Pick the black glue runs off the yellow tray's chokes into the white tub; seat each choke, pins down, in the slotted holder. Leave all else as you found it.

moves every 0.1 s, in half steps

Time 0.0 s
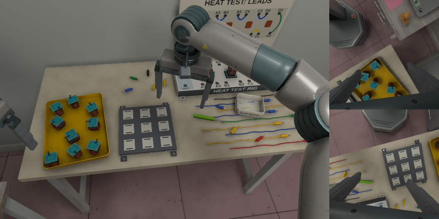C553 R512643362500600500404500527128e578588308 L391649327500600500404500527128e335619277

R502498498 L502498498
B501497504
B505488515
R502498496 B510475531
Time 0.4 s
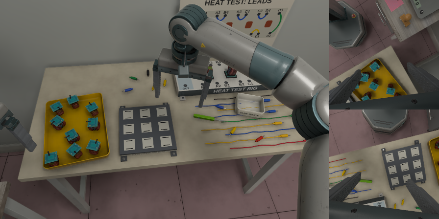C553 R511643363500600500403501524128e578588310 L391649324500600500403501524128e335619275

B516462546
B520452558
B524445567
B526441574
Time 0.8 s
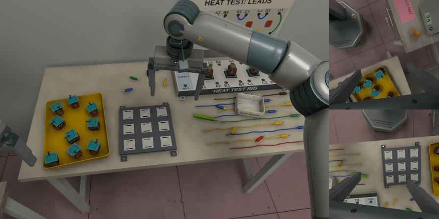C553 R507643367500600500400500507128e581588326 L395649310500600500400500507128e347619253

B528440577
B527441576
L500498498 B525445570
B522451562
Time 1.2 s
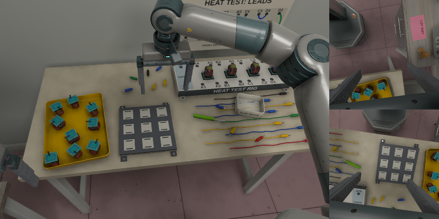C553 R499643373500600500401500486128e580588348 L402649293500600500401500486128e367619227

B518460551
B512471537
B506483521
hold
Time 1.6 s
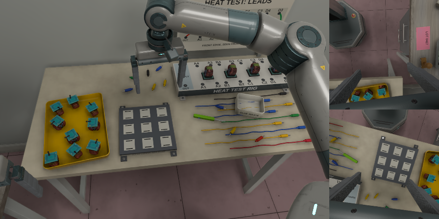C553 R495643375500600500403500477128e577588359 L406649286500600500403500477128e379620215

hold
hold
hold
hold
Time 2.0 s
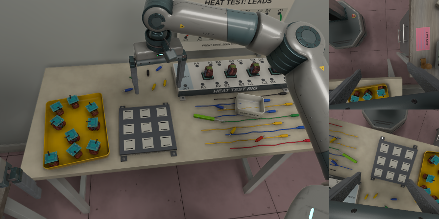C553 R494643374500600500403500477128e577588359 L405649286500600500403500477128e379620215

hold
hold
hold
hold
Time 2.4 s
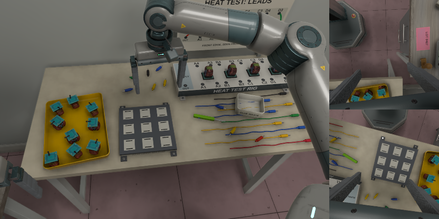C553 R495643374500600500403500477128e578588359 L406649286500600500403500477128e379619215

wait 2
L502498500500498500500
L502500500500496498500
L502504500500494498500
L502506502502492496500
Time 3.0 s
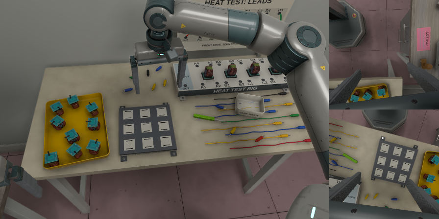C553 R495643374500600500403500477128e578588359 L405649286501600500403501476128e379620215

L502508502502490496500
L502508504502488494500
L502510506502486494500
Re492502500 L502512508502484492500e500518502
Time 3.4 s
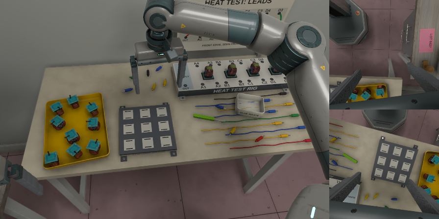C553 R495643374500600500403500477128e578588359 L405651287504600501405504470128e379622214

L504514510502482492500e500522502
L504516512502482490500e500526504
L506516514502480490500e500526506
L506518516500480488500e500524510
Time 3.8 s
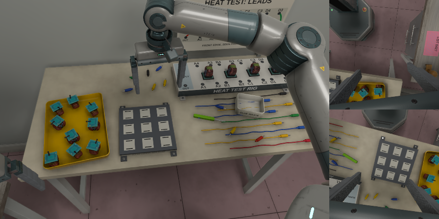C553 R495643374500600500403500477128e578588359 L405654289509600502409509460128e379626215

L508520518500478488500e500528512
L507522520500478486500e500532510
L509524524500478486500e500532514
L511522528500476486500e500532516
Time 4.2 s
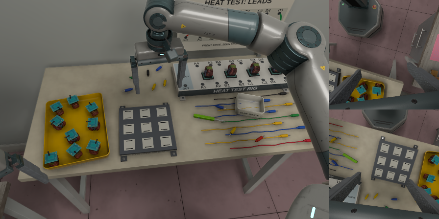C553 R495643374500600500403500477128e578588359 L406658292516599504415516449128e379631217

L515522532500476486500e499528520
L517524536500476486500e501532528
L519524541498476486500e499530528
L521524543498476486500e501534538
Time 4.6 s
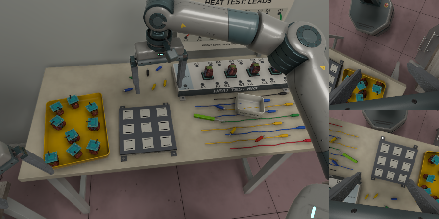C553 R495643374500600500403500477128e578588359 L409662298524597506425522438128e379636220

L525522547498476486500e501532540
L527520551496478486500e501532546
L529518553496478486500e501524548
L531516555494480488500e501522554
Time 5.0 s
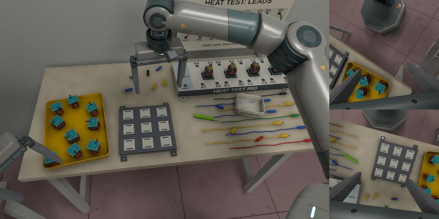C553 R495643374500600500403500477128e578588359 L412666306530595507435526428128e380640227

L535514557494480488500e502522558
L536512559494480490500e502516560
L538510561492480492500e502510562
L538508563492480492500e502502562
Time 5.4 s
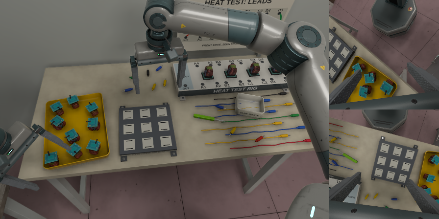C553 R495643374500600500403500477128e578588359 L418668316535593507446527420128e380643236

L538504563492480494500e504500566
L538502561492482496500e504494564
L538500561492482498500e506490568
L536498559492482500500e506484566
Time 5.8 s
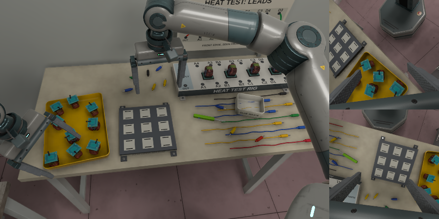C553 R495643374500600500403500477128e578588359 L424669326538593506455524414128e381642247

L534496559490482502500e508478570
L533494557490480504500e508474566
L531492555490480506500e510472566
L529490553490480508500e510466562
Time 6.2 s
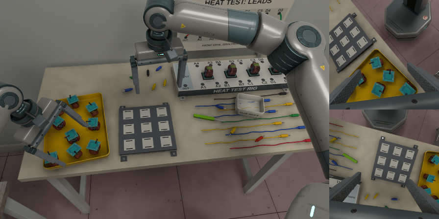C553 R495643374500600500403500477128e578588359 L428669335536593504463518409128e382638258

L527488551490480510500e512460564
L523488549490480512500e514456564
L519486545490478514500e516458562
L515486542492478516500e517458556
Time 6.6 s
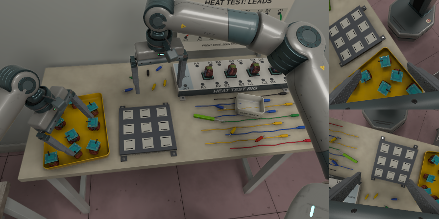C553 R495643374500600500403500477128e578588359 L432668344530596501474509404128e384631268

L511484538492478516500e517452552
L509482536494478516500e517450548
Re494502500 L505480534494480516500e517450544
L501480532496480518500e517452538
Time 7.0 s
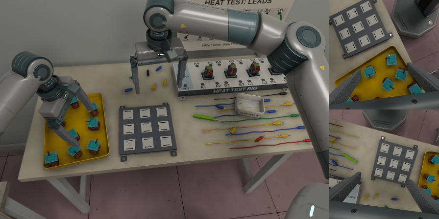C553 R495643374500600500403500477128e578588359 L434665351521598500486503401128e387623276

L499480528496480518500e517450534
L497480524498480518500e517454532
L497478522498482516500e515456526
L495478520500484514500e515460524
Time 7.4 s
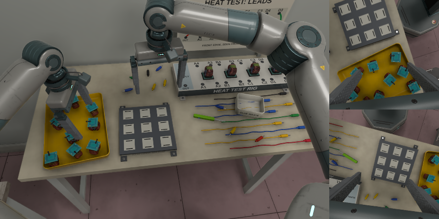C553 R495643374500600500403500477128e578587359 L433663355512599500496500400128e389615281

L494480518500484514500e515460522
L494482516500486512500e514468518
L494482512500488512500e514470518
L494484510500490510500e512474514
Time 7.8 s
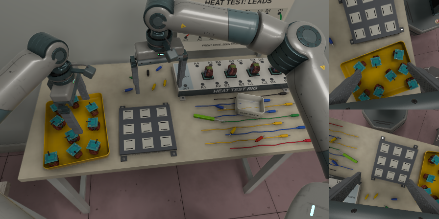C553 R495643374500600500403500477128e578587359 L432660358505600500505500400128e391609284

L496486506500492508500
L496488506500492506500
L498490502
hold
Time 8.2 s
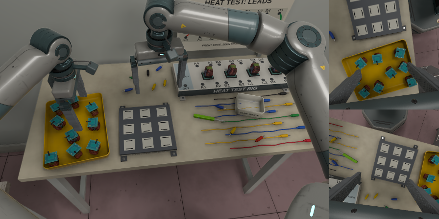C553 R495643374500600500403500477128e578588359 L431658359501600500510500400128e393606285

hold
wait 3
L504496498
L506496498
hold
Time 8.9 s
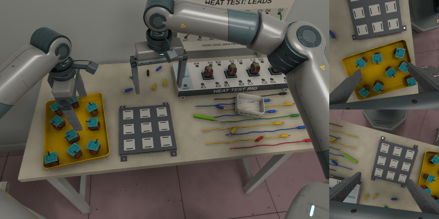C553 R495643374500600500403500477128e578588359 L431658359501600500510500400128e393606285

L504496498
hold
hold
L506512508500500502460
L508528516500500502460
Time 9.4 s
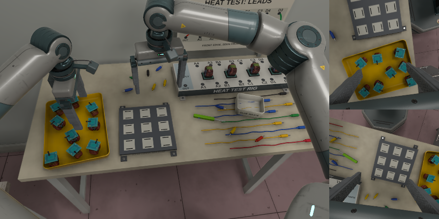C553 R495643374500600500403500477128e578588359 L431658359500600500510500400122e393606285

L511544524500500502460
L511552528502500500464
L511558526502500500500e509524522
L509562522e508524518
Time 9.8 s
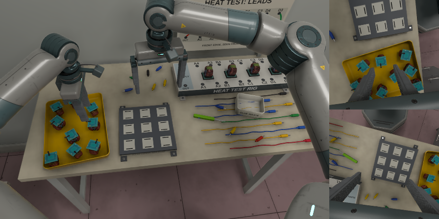C553 R495643374500600500403500477128e578587359 L432665363500600500510500400052e394610289

L508564516
L506564510
L504554506
L502540502
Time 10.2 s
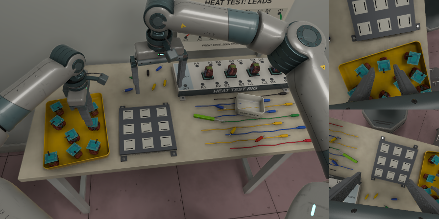C553 R495643374500600500403500477128e578587359 L433677366500600500510500400052e395614290

L502522500
hold
hold
hold
hold
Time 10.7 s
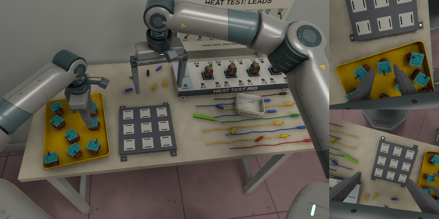C553 R495643374500600500403500477128e578587359 L433680366500600500510500400052e395615290

hold
hold
R506496496
hold
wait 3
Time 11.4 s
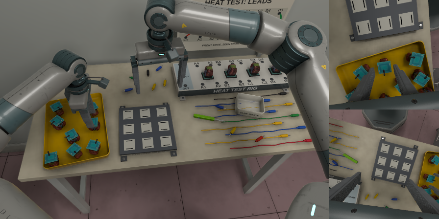C553 R495643374500600500403500477128e578587359 L433680366500600500510500400052e395615290

L502512498
L504524496
L502538496
L502540496
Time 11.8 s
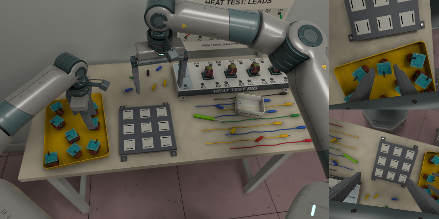C553 R495643374500600500403500477128e578587359 L433682366500600500510500400052e395617290

L502534498
L502522498
hold
hold
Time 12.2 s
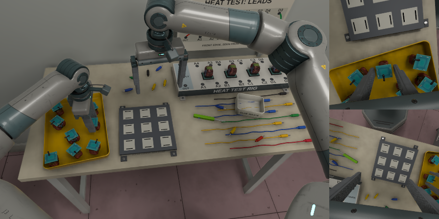C553 R495643374500600500403500477128e578587359 L433688366500600500510500400052e394619290

hold
R502498498500500500460 L502498498500500500460
R502498498500500500460 L502498498500500500460
R502498498500500500460 L502498498500500500460
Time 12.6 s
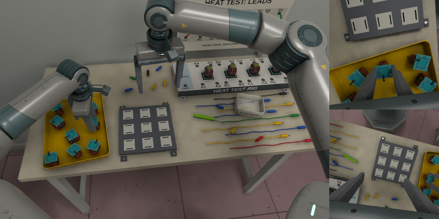C553 R495643374500600500403500477095e578587359 L433688366500600500510500400039e394619290

R502498498500500500460 L502498498500500502490
R502498498500500500460 L502498498500500502490
R502498498500500500486 L502498498500500500490
R506498500500500502500 L502494498500500500500
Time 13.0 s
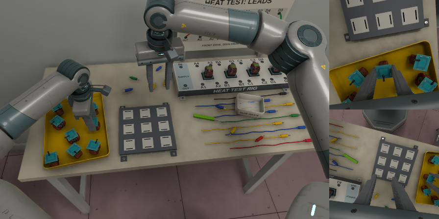C553 R495643374501600500403500477042e578587359 L433688366499600500510500400039e394619290

R516498504498504510500 L502476498
R532498511494506518500 L504452498
R548498519489510526500 L506422500e506464506
R557498523487512532500 L510400500e508452506
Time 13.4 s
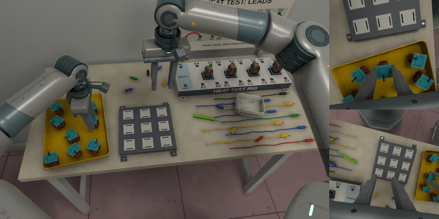C553 R497643375495600498402495479042e586589361 L433684366500600500510500400039e395617290

R561498528485512534500 L522386507504504494500e508448504
R563498528485512534500 L542384515510510486500
R563498528485512534500 L571394528517516476500
R563496528487512534500 L597410539521520469500
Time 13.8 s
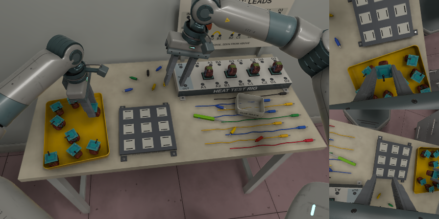C553 R508643380474596491404473488042e606597364 L439665368506600505506504400039e395609290

R563496528487512534500 L619432545523522465500
R563496530485512534500 L629448549525524463500
R563496530485512534500 L635464552525524463500e521518535
R563496530485512534500 L637470554527524463500
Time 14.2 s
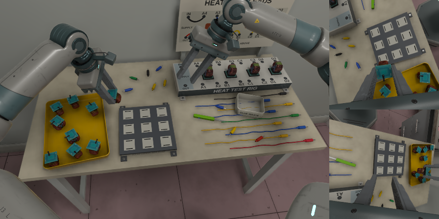C553 R518643385456588486411455497042e624606364 L458656376527595515495517402039e398610294

R563494530487512534500 L639476552527524463500
R565494530485514534500 L639478552527524463500
R563492532485514536500 L639478552527524463500
R563492532485514536500 L637478552525524463500
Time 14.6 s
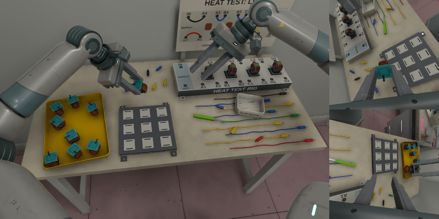C553 R528642390438577483421439508042e640616360 L481652385548585523487533406039e402616301

R563492532487512534500e577554470 L637476550525524463500e543552551
R565492530487512534500e573550466 L637476550525524463500e549554553
R565492530487512534500 L635476548527524463500e553556553
R565492532485512534500 L635476548527522463500
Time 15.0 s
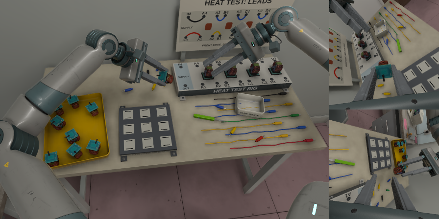C553 R539641396424562483436426518042e653624355 L503649393567570525483548414039e410624309

R565492532485512534500 L633476547527522463500
R563490532485512534500 L633474547525522463500
R565490532487512534500 L631474545525524463500
R565490532487514534500 L633472543525524463500
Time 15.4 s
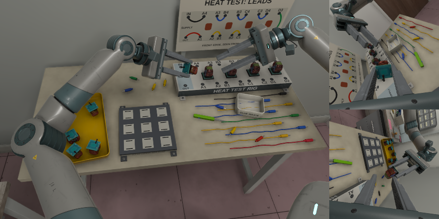C553 R550640401412545484452417528042e662632349 L525645401583550524483563424039e421635318

R565490532487514534500 L631474543527522463500
R565490532487512534500 L629474543527522463500e621570555
R565490534487512534500 L625474541527522463500e629564551
R565490534487512534500 L617474539525522463500
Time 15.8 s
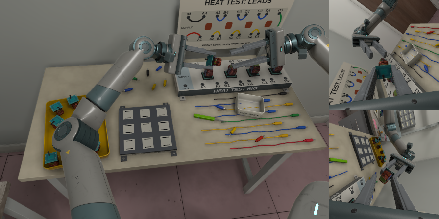C553 R561638407404527488471412537042e668640343 L546641408594529517488576436039e440646327

R567490534485512534500 L601476531525522463500
R565488532485512534500e515538476 L581478522525522463500
R557488527487512532500e510532482 L556482513523518469500
R545490521489510526500 L536486507517514474500
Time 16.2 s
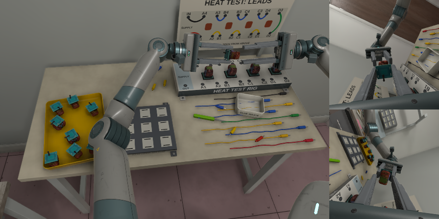C553 R570637412401510493488411545042e671646339 L560638413599510508496584446039e461654333

R528494513494506516500 L518490500510508484500
hold
R502496500
hold
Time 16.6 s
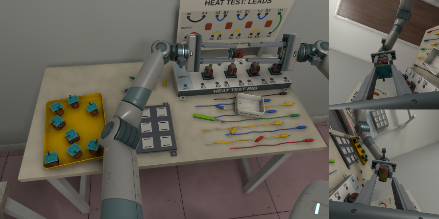C553 R575637415400500496498413548042e672648337 L564637414600500504501588452039e466655333

hold
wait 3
R494498496 L496496496
L494496496
R494496496
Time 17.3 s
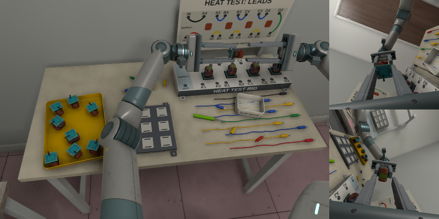C553 R575637415400500496498413548042e672648337 L564637414600501504501588452039e466655333

R496496496
hold
hold
R484498496500500502500
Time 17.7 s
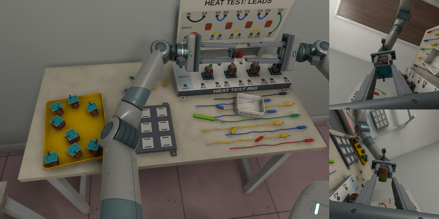C553 R575637414400500496498413548042e672648338 L563637414600501504501588452039e466655333

R468500495
R448500493
R442500493500500502500
R448500493
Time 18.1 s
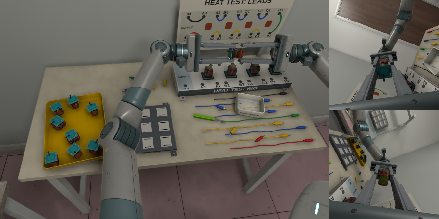C553 R567637414400499496499413549042e669650339 L563637414600501504501588452039e466655333

R464500495
R480498495
hold
hold
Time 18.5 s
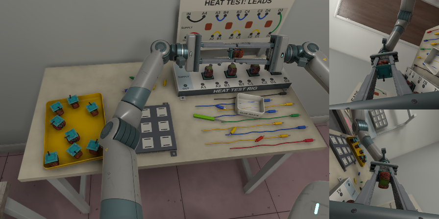C553 R564637414400499496499413549042e668651340 L563637414600501504501588452039e466655333

R498498496502500500460
R498498496502500500460
R498498498500500500467
L498496496
L498496496500500500511
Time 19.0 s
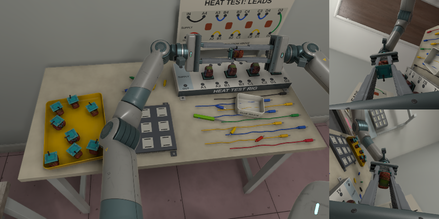C553 R564637414400499496499413549029e668651340 L563637414600501504501587452039e466655333

hold
hold
hold
L494498496
L478498495
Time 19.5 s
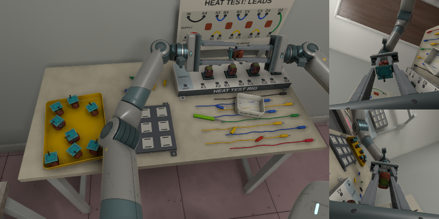C553 R564637414400499496499413549029e668651340 L563637414600501504501588452050e466655333

L460498497
R498496496 L458504509
L469508523500500502465
L483512532
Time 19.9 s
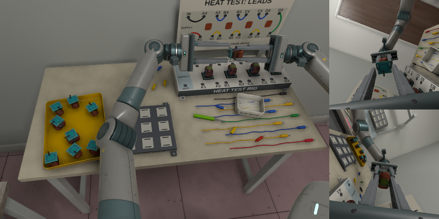C553 R564637414400499496499413549029e668651340 L557638415600501504501588452029e464655333

L493510530
L495506520
L496502508
hold
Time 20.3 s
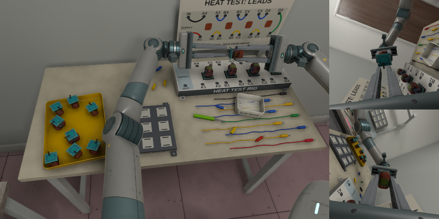C553 R564637414400499496499413549029e668651340 L557639419600502503500587452015e468651335

hold
hold
L506498496
L512500498
L514500496
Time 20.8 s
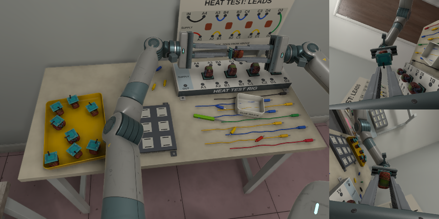C553 R564637414400499496499413549029e668651340 L557639420600502504500588452015e469651335

L510498498
L504496496
hold
hold
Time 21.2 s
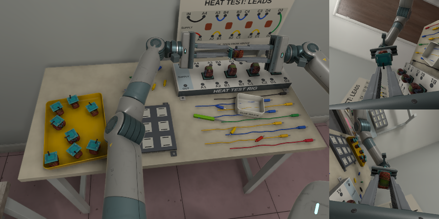C553 R564637414400499496499413549029e668651340 L559640420600502504500588452015e470650335

L498498496500500500485
hold
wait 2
L494496496
L488496496
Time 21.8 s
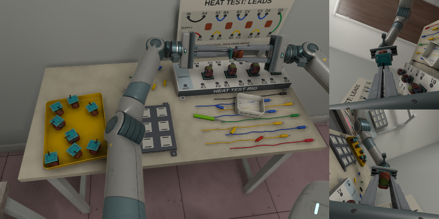C553 R564637414400499496499413549029e668651340 L559640420600502504500587452004e470650335

R508496498 L474498493500500504500
R526496499 L460504491500500514500
R540496499 L467518479499500526500
R548498499 L493542462499500538500e450482495
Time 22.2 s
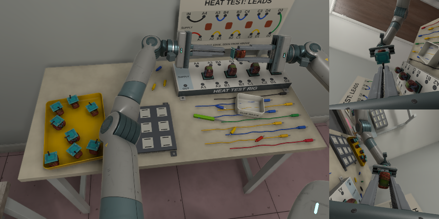C553 R566637414400499496499413549029e669651339 L555640420600506504497587451004e465649335

R552498499 L529564447499500546500
R554498499 L560576440499500550500
R554498499 L578578438499500552500
R552498499e510492494 L586578438499500552500
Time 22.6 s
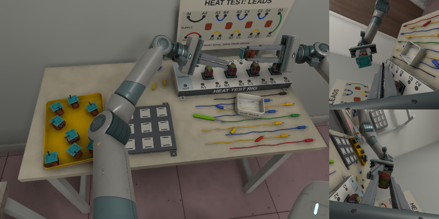C553 R576637414400499496499413549029e672650337 L561652411594534504472583451004e459647334

R552498499e510492494 L588578438497500552500
R552498499e510490494 L586580438497500552500
R552498499 L584582442497500552500
R552498499 L581586448499500552500
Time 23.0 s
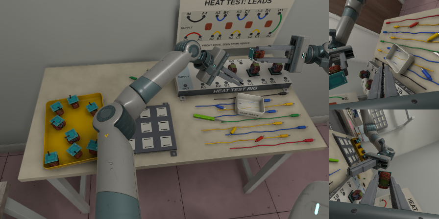C553 R584638414400499496499413549029e674648335 L576665401580559503450570449004e465640337

R552496499 L569584458499500552500
R552498499 L553578471499500552500
R550498499 L534564483499500548500
R546498499 L520548491499500540500
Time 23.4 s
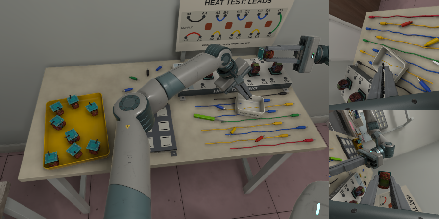C553 R592638415400499496499413549029e676647334 L585677396563578502434555449004e480632340

R534496499 L510532494499500528500
R520496499
hold
L498500498
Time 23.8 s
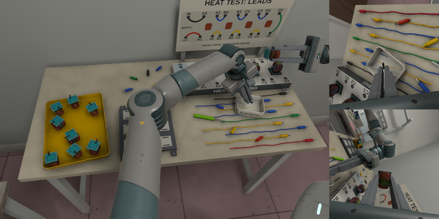C553 R598638415400499496499413549029e677647333 L587683395550587502426544449004e487629340

hold
hold
hold
hold
L506508496e514498500
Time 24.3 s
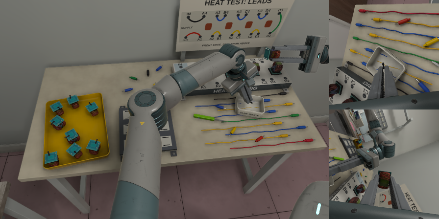C553 R598638415400499496499413549029e677647333 L587683396550587502426544449004e488629340

L514520496e522508499
L522532497
L524534495
L520530497
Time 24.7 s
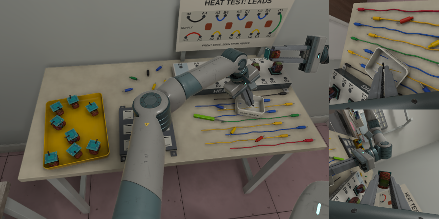C553 R598638415400499496499413549029e677647333 L590688395550587501426544449004e491631340

L512522496502500500512
L506510498
hold
hold
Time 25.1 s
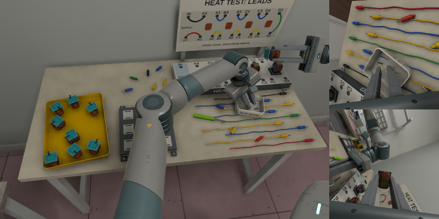C553 R598638415400499496499413549029e677647333 L592691395550587502426544449016e492633340

L498494496
L488478496
R496498496 L474456495
R492500496498504494500 L452428493500504504500
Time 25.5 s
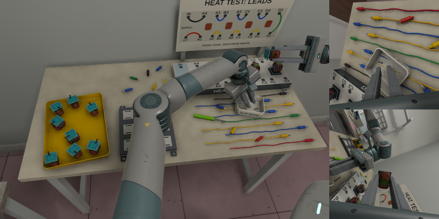C553 R598638415400499496499413549029e677647333 L590687395550587502426544449016e491631340

R484502494492508484500 L432412488502510506536
R466506491489514474500 L410414480504514510500e436442502
R448508487485516468500e516482490 L393428469504516510500e416448498
R420514480485518466500e520464489 L379452459504518512500
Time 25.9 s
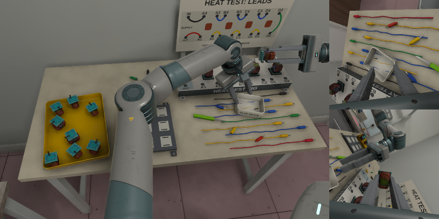C553 R592640414401513503491417555029e680644331 L576674392545589501420541456052e480623340

R403516473483518466500e514456496 L369472453504518512500
R389520469483520464500 L365488448504518512500
R387520467483520464500 L365496446502518512500
R385518467483520464500 L365500446502518512500
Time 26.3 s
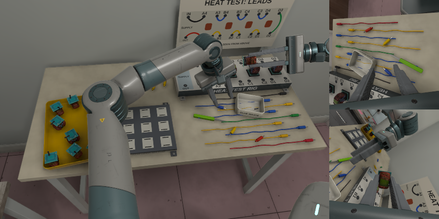C553 R575643410406533511481426564029e682636330 L555672385540592499414537465052e461619337

R385518467483518464500 L365500446502518512500e395496465
R385518467483518464500 L365500446504516512500e395490461
R387518465483518464500 L365500446504516512500
R389516465483520464500 L365500446502516512500
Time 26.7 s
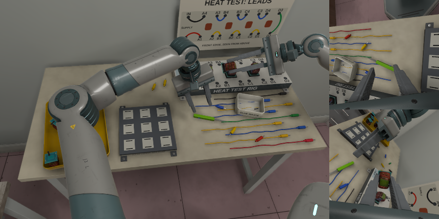C553 R556647405417553516474437573029e676629338 L533672377533594498409532474052e443618331

R389516465483520464500e420436568 L365500446502518512500
R389516465483520464500e404434574 L365500446502518512500
R389516465483520464500e388430575 L365498446504518512500
R389518463483520464500e376434573 L365500446504518512500
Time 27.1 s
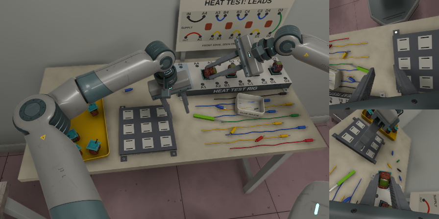C553 R541650401429569517471449581029e662618349 L514672370528596497405527482052e426617323

R391518463483520464500e364434569 L365500446504518512500
R391516463483518464500e352436562 L365498446502516512500
R391514463483518464500 L367498447502516512500
R391518463483518464500 L367498447502516512500
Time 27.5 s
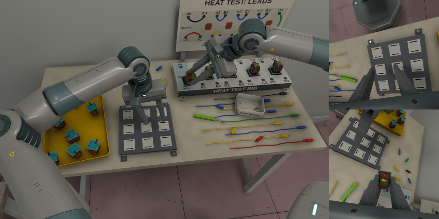C553 R521653395449585516471466589029e639607360 L489673361521598496402520493052e412616311

R393524463485520464500 L367498447504518512500
R397534463485520464500 L367498449504518512500
R405546464485520464500 L367498449504516512500e434494414
R419564468483518464500 L367498449504516512500
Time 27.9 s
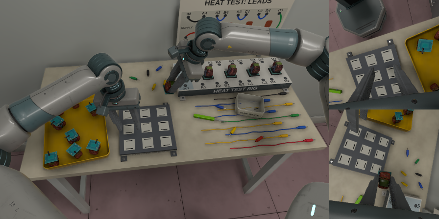C553 R504660389470595512475481595029e611600365 L467673353514599497401514503052e399616297

R435582472483518466500 L369498449504516512500
R461596479483518466500 L373504449504516512500
R484598486485518466500 L379508453502516512500
R502588492487516470500 L399518461502516512500
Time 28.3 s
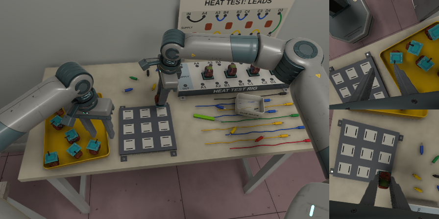C553 R497675386490599504483495598029e589603365 L446674345508600498401508512052e390616282

R508572494489514476500 L425528470504518514500
R506552496494508484500 L454532481504518514500
R506536498 L478530491504516512500
R504518498 L492518498502512508500
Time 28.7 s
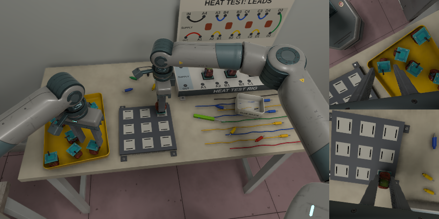C553 R497684386500600500487500599029e580608365 L438678342502600500402502521052e386619275

hold
L502502498
hold
hold
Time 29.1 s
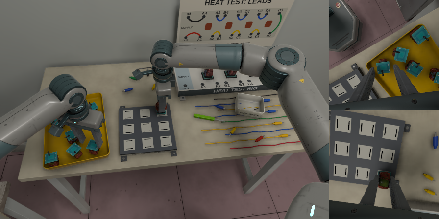C553 R498685386500600500487500599029e580609365 L438680342500600500403500524052e387619275

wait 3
R506496500 L506498500
L506498502
hold
hold
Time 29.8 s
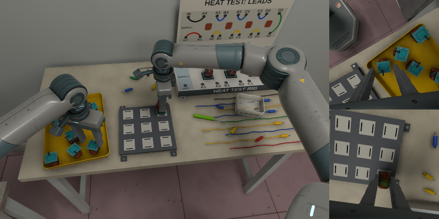C553 R498685386500600500487500599029e581609365 L438680343500600500403500524052e387619276

hold
R502498498 L502500498
R504502498 L502510496
R506508498 L504524496e498506498
R506510496 L502536496
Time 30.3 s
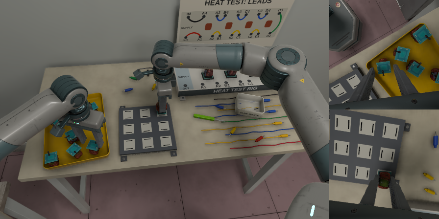C553 R498685386500600500487500599029e581609365 L439681343500600500403500524052e387620275

R504510498 L502540498
R504508498 L502534498
R504508498 L502522498
hold
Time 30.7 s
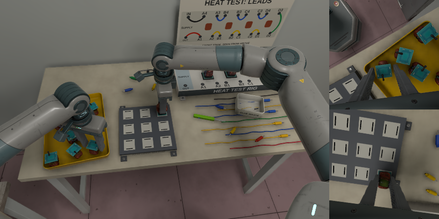C553 R499687386500600500487500599029e581610365 L438688342500600500403500524052e387622275

R502502498
hold
hold
R502502498500500500514 L502498498500500500460
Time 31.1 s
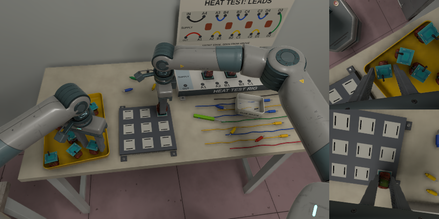C553 R499687386500600500487500599029e581610365 L439688342500600500403500524052e387622275

L502498498500500500460
L502498498500500500460
hold
R502494498 L502494498
R502480498 L502476498
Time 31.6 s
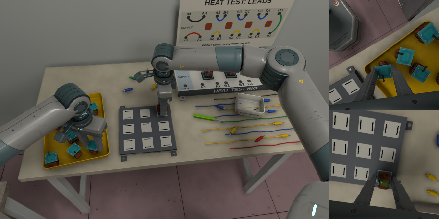C553 R499688386500600500487500599043e581610365 L439688342500600500403500524039e386622275

R502462498 L502454498
R504440498 L504424500
R504428498500500502500 L506402500
R508418502504496508500 L524386509498496492500
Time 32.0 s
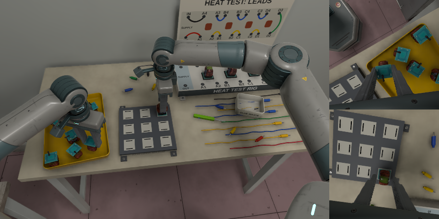C553 R499680386500600500487500599043e582606365 L439679342500600500403500523039e387618275

R514414506508492516500 L544380519494494484500e519450535
R528418513513486526500e588464504 L573390534491490474500
R540424519515484534500e618472505 L599408549487486466500
R553436523517482538500 L619430559485484462500
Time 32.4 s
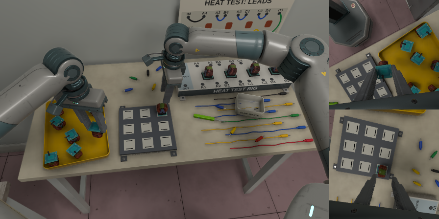C553 R502667388488599506481492598043e594600365 L448661347512599496403513518039e391611282

R559444528517480540500 L628450565485484460500
R565454528519478539500 L630464569487484460500
R569460530519478539500 L632474569487484460500
R573466528519480539500 L632478569487484460500
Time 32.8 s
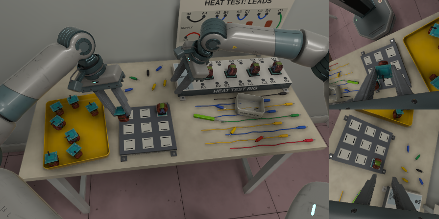C553 R510660392468594513475479594043e618601364 L466655356532594490406533509039e399612296

R575470528517480540500 L634478571487482460500e560526578
R575472528517480540500 L634478571487482460500e562528574
R575474528517480540500 L632476573487482460500e564530570
R575474528519480539500 L632476571487484460500e570538572
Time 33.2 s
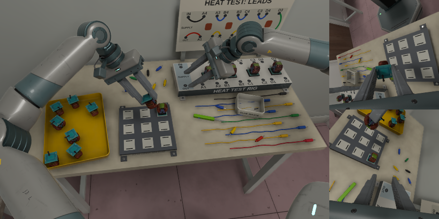C553 R524655397444581517470461587043e642610359 L490651370556582487417556495039e409616308

R575472528519480539500 L630476573487484458500e572540570
R575470528519480541500 L630476573487484458500e572540564
R575472526519480541500 L628476573487482458500e576544562
R577472526519480541500 L628476573487482460500
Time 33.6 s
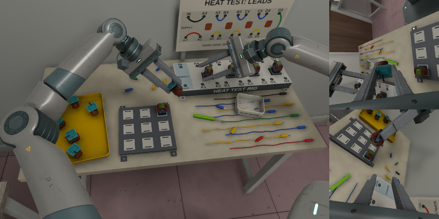C553 R536651402426565517471446579043e660620350 L512648382574566486433572483039e421622319

R577470526519480539500 L628474573487482460500
R577470526519480539500 L626474573487482460500
R577468526519480539500 L626474575485482458500e595550550
R577468524519480541500 L624474575485482458500
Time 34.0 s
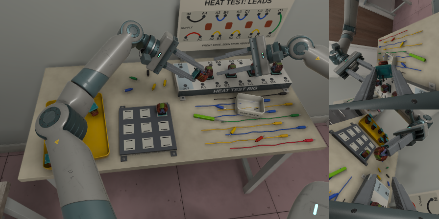C553 R549646406412545514476432570043e671631342 L533644394588547489452583471039e434630327

R577468524521480541500 L622472575487484458500
R579468522521478541500 L618474571487482460500
R579468522521480541500 L610474567487482460500
R579468522521480541500 L593476556487482460500
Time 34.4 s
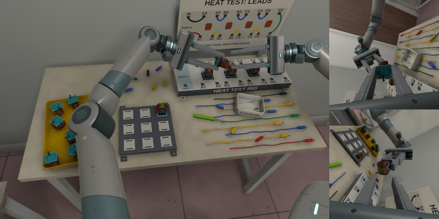C553 R562641411403523507485421559043e675643337 L552640406597525495475588461039e451638334

R576468520519480539500 L573478546487484460500
R566472518517482534500e474540509 L549482533489486464500
R550478511513486526500 L531486523491488472500e544554497
R530486505510492518500 L516488510494492482500
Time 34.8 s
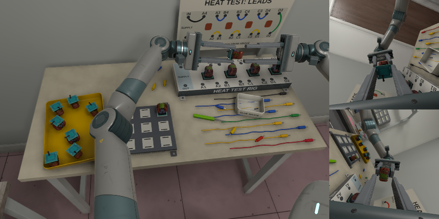C553 R574637414400503499496414550043e672650337 L563637413600504502497588453039e461647335

L506492502
hold
L498496496500500498500
hold
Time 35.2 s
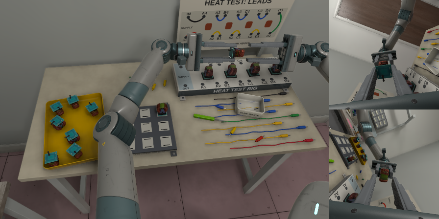C553 R576637414400499497499412548043e671651337 L564637414600501503501588452039e463649334

hold
hold
hold
R494496496 L496496494
L494496494
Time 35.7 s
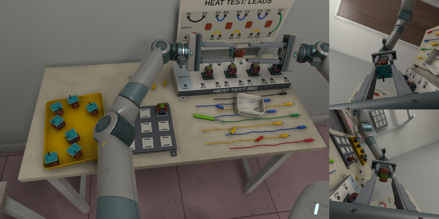C553 R575637414400499497499412548043e671651337 L564637414600500503501588452039e462650334

hold
hold
hold
R482498496
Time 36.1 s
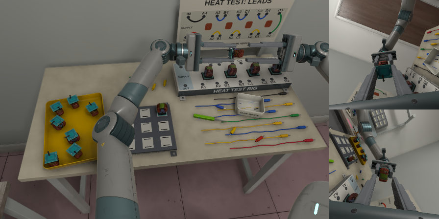C553 R575637414400499497499412548043e671651337 L563637414600500503501588452039e462650334

R466498495
R448498495
R440498494
R448496495
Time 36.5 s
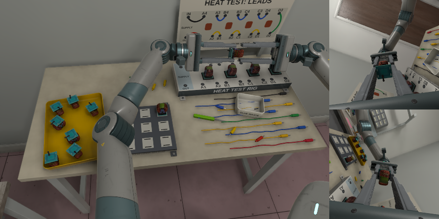C553 R567637414400499497499412548043e669652339 L563637414600500503501588452039e462650334

R462498495
hold
hold
hold
R498496498500500500460
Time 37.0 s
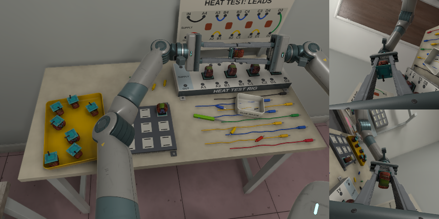C553 R564637414400499497499412548043e667653340 L563637414600500503501588452039e462650334

R498496498500500500460
R498496498500500500460
R498496496500500500490
R498498496500500500490 L498498496500500500511
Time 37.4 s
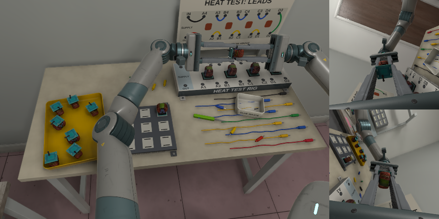C553 R564637414400499497499412548029e667653340 L563637414600500503501588452039e462650334

R498498496500500500490
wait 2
L496498496
L478496495
L462498497
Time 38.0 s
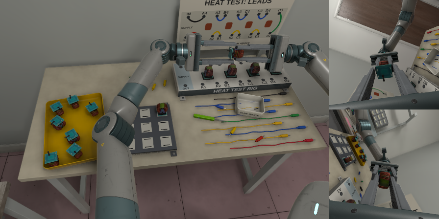C553 R564637414400499497499413548029e667653340 L563637414600500503501587452050e461650334

L458502509496500500500
L469508523490500500465
L483510532488500502500
R500496498 L493510532488500502500
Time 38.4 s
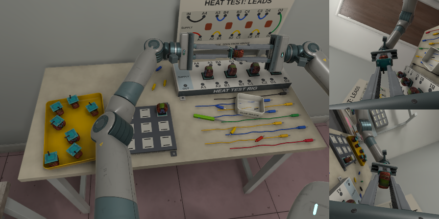C553 R564637414400499497499413548029e667653340 L557638417600501503501585448015e462648334

hold
L496502508
hold
hold
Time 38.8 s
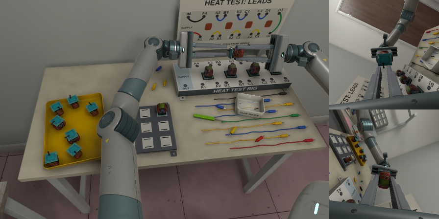C553 R564637414400499497499413548029e667653340 L557639420600501503500584445015e466646336

hold
hold
L506496496
L512496496500500498500
L512496496
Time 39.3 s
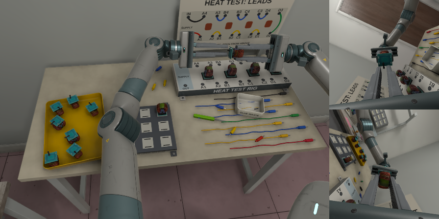C553 R564637414400499497499413548029e667653340 L558639420600501503501584445015e466646336

L508498496
hold
hold
L500496496500500500485
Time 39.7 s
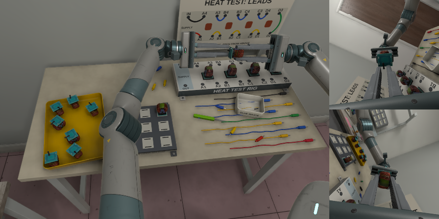C553 R564637414400499497499413548029e667653340 L559639420600501503501584445015e467646336

hold
hold
hold
L494498494
L488498494
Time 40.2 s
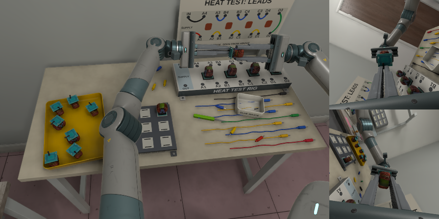C553 R564637414400499497499413548029e667653340 L559639420600501503501584445004e467646336

R508498496 L474500493500500504500
R526496499 L460504493500500514500
R542496499 L466520481499500526500
R550496499 L495542464499500540500
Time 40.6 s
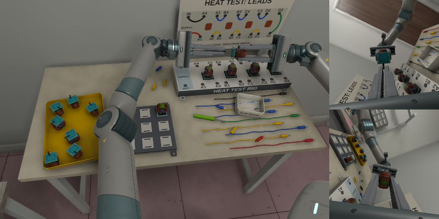C553 R566637414400499497499413549029e668653339 L555640420600505503498583445004e463645335

R552498497 L529562449499500548500
R554498499e512492492 L562576442499500550500
R554498499e512492492 L578580440499500552500
R554496499e512490492 L588580438499500552500
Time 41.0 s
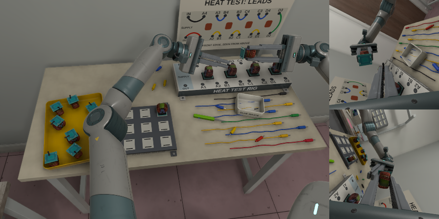C553 R576637414400499497499413548029e671652337 L562651411594533503474579444004e457641335

R554498499e510492494 L588580440499500552500
R554498499 L588580440499500552500
R554498499 L585584444499500552500
R554496499 L581588450499500554500e593438522
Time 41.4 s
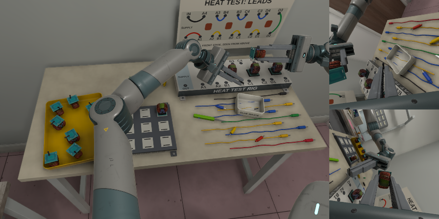C553 R584637415400499497499413548029e674650335 L575663403583556503455569444004e464632338

R552496497 L571586460499498554500e606440519
R552496499e504494498 L555578473499498552500e618442515
R550498499e504494498 L534564485499498548500
R548498499 L520548491499500540500
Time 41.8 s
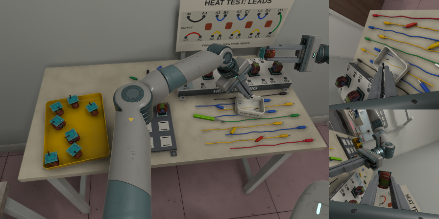C553 R594637415400499497499412548029e676649333 L587679397560580502435551443004e480623340

R536498499 L510530494499500528500
R520496497 L504514496
hold
hold
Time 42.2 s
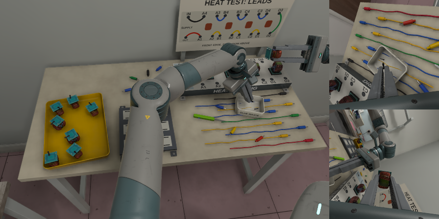C553 R599637415400499497499413548029e677648333 L588683397550587502430542443004e489620340

hold
hold
hold
hold
L504510496
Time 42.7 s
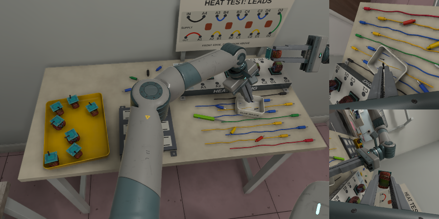C553 R599637415400499497499413548029e677648333 L588683397550587502430542443004e489620340

L512522498
L518534498
L522536499
L516532498
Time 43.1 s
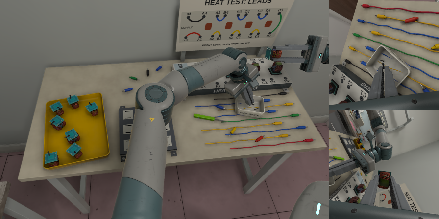C553 R599637415400499497499413548029e677648333 L591688397550587502430542443004e492623340

L512522496500500500512
hold
hold
hold
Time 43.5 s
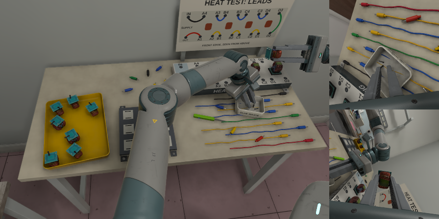C553 R599637415400499497499413548029e677648333 L593691397550587501430542443016e494625340

L498494498
L488478498
L474456495
R494498496496504494500e496502506 L452430493500498504500e460450501
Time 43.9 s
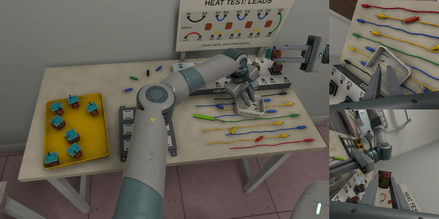C553 R599637415400499497499413548029e677648333 L591688397550587502430542443016e492624340

R484502494492508484500e514484490 L432412490500496506536
R468506487489512476500e524472485 L408414480498494510500
R451510479487516470500 L391426469498492510500
R427512468485518468500 L375450459498492510500
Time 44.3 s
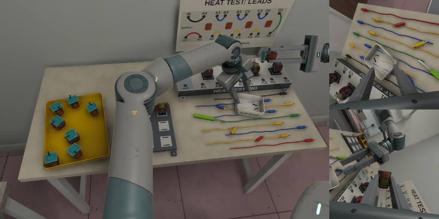C553 R594639413401513503491417554029e680645330 L576674394545589503430538440052e480613340

R409516460485518468500 L365472452498492510500e380458481
R399516455485518468500 L359490448496494510500e381466475
R397518453485518468500 L359496446496494512500
R397518453485518466500 L359500444496494512500
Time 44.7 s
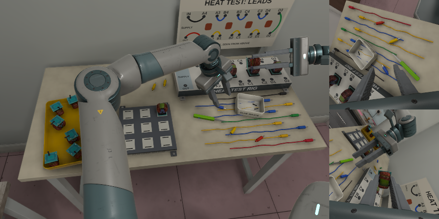C553 R580642408405529510483423562029e684639327 L557672388541591504430534437052e459606336

R397518451485516466500 L361500444496494512500
R397516451485516468500 L361500444496494512500
R397516451483516468500 L359500444496494512500e395482449
R397516451483518468500 L359500444498494512500e397480443
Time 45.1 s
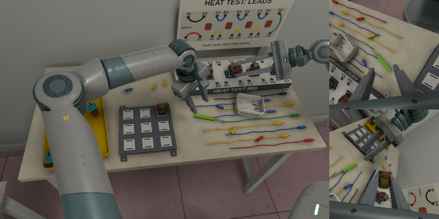C553 R563646401414548515475434571029e681632332 L534672379535594504431529434052e440603328

R397516451483518468500 L359500444498492510500e398482437
R399516451485518466500 L361498444498492510500
R401514451485518466500 L361498444496492512500
R401514451485518466500e398444577 L361498444496494512500
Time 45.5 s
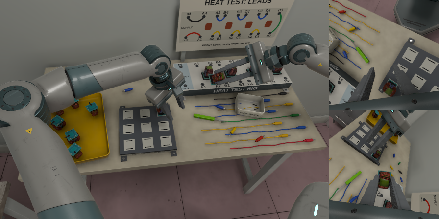C553 R545649392428567518471447580029e670625343 L509673370529596504432523430052e423600318

R401514451485518468500e384440577 L361500444496494512500
R401516449483518468500 L361500446496494512500
R401514449483518468500 L361500444496494512500e420498418
R401516449485518468500 L361498446498494512500e426496416
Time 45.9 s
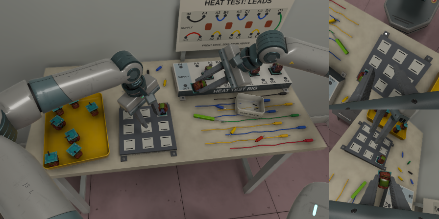C553 R529652385444581517471461587029e651615355 L486673361522597503434518427052e409599305

R401514449485518468500 L361498444498492512500e428496410
R403518447485518466500 L361498444498492512500e434500410
R405524448485518466500 L361500444496492512500
R409534450485516466500 L363498446496494512500
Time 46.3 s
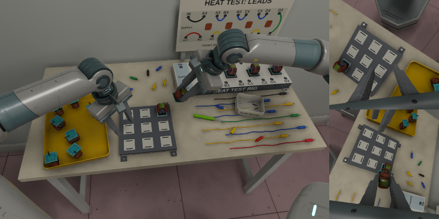C553 R513656377462592514473475593029e626606364 L463673353516599503436513424052e397599289

R415546452485516468500 L363500446496494512500
R427564458485518468500 L363498446498494512500
R443578465485518468500 L365498444498492512500e456512407
R467592475485518468500 L369502447498492512500
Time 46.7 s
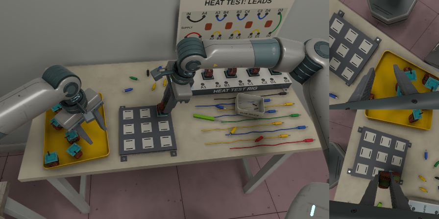C553 R500667371482598508479488597029e601604366 L441673345511599503438509422052e388602274

R486596484485516468500 L379508451498492512500
R502588490487514472500 L399518459498492512500
R508574494489512478500 L425528468498494512500
R508552496492508486500 L455532479496494512500
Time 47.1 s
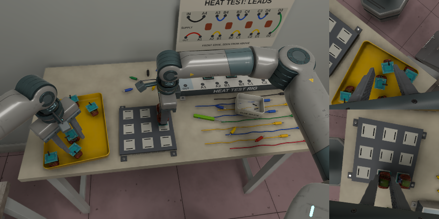C553 R500680369496600502485498599029e587610366 L425676339505600502441505419052e383605262

R506536496 L478530489498494512500
L492520496
hold
L502502498500498502500
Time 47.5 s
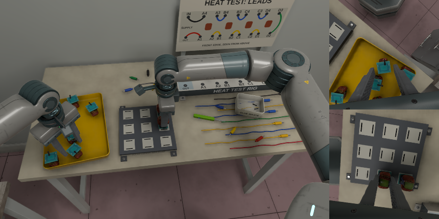C553 R500685369500600500487500599029e585612366 L422680338500600501443501418052e383606261

L502498498
R502498498
hold
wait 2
R506496500 L506498500
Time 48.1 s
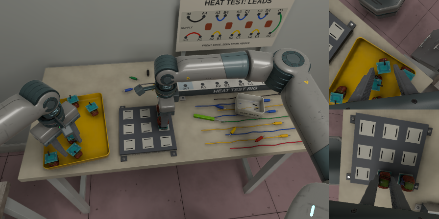C553 R500685369500600500487500599029e585613366 L422680338500600501443501418052e383606262

L506498502
hold
R504498498
hold
hold
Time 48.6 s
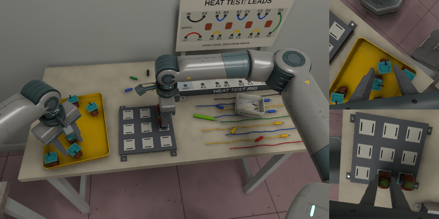C553 R500685369500600500487500599029e586613366 L423680338500600501443501418052e383606262

R504502498 L502510498
R506506496 L502522496
R506510496 L502536496e502506508
R504510498 L500540498e502506508
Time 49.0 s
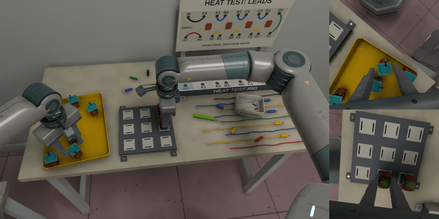C553 R501686369500600500487500599029e586613366 L423682338500600501443501418052e383607262

R502508500 L500532498e502506508
R502508500 L502520498e502508508
L502508498e500506504
Le502502506
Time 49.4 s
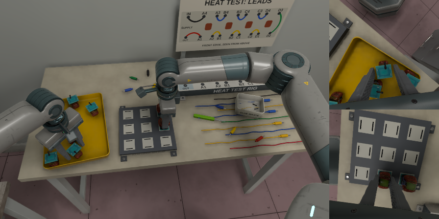C553 R501687369500600500487500599029e586614366 L422688338500600501443500418052e383608263

hold
hold
hold
hold
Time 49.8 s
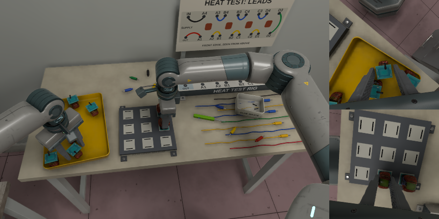C553 R501687369500600500487500599029e586614366 L422688338500600501443501418052e383608263

R502502498502500500514 L502498498500500500460
L502498498500500500460
L502498498500500500460
R502498498500500500500 L502498498500500500490
R502488498 L502486498500500500490
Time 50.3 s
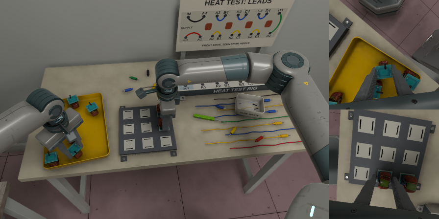C553 R501688369500600501487499599043e586614366 L422688338500600501443501418039e383608263

R502472498 L502466498500500500490
R502450498 L502436500
R504434498 L504412498
R506424500502498504500 L514392504500502496500
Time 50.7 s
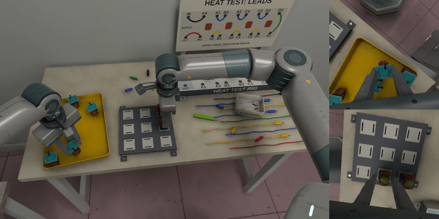C553 R501682369500600500487500599043e586611366 L422681338500600501443501418039e383606262

R510418506506494512500e530456499 L534380515502504488500
R518418514509490520500e560462502 L563382532505506478500
R529422523513486528500e590468502 L593398546509506470500
R541432529515484534500e612488503 L617422559509508464500
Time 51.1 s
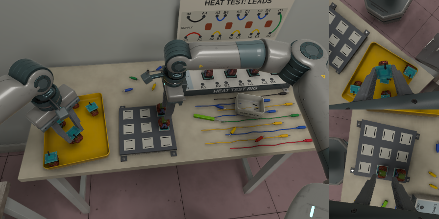C553 R503669371491599504483494598043e595604366 L430663342510599503442508419039e385600264

R551442535517482536500 L628444567511508462500
R557450537517480536500 L634460571511508462500
R561458540517480536500 L638470574511508462500e528502571
R563464542517480536500 L638478574511508462500e530508573
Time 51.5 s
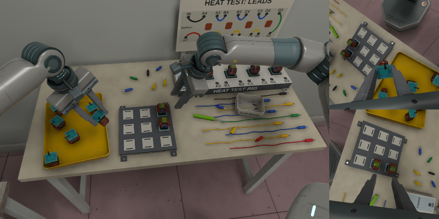C553 R510662376473596511476482595043e616605365 L448655352528596506441522422039e389598274

R565470542517482536500 L638480574511508460500e534512577
R567474544517482536500 L638480574511508460500e536522579
R567474542517482536500 L638480574511508460500e538528579
R569476544517482536500 L638480574511508462500e542532581
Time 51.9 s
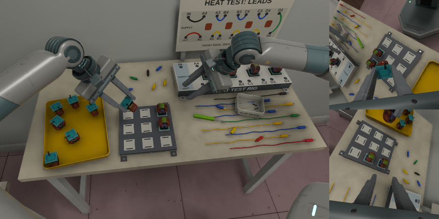C553 R520657383452586516471467590043e639612361 L470652364548587509444539426039e395600286

R569474542517482536500 L638480574511508462500e544538579
R569474542517482536500 L638478574511508462500e550546583
R569474542517480536500 L636478574511508460500e554552583
R569474540517480536500 L636478574511508460500e560554584
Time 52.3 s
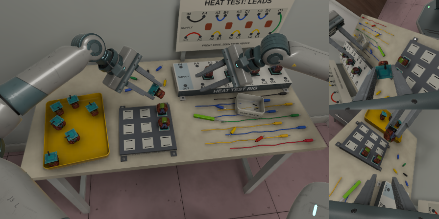C553 R533652391432571518470451582043e657621352 L496649377568573511451555432039e402606300

R569474540517480536500 L634478571511506460500
R567472540517482536500 L634478571511506462500
R569470540519482537500 L632478571511506462500
R569470540519482537500 L632478571511508462500e588572582
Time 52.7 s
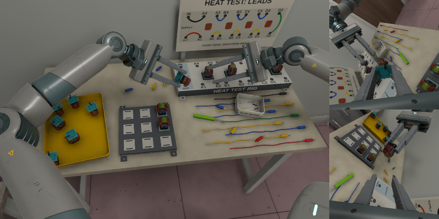C553 R542649397419557516473440575043e670630343 L515646388580558511460567437039e413615312

R571472540519482537500 L632476571511508460500e596574577
R569470538519482537500 L630476571511508460500e604576573
R571472538519482537500 L630476571511506460500e616578573
R569470536519480539500 L626474569511506462500e626586565
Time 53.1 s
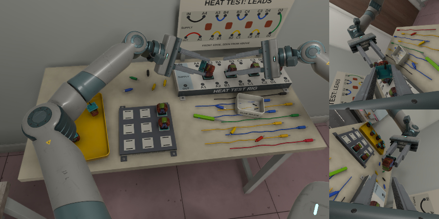C553 R556644404407535511480426564043e676639336 L539642401593537509474578443039e430627325

R571472536517480538500 L618476563511506462500e635590559
R571470536517480538500 L605478555511506462500e635594548
R571468536519482537500 L585480544511506460500e629588537
R563472530517484534500 L563482532509506464500e613578523
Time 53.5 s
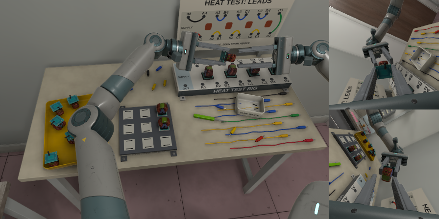C553 R568640411401514503490417555043e674649335 L558638411598516506489585448039e450641333

R553474523515486528500 L541484521507506468500e592556514
R536482515509490520500 L524488511507504476500
R520488507506494512500
L504496498
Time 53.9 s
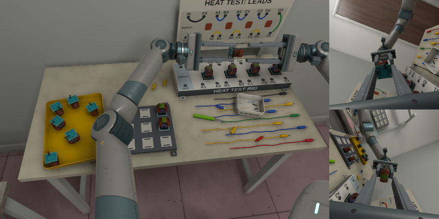C553 R575637414400501497498413549043e670653337 L563637414600502504500587451039e461649334

hold
hold
R498498498
hold
hold
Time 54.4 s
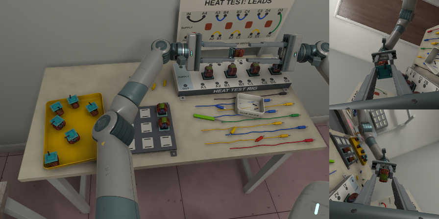C553 R576637414400499497499413549043e670654337 L564637414600501504501588452039e462649334

R496496496 L496496496
R492496496 L494496494
hold
L494496494500500498500
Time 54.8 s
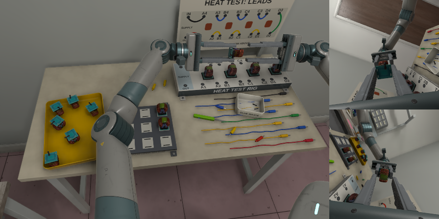C553 R575636414400499497499413549043e670654337 L563637414600501504501588452039e461649334

hold
L498496496
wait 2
R488498498
R474498497
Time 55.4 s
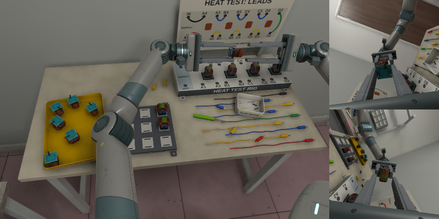C553 R575636414400500497499413549043e670654337 L563636414600500504502588452039e461649334

R454498495502500500500
R442498495
R442498495
R456498497
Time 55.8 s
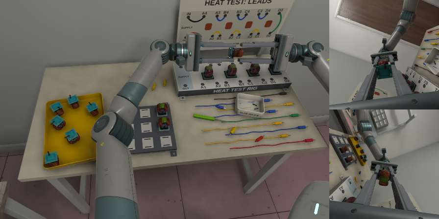C553 R567637414400499496499412548043e667655339 L563636414600500504502588452039e461649334

R472498497
hold
hold
R498496496500500500460
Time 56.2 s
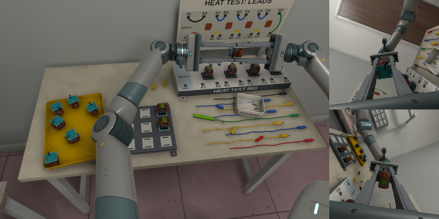C553 R563637414400499497499412548043e665656340 L563636414600500504502588452039e461649334

R498496496500500500460
R498496496500500500471
hold
L498498498500500500511
hold
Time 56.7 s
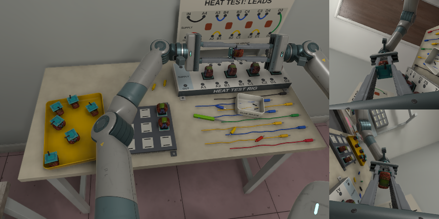C553 R563637414400500497499412548029e665655340 L563636414600500504502588452039e461649334

hold
L486498496
L466496493
L458494483502500500500e476516489
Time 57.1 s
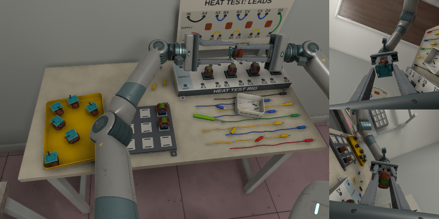C553 R563637414400499497499412548029e665655340 L560636414600500504502588452050e460649334

L465490469504500500465e470522487
L479486459e468526483
L491484458504502500500e470514485
L495488466504500502500e480508493
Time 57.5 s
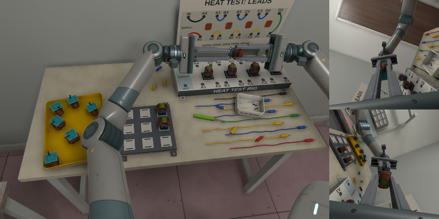C553 R563637414400500497499412548029e665656340 L557634408600500504501589454015e454653331

R500498498 Le492506496
L498496490502500500500
hold
hold
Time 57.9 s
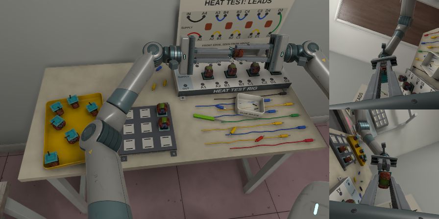C553 R564637414400500497499412548029e665656340 L557634407600501504501589454015e452654330

L498498496
hold
hold
R498496496
L498498496
hold
R500496496
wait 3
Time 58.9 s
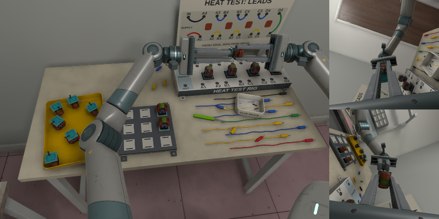C553 R564637414400500497499412548029e665656340 L557634407600501504501589454015e452654330

L506496496
L514496496
L516496494
L512496496
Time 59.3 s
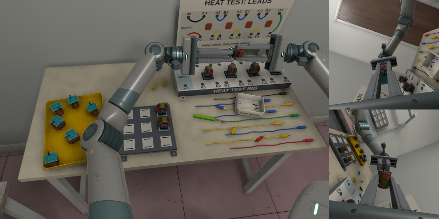C553 R564637414400500497499412548029e665656340 L559634407600501504501589454015e453654330

hold
hold
hold
L498498496500500500485
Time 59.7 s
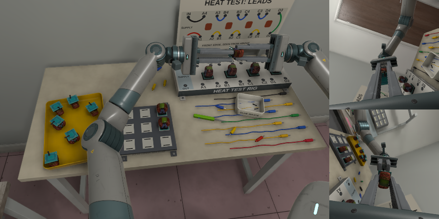C553 R564637414400500497499412548029e665656340 L559634407600501504501589454010e454654330

hold
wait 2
L494498496
L486496496
R506496498 L474500495500502504500
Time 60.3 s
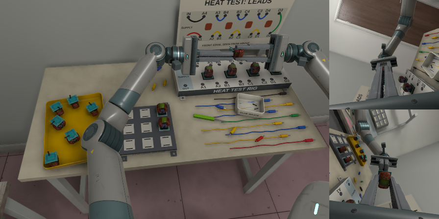C553 R564637414400500496499412548029e665656340 L559634407600501504501589454004e453654330

R524496499 L458504495500500514500
R538496499 L468522489499500526500
R548496499 L495550478499500540500e470448503
R550498497 L531576469499500548500e486444510
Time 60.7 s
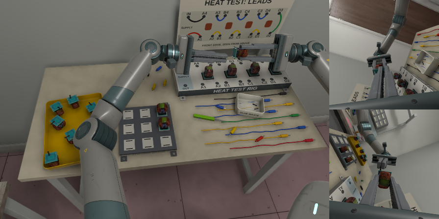C553 R569637414400500497499412548029e667655339 L554638405599512504491588454004e448650330

R550498499 L561590466497500552500
R550498499 L577592466497500552500
R550496499 L585592466499500552500
R550498499e512488494 L585592466499500552500
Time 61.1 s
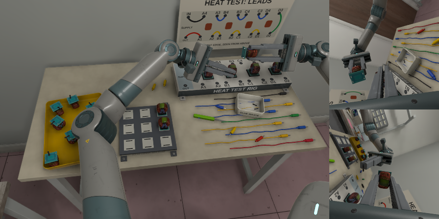C553 R577637414400499497499412548029e670654337 L566652400592540503466581453004e451641333

R550498499 L585592466499500554500
R550498499 L581592468499500554500
R550496499 L579594472499500554500e609432531
R550496499 L569592478499500552500
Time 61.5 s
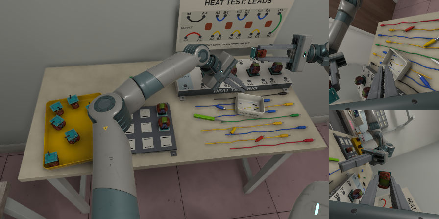C553 R586637415400499497499412548029e673652335 L579668395576565502444568452004e464630338

R550496499 L552582485499498552500
R548496499 L534566491499498548500
R544496497 L520548495501498540500
R534496497 L510532496501500528500
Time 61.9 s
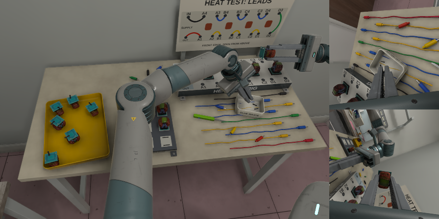C553 R594637415400499497499412548029e674651334 L587681394556583502428549451004e481622340

hold
hold
R500496498
L498498496500500500500
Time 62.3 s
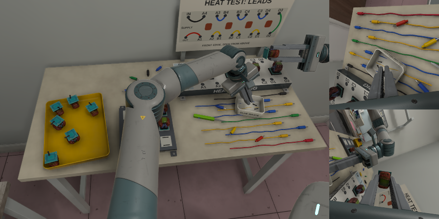C553 R597637415400500497499412548029e675651334 L587683394550586502425545452004e486621340

hold
hold
hold
L500496498
hold
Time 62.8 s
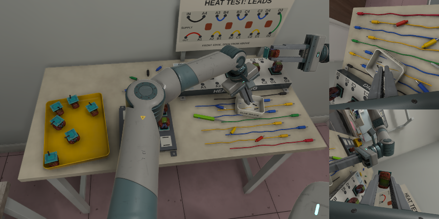C553 R597637415400500497499412548029e675651334 L588683394550587502425545452004e486621340

hold
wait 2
L506508498
L512522498
L520534497
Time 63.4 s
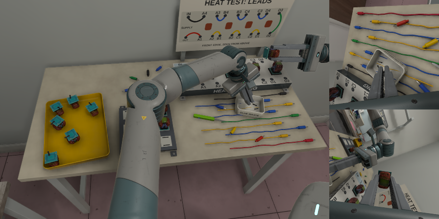C553 R597637415400500497499412548029e675651334 L589684394550587502425545452004e487621340

L520538497
L518530496
L512522498500500500512
hold
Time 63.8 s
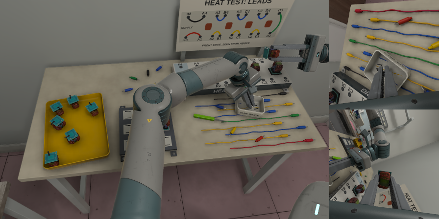C553 R597637415400500497499412548029e675651334 L592690394550586502425545452004e490625340

hold
hold
hold
hold
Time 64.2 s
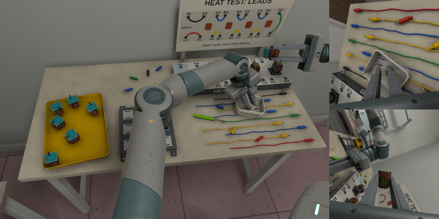C553 R597637415400500497499412548029e675651334 L592691394550587501425544452016e491626340

L496494496
L486478496
L472456495e478472501
R492500494496504492500 L452430497500498504500e468452501
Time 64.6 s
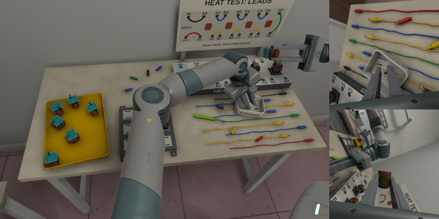C553 R597637415400499497499412548029e675651334 L591688394550587501425544452016e489624340

R484502490492508484500 L434412494500498508536e458434499
R470508481489514474500 L410414492500498510500e440436496
R455512471485516468500 L390426489500498510500e420446492
R431514456485518466500 L372450489498498510500e406460488
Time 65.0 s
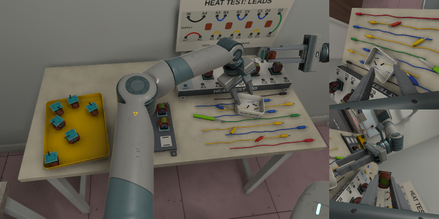C553 R594638414400509501493415552029e679647330 L581677393546589502423541451052e479613340

R409518444483518466500 L362472488498498512500e402472483
R398520435483520466500 L358488488498498512500e404480482
R394520431483520464500 L358496488498498512500e405486478
R394520429483518464500 L358498488498498512500e409488476
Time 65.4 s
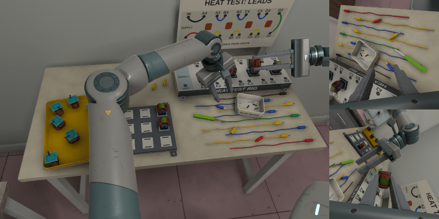C553 R580642406405529510483423562029e685640326 L559672392541591502422537450052e462609337

R392520429483518464500 L356500486498498512500e409490472
R392520429483518466500 L358500486498498512500e415488470
R392520427483518466500 L356500486498496512500
R394518427483518466500 L358498488498496512500
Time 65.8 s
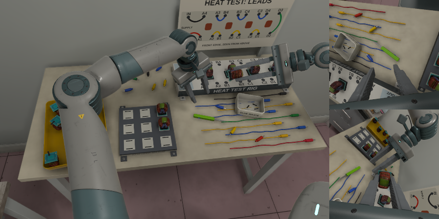C553 R560646393416551516474436572029e681633332 L533672391534594502420530448052e446606332

R396518427483518464500 L356498488500498512500
R396518429483520464500 L356498488500498512500
R396518429483520464500 L356500486498498514500e431492460
R396518427483520464500e374444593 L358500486498496514500e435490458
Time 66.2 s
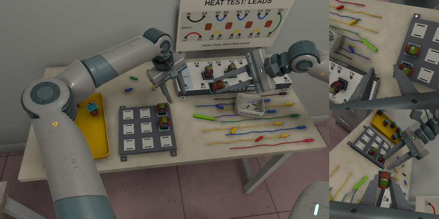C553 R543650382430569518470449581029e668626345 L510672389528596502419525446052e432606325

R396518425483520464500e358440588 L358498486498498514500e439490458
R398516425483520464500e344436582 L358498488500498512500e437498456
R398516425483520464500e332438574 L356498488498498512500e441500456
R398518425483518464500e322440561 L356500488498496512500e445498457
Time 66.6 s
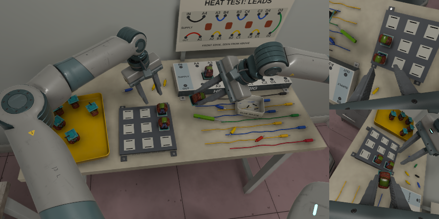C553 R526653371448583517471464588029e644615359 L487672388522598502419519445052e422604317

R398524425483518464500e317444549 L358498486498496512500
R402534425483518466500 L358498486500496512500
R408546430483520466500 L358498486500498512500
R422566436483520466500 L358498488500498512500
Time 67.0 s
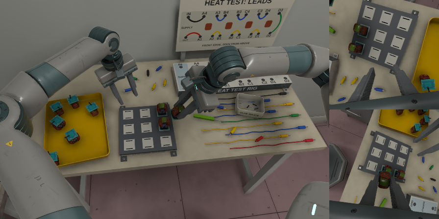C553 R510658359467594512474479594029e614607366 L463673386516599502419514443052e412604310

R437586446483520464500 L360498488498498514500e467500465
R463598463483518464500 L364502488498496514500e471498467
R487600478483518466500 L372506489498496514500
R502588488487516470500 L392518491500496514500
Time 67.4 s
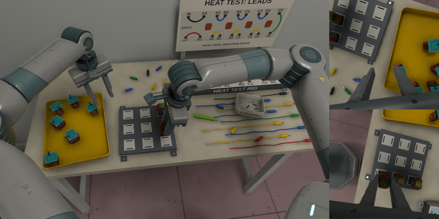C553 R502671353486599506481491598029e592610367 L443673385510600501419508442052e406604303

R508572492489512476500 L418528492500498514500
R506552496 L452534495500498512500
R504536498496504494500 L476530495500498512500
R504518498 L492518498
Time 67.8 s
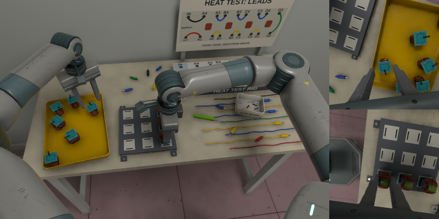C553 R502684352500600500487500599029e586615366 L429678384502600500419502441052e404606302

R504508498
hold
hold
hold
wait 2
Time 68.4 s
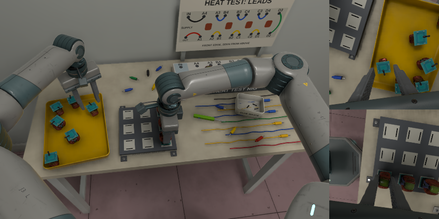C553 R502685352500600500487500599029e586616366 L429680384500600501420501441052e404606302

R504498500 L506498500
R506498500
L506498500
hold
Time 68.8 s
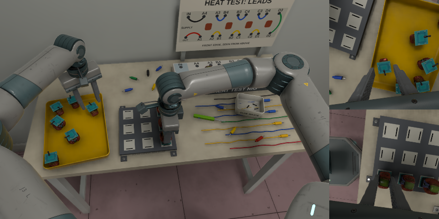C553 R503685352500600500487500599029e587616366 L429680384500600501420501441052e405606302

hold
hold
R502500498 L502510498
R504504498 L502524498
R504506498 L502538498
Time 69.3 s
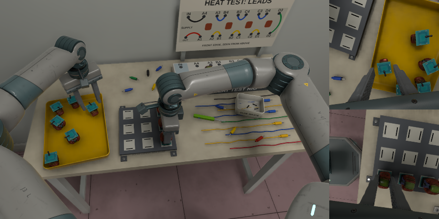C553 R503686352500600500487500599029e587616366 L429681384500600501420501441052e405607302

R504506498 L502542498
R502508498 L502534498
R502508498 L502520498
R502506498
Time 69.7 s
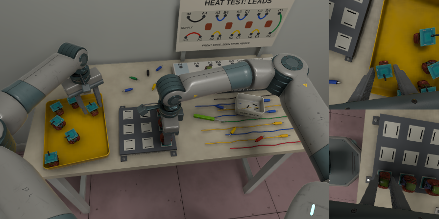C553 R503688352500600500487500599029e587617367 L429688384500600500420501441052e404610303

hold
hold
R502500498500500500514 L502498500500500502460
L502498500498500502460
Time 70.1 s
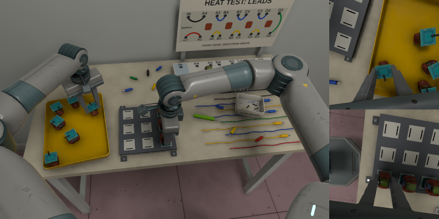C553 R503688352500600500487500599043e587618367 L429688384500600500420500441039e404610303

L502498498500500500461
L502498498500500500500
R502496498 L502494498
R502480498 L502476498e508488508
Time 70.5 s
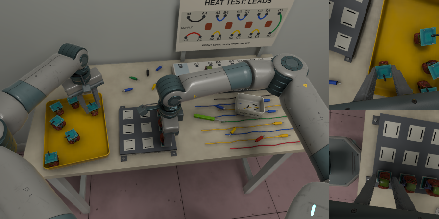C553 R503688352500600500487500599043e587618367 L429688384500600500420500441039e405610303

R502462498 L502454498e508474504
R504440498 L504422498
R504426500 L508400498500500498500
R510414506504496508500 L526382503500500490500
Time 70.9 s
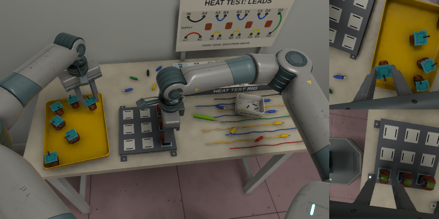C553 R503680352500600500487500599043e587613366 L430679384500600500420500441039e405605302

R518406516510492516500 L552378509501500480500
R533410533513486528500 L588390518503502470500e526470519
R547418545517482534500 L617408525503502462500e531482529
R561434558519480541500 L637432530505502458500e531498533
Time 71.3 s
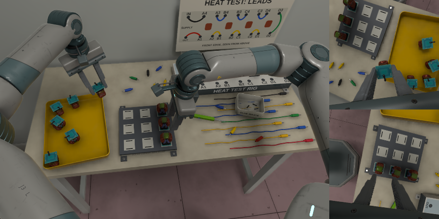C553 R508665357484599507480490597043e599607367 L443659387517599501420514441039e408599304

R566444564521478543500 L649448532505502454500e533512541
R570456568521478543500 L653464532505502454500e531524539
R572464568521478543500 L655472532505502454500e535530545
R576470570521478543500 L655476534505502454500e537536545
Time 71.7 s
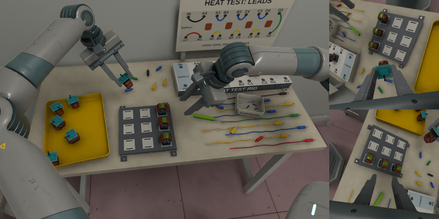C553 R519658368460590515473473592043e626611364 L468654393541591503426535443039e413602309

R578472568521478543500 L655476534505502454500
R578470570521478543500 L655476534505502454500
R576470566519478543500 L655474532503502454500
R576470568519478543500 L653474532503502454500e549554545
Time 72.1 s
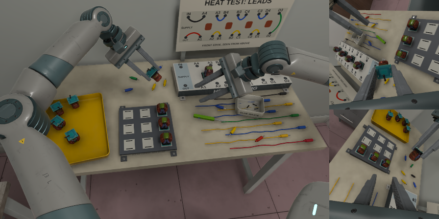C553 R532653380438576517470456585043e652622355 L493650399563578504437554445039e419608316

R576470566521478543500 L651474532505502454500e553554547
R576468566521478543500 L651474532505502454500e557558545
R576468564521478545500 L651474532505502452500e561564544
R578468566521478545500e570554436 L649472532505502452500e569566546
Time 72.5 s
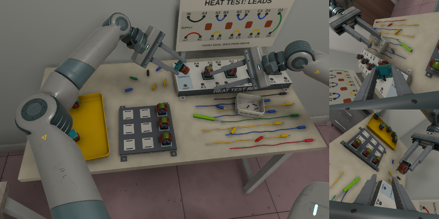C553 R544648390419557516472440575043e670631343 L518646404580559504452569447039e427617323

R578468566523478545500 L647472532505502452500e575570544
R580466566523478543500 L647470534505500454500e585568546
R580466564523478543500 L645472532505500454500e593572544
R580466564521478543500 L637472530505500454500
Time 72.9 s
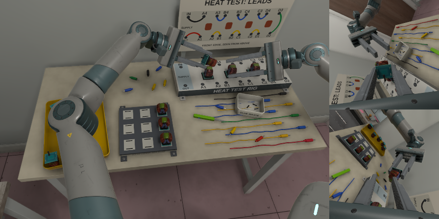C553 R558644401407535510480426564043e677640335 L542642410593537504471581449039e440627330

R578464562521478545500 L627472527505502454500e605588531
R577464558523478545500 L605472521503502454500e603592525
R573466552523480545500 L584476516503502454500e596588516
R559472542519482537500 L558480509503500460500e576574510
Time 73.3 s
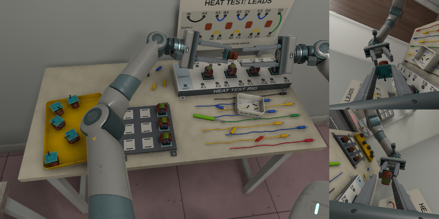C553 R569639410401513502490417554043e674651335 L559639413599515504488586450039e455641334

R543478529515486528500 L538484505503500468500e560558504
R524484515 L518488500503500480500
R510492504504496508500 L508492498
hold
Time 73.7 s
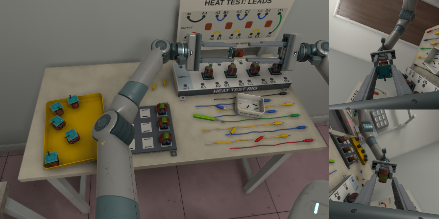C553 R575636414400500496498413549043e669655338 L564637414600501504501587451039e462649334

L500496496500500498500
hold
hold
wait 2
R494496496 L494496494
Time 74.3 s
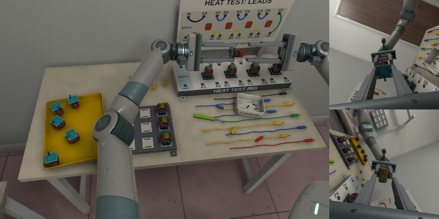C553 R575637415400500496498413549043e669655338 L564637414600501504501587451039e462649334

L492496494
hold
R496498496
hold
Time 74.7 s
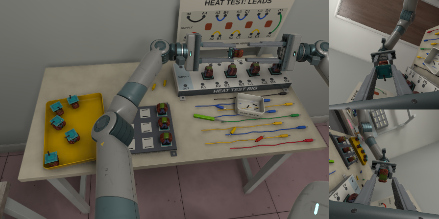C553 R575636414400500496498413549043e669655338 L563637414600501504501587451039e461649334

hold
hold
R484498496
R468498495
R448500495500500502500
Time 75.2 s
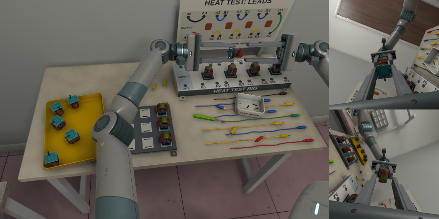C553 R573637414400500497498413549043e668655338 L563637414600501504501587451039e462649334

R442500497
R448500497500502502500
R464500497
R480498497
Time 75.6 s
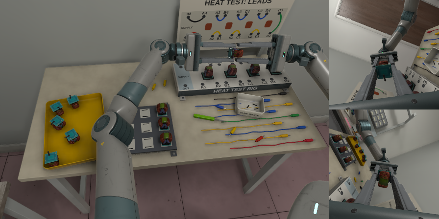C553 R565637414400499497499413549043e665657340 L563637414600501504501587451039e462649334

hold
hold
R498496496500500500460
R498496496500500500460
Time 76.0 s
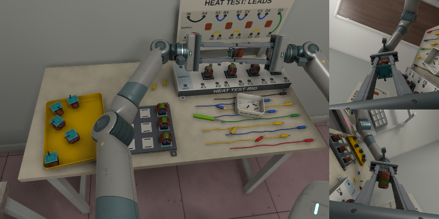C553 R564637414400499497500413549043e665658340 L563637414600501504501587451039e462649334

R498496496500500500469
hold
L498498496502500500511
hold
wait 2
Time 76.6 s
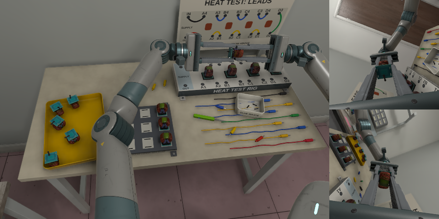C553 R564637414400499497500413549029e665658340 L563637414600501504501587452039e462649334

hold
hold
L496496496
L478496495
L460498497498500500500
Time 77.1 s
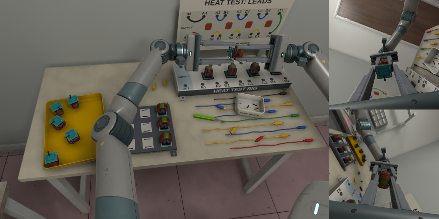C553 R564637414400499497500413549029e665658340 L562637414600501503501588452050e461649334

L458504509490500500500
L469512521482500500465e530494511
L485516530480502499500
R500498498 L495518530480502501500
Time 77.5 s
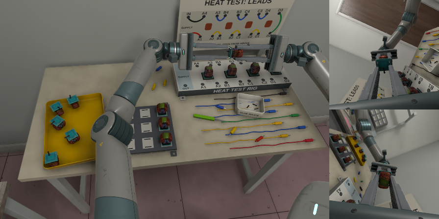C553 R564637414400499497499413549029e665658340 L557638416600501503501585447026e462649334

L498512518
hold
L496500500498498500500
hold
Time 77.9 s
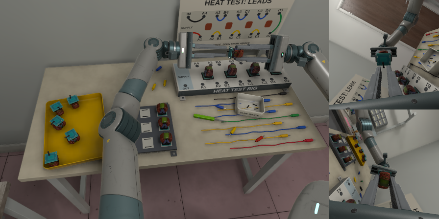C553 R564637414400499497500413549029e665658340 L557640420600502502500581441015e467647336

hold
hold
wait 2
L504496494
L512496494
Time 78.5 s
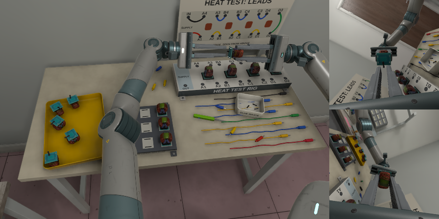C553 R564637414400499497500413549029e665658340 L557640420600502503501580441015e466647336

L514498494
L510498496
hold
hold
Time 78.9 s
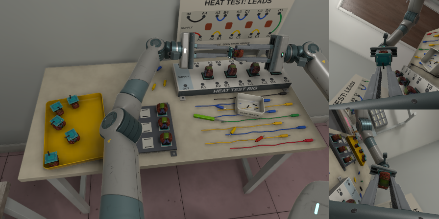C553 R564637414400499497500413549029e665658340 L559640420600502503501580441015e467647336

hold
L500496494500502500485
hold
hold
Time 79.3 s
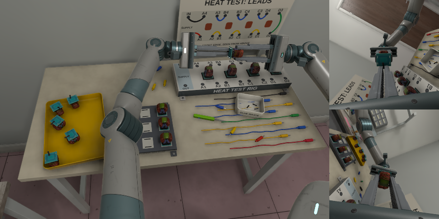C553 R564637414400499497500413549029e665658340 L559640420600502502500580440004e468647336

hold
L498496496
L490496496
R500498498 L482498496
R516498498 L466502493500498510500
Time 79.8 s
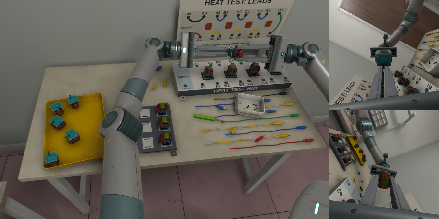C553 R564637414400499497500413549029e664658340 L558640420600502502500580440004e468646336

R534498497 L460510487499498520500
R548496497 L479528471499500534500
R554496497 L511550454499500542500
R556496499 L550566441499500548500
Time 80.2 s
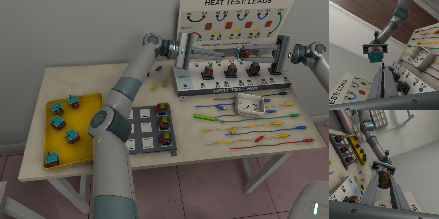C553 R571637414400499497500413549029e667657338 L556646416598520503486579440004e460644335

R554498499 L576576434499500552500e486470502
R554498499 L590578432499500552500e506454510
R554498499 L594578432499500552500e528442519
R556496499 L592578434499500552500
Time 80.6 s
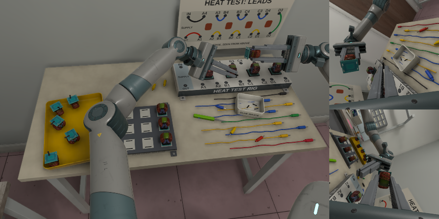C553 R581637415400499497500413549029e670656336 L570659405588547503464571439004e458638336

R554496499 L592578436499500552500
R554498497 L588582442499500552500
R554498499 L579584450499500552500
R554498499 L563580464499500552500
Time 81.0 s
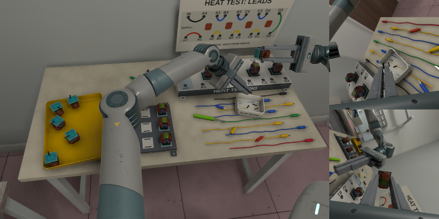C553 R589637415400499497500413549029e672655334 L583671397574568502447559439004e469629339

R552496499 L545572477499500550500
R548496499e508486498 L528556489499500544500e608458507
R542496497 L516540494499500534500e590470502
R528498497 L506522496499500522500e560482500
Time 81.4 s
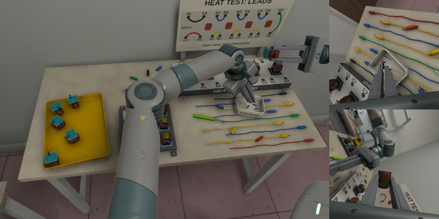C553 R598637415400499497500413549029e674653333 L589682395553585501433542439004e486621340

R514496496 Le534490499
hold
hold
hold
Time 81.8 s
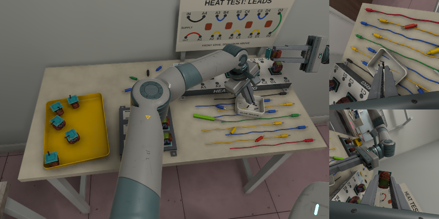C553 R599638415400499497500413549029e675652333 L589683395550587501432540439004e489619340

hold
hold
L506510498
L514522498
L520534499
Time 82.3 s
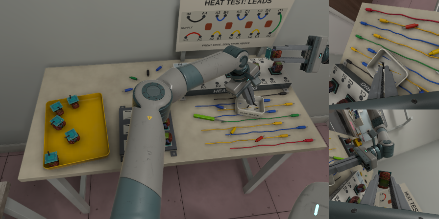C553 R599637415400499497500413549029e675652333 L590684395550587501432540439004e490620340

L522536499
L518530498
L514522498502500500512
L506510498
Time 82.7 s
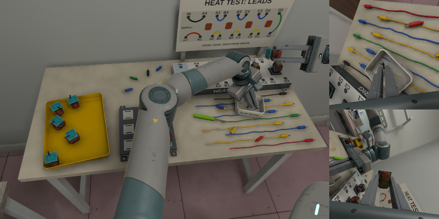C553 R599638415400499497500413549029e675652333 L594690395550587501432540439016e494624340

hold
hold
L496494496
L486478496
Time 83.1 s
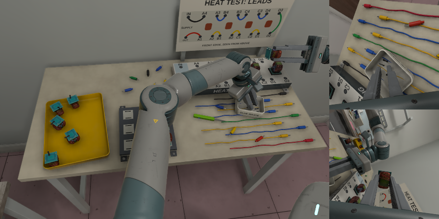C553 R599638415400499497500413549029e675652333 L594691395550587501432540439016e494625340

L472456495
R492500496498504492500 L452430495502508502500
R484502496492508484500 L434412490504518504536
R466506491489512476500 L410414484506526506500e438450498
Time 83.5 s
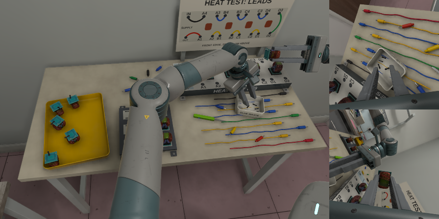C553 R598638415400504500496414551029e676651332 L587680394549587500428540443046e488620340

R446508487487516470500 L389426475508532508500e416454494
R418514480485516468500 L369450469508532508500e398466491
R399516475485518466500 L359472460508534510500e388482485
R383518471485518468500 L355488458508534510500e386492481
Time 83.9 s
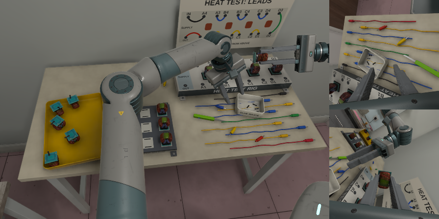C553 R587640413402520506487420558029e680646330 L569672391545589497419539457052e472612339

R379518469485518468500 L353496458508534510500e387496475
R377516467485518468500 L355498458508534510500e391498471
R377516467485518468500 L353500456508534510500e393500467
R377516465485518466500 L355500456508534510500e397498463
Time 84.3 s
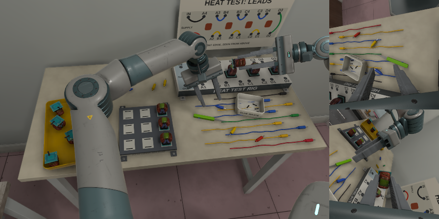C553 R565645408410541514478430568029e678640334 L542672384538592493409536477052e453611335

R377516465485516466500 L353500458508534510500e403498461
R377516465483516466500 L353500458506534510500e407496458
R379516465483518468500 L353500458506534510500
R379516467483518468500 L353498458508534510500
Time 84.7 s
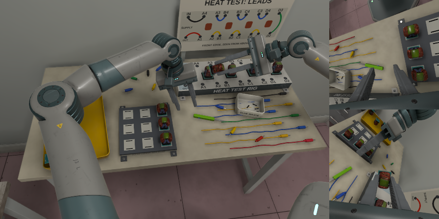C553 R545648403421559517473442576029e668632344 L519672377532594490405532497052e436611327

R381516465485518468500 L355498458508534510500
R381516465485518466500 L355498458508534510500e413502442
R381514465485518466500 L355500460508532508500e418500440
R381514465485518466500 L353500460508532508500e420498436
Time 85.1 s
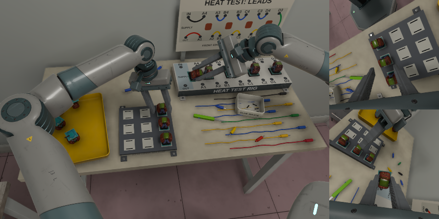C553 R526651398436575518470454584029e649624357 L495672371525596490405527516052e421611318

R381514463485518468500 L353498460508532510500e424500434
R381514463485518468500 L353498460508534510500e428498430
R383514463485518468500 L355498458508534510500
R383516461485518466500 L355498460508534510500
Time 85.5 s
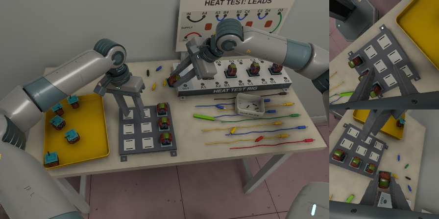C553 R509654393451585516471466590029e623615365 L474673366520598491408522532052e408610306

R385520461485518466500 L357498460508532510500
R387530461485516466500 L357498460508532510500
R395544463485516468500 L357498460508532510500e446504425
R409564468485518468500 L357498460508534510500e448502421
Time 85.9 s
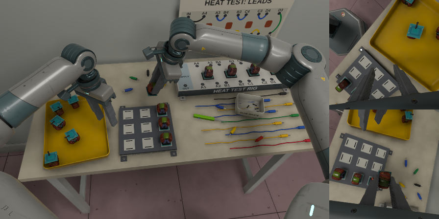C553 R488660387472596511475482595029e593608366 L447673359512599492416515552052e397611293

R429584472485518468500 L359498462508534510500e454500423
R458598481485518468500 L363502464510534512500
R482600488487516468500 L373508467510534512500
R500586492489514472500 L397518473508532512500
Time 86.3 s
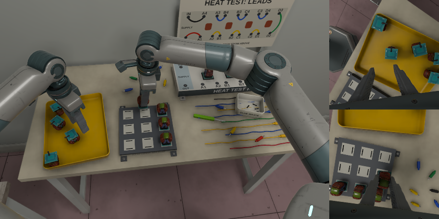C553 R480673384489599505482494598029e571612363 L427673355507600496425508566052e389612280

R506572492491512478500 L423528478508532510500
R508550496494508486500 L454532487508530510500
R506536498 L476530493508526508500
hold
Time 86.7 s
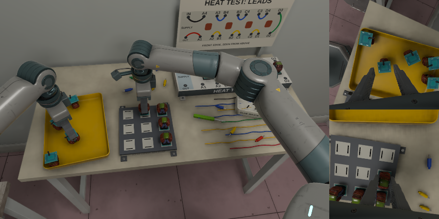C553 R481685384500600500487500599029e564617360 L417679352501600500439501579052e386615273

L500508500502508502500
R502500498500500500500
hold
hold
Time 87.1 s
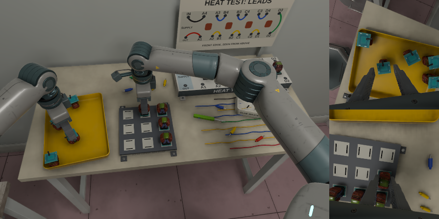C553 R481685384500600500487500599029e563618360 L416680352500600500440500580052e386616273

R502496498
hold
hold
R506494498 L506498500
R508494500 L508498500
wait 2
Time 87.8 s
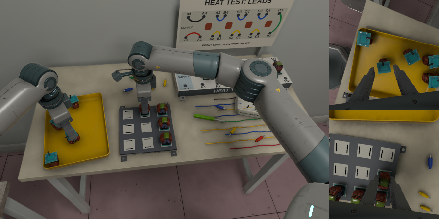C553 R481685384500600500487500599029e564617361 L417680353500600500440500580052e386616273

hold
R502498498 L502500498
R502502496 L500510498
R504506496 L500524498
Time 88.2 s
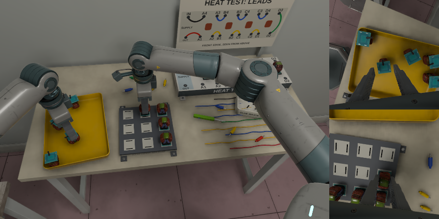C553 R482685384500600500487500599029e564617361 L417680353500600500440500580052e386616273

R504508496 L502536498
R504508498 L502542498e500514502
R502508498 L502534498
R502508498 L502520498
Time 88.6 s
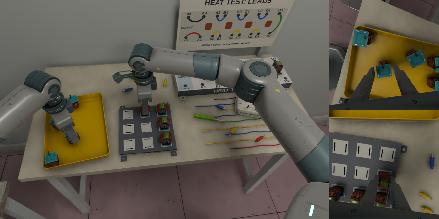C553 R482687384500600500487500599029e564618361 L417687353500600500440500580052e386618273

L502510498
L502502498
hold
hold
R504502498500500500514 L502498498500500502460
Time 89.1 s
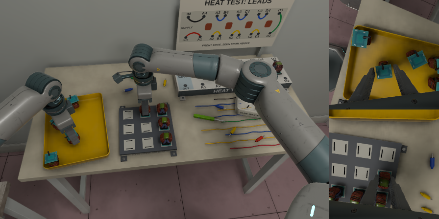C553 R482687384500600500487500599029e564619361 L417688353500600500440500580052e386618273

L502498498500500502460
L502498498500500500460
L502498498500500500490
R502494498 L502494498500500500490
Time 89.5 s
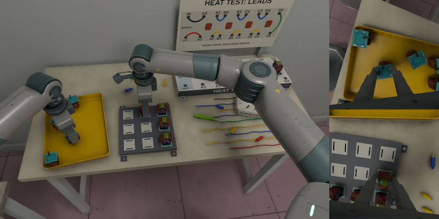C553 R482688384500600500487500599043e564619361 L417688353500600500440500580039e386618273

R502480498 L502476498500500500490
R502462498 L502452498
R502442498 L504422500
R504426498500500502500 L508400500
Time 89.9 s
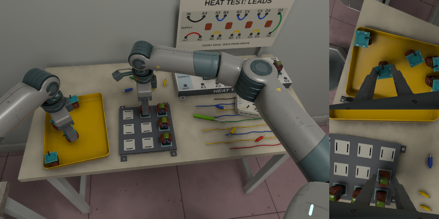C553 R482684384500600500487500599043e564616361 L417683352500600500440500580039e386616273

R510416502504496508500 L524384507496496496500e515452526
R518412506508492516500 L548378513490490488500
R534414513511486526500 L579390524483482480500
R548422519515484532500 L607410535477476473500
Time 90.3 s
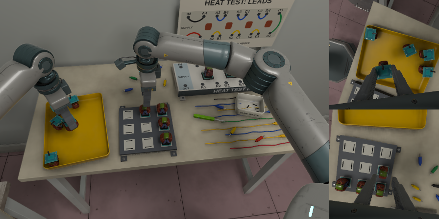C553 R484670385493600504484495599043e571609362 L423664354506600496437507577039e389609278

R561434524515482536500 L627434543473474469500
R571446526517482536500 L637452550473472467500e565486604
R577458528517482536500 L641466552473472467500e567498600
R581466528517480536500 L643474552475472467500e568504594
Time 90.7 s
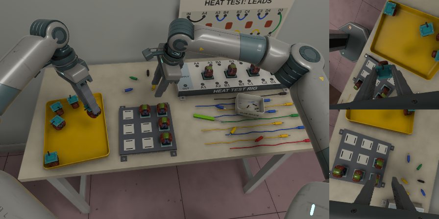C553 R494661389473595511476482595043e596609367 L444656362525595483429530564039e399606294

R583470528517480536500 L643478552475470467500e570510592
R583474528517480536500 L645480552473470467500
R585476528515482536500 L645478554473470467500
R585474530517482536500 L645478556473472467500
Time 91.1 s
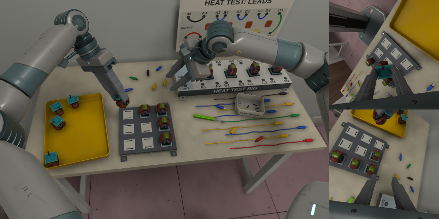C553 R505657393455588516472469591043e621615366 L464653370542587475427549548039e410608308

R585474530517482536500 L643478556475472467500e576528574
R585474528517480536500 L643478556475472467500e576530568
R585474526517480536500 L643478556475470467500e574530562
R585474526517480536500 L643476556473470467500e577536558
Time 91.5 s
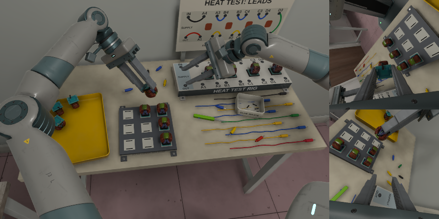C553 R521653399434573518470453583043e643625359 L490649380563572471433569525039e422612319

R585474526517482536500 L641476558473470467500e579538556
R585472526517482536500 L641476560475470467500e579554552
R585472526517482536500e555542463 L639476560475470467500e581564550
R585470526517482536500 L639476560475470465500e583578544
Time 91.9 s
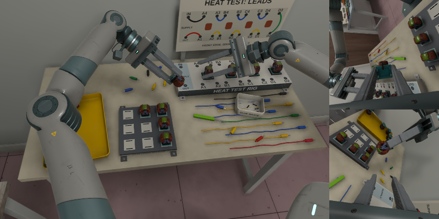C553 R533649403421559517472441576043e660634350 L510646389577557472442581506039e434619327

R585470526519482537500 L637474560473470465500e585572540
R587472524519482537500 L635476559473472465500e591574534
R587472524519480537500 L634476561473472465500e595566532
R587470522517480536500 L634476561475470465500e593568528
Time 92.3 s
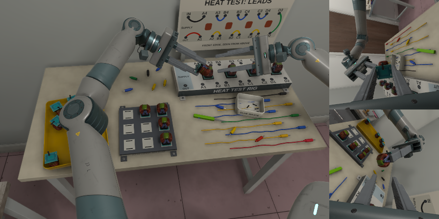C553 R548645407409540513478429567043e669642341 L533642399590538478459590484039e448631333

R587470522517480536500 L627476559473470467500e590564520
R587470522519482537500 L617476555473470467500
R588470520519482537500 L597476549473470467500
R586472520519482537500 L577480540475470467500
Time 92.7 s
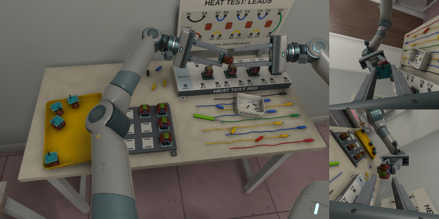C553 R564640412402517505488418556043e671651337 L556639409598515491482591463039e460640336

R572476516515484532500 L553484529479474471500
R554480511513486526500 L536488517485480478500
R530486505 L518490508490488486500
R514490500
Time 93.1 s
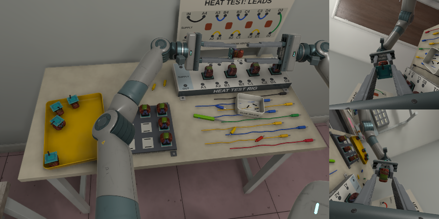C553 R575637414400501497498413549043e668657338 L564637414600502503500588452039e462648334

R502496496502498502500
hold
R498498496
hold
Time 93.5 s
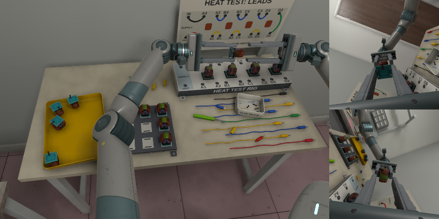C553 R575636414400500496498412548043e668657338 L564637414600501503501587451039e462649334

hold
hold
R494498496 L494496494
hold
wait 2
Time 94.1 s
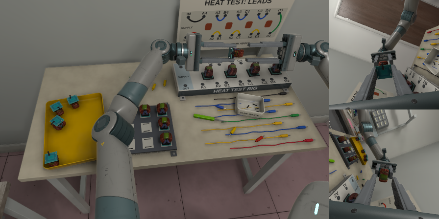C553 R575637414400500496498412548043e668657338 L563637414600501503501587451039e462649334

hold
R496498498
R482498496
R466498495500500502500
R448498495
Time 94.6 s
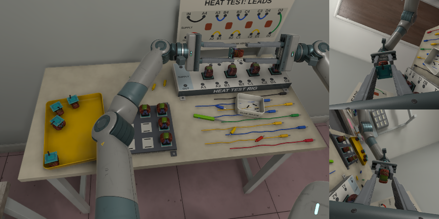C553 R573637414400500496498412548043e667658338 L563637414600501503501587451039e462649334

R442500497
R450498495
R464498495
R480498495 L498496496
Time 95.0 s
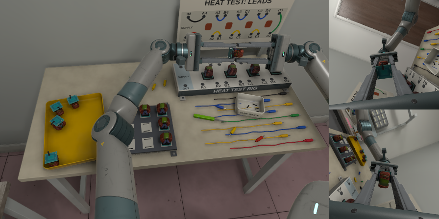C553 R564637414400499496499412548043e663659340 L563637414600501503501587451039e462649334

hold
hold
R498498498500500500460
R498496498500500500460
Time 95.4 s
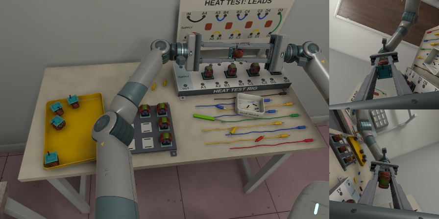C553 R564637414400499496499412548029e663659340 L563637414600501503501587451039e462649334

R498496498500500500466
hold
L498498496500500498511
hold
hold
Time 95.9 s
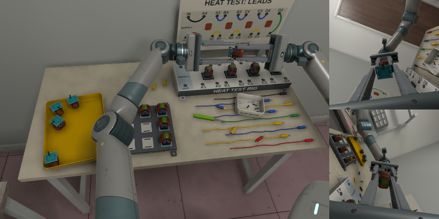C553 R564637414400499496499412548029e663659340 L563637414600500503501587451050e462649334

hold
L496498496
L478496495
L460496493
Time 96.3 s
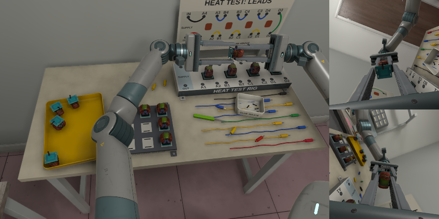C553 R564637414400499496499412548029e663659340 L562637414600500503502587451050e461650334

L458488481502500502500
L471482467504500502465
L487478462506500502500
L495480462
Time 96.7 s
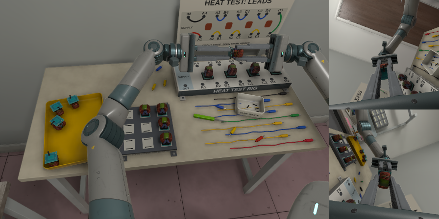C553 R564637414400499496499412548029e663659340 L557634410600501504501588453015e454650332

L497486474
hold
hold
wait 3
L506496498
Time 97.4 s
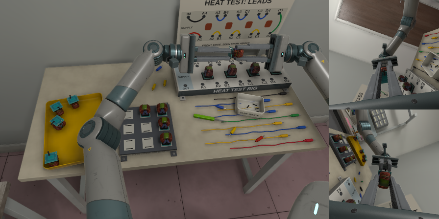C553 R564637414400499496499412548029e663659340 L557633407600501503501588453015e452651331

L512494498
L514494498
L510496498
hold
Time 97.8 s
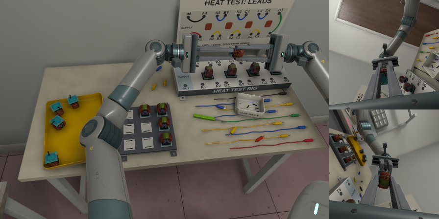C553 R564637414400499496499412548029e663659340 L559633408600501503501588453015e453651331

hold
hold
L498498496502500500485
hold
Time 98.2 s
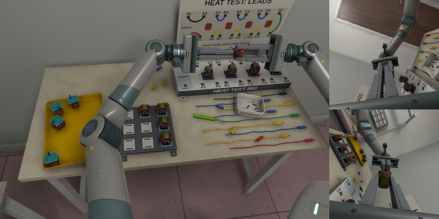C553 R564637414400499496499412548029e663659340 L559633408600501503501589454004e453651331

hold
hold
L494496498
L488496496
R508498496 L474498495500500504500
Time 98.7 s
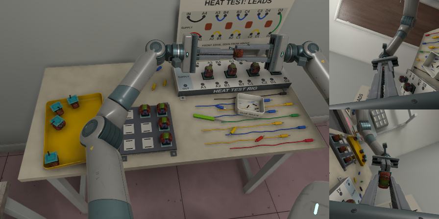C553 R564637414400499496499412548029e663659340 L559633408600501503500589454004e453651331

R524498497 L460504495500500514500
R538498499 L466524487499500526500
R546496499 L493552478499500538500
R550498499 L527578471497500546500
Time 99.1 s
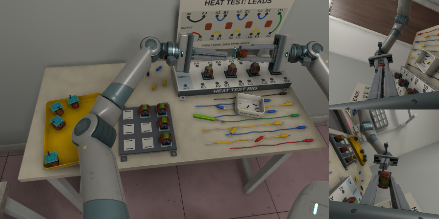C553 R568637414400499496499412548029e665659339 L554635407599509503493588454004e448647331

R550496499 L557592467497500552500e512444516
R550498499 L575594468497500554500e529438521
R552498499 L581594466499500554500e545432527
R550498499 L583594466499500552500e561434530
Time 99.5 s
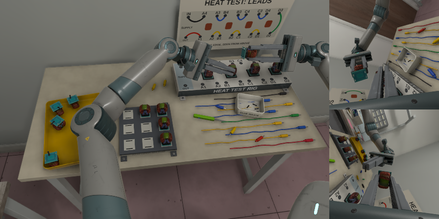C553 R576637415400499496499412548029e668658337 L563650402593537503469582452004e451638333

R550496497 L579594468499500552500
R548496499 L579596470499500552500
R550496499 L575598474499500554500
R550496499 L565594480499500554500
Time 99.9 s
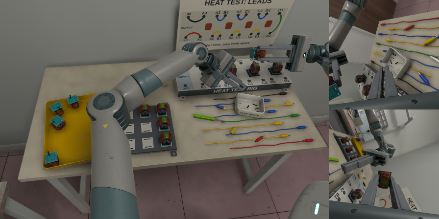C553 R586637415400499496499412548029e670657336 L578668397576565502444567452004e464628338

R550498499e510488496 L550584485499500554500
R548498499 L532568491499498548500
R544496499 L520550495501498540500
R534496497 L510530496501498526500e570474504
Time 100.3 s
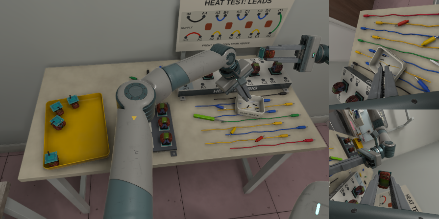C553 R593638415400499496499412548029e672655334 L585680395558582501429551451004e481621340

R520496497 L504514496502500514500
L498504498500500506500
L498500496
hold
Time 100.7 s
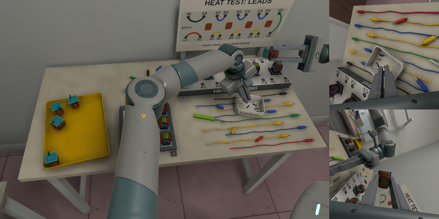C553 R597637415400499496499412548029e673654334 L586683395550586502425545451004e486618340

hold
hold
L506508498
L514520498
L520534499
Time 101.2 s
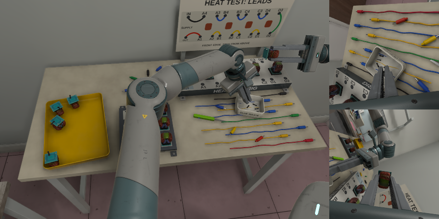C553 R597637415400499496499412548029e673654334 L587684395550587501425544451004e487619340

L522538499
L518532496
L512520496502500500512
L506510498
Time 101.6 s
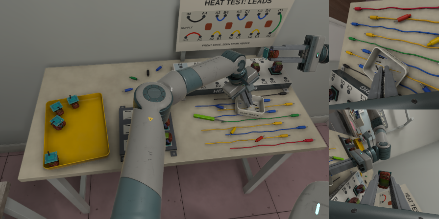C553 R597638415400499496499412548029e673654334 L590690395550587501425544451010e491623340

hold
hold
L496494496
L486476496
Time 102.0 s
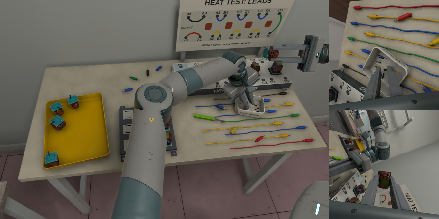C553 R597638415400499496499412548029e673654334 L591691396550587502425544451016e491623340

R496496496500502500500 L472454495
R492498496496504494500 L452428495502506502500
R484502494492508486500 L434414492502514506536e460448497
R468506487489512476500 L408414486504520508500e442444497
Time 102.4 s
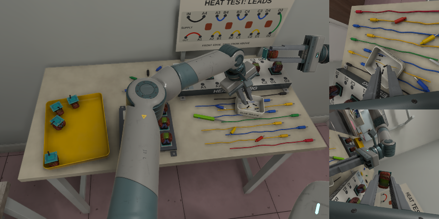C553 R596638415400502498497413550029e674654333 L585682395549587501423544454025e485618340

R448508481487516472500 L388426481504522510500e422448490
R425512470485516470500 L369450477506522510500e402464487
R405514462485516470500 L359472474504520510500e398480485
R395516457485516468500 L353490474504520510500e394494481
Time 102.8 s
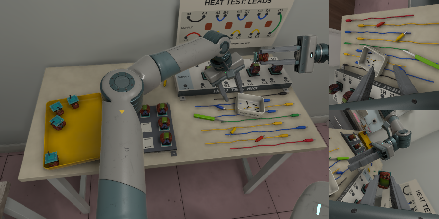C553 R586640412402519506488419558029e679649330 L565672393544590499416541465052e470610338

R391516455487516468500 L353496474504522510500e395498475
R391516453487516470500 L353498472504522508500e397494471
R391516453487516470500 L353498472504522510500e401496467
R391516453485516470500 L353498472504522510500e407494466
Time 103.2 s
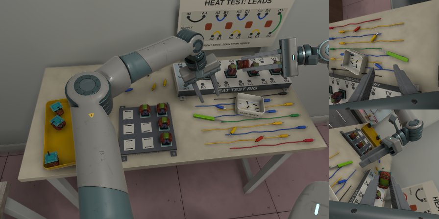C553 R568644405408537512480427565029e680643331 L541672389539592496410538476052e451609334

R391514453485516470500 L353500472504522510500
R391514453485516470500 L353500472504522510500
R391514453485516470500 L353500472506520510500
R393514451485516468500 L353500472506520510500e417496454
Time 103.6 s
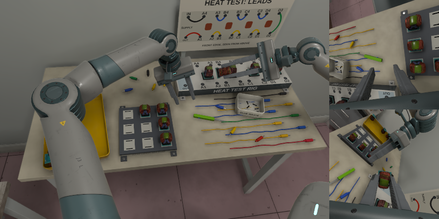C553 R550647398417553516474437574029e672636340 L518672385534594494406533488052e436609327

R393514451485516468500 L353500472506522510500
R393514451487516468500 L353498472504522510500
R393514451487516470500 L353498474504522510500
R395514451485516470500 L353498474504520510500e433500448
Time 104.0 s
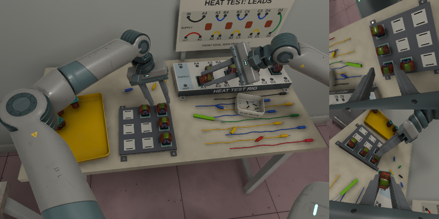C553 R535649391428567518470448580029e657629352 L497672382529596494404529499052e422608318

R395514451485518470500 L355498474506520510500e435498446
R395512451485518470500 L353498472506522510500e437500444
R395512451487518468500 L355498472506522510500e441502444
R395512449487516468500 L353500474504522512500e449502449
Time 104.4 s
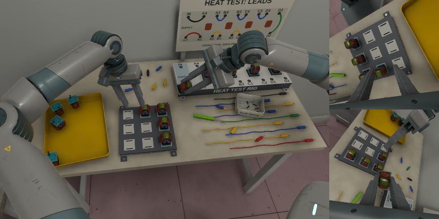C553 R516652383445582517471462588029e634621363 L470672378523597494404523513052e410608309

R397514449487516468500 L355498474504520512500e451502447
R399516449485516470500 L355498474506520512500e453502447
R401522449485516470500 L355498474506520510500e455506447
R403532449485516470500 L355498474506522510500e459502447
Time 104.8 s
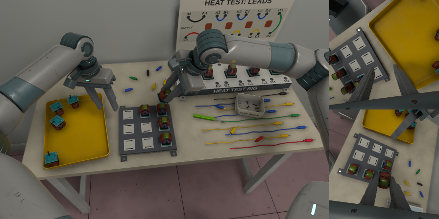C553 R499656376462592514473475593029e607612367 L446672374516599494405517525052e402608299

R407544452487516470500 L355498476506522510500
R421562458487516470500 L357498476506522510500
R439580464487516470500 L359498476506520512500
R465592475485516470500 L363502476504520512500
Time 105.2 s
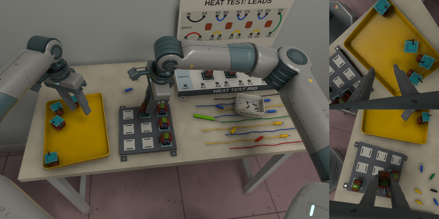C553 R484665369480598508478487597029e582611365 L422673370511599496408512537052e395609290

R486596484487516472500 L373506479506520512500e479504467
R500586492489514474500 L394516481506522512500
R506572494491512478500 L420526486506522510500
R506552496492508486500 L452532491506522510500
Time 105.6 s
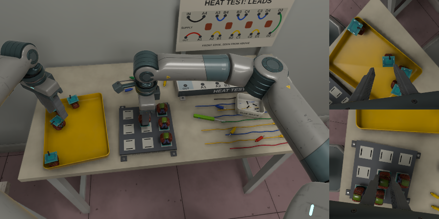C553 R482680367496600502485498599029e570617363 L403675368505600498412505548052e392610284

R506536498 L476530495504520510500
L492518498504514508500
R504506498 L500508498
hold
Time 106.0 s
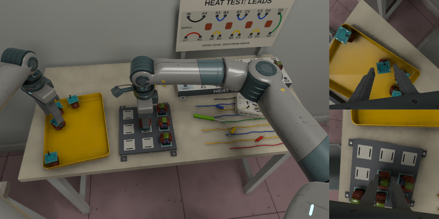C553 R483685367500600500487500599029e569620362 L400679367500600500417500556052e390612282

hold
hold
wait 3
R506496500 L506496500
hold
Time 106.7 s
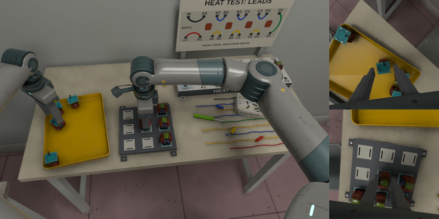C553 R483685367499600500487500599029e569620362 L399680367500600500417500556052e390612282

L506498500
hold
L504498498
hold
hold
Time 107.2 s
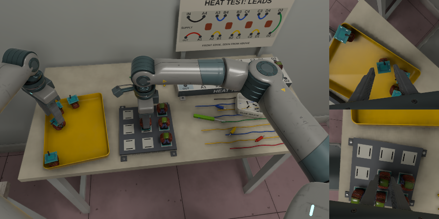C553 R483685367500600500487500599029e569620363 L400680368500600500417500556052e391612282

R504502496 L504510498
R506506496 L504524498
R506508496 L504538498
R504508498 L502540498
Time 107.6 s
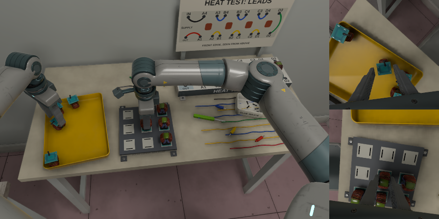C553 R484686367499600500487500599029e569620363 L400683368500600500417500556052e390613283

R502508498 L502532498
R502508498 L502520498
L502508498
hold
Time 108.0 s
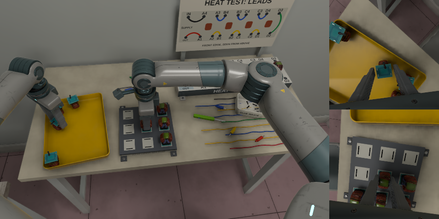C553 R484687367499600500487500599029e569621363 L400688368500600500417500556052e390616283

hold
L502498498
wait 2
R502502498500500500514 L502498498500500500460
L502498498500500500460
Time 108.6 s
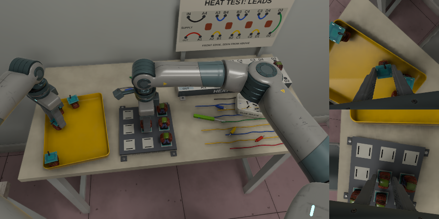C553 R484688367500600500487500599043e569621363 L400688367500600500417500556039e390616283

L502496498500500500460
hold
R502488498 L502486498
R504470498 L502466498
R504450498 L504436498e506472508
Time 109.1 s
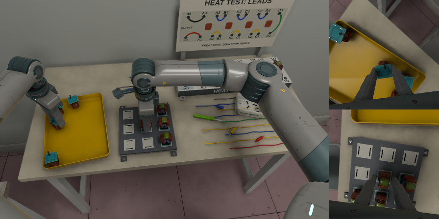C553 R484686367500600500487500599043e569621363 L400686367500600500417500556039e390615282

R504434498 L504410498e508458508
R506422500504498504500 L516390502498498498500
R510414504506494512500 L536380505494494490500
R522414513509488520500 L566386514488488482500
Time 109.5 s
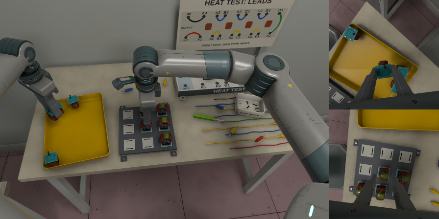C553 R484674367496600502485498599043e571614363 L403669368503600498416504554039e392608283

R537420523513486526500 L598400521485484474500
R551430531515484530500 L621424527481482469500e552478573
R561442536515484532500 L637444532481480467500e556486579
R567452538515482534500 L643460534481480467500e558494578
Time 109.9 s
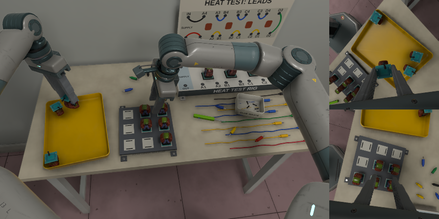C553 R492663372479597509478486597043e588610366 L422657372520597489413523544039e399603294

R571462540515482534500 L647472536481480467500e558506574
R573468542515482534500 L649478536481480467500e560512576
R575474542515482534500 L649482538481480467500e560518570
R577476542515482534500 L649482538483478468500e558524570
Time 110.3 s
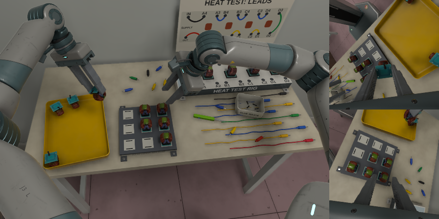C553 R502658378462591514473475593043e611614367 L443654378537591483414540532039e408604305

R579478540517482534500 L649480538483478468500e558524564
R579476540517484534500 L649480538481478465500e560524560
R577476540517484532500 L649478538481480465500
R577476542515484532500 L647480538481480465500
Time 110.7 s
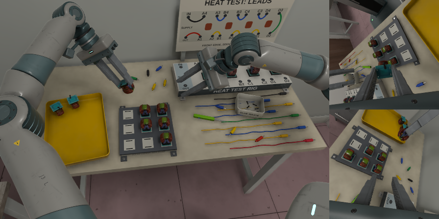C553 R516654386442579518470459586043e634622363 L470651385557579479422560515039e417607314

R577476542515482532500e617548453 L647480538483480468500
R577476540515482534500e613548447 L645480540483478468500
R579476538517482534500 L645478540483480468500
R579474538517482534500 L645478540481480465500
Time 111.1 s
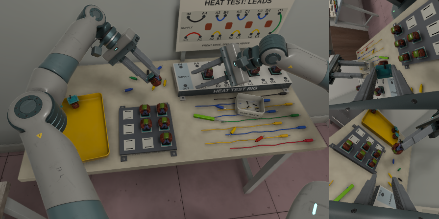C553 R527651392428567518470448580043e653630354 L491648391571567479431573502039e426613322

R579474538517484534500 L645478540481480465500
R577474540515484534500 L643478540481478465500
R577474538515484534500e543536463 L643476542483478466500e569570538
R577474538517482534500e549548453 L641476542483478466500
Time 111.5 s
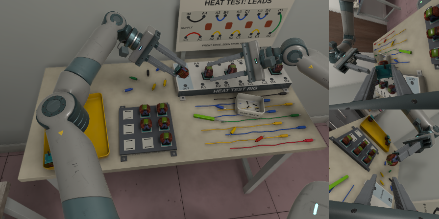C553 R542647399414549515475434571043e666638345 L517644399585549482449584484039e436621328

R579472538517482534500e537554457 L641476542481478465500e577574536
R581474536517484534500 L639476542481478465500e579570530
R579472536517484534500 L639476542481478465500
R579474534517482534500 L635478542483480466500
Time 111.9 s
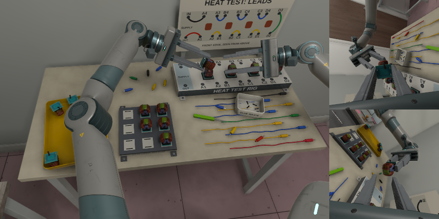C553 R553643405406532511481425564043e672646338 L538642405594532487465589471039e448632333

R579472534517482534500 L627476539483480466500e588562520
R579472534517482534500 L613478535481480467500
R581472534517484534500 L593480530481478467500
R571474530517484530500 L569482524483480470500
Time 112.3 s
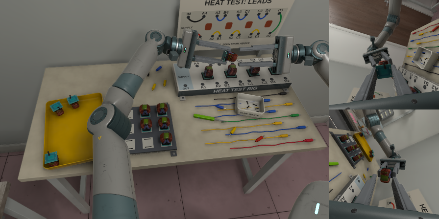C553 R567639411401513503491417555043e671654336 L557638411599514495486590458039e460641335

R557478523513486526500 L546486515487482472500
R538484515509490520500 L526488509491488480500
R520490507506494512500 L512492502494492488500
hold
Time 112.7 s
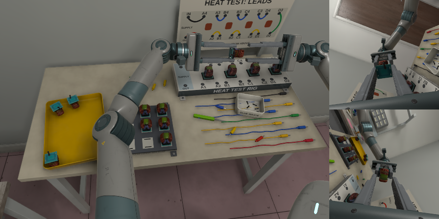C553 R575637414400500497498413549043e667658337 L564637414600501503501588452039e462649334

hold
hold
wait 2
R498498496
R494498496 L494496494
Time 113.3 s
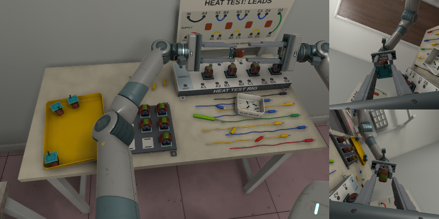C553 R575636414400499497499412548043e667659338 L564637414600500504501587451039e462649334

hold
hold
hold
hold
R482498496
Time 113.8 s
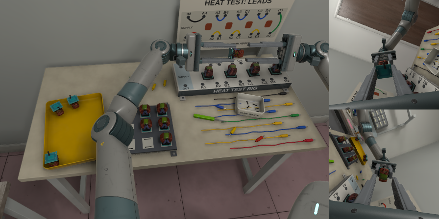C553 R575636414400500497499413548043e667659338 L563637414600500504501587451039e461649334

R466498495
R448500493
R442498493500498502500
R450498495
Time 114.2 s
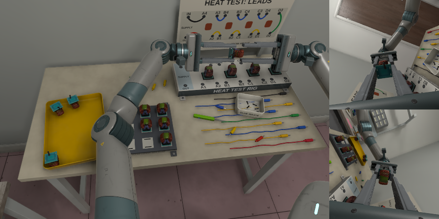C553 R570637414400500497499413548043e664660339 L563637414600500504501587451039e461649334

R464498495
R480498497
hold
hold
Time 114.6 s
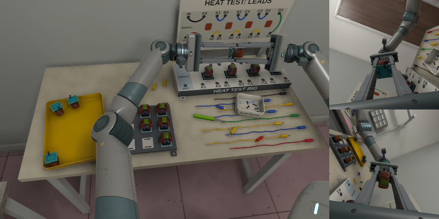C553 R564637414400499496499413549043e662661340 L563637414600500504501587451039e461649334

R498498496500500500460
R498498496500500500460
R498498496500500500460
hold
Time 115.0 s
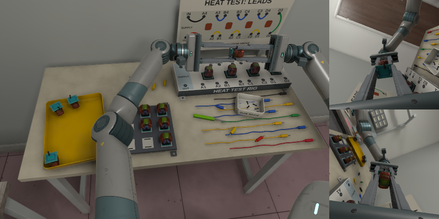C553 R564637414400498496499413549029e662661340 L563637414600501503501587451039e461649334

L498498496500500500511
hold
hold
hold
L494498498
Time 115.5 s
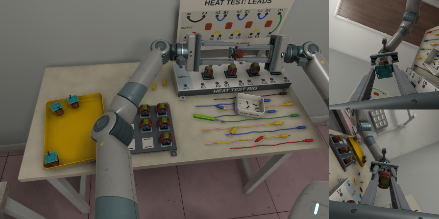C553 R564637414400499496499413549029e662661340 L563637414600501503501587451050e461649334

L478498495
L460496493
L461490479492500500500
L471482465484500500465
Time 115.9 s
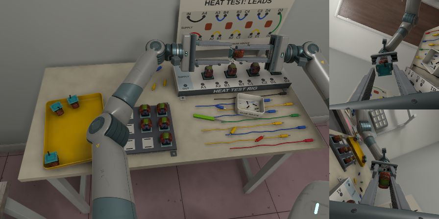C553 R564637414400499496499413549029e662661340 L558636413600501504501586450050e458650333

L487480458478500499500
L495482460480500499500
L497488472486500500500
hold
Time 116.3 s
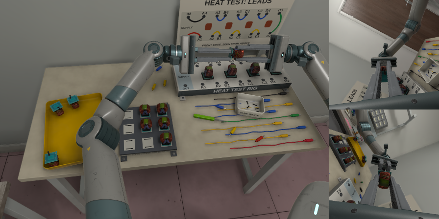C553 R564637414400499496499413549029e662661340 L557634407600501504501581441015e451650331

hold
hold
L498496496500500500500
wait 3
L506498496
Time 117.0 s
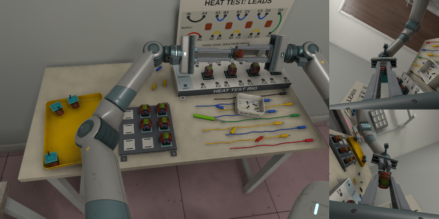C553 R564637414400499496499413549029e662661340 L557634407600501504501580440015e450650330

L514498496
L516498496
hold
L504498498
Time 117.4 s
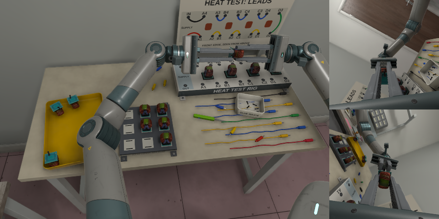C553 R564637414400499496499413549029e662661340 L559634407600501504501580440015e452650331

hold
L500498496500500500485
hold
hold
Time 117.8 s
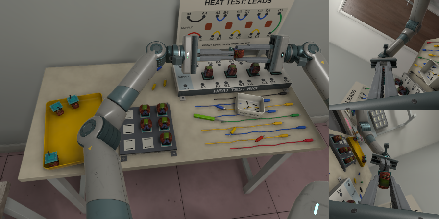C553 R564637414400499496499413549029e662661340 L560634407600501504501580440004e452650331

hold
L494498496
R498496498 L486496496
R508496498 L474500495500500504500
R526496499 L460504495500500514500
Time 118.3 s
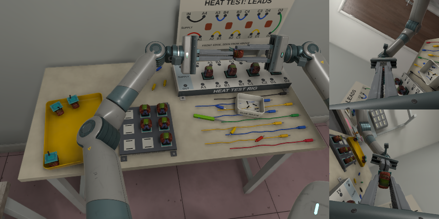C553 R564637414400499496499413549029e662661340 L558634407600502504501580440004e451650331

R544498499 L468522489499500526500
R554498499 L496550482499500540500
R560498500e520486491 L535576473499500548500
R562498500 L565590472499500552500
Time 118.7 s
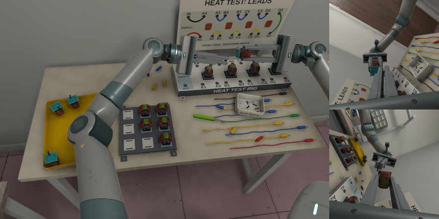C553 R572637414400499496499413549029e665660338 L557641405598519504487579440004e447644331

R562498500 L583594472499500552500
R562498502 L589592472499500552500
R562496500 L591594472497500552500e575430532
R560498500 L589592472497500552500
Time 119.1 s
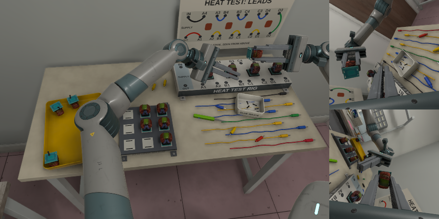C553 R582637414400499496499413549029e669658336 L571656401588547503465571439004e454634335

R560498500 L587594474499500552500
R562498500 L583596478499498552500
R562496500 L570592482499498554500
R560496500 L554584487499498554500
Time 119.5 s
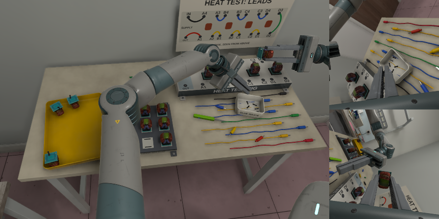C553 R593637415400499496499413549029e671656335 L585672397571570502446557438004e472624339

R556496499 L534566491499500548500
R550498499 L520550495501500540500
R538498499 L510532496501500528500
hold
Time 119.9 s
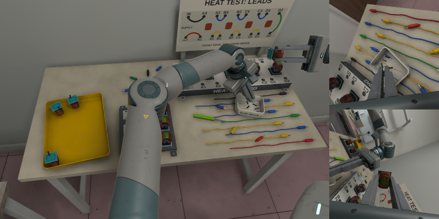C553 R601638415400499496499413549029e673655334 L590682396554584502435543438004e488619340

L500504496500500506500
hold
hold
hold
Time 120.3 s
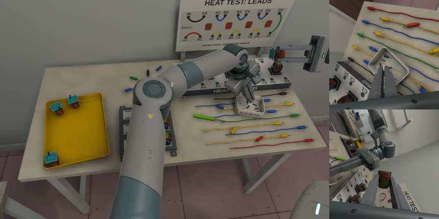C553 R603638415400499496499413549029e673655334 L590683396550587502433540438004e490618340

L506510498
L514522498e526516499
L520534499e534524499
L522536499e534524499
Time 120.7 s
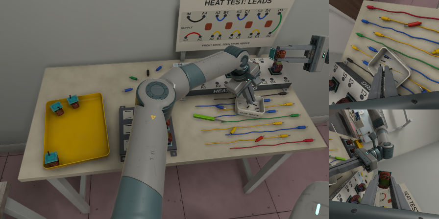C553 R603638415400499496499413549029e673654334 L592686396550587502433540438004e493620340

L518530498
L512522498502500500512
hold
L502504496500500500500
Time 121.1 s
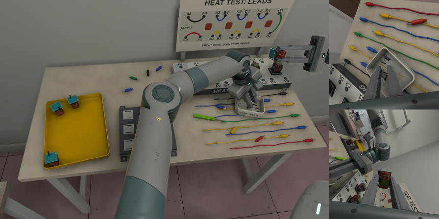C553 R603638415400499496499413549029e673654334 L594691397550587502433540438016e496622340

hold
L496494496
L486476496
R498496496500502498500 L472454495
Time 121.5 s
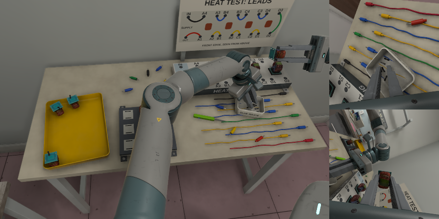C553 R603638415400499496499413549029e673654334 L594690396550587502433540438016e495622340

R494498496496504492500 L452430495500500502500
R486502492492508484500 L432414494502502506536
R468506485489512476500 L410414494502502508500e438436498
R451508475487516472500 L390426493500502510500
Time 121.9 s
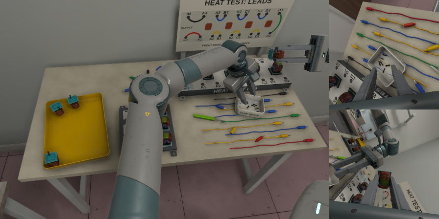C553 R601638415400506499495415552029e676653332 L585678396548588502432539438052e486614340

R425512460487516470500 L374450493500502510500
R407514450487516470500e537468471 L362472494500504510500
R393516443485516470500 L358488494500504510500
R388516439485516470500 L356496494500504512500e410486484
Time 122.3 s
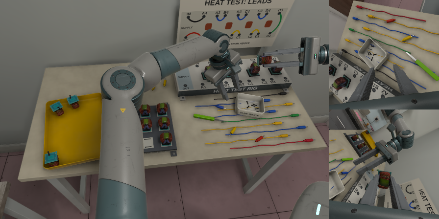C553 R590641409402521506486420558029e682648327 L567672396544590502429536439052e470607338

R386516437485516470500 L356498492500502512500e412490482
R388518435487516468500 L358500492500502512500e417486478
R388516437487516468500 L356500494500502510500
R388516437485516468500 L356500494500504510500
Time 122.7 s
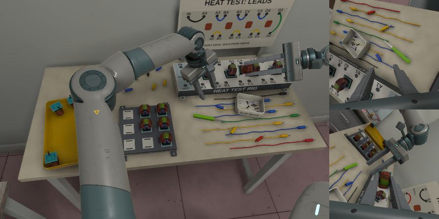C553 R569644399410541513478430567029e683642328 L541672395537593501426531440052e455605334

R388514437485516470500 L356498494500504510500
R388514437485516470500 L358498492500504512500e429492470
R388514435485516470500 L358498494500502512500
R390514435485516470500 L358498494500502512500
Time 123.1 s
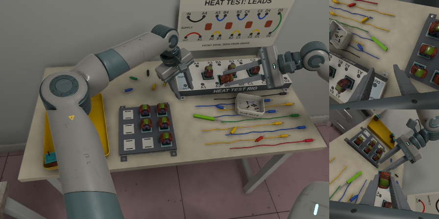C553 R551647389420558516473440575029e675636338 L518672395532595501423527442052e441604329

R390516435485516470500 L356500494500502510500
R390516437485518470500 L356500494500502510500e439500466
R390514435485518468500 L356500492500502510500e443498467
R392514435485518468500 L358498492500502512500e449496467
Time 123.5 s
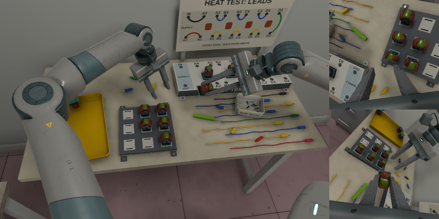C553 R533650379433572518471452583029e657630352 L495673395527596500421522443052e430603323

R392512433487516468500 L358498492500504512500e451498465
R392514435487516470500 L358498494500504512500
R392512435485516470500 L356498494500504512500
R394514433485516470500 L356498494500502512500
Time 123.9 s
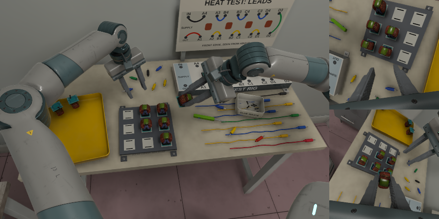C553 R515653369449584517471465589029e630622364 L471673394521598500419517444052e421603317

R394514433485516470500 L358498494502502512500e463506471
R396520433487516468500 L360498494502502510500e469502475
R398530435487516468500 L360498494502502512500e473502477
R402542435485516470500 L358498494500502512500e478506481
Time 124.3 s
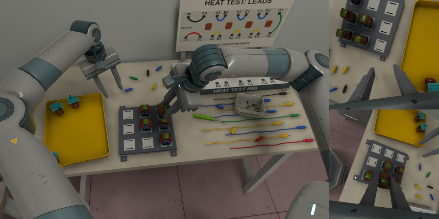C553 R498657359467593513474478594029e601614367 L448673394515599500417513445052e414603311

R415562444485516470500 L360498494500502512500e482506484
R433582452485516470500 L360500494500502512500e486508488
R461596467487516470500 L364502494500502512500e490510490
R485600480487516472500 L372508495500502512500e496512498
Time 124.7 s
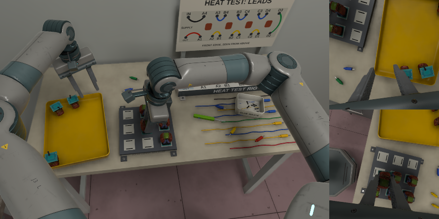C553 R486667352483598507479489597029e577615365 L428673394510599500416509446052e411604308

R500588490489514474500 L394518495500502512500
R508574494489512478500 L418526496502504512500
R506552496 L452530497502504512500
R504534498 L474530497502504512500
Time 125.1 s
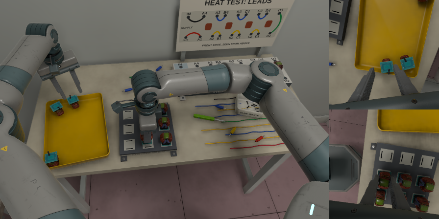C553 R485682350499600500487500599029e570621363 L409677393504600500415503448052e409606307

R502518498500502498500
hold
R502500498 L504500498
hold
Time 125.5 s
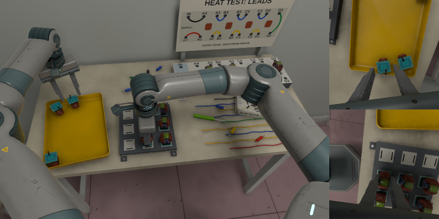C553 R485685350500600500487500599029e569623363 L408680393500600500414500449052e409607307

hold
L502498498
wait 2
R506496498
hold
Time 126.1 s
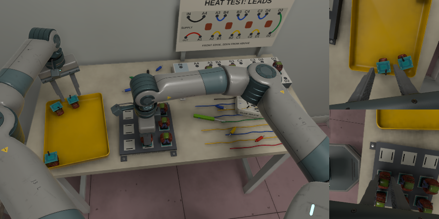C553 R485685350500600500487500599029e569623363 L408680393500600500414500449052e409607307

R508496500
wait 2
R502498498
hold
R502500498 L504502498
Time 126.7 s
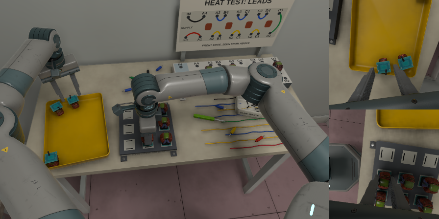C553 R486685350500600500487500599029e570623363 L408680393500600500414500449052e409607307

R502504496 L504514498
R502508496 L506528496
R502508496 L504538496
R502508498 L504536498
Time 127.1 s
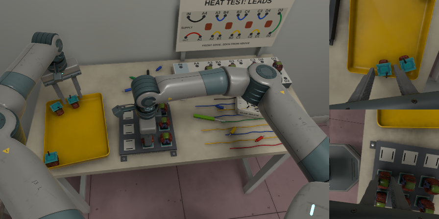C553 R486686350500600500487500599029e570624363 L409684393500600500414500449052e409609307

R502508498 L502528498
R504508498 L502516498
hold
hold
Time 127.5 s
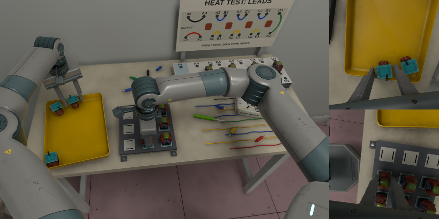C553 R486687350500600500487500599029e570624363 L409688393500600500414500449052e409612308

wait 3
L504498500
L506498500
hold
hold
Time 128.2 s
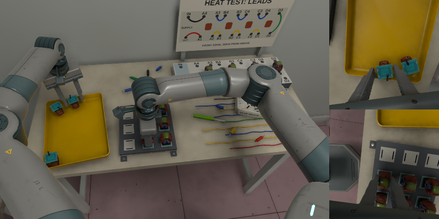C553 R486687350500600500487500599029e570624363 L409688393500600500414500449052e409612308

hold
R502502498500500500514 L502496498500498500460
L502496498500498500460
L502496498500500500460
L502496498500500500490
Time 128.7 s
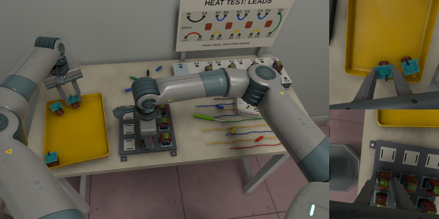C553 R486688350500600500487500599043e570625363 L409688393500600500414500449039e409612308

R502496498 L502496498500500500490
R502482498 L502480498500500500490
R502464498 L504458498
R502444498 L504426498e512464506
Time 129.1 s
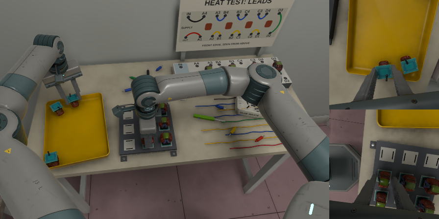C553 R486685350500600500487500599043e570624363 L409685394500600500414500449039e409611308

R504430498 L506402496
R508416504504496506500 L522386499500500494500
R518408512508492514500 L544380503500500484500
R531408527511488524500 L578390508501500474500
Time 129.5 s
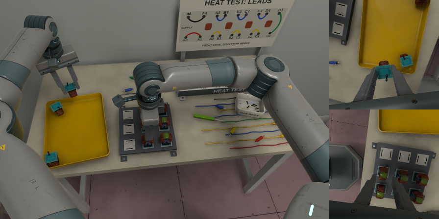C553 R487672351495600503485497599043e572616363 L412668394505600500414505449039e410603308

R547418539513484530500 L606406513501500466500e531474523
R561432550515482534500 L630428515501500462500
R569446554517482536500 L642446518501500462500
R575460558517482536500 L650462518501500462500
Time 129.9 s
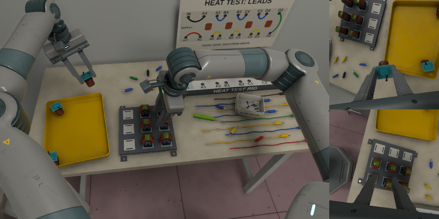C553 R496661359476597510477484596043e591613367 L433656397525597501417522448039e414599310

R578468560517482536500 L652472518501500462500
R580472560517482536500 L652476518503500460500e521524525
R580474560517482536500 L652478518503500460500e523524527
R580476560517482536500 L652480518503500460500e525526529
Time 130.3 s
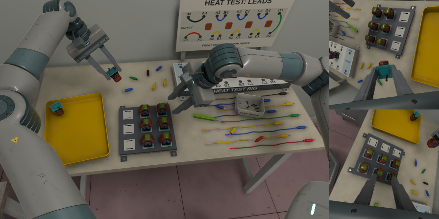C553 R509657369455588515472470591043e617619367 L457653400545589502424540449039e417603313

R580476560517480534500 L652478518501500460500e529532529
R582476560519480535500 L652478518501500460500e531534531
R582476560519482537500 L650478518501500460500
R583474558519482537500e640550438 L650478518503500460500
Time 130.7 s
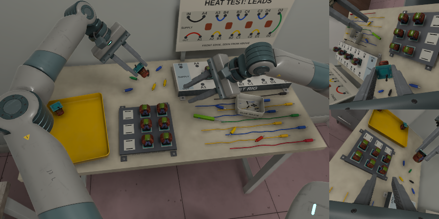C553 R522653379437576518470455584043e642628360 L481650403564577502434555449039e421607318

R583474558517482536500 L648476518503500460500
R581472556517480536500 L648476518503500460500
R581474558517482536500 L646476518503500460500e543548533
R581472558517482536500 L646478518501500462500e551548535
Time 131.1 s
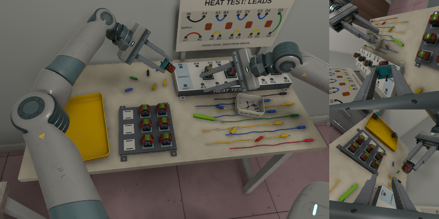C553 R535649388421559517472442576043e661636349 L506647406579561503448569450039e427614322

R583472558517482536500 L646476518501500460500e555550535
R583472556519482537500e541534459 L646474518501500460500e561562538
R583472556519482537500e541554453 L644474518503498460500e571574536
R583470556519482537500 L642474518503498460500
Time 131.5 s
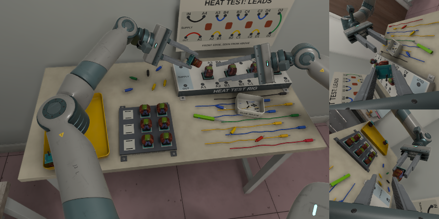C553 R549645398410541513478430567043e672642339 L529643409590543503464579450039e435623328

R585470554519482539500 L642474518503500460500
R585470554519482539500 L636474516503500460500
R583470552519482539500 L630474515501500460500e597576529
R581470552519482537500 L610476513501498462500e589576522
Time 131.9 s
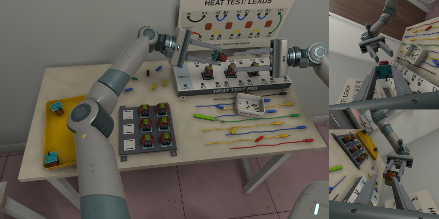C553 R563641407402520506487419558043e673652334 L552639412597523503482585451039e449635333

R579472548519482537500 L590478510501498462500e586580514
R567476540517482532500 L562480506501498464500
R551480529513486526500 L542484503503500468500
R530486515510490518500 L522488501503500478500
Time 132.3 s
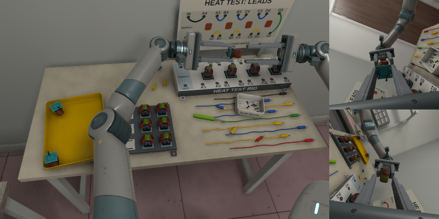C553 R574637414400502498497413550043e668659337 L563637414600504504498587451039e460646334

hold
L502494496500500494500
R498496498
hold
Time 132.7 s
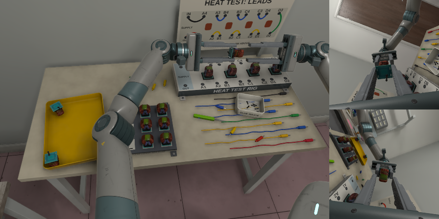C553 R576637414400499497499412548043e666660338 L564636414600500503502587452039e462649334

hold
hold
hold
R494498496 L496496494
R494498494
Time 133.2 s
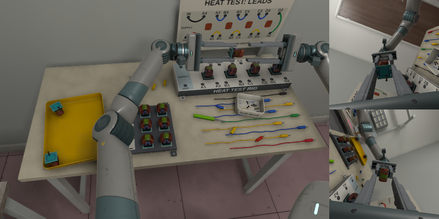C553 R575637414400499497499412548043e666660338 L564636414600500503502587452039e462649334

hold
R496498496
L498496496
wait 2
R482496496
R466496495500502502500
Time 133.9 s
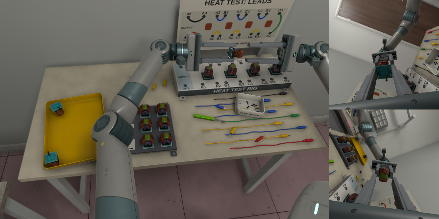C553 R575637414400499497499412548043e665661338 L563636414600500503502587451039e461649334

R448496495500502504500
R442498495500504506500
R450498497
R462498497500502504500
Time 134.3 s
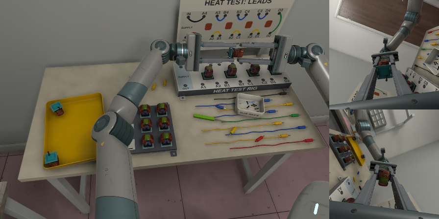C553 R566637414400497498502413549043e663663339 L563636414600500503502587451039e461649334

hold
hold
hold
R498496496502500500460
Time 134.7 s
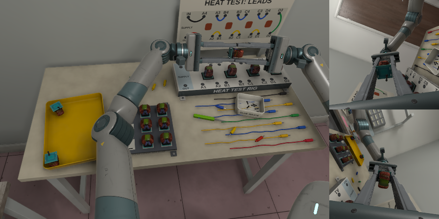C553 R564637414400496498503413549043e661664339 L563636414600500503502587451039e462649334

R498496496502500500460
R498496496500500500466
hold
L498498496500500500511
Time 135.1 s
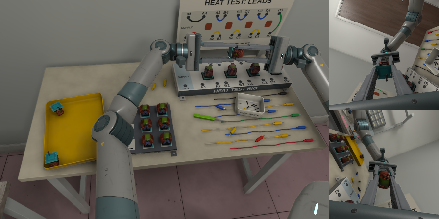C553 R564637414400496498503413549029e661664339 L563636414600500503502587451039e461649334

hold
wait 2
L496496496
L478496495
L460498497502500500500
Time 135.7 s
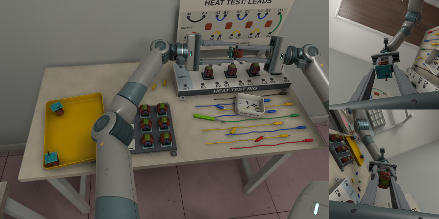C553 R564637414400496498503413549029e661664339 L563636414600500503502587452050e461649334

L458506509512502502500
L467514521524504507465
L483518528530504507500
R500498498 L491518524530504507500
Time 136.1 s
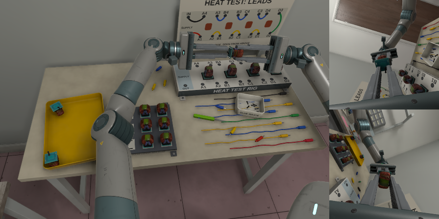C553 R564637414400496498503413549029e661664339 L557638417600502502499592460015e463647335

L496512514520502505500
hold
hold
hold
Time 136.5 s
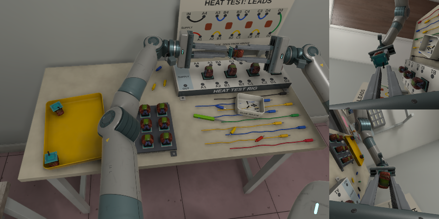C553 R564637414400496498503413549029e661664339 L557640419600504501497595468015e466645336

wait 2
L506498496
L512498498
L514498498
hold
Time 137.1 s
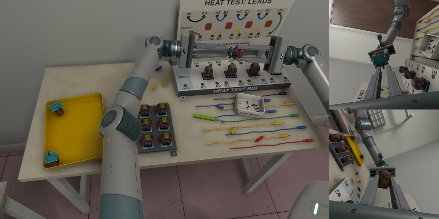C553 R564637414400496498503413549029e661664339 L558640419600504501497595468015e468645336

L504496496
hold
L500496494500500500485
hold
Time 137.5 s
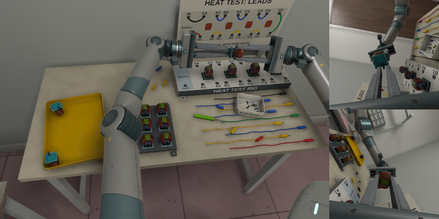C553 R564637414400496498503413549029e661664339 L559640420600504501497595468004e468645336

hold
hold
L494498496
L486496496
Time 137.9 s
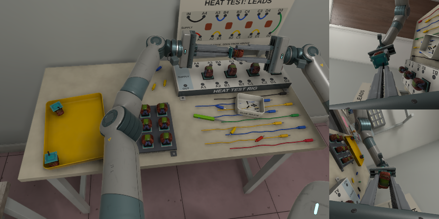C553 R564637414400496498503413549029e661664339 L559640419600504501497595468004e468645336

R508498498 L474498493500500506500
R524498497 L460502493500500514500
R542498497 L468516481499500526500
R552498497 L493540462499500538500
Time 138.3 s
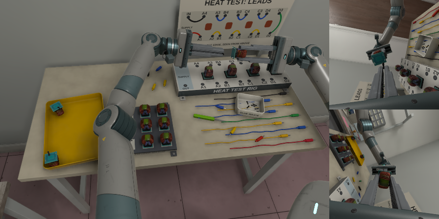C553 R568637414400496499503413549029e663664338 L554642418599513501489594468004e464644336

R556498497e520488491 L531560445499500546500
R554498497 L564574434499500550500
R554498497 L584578432499500550500
R556498499 L594580430499500550500e518456512
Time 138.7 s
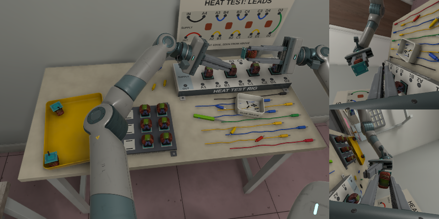C553 R576637414400496498503413549029e667662336 L562652410593536501467588467004e458641335

R556498497 L594580432499500550500
R554500499 L592578432499500550500
R554498497 L590582436499500550500
R554498497 L585584444501500550500
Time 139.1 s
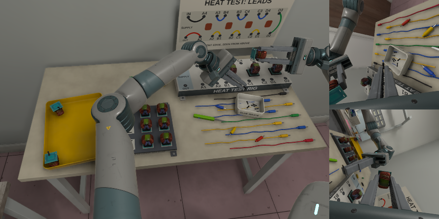C553 R586638414400496498503413549029e670661334 L579667398578563501441573467004e464632338

R554498497 L573584456501500550500
R554500497e504496498 L555576469501500550500e612446515
R552500499e508490494 L534564483499500546500
R548500497 L520548491499500538500
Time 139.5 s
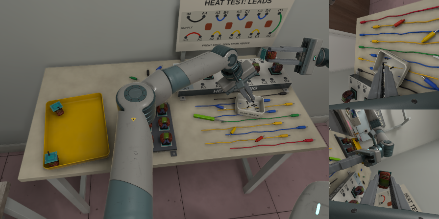C553 R596638414400496498503413549029e672660333 L588680394558581501423555467004e480623340

R536498497 L510532494499500528500
R520496497
hold
hold
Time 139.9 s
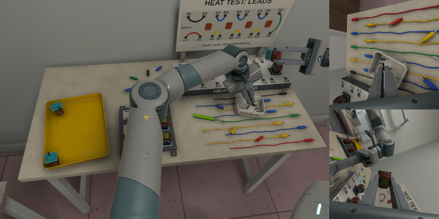C553 R599638414400496498503413549029e673658332 L589683393550587500418547467004e488620340

R498496498
hold
L500500498
L506510498
L512522498
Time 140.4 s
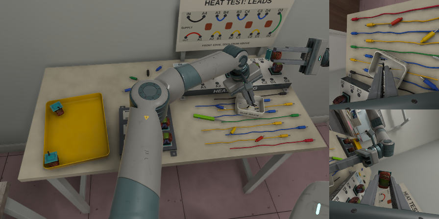C553 R600638414400496498503413549029e673658332 L590683393550587500418547467004e488621340

L520532499
L522536499
L518530498
L512520498502500500512
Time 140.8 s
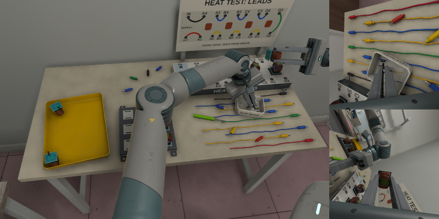C553 R600638414400496498503413549029e673658332 L593689394550587500418547467004e492625340

L506510496
hold
hold
L496496498
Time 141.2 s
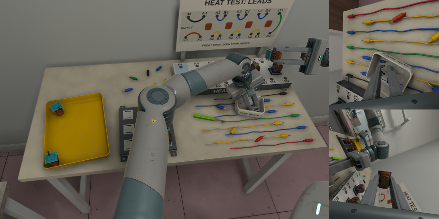C553 R599638414400496498503413549029e673658332 L594691394550587501418547467016e493626340

L486478498
R498496496500502498500 L474456497
R492498496496504492500e502498500 L454428495500500502500e464452501
R484502496492508484500e516484490 L434412490500500506536
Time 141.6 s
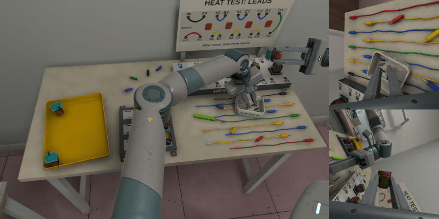C553 R599638415400496499503413549029e674658332 L592687394550587501418547467016e490622340

R466506491491512478500 L410412482500500508500
R446508489489514474500 L391426471500500510500
R418510482487514472500 L377452461500500510500
R397512477485514470500 L367472455500500510500e384470483
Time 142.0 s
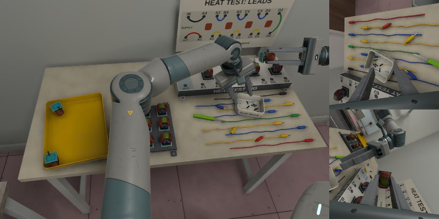C553 R594640414401509505495416554029e678654329 L578674391546589501416544467052e475612339

R383514473485514470500 L365488450498502510500e385478477
R379514471487516470500 L363496448498502510500e381480469
R379514469487516472500 L363498446498502510500e389482467
R381512469487516472500 L363500446498502510500e389486461
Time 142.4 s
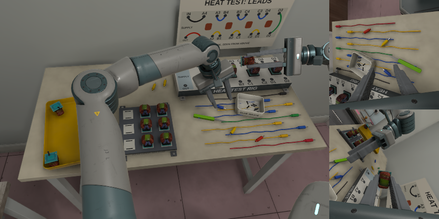C553 R573643410405529512485423562029e678649331 L553672383541591501414539467052e455607335

R379512469485514472500 L363500446500502510500e393488457
R379512471485514472500 L363500448500500510500e397488453
R379512471485514472500 L363500448500500510500e397490447
R381512469487516470500 L363500446498500510500e401492443
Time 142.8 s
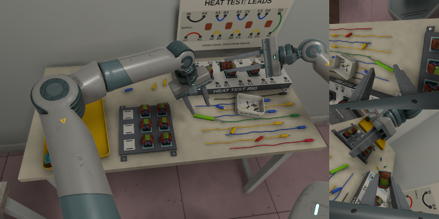C553 R556646406411543516479431569029e671643339 L534672376536593501412535467052e436605327

R381512469487516470500 L363500446498502510500e406492440
R381512469487516470500 L365498446498502510500
R381512469485514472500 L363498448500500512500
R383512469485514472500 L363500446500500512500
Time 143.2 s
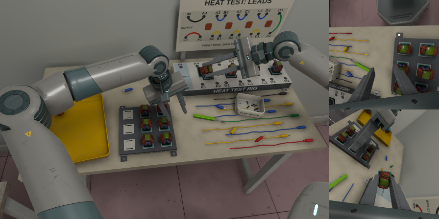C553 R536648401421559519474441577029e657636351 L512672368531595501410530468052e420603316

R383512467485514472500 L363500448500500512500
R383512469487516470500 L365500446498502510500e420500420
R383512467487516470500 L365498448498502510500
R385512467487516470500 L365498446500500510500
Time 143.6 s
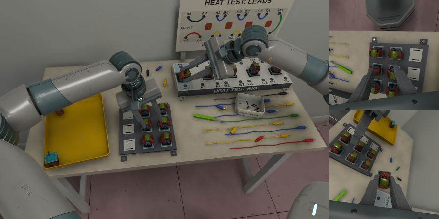C553 R517651397434573519472453583029e636628362 L490673360526597501409525468052e406603303

R385510467487514472500 L365498448500500510500
R387510467487514472500 L365498448500500512500e436506410
R387510467487514470500 L365498448500500512500e444506413
R387510465487516470500 L365498448500500512500e448506411
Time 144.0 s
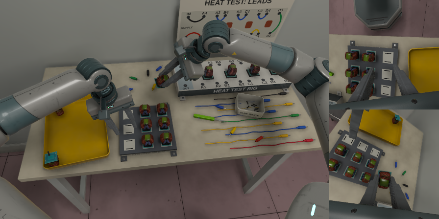C553 R498653392449584517472465589029e610620367 L467673352521598501407520468052e394604287

R387512465487516470500 L367500449498500510500e452510411
R389518465487516472500 L367500447498502510500e458512413
R393528467487514472500 L367498449500502510500e462516413
R399540469487514472500 L367498449500502512500e466514413
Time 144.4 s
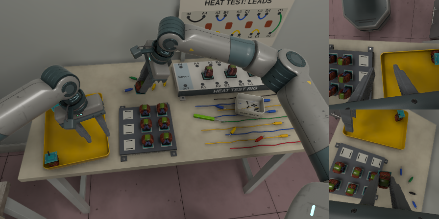C553 R479656387466593513475477594029e581613365 L445673344515599500406515468052e386606272

R411560472487514472500 L367498449500500512500e470518415
R429578474487516472500 L369498449500500512500e474514415
R456594481487516472500 L371502451500500512500
R482598488487514472500 L379506453500500512500
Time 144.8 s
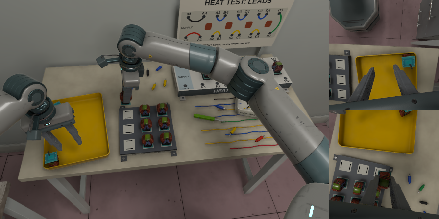C553 R464669382485599506481491598029e556614357 L420673336509600501405509469052e381608257

R500588494489512474500 L401518459500500512500
R506572496491510480500 L425528470500500510500
R508552496494508486500 L454532481500500510500
R506536496 L476530489500500510500
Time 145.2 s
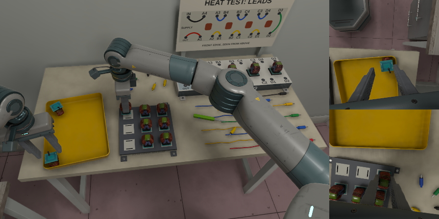C553 R463681382497600501486499599029e545619351 L407676331504600501405504469052e379612248

L494518496
R504506498 L500508500500500506500
hold
hold
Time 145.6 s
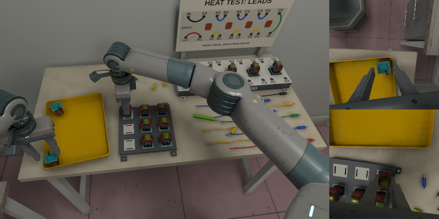C553 R464685382500600500487500599029e544621351 L405680330500600500405500469052e379613248

L502498498
hold
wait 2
R506496498 L506498500
R508496498
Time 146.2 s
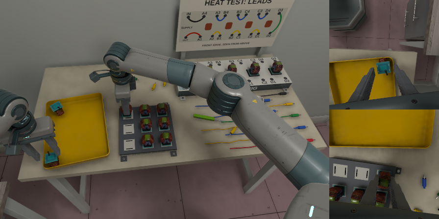C553 R464685382500600500487500599029e544621351 L405680330500600500405500469052e379613248

hold
R506496498 L504496500
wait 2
R504500496 L502510498
R506504494 L502524498
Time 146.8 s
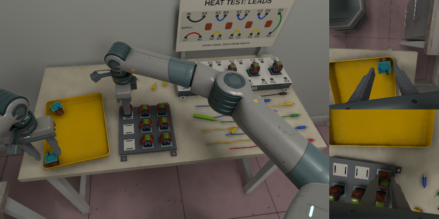C553 R464685382500600500487500599029e545621351 L405680330500600500405500469052e379613249

R506508494 L502538498
R504508496 L502540498
R502508498 L502532498
R502508498 L502520498
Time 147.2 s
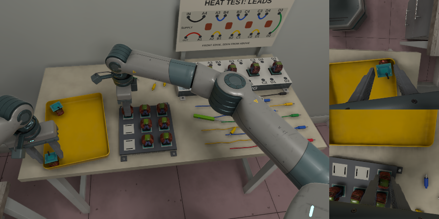C553 R465687381500600500487500599029e546622352 L405687330500600500405500469052e379615249

L502508498
hold
hold
hold
R504500498500500500514 L502498500500500500460
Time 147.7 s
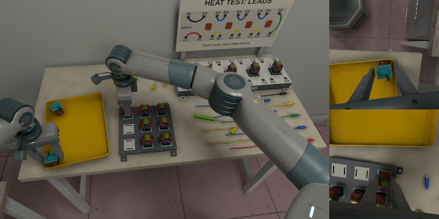C553 R465687381499600500487500599029e545622352 L405688330500600500405500469052e379615249

L502498500500500500460
L502498500500500500460
L502498498500500500490
R502494498 L502494498500500500490
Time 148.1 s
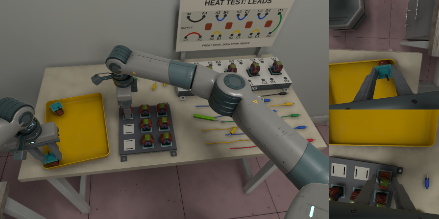C553 R465688381500600500487500599043e545623352 L405688330500600500405500469039e379615249

R502480498 L502476498500500500490
R502462498 L504452498e502478502
R502440498 L504422498e504472506
R506426498502500502500 L508400500e504466506
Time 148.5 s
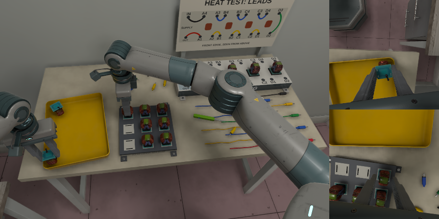C553 R465682382500600500487500599043e545620352 L405681330500600500405500469039e379613249

R512416500504496508500 L524386509500500492500e506466514
R520412505508492516500 L546380519498498482500
R536416513511488524500 L575392536497498472500
R552424517513484528500 L599410549497496468500
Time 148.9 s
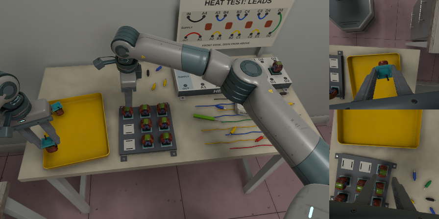C553 R468668383491599505483493598043e553613356 L413663334510599499406510468039e381607252

R567438522513484530500 L619434559497496468500
R575448524513484532500 L628454563499496466500e524480579
R581460526513484532500 L632468565499496466500e526486581
R583468526513484532500 L634476567499496466500e528490581
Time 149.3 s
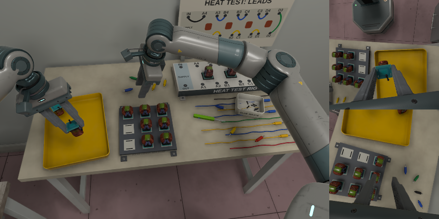C553 R479660387472595511476482595043e577613364 L433656344529596498410526466039e384603264

R585474526515484530500 L634480567499496466500e530498583
R587478526515484530500 L634482567499496466500e532506583
R587478526515484530500 L634482567499496466500e534510581
R587478526513482530500 L634482567499496466500e538512583
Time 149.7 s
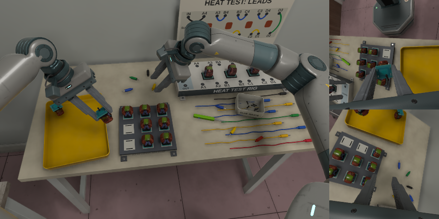C553 R493657392455588517472469591043e602618368 L454653355546589497417542463039e389603277

R589478526513482530500 L634482569499496466500e542514585
R589478526513482530500 L634482569499496466500e544518583
R589478526515484532500 L632482569499496466500
R587478526515484532500 L632480567499496466500
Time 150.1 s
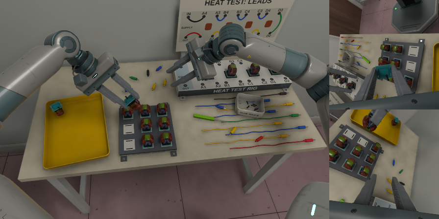C553 R506654396441579518470458586043e625625365 L473651365560580497426554461039e396605290

R587478526515484532500 L632480567499496466500
R589478526515484530500 L632480569499496466500e556536579
R589478524515484530500 L632482569499496466500e560534578
R589476524515484532500 L630480569499494466500
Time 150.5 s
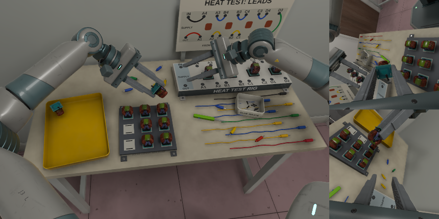C553 R522650401425564518471444578043e644634358 L498647378575566497439568459039e405610303

R589476522515484532500 L630480567499494466500
R589476522515484532500 L628478567499494466500
R589474524515484530500 L628480567499496466500
R589476524515484530500e541534467 L628478569499496466500e588570574
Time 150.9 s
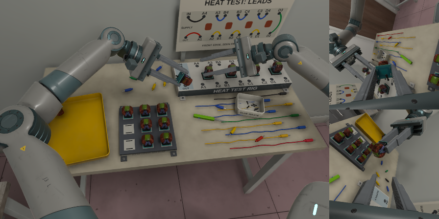C553 R536646404414548515475433570043e659642349 L519644389586550499454578457039e416617315

R589474524515482532500e547550455 L628478569499496466500e600582571
R589476522515482532500 L626478569497496466500e606586567
R590476520515484532500 L626478567497494466500
R590474520515484532500 L624478567499494466500
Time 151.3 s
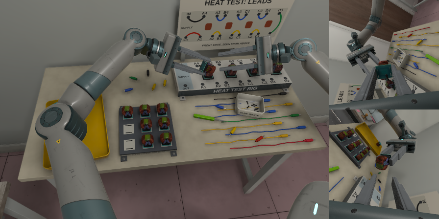C553 R549643408406533510481425563043e667649341 L537642399593536499468583455039e432630326

R590474520515484532500 L618478565499494466500e625572551
R590474520515484532500 L610478561499494466500
R590474520515484532500 L593480550499496466500
R588474518515484530500 L575482540499496466500e605566521
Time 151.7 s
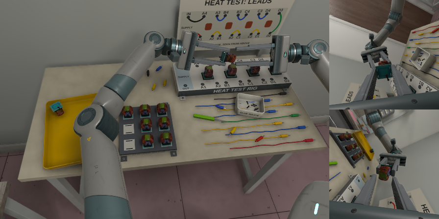C553 R566639412401513503491417554043e668657337 L558638411599516501487587453039e452640333

R574478514515486528500 L551484527499496468500e582560510
R554482509513488522500 L534486517499496472500
R530488505508492516500 L518490508499496480500
L506492502
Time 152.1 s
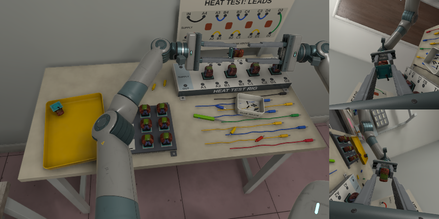C553 R575637414400500497499413549043e666661338 L564637414600501503501588452039e462648334

R502494496502498502500
hold
hold
R498498498500500500500
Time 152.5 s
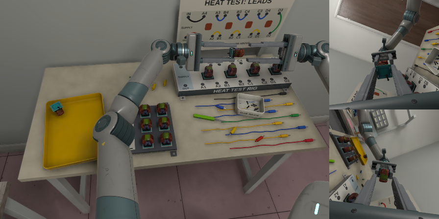C553 R576636414400500497499412548043e665661338 L564637414600500504501587452039e462649334

hold
R498498498
L496496494
L494496494
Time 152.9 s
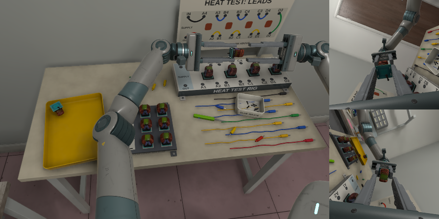C553 R576637414400499497499412548043e665661338 L564637414600500503501587452039e462649334

hold
hold
hold
R482498498
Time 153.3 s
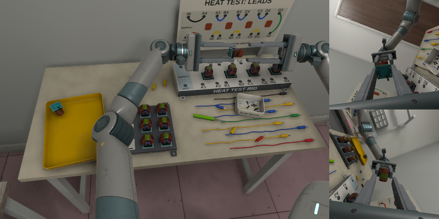C553 R576637414400499497499412548043e665661338 L563637414600500504501587452039e462649334

R464498497
R444498495
R436498494
R444496495
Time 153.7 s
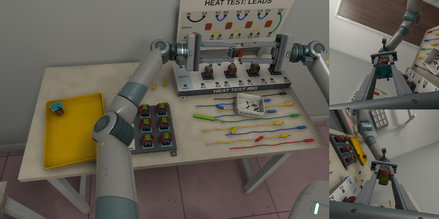C553 R567637414400500496499412548043e662662339 L563637414600500503501587452039e462649334

R460496495500500502500
R478498497
R490498496
hold
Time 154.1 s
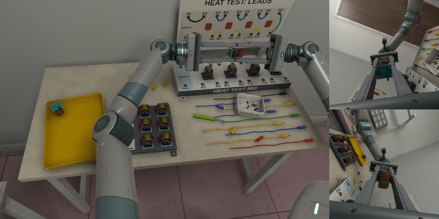C553 R564637414400499496499412548043e660663340 L563637414600500503501587452039e462649334

R498496496500500500460
R498498498500500500460
R498496498500500500471
hold
L498498496500500500511
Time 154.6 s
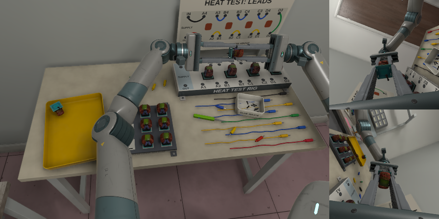C553 R564637414400499496499413548029e660663341 L563637414600500504502587451039e462649334

hold
L498498496
hold
L496496496
L478496495
L460498497498500500500
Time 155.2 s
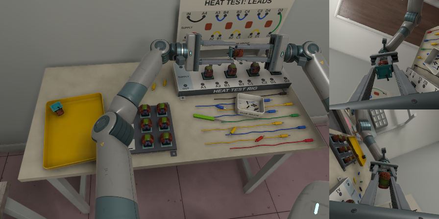C553 R564637414400499496499413548029e660663341 L563637414600500504501587451050e461649334

L458510507486500500500e502506498
L470522517470500499465e522502505
L483528524462500499500
L491526522464500499500
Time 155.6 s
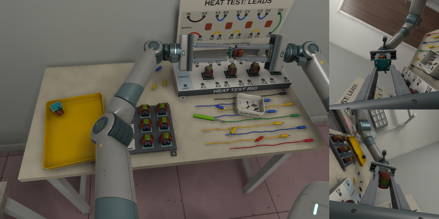C553 R564637414400499496499413548029e660663341 L557639416600501504502581441020e462650334

L496516512476500499500
L496508504
hold
hold
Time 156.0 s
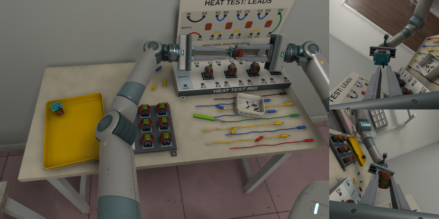C553 R564637414400499496499413548029e660663341 L556642419600501503502574433015e464649335

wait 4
R498498496
R496498496
R494498496
hold
hold
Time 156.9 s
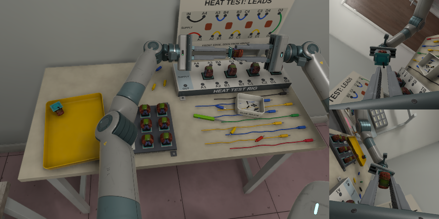C553 R563637414400499496499413548029e660664341 L557642419600501503502574433015e464649335

hold
L504498496
L508498496
L510498496
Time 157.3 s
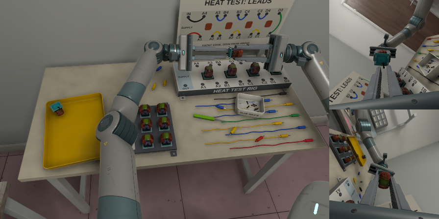C553 R563637414400499496499413548029e660664341 L557642419600501503502574433015e464649335

L508498496
hold
hold
L498498496500500500485
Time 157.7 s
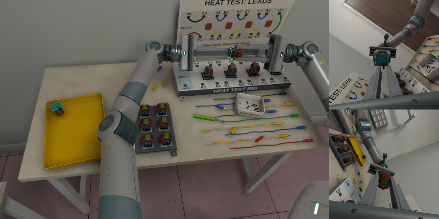C553 R563637414400499496499413548029e660664341 L558642419600501503502574433015e465649335

hold
hold
L500496496
L498496496
L492496496
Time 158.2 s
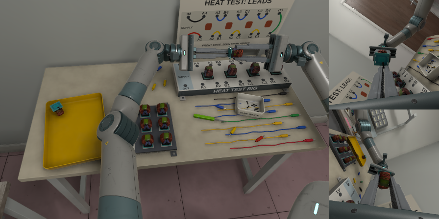C553 R563637414400499496499413548029e660664341 L558642419600501503502574433004e465649335

R500496496 L482498494500500502500
R516498498 L466502493500500510500
R532496499 L460510489499500520500
R546496499 L481528473499500532500
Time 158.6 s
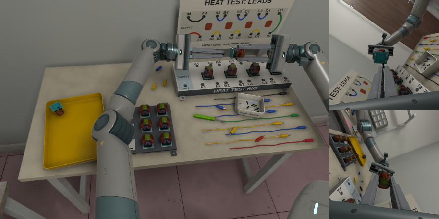C553 R566637414400499496499413549029e661663340 L554643418600507504497574432004e462648334

R552496497 L513550456499500542500
R556498499 L549568445497500548500
R556498499 L570572442497500552500e492454508
R554498499 L579572444499500552500
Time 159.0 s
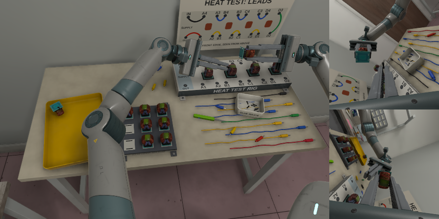C553 R575637414400499496499413548029e664662338 L561654410594533503478569431004e456644334

R554498499 L583572446499500552500
R554496499 L583572446499500552500
R554496499e516484494 L581572448499500552500
R552496499 L579576452499500554500
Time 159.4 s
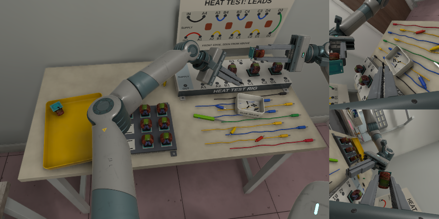C553 R584637415400499496499413549029e667661336 L575666402581559503459560431004e461634337

R552498499 L573580458499500552500
R554498499 L561578470499500552500
R552496499 L545570481499500550500
R550496499 L526554489499500544500
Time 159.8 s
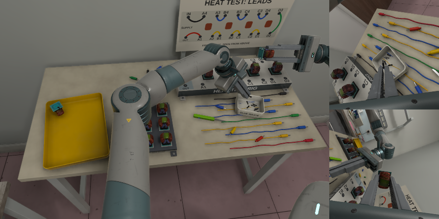C553 R592637415400499496499413549029e670659335 L584677398563577502445547431004e477625340

R542496499 L516540494499498536500e590466502
R528496497 L506522496
hold
R502496496
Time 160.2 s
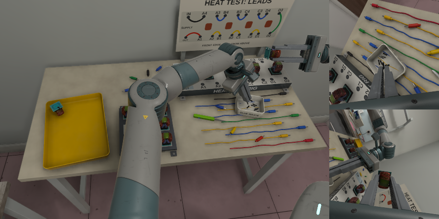C553 R598637415400499496499413548029e671657335 L587683397550586502439537430004e487620340

hold
hold
hold
L506510496
L512522496
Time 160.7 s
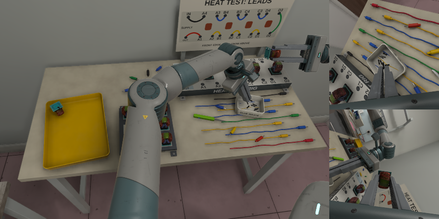C553 R598637415400499496499413548029e671657334 L587683397550586502439537430004e487620340

L518534496
L520536499
L518530496
L512520498500500500512
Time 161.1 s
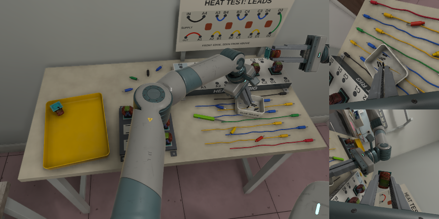C553 R598637415400499496499413548029e671657334 L590688397550586502439537430004e491624340

L504510498
hold
hold
L498494496
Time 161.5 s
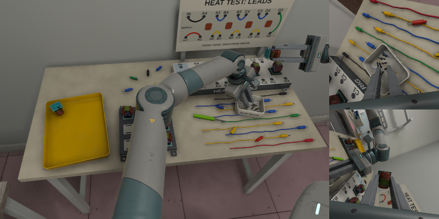C553 R598637415400499496499413548029e671657334 L591691397550586502439537430016e492625340

L488476496
R498498496500502498500 L474454495
R494500496498504492500 L452430495502502504500e466454501
R484502494494508484500 L432414494502502506536e452436499
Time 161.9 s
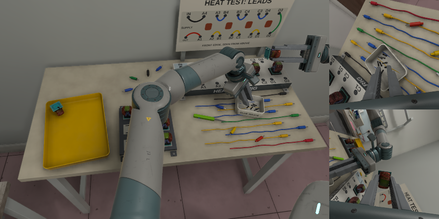C553 R598637415400500497499413549029e672657334 L588685397550587502439537430016e488622340

R468506489489512476500 L410414492500502510500
R448508481487514474500 L388428489500502510500
R421512472487516472500 L374450487500502510500
R401514463487516472500 L364472486500502510500
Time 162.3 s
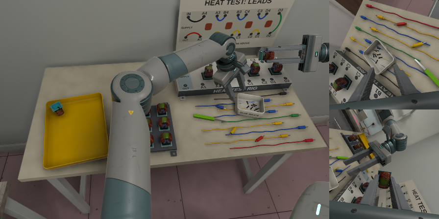C553 R591639413401514504490417555029e676654331 L572673396545589502436534431052e475611339

R387514459487516472500 L358488486500502510500e398484481
R383514455487516472500 L358494486498502510500e403486477
R381516455487514472500 L358498486498502510500e405488474
R381514453487514472500 L358500486498502510500e413490474
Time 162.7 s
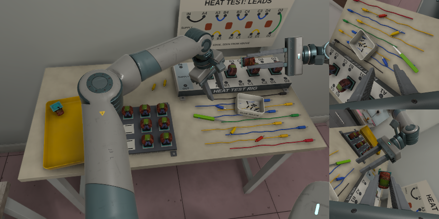C553 R572642407405531511482424562029e678649331 L549672395541591501434530431052e458608336

R381514455487514472500 L358500486500502510500e411496470
R381514455487516470500 L358500486500502510500e415496468
R383514455487516470500 L358498486500502510500
R383514453487516470500 L358498486500502510500
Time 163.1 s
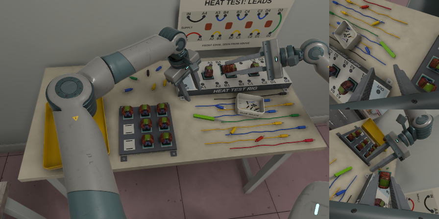C553 R553645400413547515476433570029e672643338 L526672393536593501432527432052e443607330

R385514453485516472500 L358498486500502510500
R385514453485516472500 L358498486500502512500e429498460
R385514453485516472500 L358498486500502512500e433494458
R385514453487516472500 L358498486500502512500e437494458
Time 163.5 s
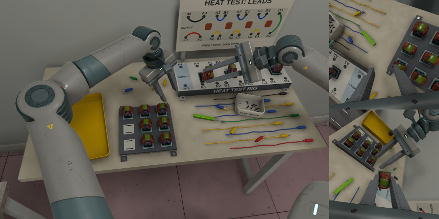C553 R535648393424562518472444578029e659637350 L503672391530595501429523433052e430607324

R385512453487516472500 L358500486500500510500e441498460
R385512453487516472500 L358500486500500510500e443498459
R385512453487514472500 L358500486500502510500e447500459
R387512453487514472500 L358498486500502510500e451502461
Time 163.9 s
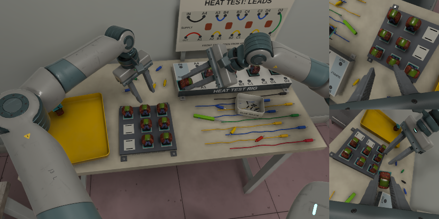C553 R516651386437575518471455584029e637630361 L480673390525597501428519433052e419606316

R387512451487514470500 L358498488500502510500e455502461
R389512451487516470500 L360498486500502512500e459502463
R389512449487516470500 L360498486500502512500e463504465
R389512451487516472500 L360498486500502512500e467502467
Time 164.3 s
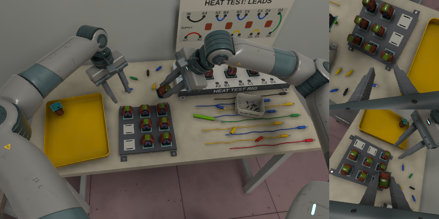C553 R499653380450585517471465589029e610621367 L460673389521598500426516434052e411606309

R389514451487516472500 L360498486500502510500e471502471
R391518451487516472500 L360498488500500510500
R393528451487516472500 L362498488500500510500
R399542453487516472500 L362498488500502512500
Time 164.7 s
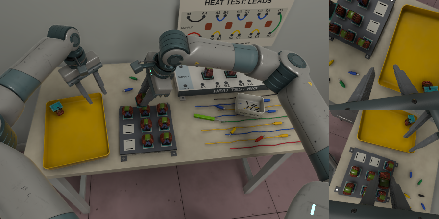C553 R479657371469594512475479595029e582614366 L434673387515599500425511435052e406606303

R413562460487516474500 L362498486500502512500
R431582466487514474500 L364498486500502512500e488504484
R459596475487514472500 L364502486502500512500e490500490
R482598484489514472500 L372506489502502512500
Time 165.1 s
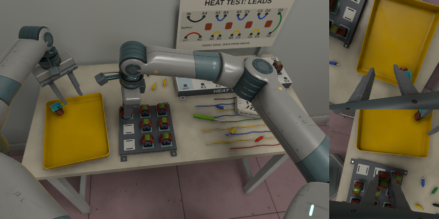C553 R467667366483598507480490597029e560616359 L414673385510600500424507435052e402607300

R500586490489514474500 L394516491500502512500
R508572494491512480500 L420526492500502512500
R508550496494508486500 L452532495500500512500
R506534498 L476530495502500510500
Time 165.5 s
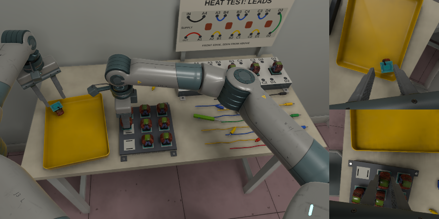C553 R466683365499600501487499599029e552622355 L396677384503600500423502436052e402608299

R502518498 L492518496502500508500
R502506498
L502500498
hold
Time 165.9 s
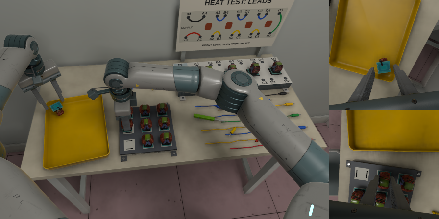C553 R466685365500600501487499599029e551623355 L394680384500600500423500436052e401609298

hold
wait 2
R506496500 L506496500
L508496500
hold
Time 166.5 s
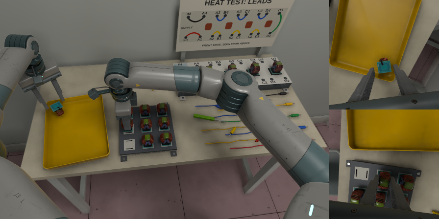C553 R466685365500600501487499599029e551623355 L395680384500600500423500436052e401609298

hold
R504496498
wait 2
R504498498 L502510496
L500524496
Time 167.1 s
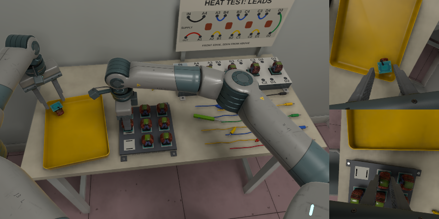C553 R466685365500600501487499599029e551623355 L395681384500600500423500436052e401610298

R504502496 L500538496
R504502496 L502542496
R506502496 L502534498500502500500
R506502496 L504520498
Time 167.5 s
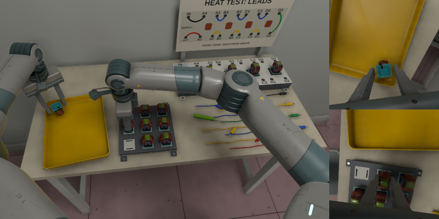C553 R467686365500600501487499599029e552623355 L395687384500600500423500436052e401613298

R504502496
R504504498
R502506498 L502498498
R502508498
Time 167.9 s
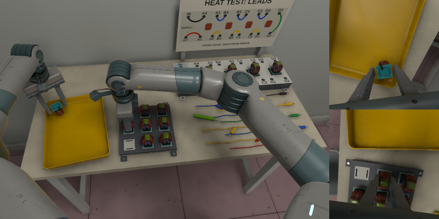C553 R467687365500600501487499599029e552624355 L395688384500600500422500437052e401614299

R502506498
hold
hold
R502502498500500500514 L502498498500500500460
L502498498500500500460
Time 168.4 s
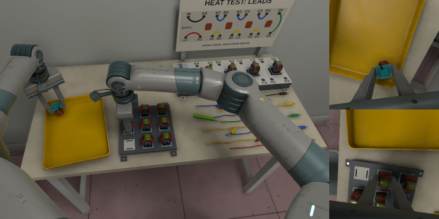C553 R467687365500600501487499599034e552624355 L395688384500600500422500437043e401614299

L502496498500500500460
L502496498500500500490
R504488498 L502486498500500502490
R504472498 L502464498500500502490
R504450498 L504436498e510470510
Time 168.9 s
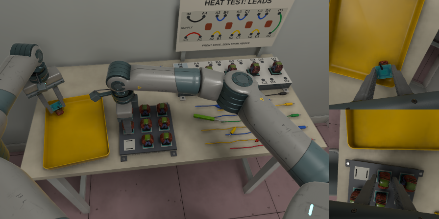C553 R467687365500600501487499599043e552624355 L394687384500600500422500437039e401613298

R504434498 L504410498500500500500e512460506
R508418500502498506500 L516392500500500494500e518452512
R516408506506494512500 L538380503500500486500
R530408517509490520500 L570384510503502476500
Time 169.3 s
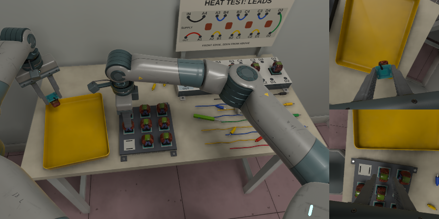C553 R467677365499600501487499599043e554617356 L395674384501600500423501437039e402606299

R547414525513486528500 L604398517503502470500
R565428534513484532500 L627422521505502466500
R577442538515482534500 L643444524505502464500e521496527
R585456542515482532500 L649460524505502464500e519506527
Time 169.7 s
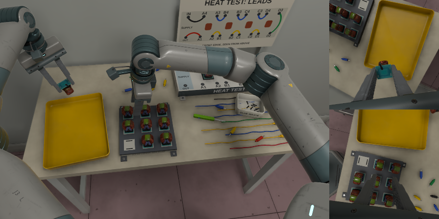C553 R476663370481598509479487597043e573614363 L414658388520598502424517438039e405602301

R587466542515482532500 L651472524503504464500e523512529
R591474544515484532500 L653478526503504464500e525518531
R591476544515484532500 L653482526505504464500e523520531
R593478544515482532500 L655482526505502462500e523528533
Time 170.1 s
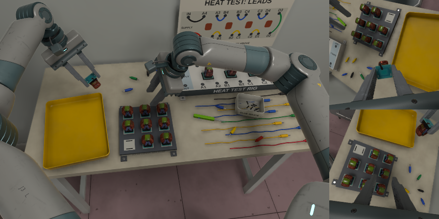C553 R490658377462591515474474593043e598618368 L439654392539592503427533440039e408604305

R591476542515482534500 L653480526505502462500e525528533
R593478542515482534500 L653478526505502462500
R593476542515482534500 L653480526505502464500
R593476542517482532500 L653478526505502464500
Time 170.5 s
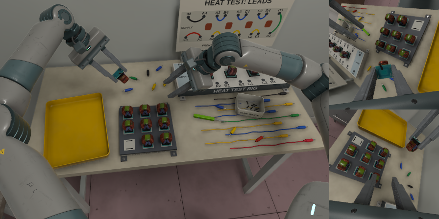C553 R505655384444581518471461587043e623626365 L463651396557582505435548442039e411608309

R593476542517482532500 L651480526505502464500e537538541
R593476540517484532500 L651478524505502464500e541538543
R593476540515484534500 L649478524505502464500e543538541
R593474540515482534500 L651478524503502464500e551542545
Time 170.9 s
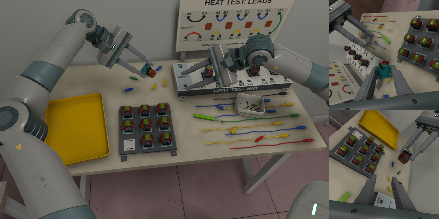C553 R518651390430569519471449581043e645635358 L485649400570571506444560443039e417614315

R593474542515482534500 L649478526505502462500e553546545
R593474542517482534500 L649478526505502462500e559550548
R593474540517484534500e555536457 L647478524505502462500e563552546
R593474538517484534500e563550444 L645476524505502464500e569554548
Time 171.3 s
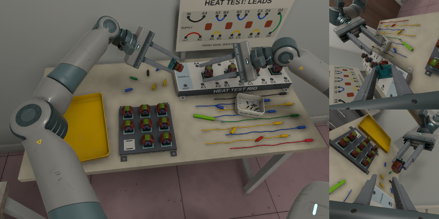C553 R535647398415551516475435572043e661642347 L513645405585553506458573446039e425621322

R595472538517482534500 L645476524505502464500e577552548
R595474538517482534500 L643474524505502464500
R595474538517482534500 L645476524505502462500
R593472536517482534500 L639476524505502464500e603578541
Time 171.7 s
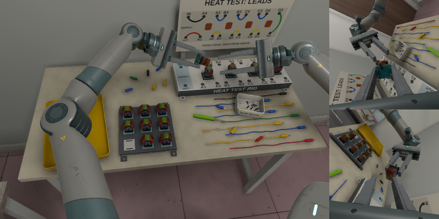C553 R551643405406532510481425563043e669650339 L536642409593535505472581448039e437629329

R593472536517484534500 L633476523505502462500e607574537
R593472534517484534500 L616476519505502464500e605574529
R589474532517482532500 L596480514505502464500e598572521
R579474528517484530500 L570480510503502466500e586572510
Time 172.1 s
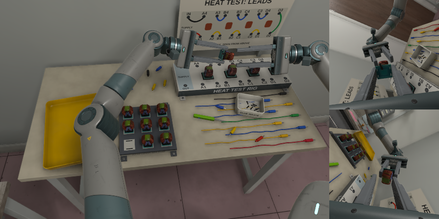C553 R565640410401515505490418556043e669658336 L555639413598518504486585450039e454641334

R561478522515486526500 L548486505503502468500e570560506
R540484513509490520500 L528488503503500474500
R520490505506494512500
L504494496
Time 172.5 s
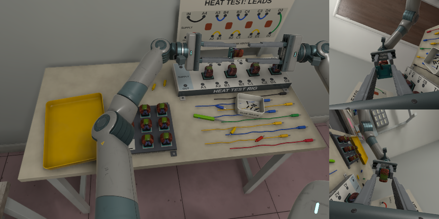C553 R575637414400500497498413549043e665661338 L563637414600501504501587451039e462649334

hold
hold
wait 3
R496498496 L496496496
R494498496 L494496494
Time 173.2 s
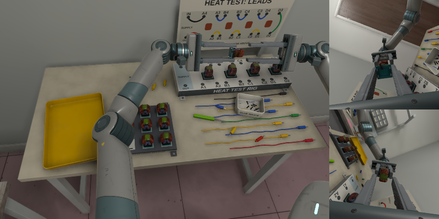C553 R576637414400500497499412548043e665662338 L564637414600500504502587451039e462649334

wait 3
L498496496
hold
hold
R486496496
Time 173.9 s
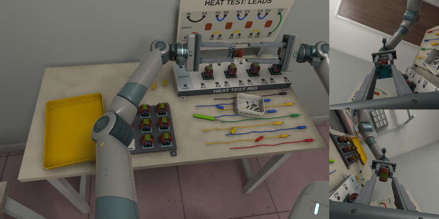C553 R575637414400500497499412548043e665662338 L563637414600500504502587451039e461650334

R470496495
R452496495500498500500
R440498496500498502500
R444498497
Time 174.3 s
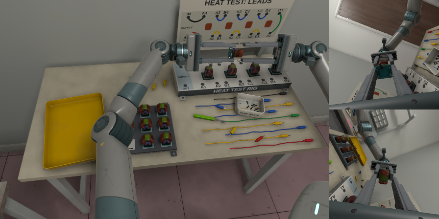C553 R569636414400499496499412548043e662663339 L563637414600500504502587451039e461650334

R456500497
R476498495
R488496496
hold
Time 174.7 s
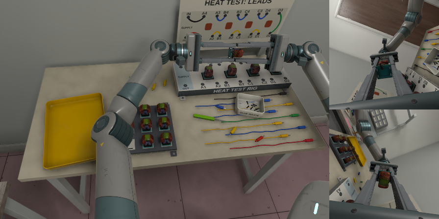C553 R564637414400499496499413548043e660664341 L563637414600500504502587451039e461650334

R498496496500500500460
R498498498500500500460
R498498498500500500469
hold
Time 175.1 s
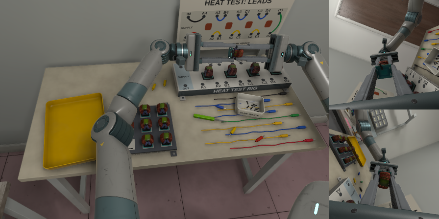C553 R564637414400499496499413549029e660664341 L563637414600500504502587451039e461650334

L498498496500500500511
hold
hold
hold
hold
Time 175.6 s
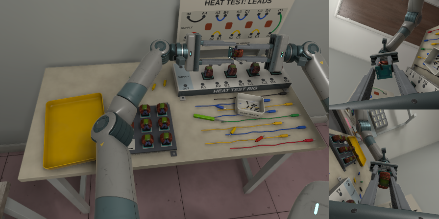C553 R564637414400499496499413549029e660664341 L563637414600500504502587451050e461650334

L484496496
R498496496 L464496495
L458488487490500500500
L467478475474500499465e472510489
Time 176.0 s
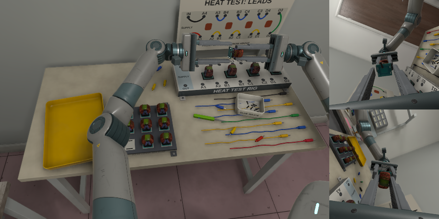C553 R564637414400499496499413549029e660664341 L558636413600501504502586449050e458650333

L483470468464500499500e470504489
L493468466462500499500
L495476474470500499500
hold
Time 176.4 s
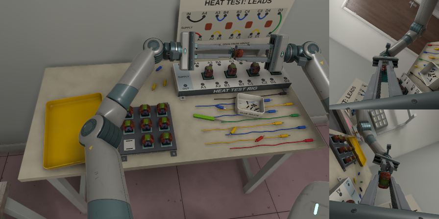C553 R564637414400499496499413549029e660664341 L557632409600501504502576435015e453650331

hold
L498496496
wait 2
L506496496
L512496498
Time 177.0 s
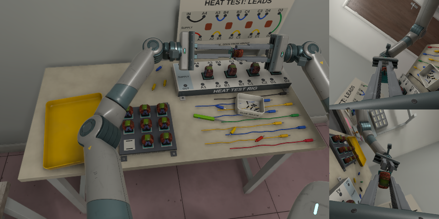C553 R564637414400499496499413549029e660664341 L557631408600501504502573432015e452650331

L514496498
L510496498
hold
hold
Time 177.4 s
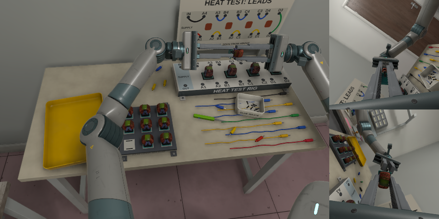C553 R564637414400499496499413549029e660664341 L559631409600501504502573432015e454649332

L500496496500500500485
hold
hold
hold
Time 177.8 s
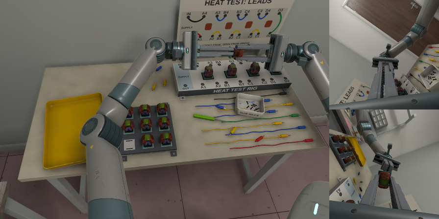C553 R564637414400499496499413549029e660664341 L559631409600501504502573432004e454649332

L494498498
L488498496
R506496496 L474500495500500504500
R524496499 L460504495500500514500
R538496499 L466524487499500526500
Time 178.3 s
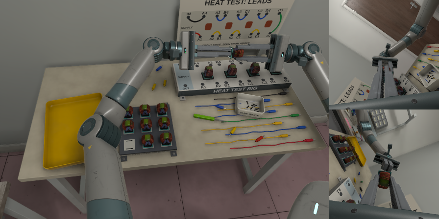C553 R564637414400499496499413549029e660664340 L557631409600502504501573432004e451649331

R546498499 L491552476499500538500
R548498499 L525580465499500548500
R550498499 L553594461499500552500e504448512
R550496499 L573600460499500552500e523440521
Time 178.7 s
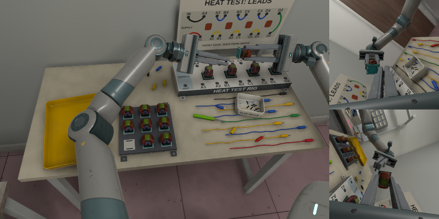C553 R571637414400499496499413549029e663663339 L556640405597523504486572432004e447642332

R550496499 L581600460497500552500e541436525
R548498499 L583600462497500552500e559438528
R548498499 L581600462499500554500
R548498499 L579600466499500554500
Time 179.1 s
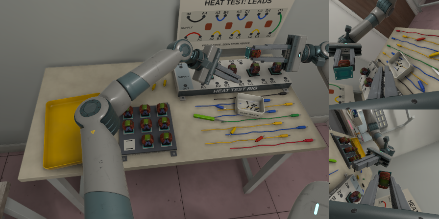C553 R581637415400499496499413549029e666661337 L571659399585553503464562430004e455632335

R548498499 L575602468499500552500
R548496499 L565596474499500552500
R550498499 L550586483499498552500
R548496499 L534568489499498548500
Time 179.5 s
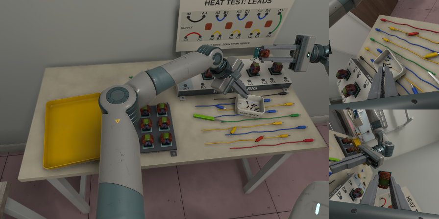C553 R588637415400499496499413549029e668660336 L582674395569573502449550430004e471623339

R546498499 L520550495499500540500
R534496499 L510532496499500528500
hold
R506496496
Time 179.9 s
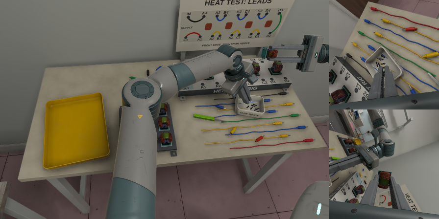C553 R596637415400499496499413549029e669659335 L586682394551586502439537430004e484619340

hold
hold
hold
hold
R498496498
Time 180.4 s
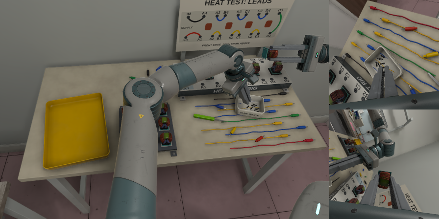C553 R596637415400499496499413549029e670659335 L586683394550586502439537430004e484619340

L502504496e512498500
Re498496504 L508516496e518508500
L516528498
L522536499
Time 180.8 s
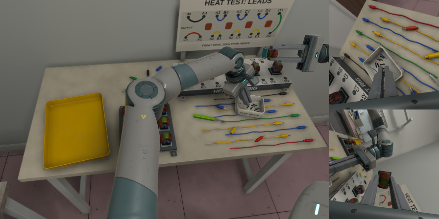C553 R596637415400499496499413549029e670658335 L587686394550586501439537430004e486619340

L522536499
L516528498
L508516498502500500512
hold
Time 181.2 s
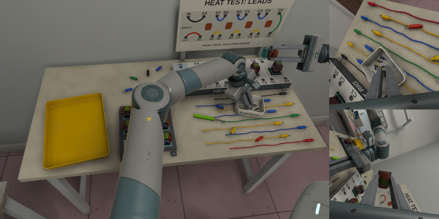C553 R596637415400499496499413549029e670658335 L590690394550586502439537430016e489623340

hold
hold
L492486496
L482468496
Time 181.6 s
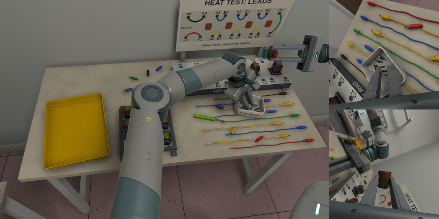C553 R596637415400499496499413549029e670658335 L590691394550586502439537430016e489623340

R496498496498502496500 L464442495
R490500494494506488500 L446418495
R478504489491510480500 L422410492500500500534e432448496
R460506481489514474500 L402416489e414452492
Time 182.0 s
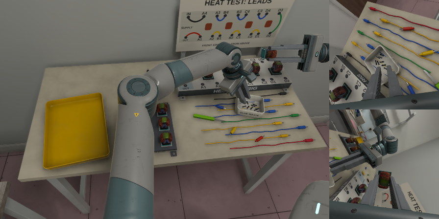C553 R594638415400506499495415552029e672657334 L581678394550587502439537430031e481616340

R437510468487516470500 L384436487e396464485
R413514456485516470500 L372458485e388478481
R395516447485516470500 L364476484e387490477
R383516441485516470500 L360488484e389498473
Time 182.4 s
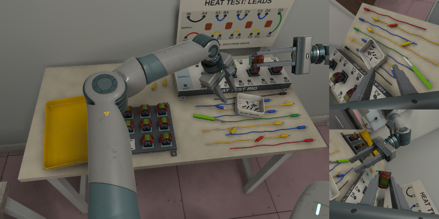C553 R581641409403523507485421560029e678652330 L561671392550586503439537430050e462611337

R380516437487516470500 L360492482e389504467
R378516435487516470500 L360492482e393506463
R378516433485516470500 L362492482e397508459
R376516433485516470500 L362494482e401508455
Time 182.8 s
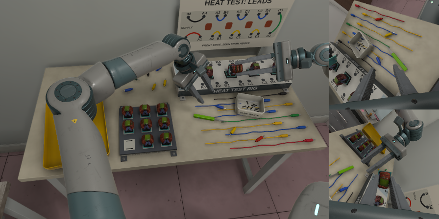C553 R561644399410541513478430568029e678646332 L538670390550586502439537430050e443611331

R376516435485516470500 L362496482e407506454
R376516435487516468500 L360496484
R378514435485516468500 L360494484
R378514433485516470500 L360494484
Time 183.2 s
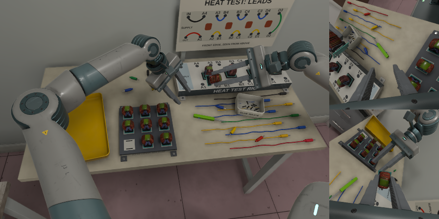C553 R541647389420558517473440575029e668640343 L516670388550586502439537430050e427612323

R380514433485516470500 L362494482
R380514433485516470500 L362494482e427508442
R380514433485516468500 L362494482e435506446
R380514433485516468500 L360494484e439502444
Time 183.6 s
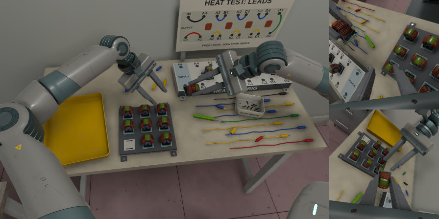C553 R521650378433572517470453583029e648633357 L493669386550586502439537430050e415613313

R382514433487518470500 L360494482
R382514433487518470500 L360494484
R384514433487516470500 L362494484
R384512431485516470500 L364494484
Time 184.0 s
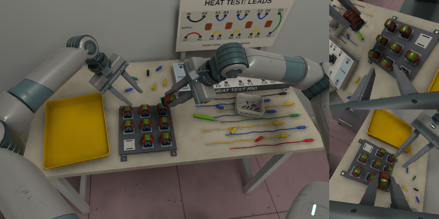C553 R501653368449584517471465589029e619624366 L470669384551586502439537430050e405614304

R384514431485516468500 L364494482e465502457
R384514431485516470500 L364494482
R386522431487516470500 L364492482
R390532431487516470500 L364492484
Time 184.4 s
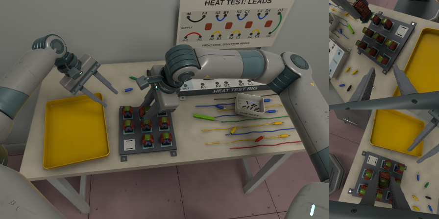C553 R482656357467593512474478594029e588616367 L448668381551586502439537430050e399615297

R400552437487516470500 L366494485
R415576444487516470500 L366494485e492498490
R439592458487516470500 L372494485
R469602471487516470500 L384492487
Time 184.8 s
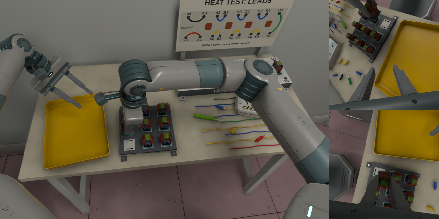C553 R468669349485599507480490597029e563616360 L426667379551586502439537430050e396615293

R492594486487516472500 L406494490
R506582492489514476500 L430496492
R508562496490510482500 L456498493
R506542496
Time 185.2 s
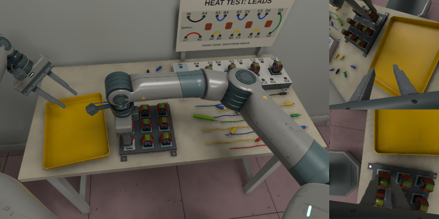C553 R468682348499600501487499599029e554623356 L414667378551586502439537430050e397615293

R504526498
hold
L502496498
R502498498
hold
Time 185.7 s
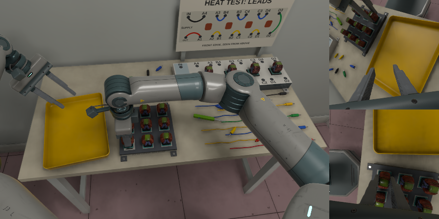C553 R468685348500600500487500599029e553625356 L413667378550586502439537430050e397615293

hold
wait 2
R506496500 L506498498
L508498500
hold
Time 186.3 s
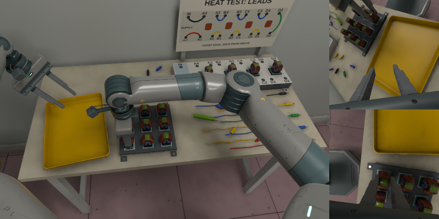C553 R468685348500600500487500599029e553625356 L414667378550586502439537430050e397615293

R504496498
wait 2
R504498498
hold
R504502496
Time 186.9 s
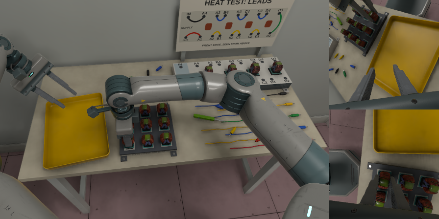C553 R469685348500600500487500599029e553625356 L414667379550586502439537430050e397615293

R504502496
R504502496
R504502496
R504502496
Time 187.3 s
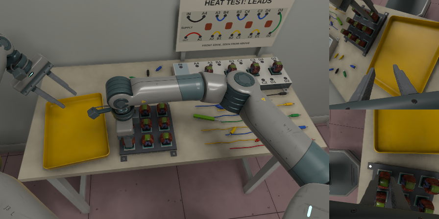C553 R469686347500600500487500599029e554625356 L414667379550586502439537430050e397615293

R504504498
R504506498
R502508498
R502506498
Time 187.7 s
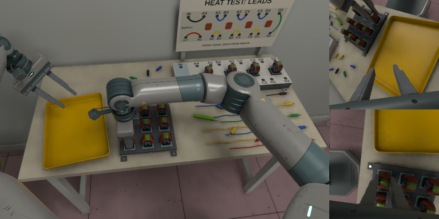C553 R469687347500600500487500599029e554626356 L414667379550586502439537430050e397615293

hold
hold
R502502498500500500514
hold
hold
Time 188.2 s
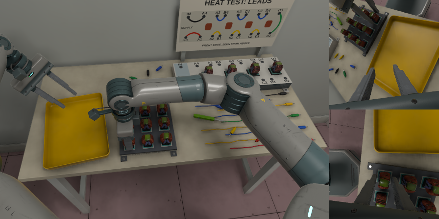C553 R469688347500600500487500599043e554626356 L414667379550586502439537430050e397615293

hold
R502494498
R502480498
R502462498
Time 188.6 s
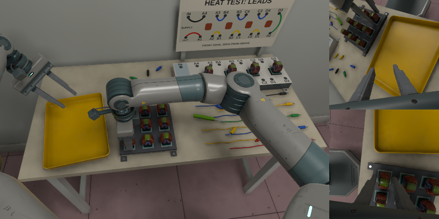C553 R469686347500600500487500599043e554626356 L414667379550586502439537430050e397615293

R502438498
R504422498
R502412498
R504412498
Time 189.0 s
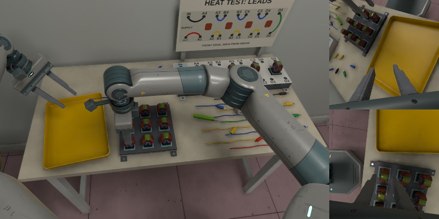C553 R469676347500600500487500599043e553619356 L414667379550586502439537430050e397615293

R502424498e496442494
R504440498e498440494
R502462498e498452494
hold
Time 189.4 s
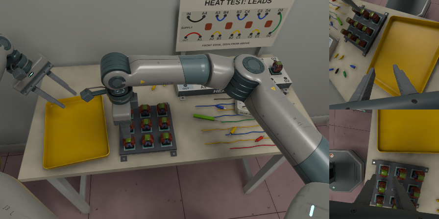C553 R469665347500600500487500599043e553610355 L414667378550586502439537430050e397615293

hold
hold
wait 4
R504500498
hold
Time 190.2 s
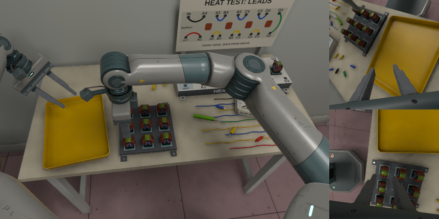C553 R469665347500600500487500599043e553609355 L414667379550586502439537430050e397615293

hold
hold
hold
hold
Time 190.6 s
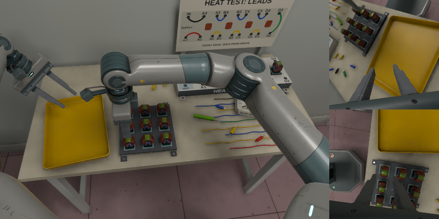C553 R469665347500600500487500599043e553609355 L414667379550586502439537430050e397615293

hold
hold
hold
hold
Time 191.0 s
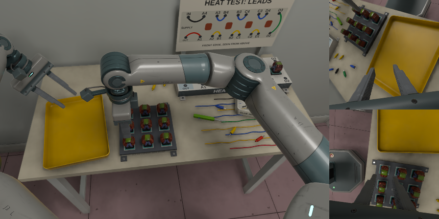C553 R469665347500600500487500599043e553609355 L414667379550586502439537430050e397615293

done
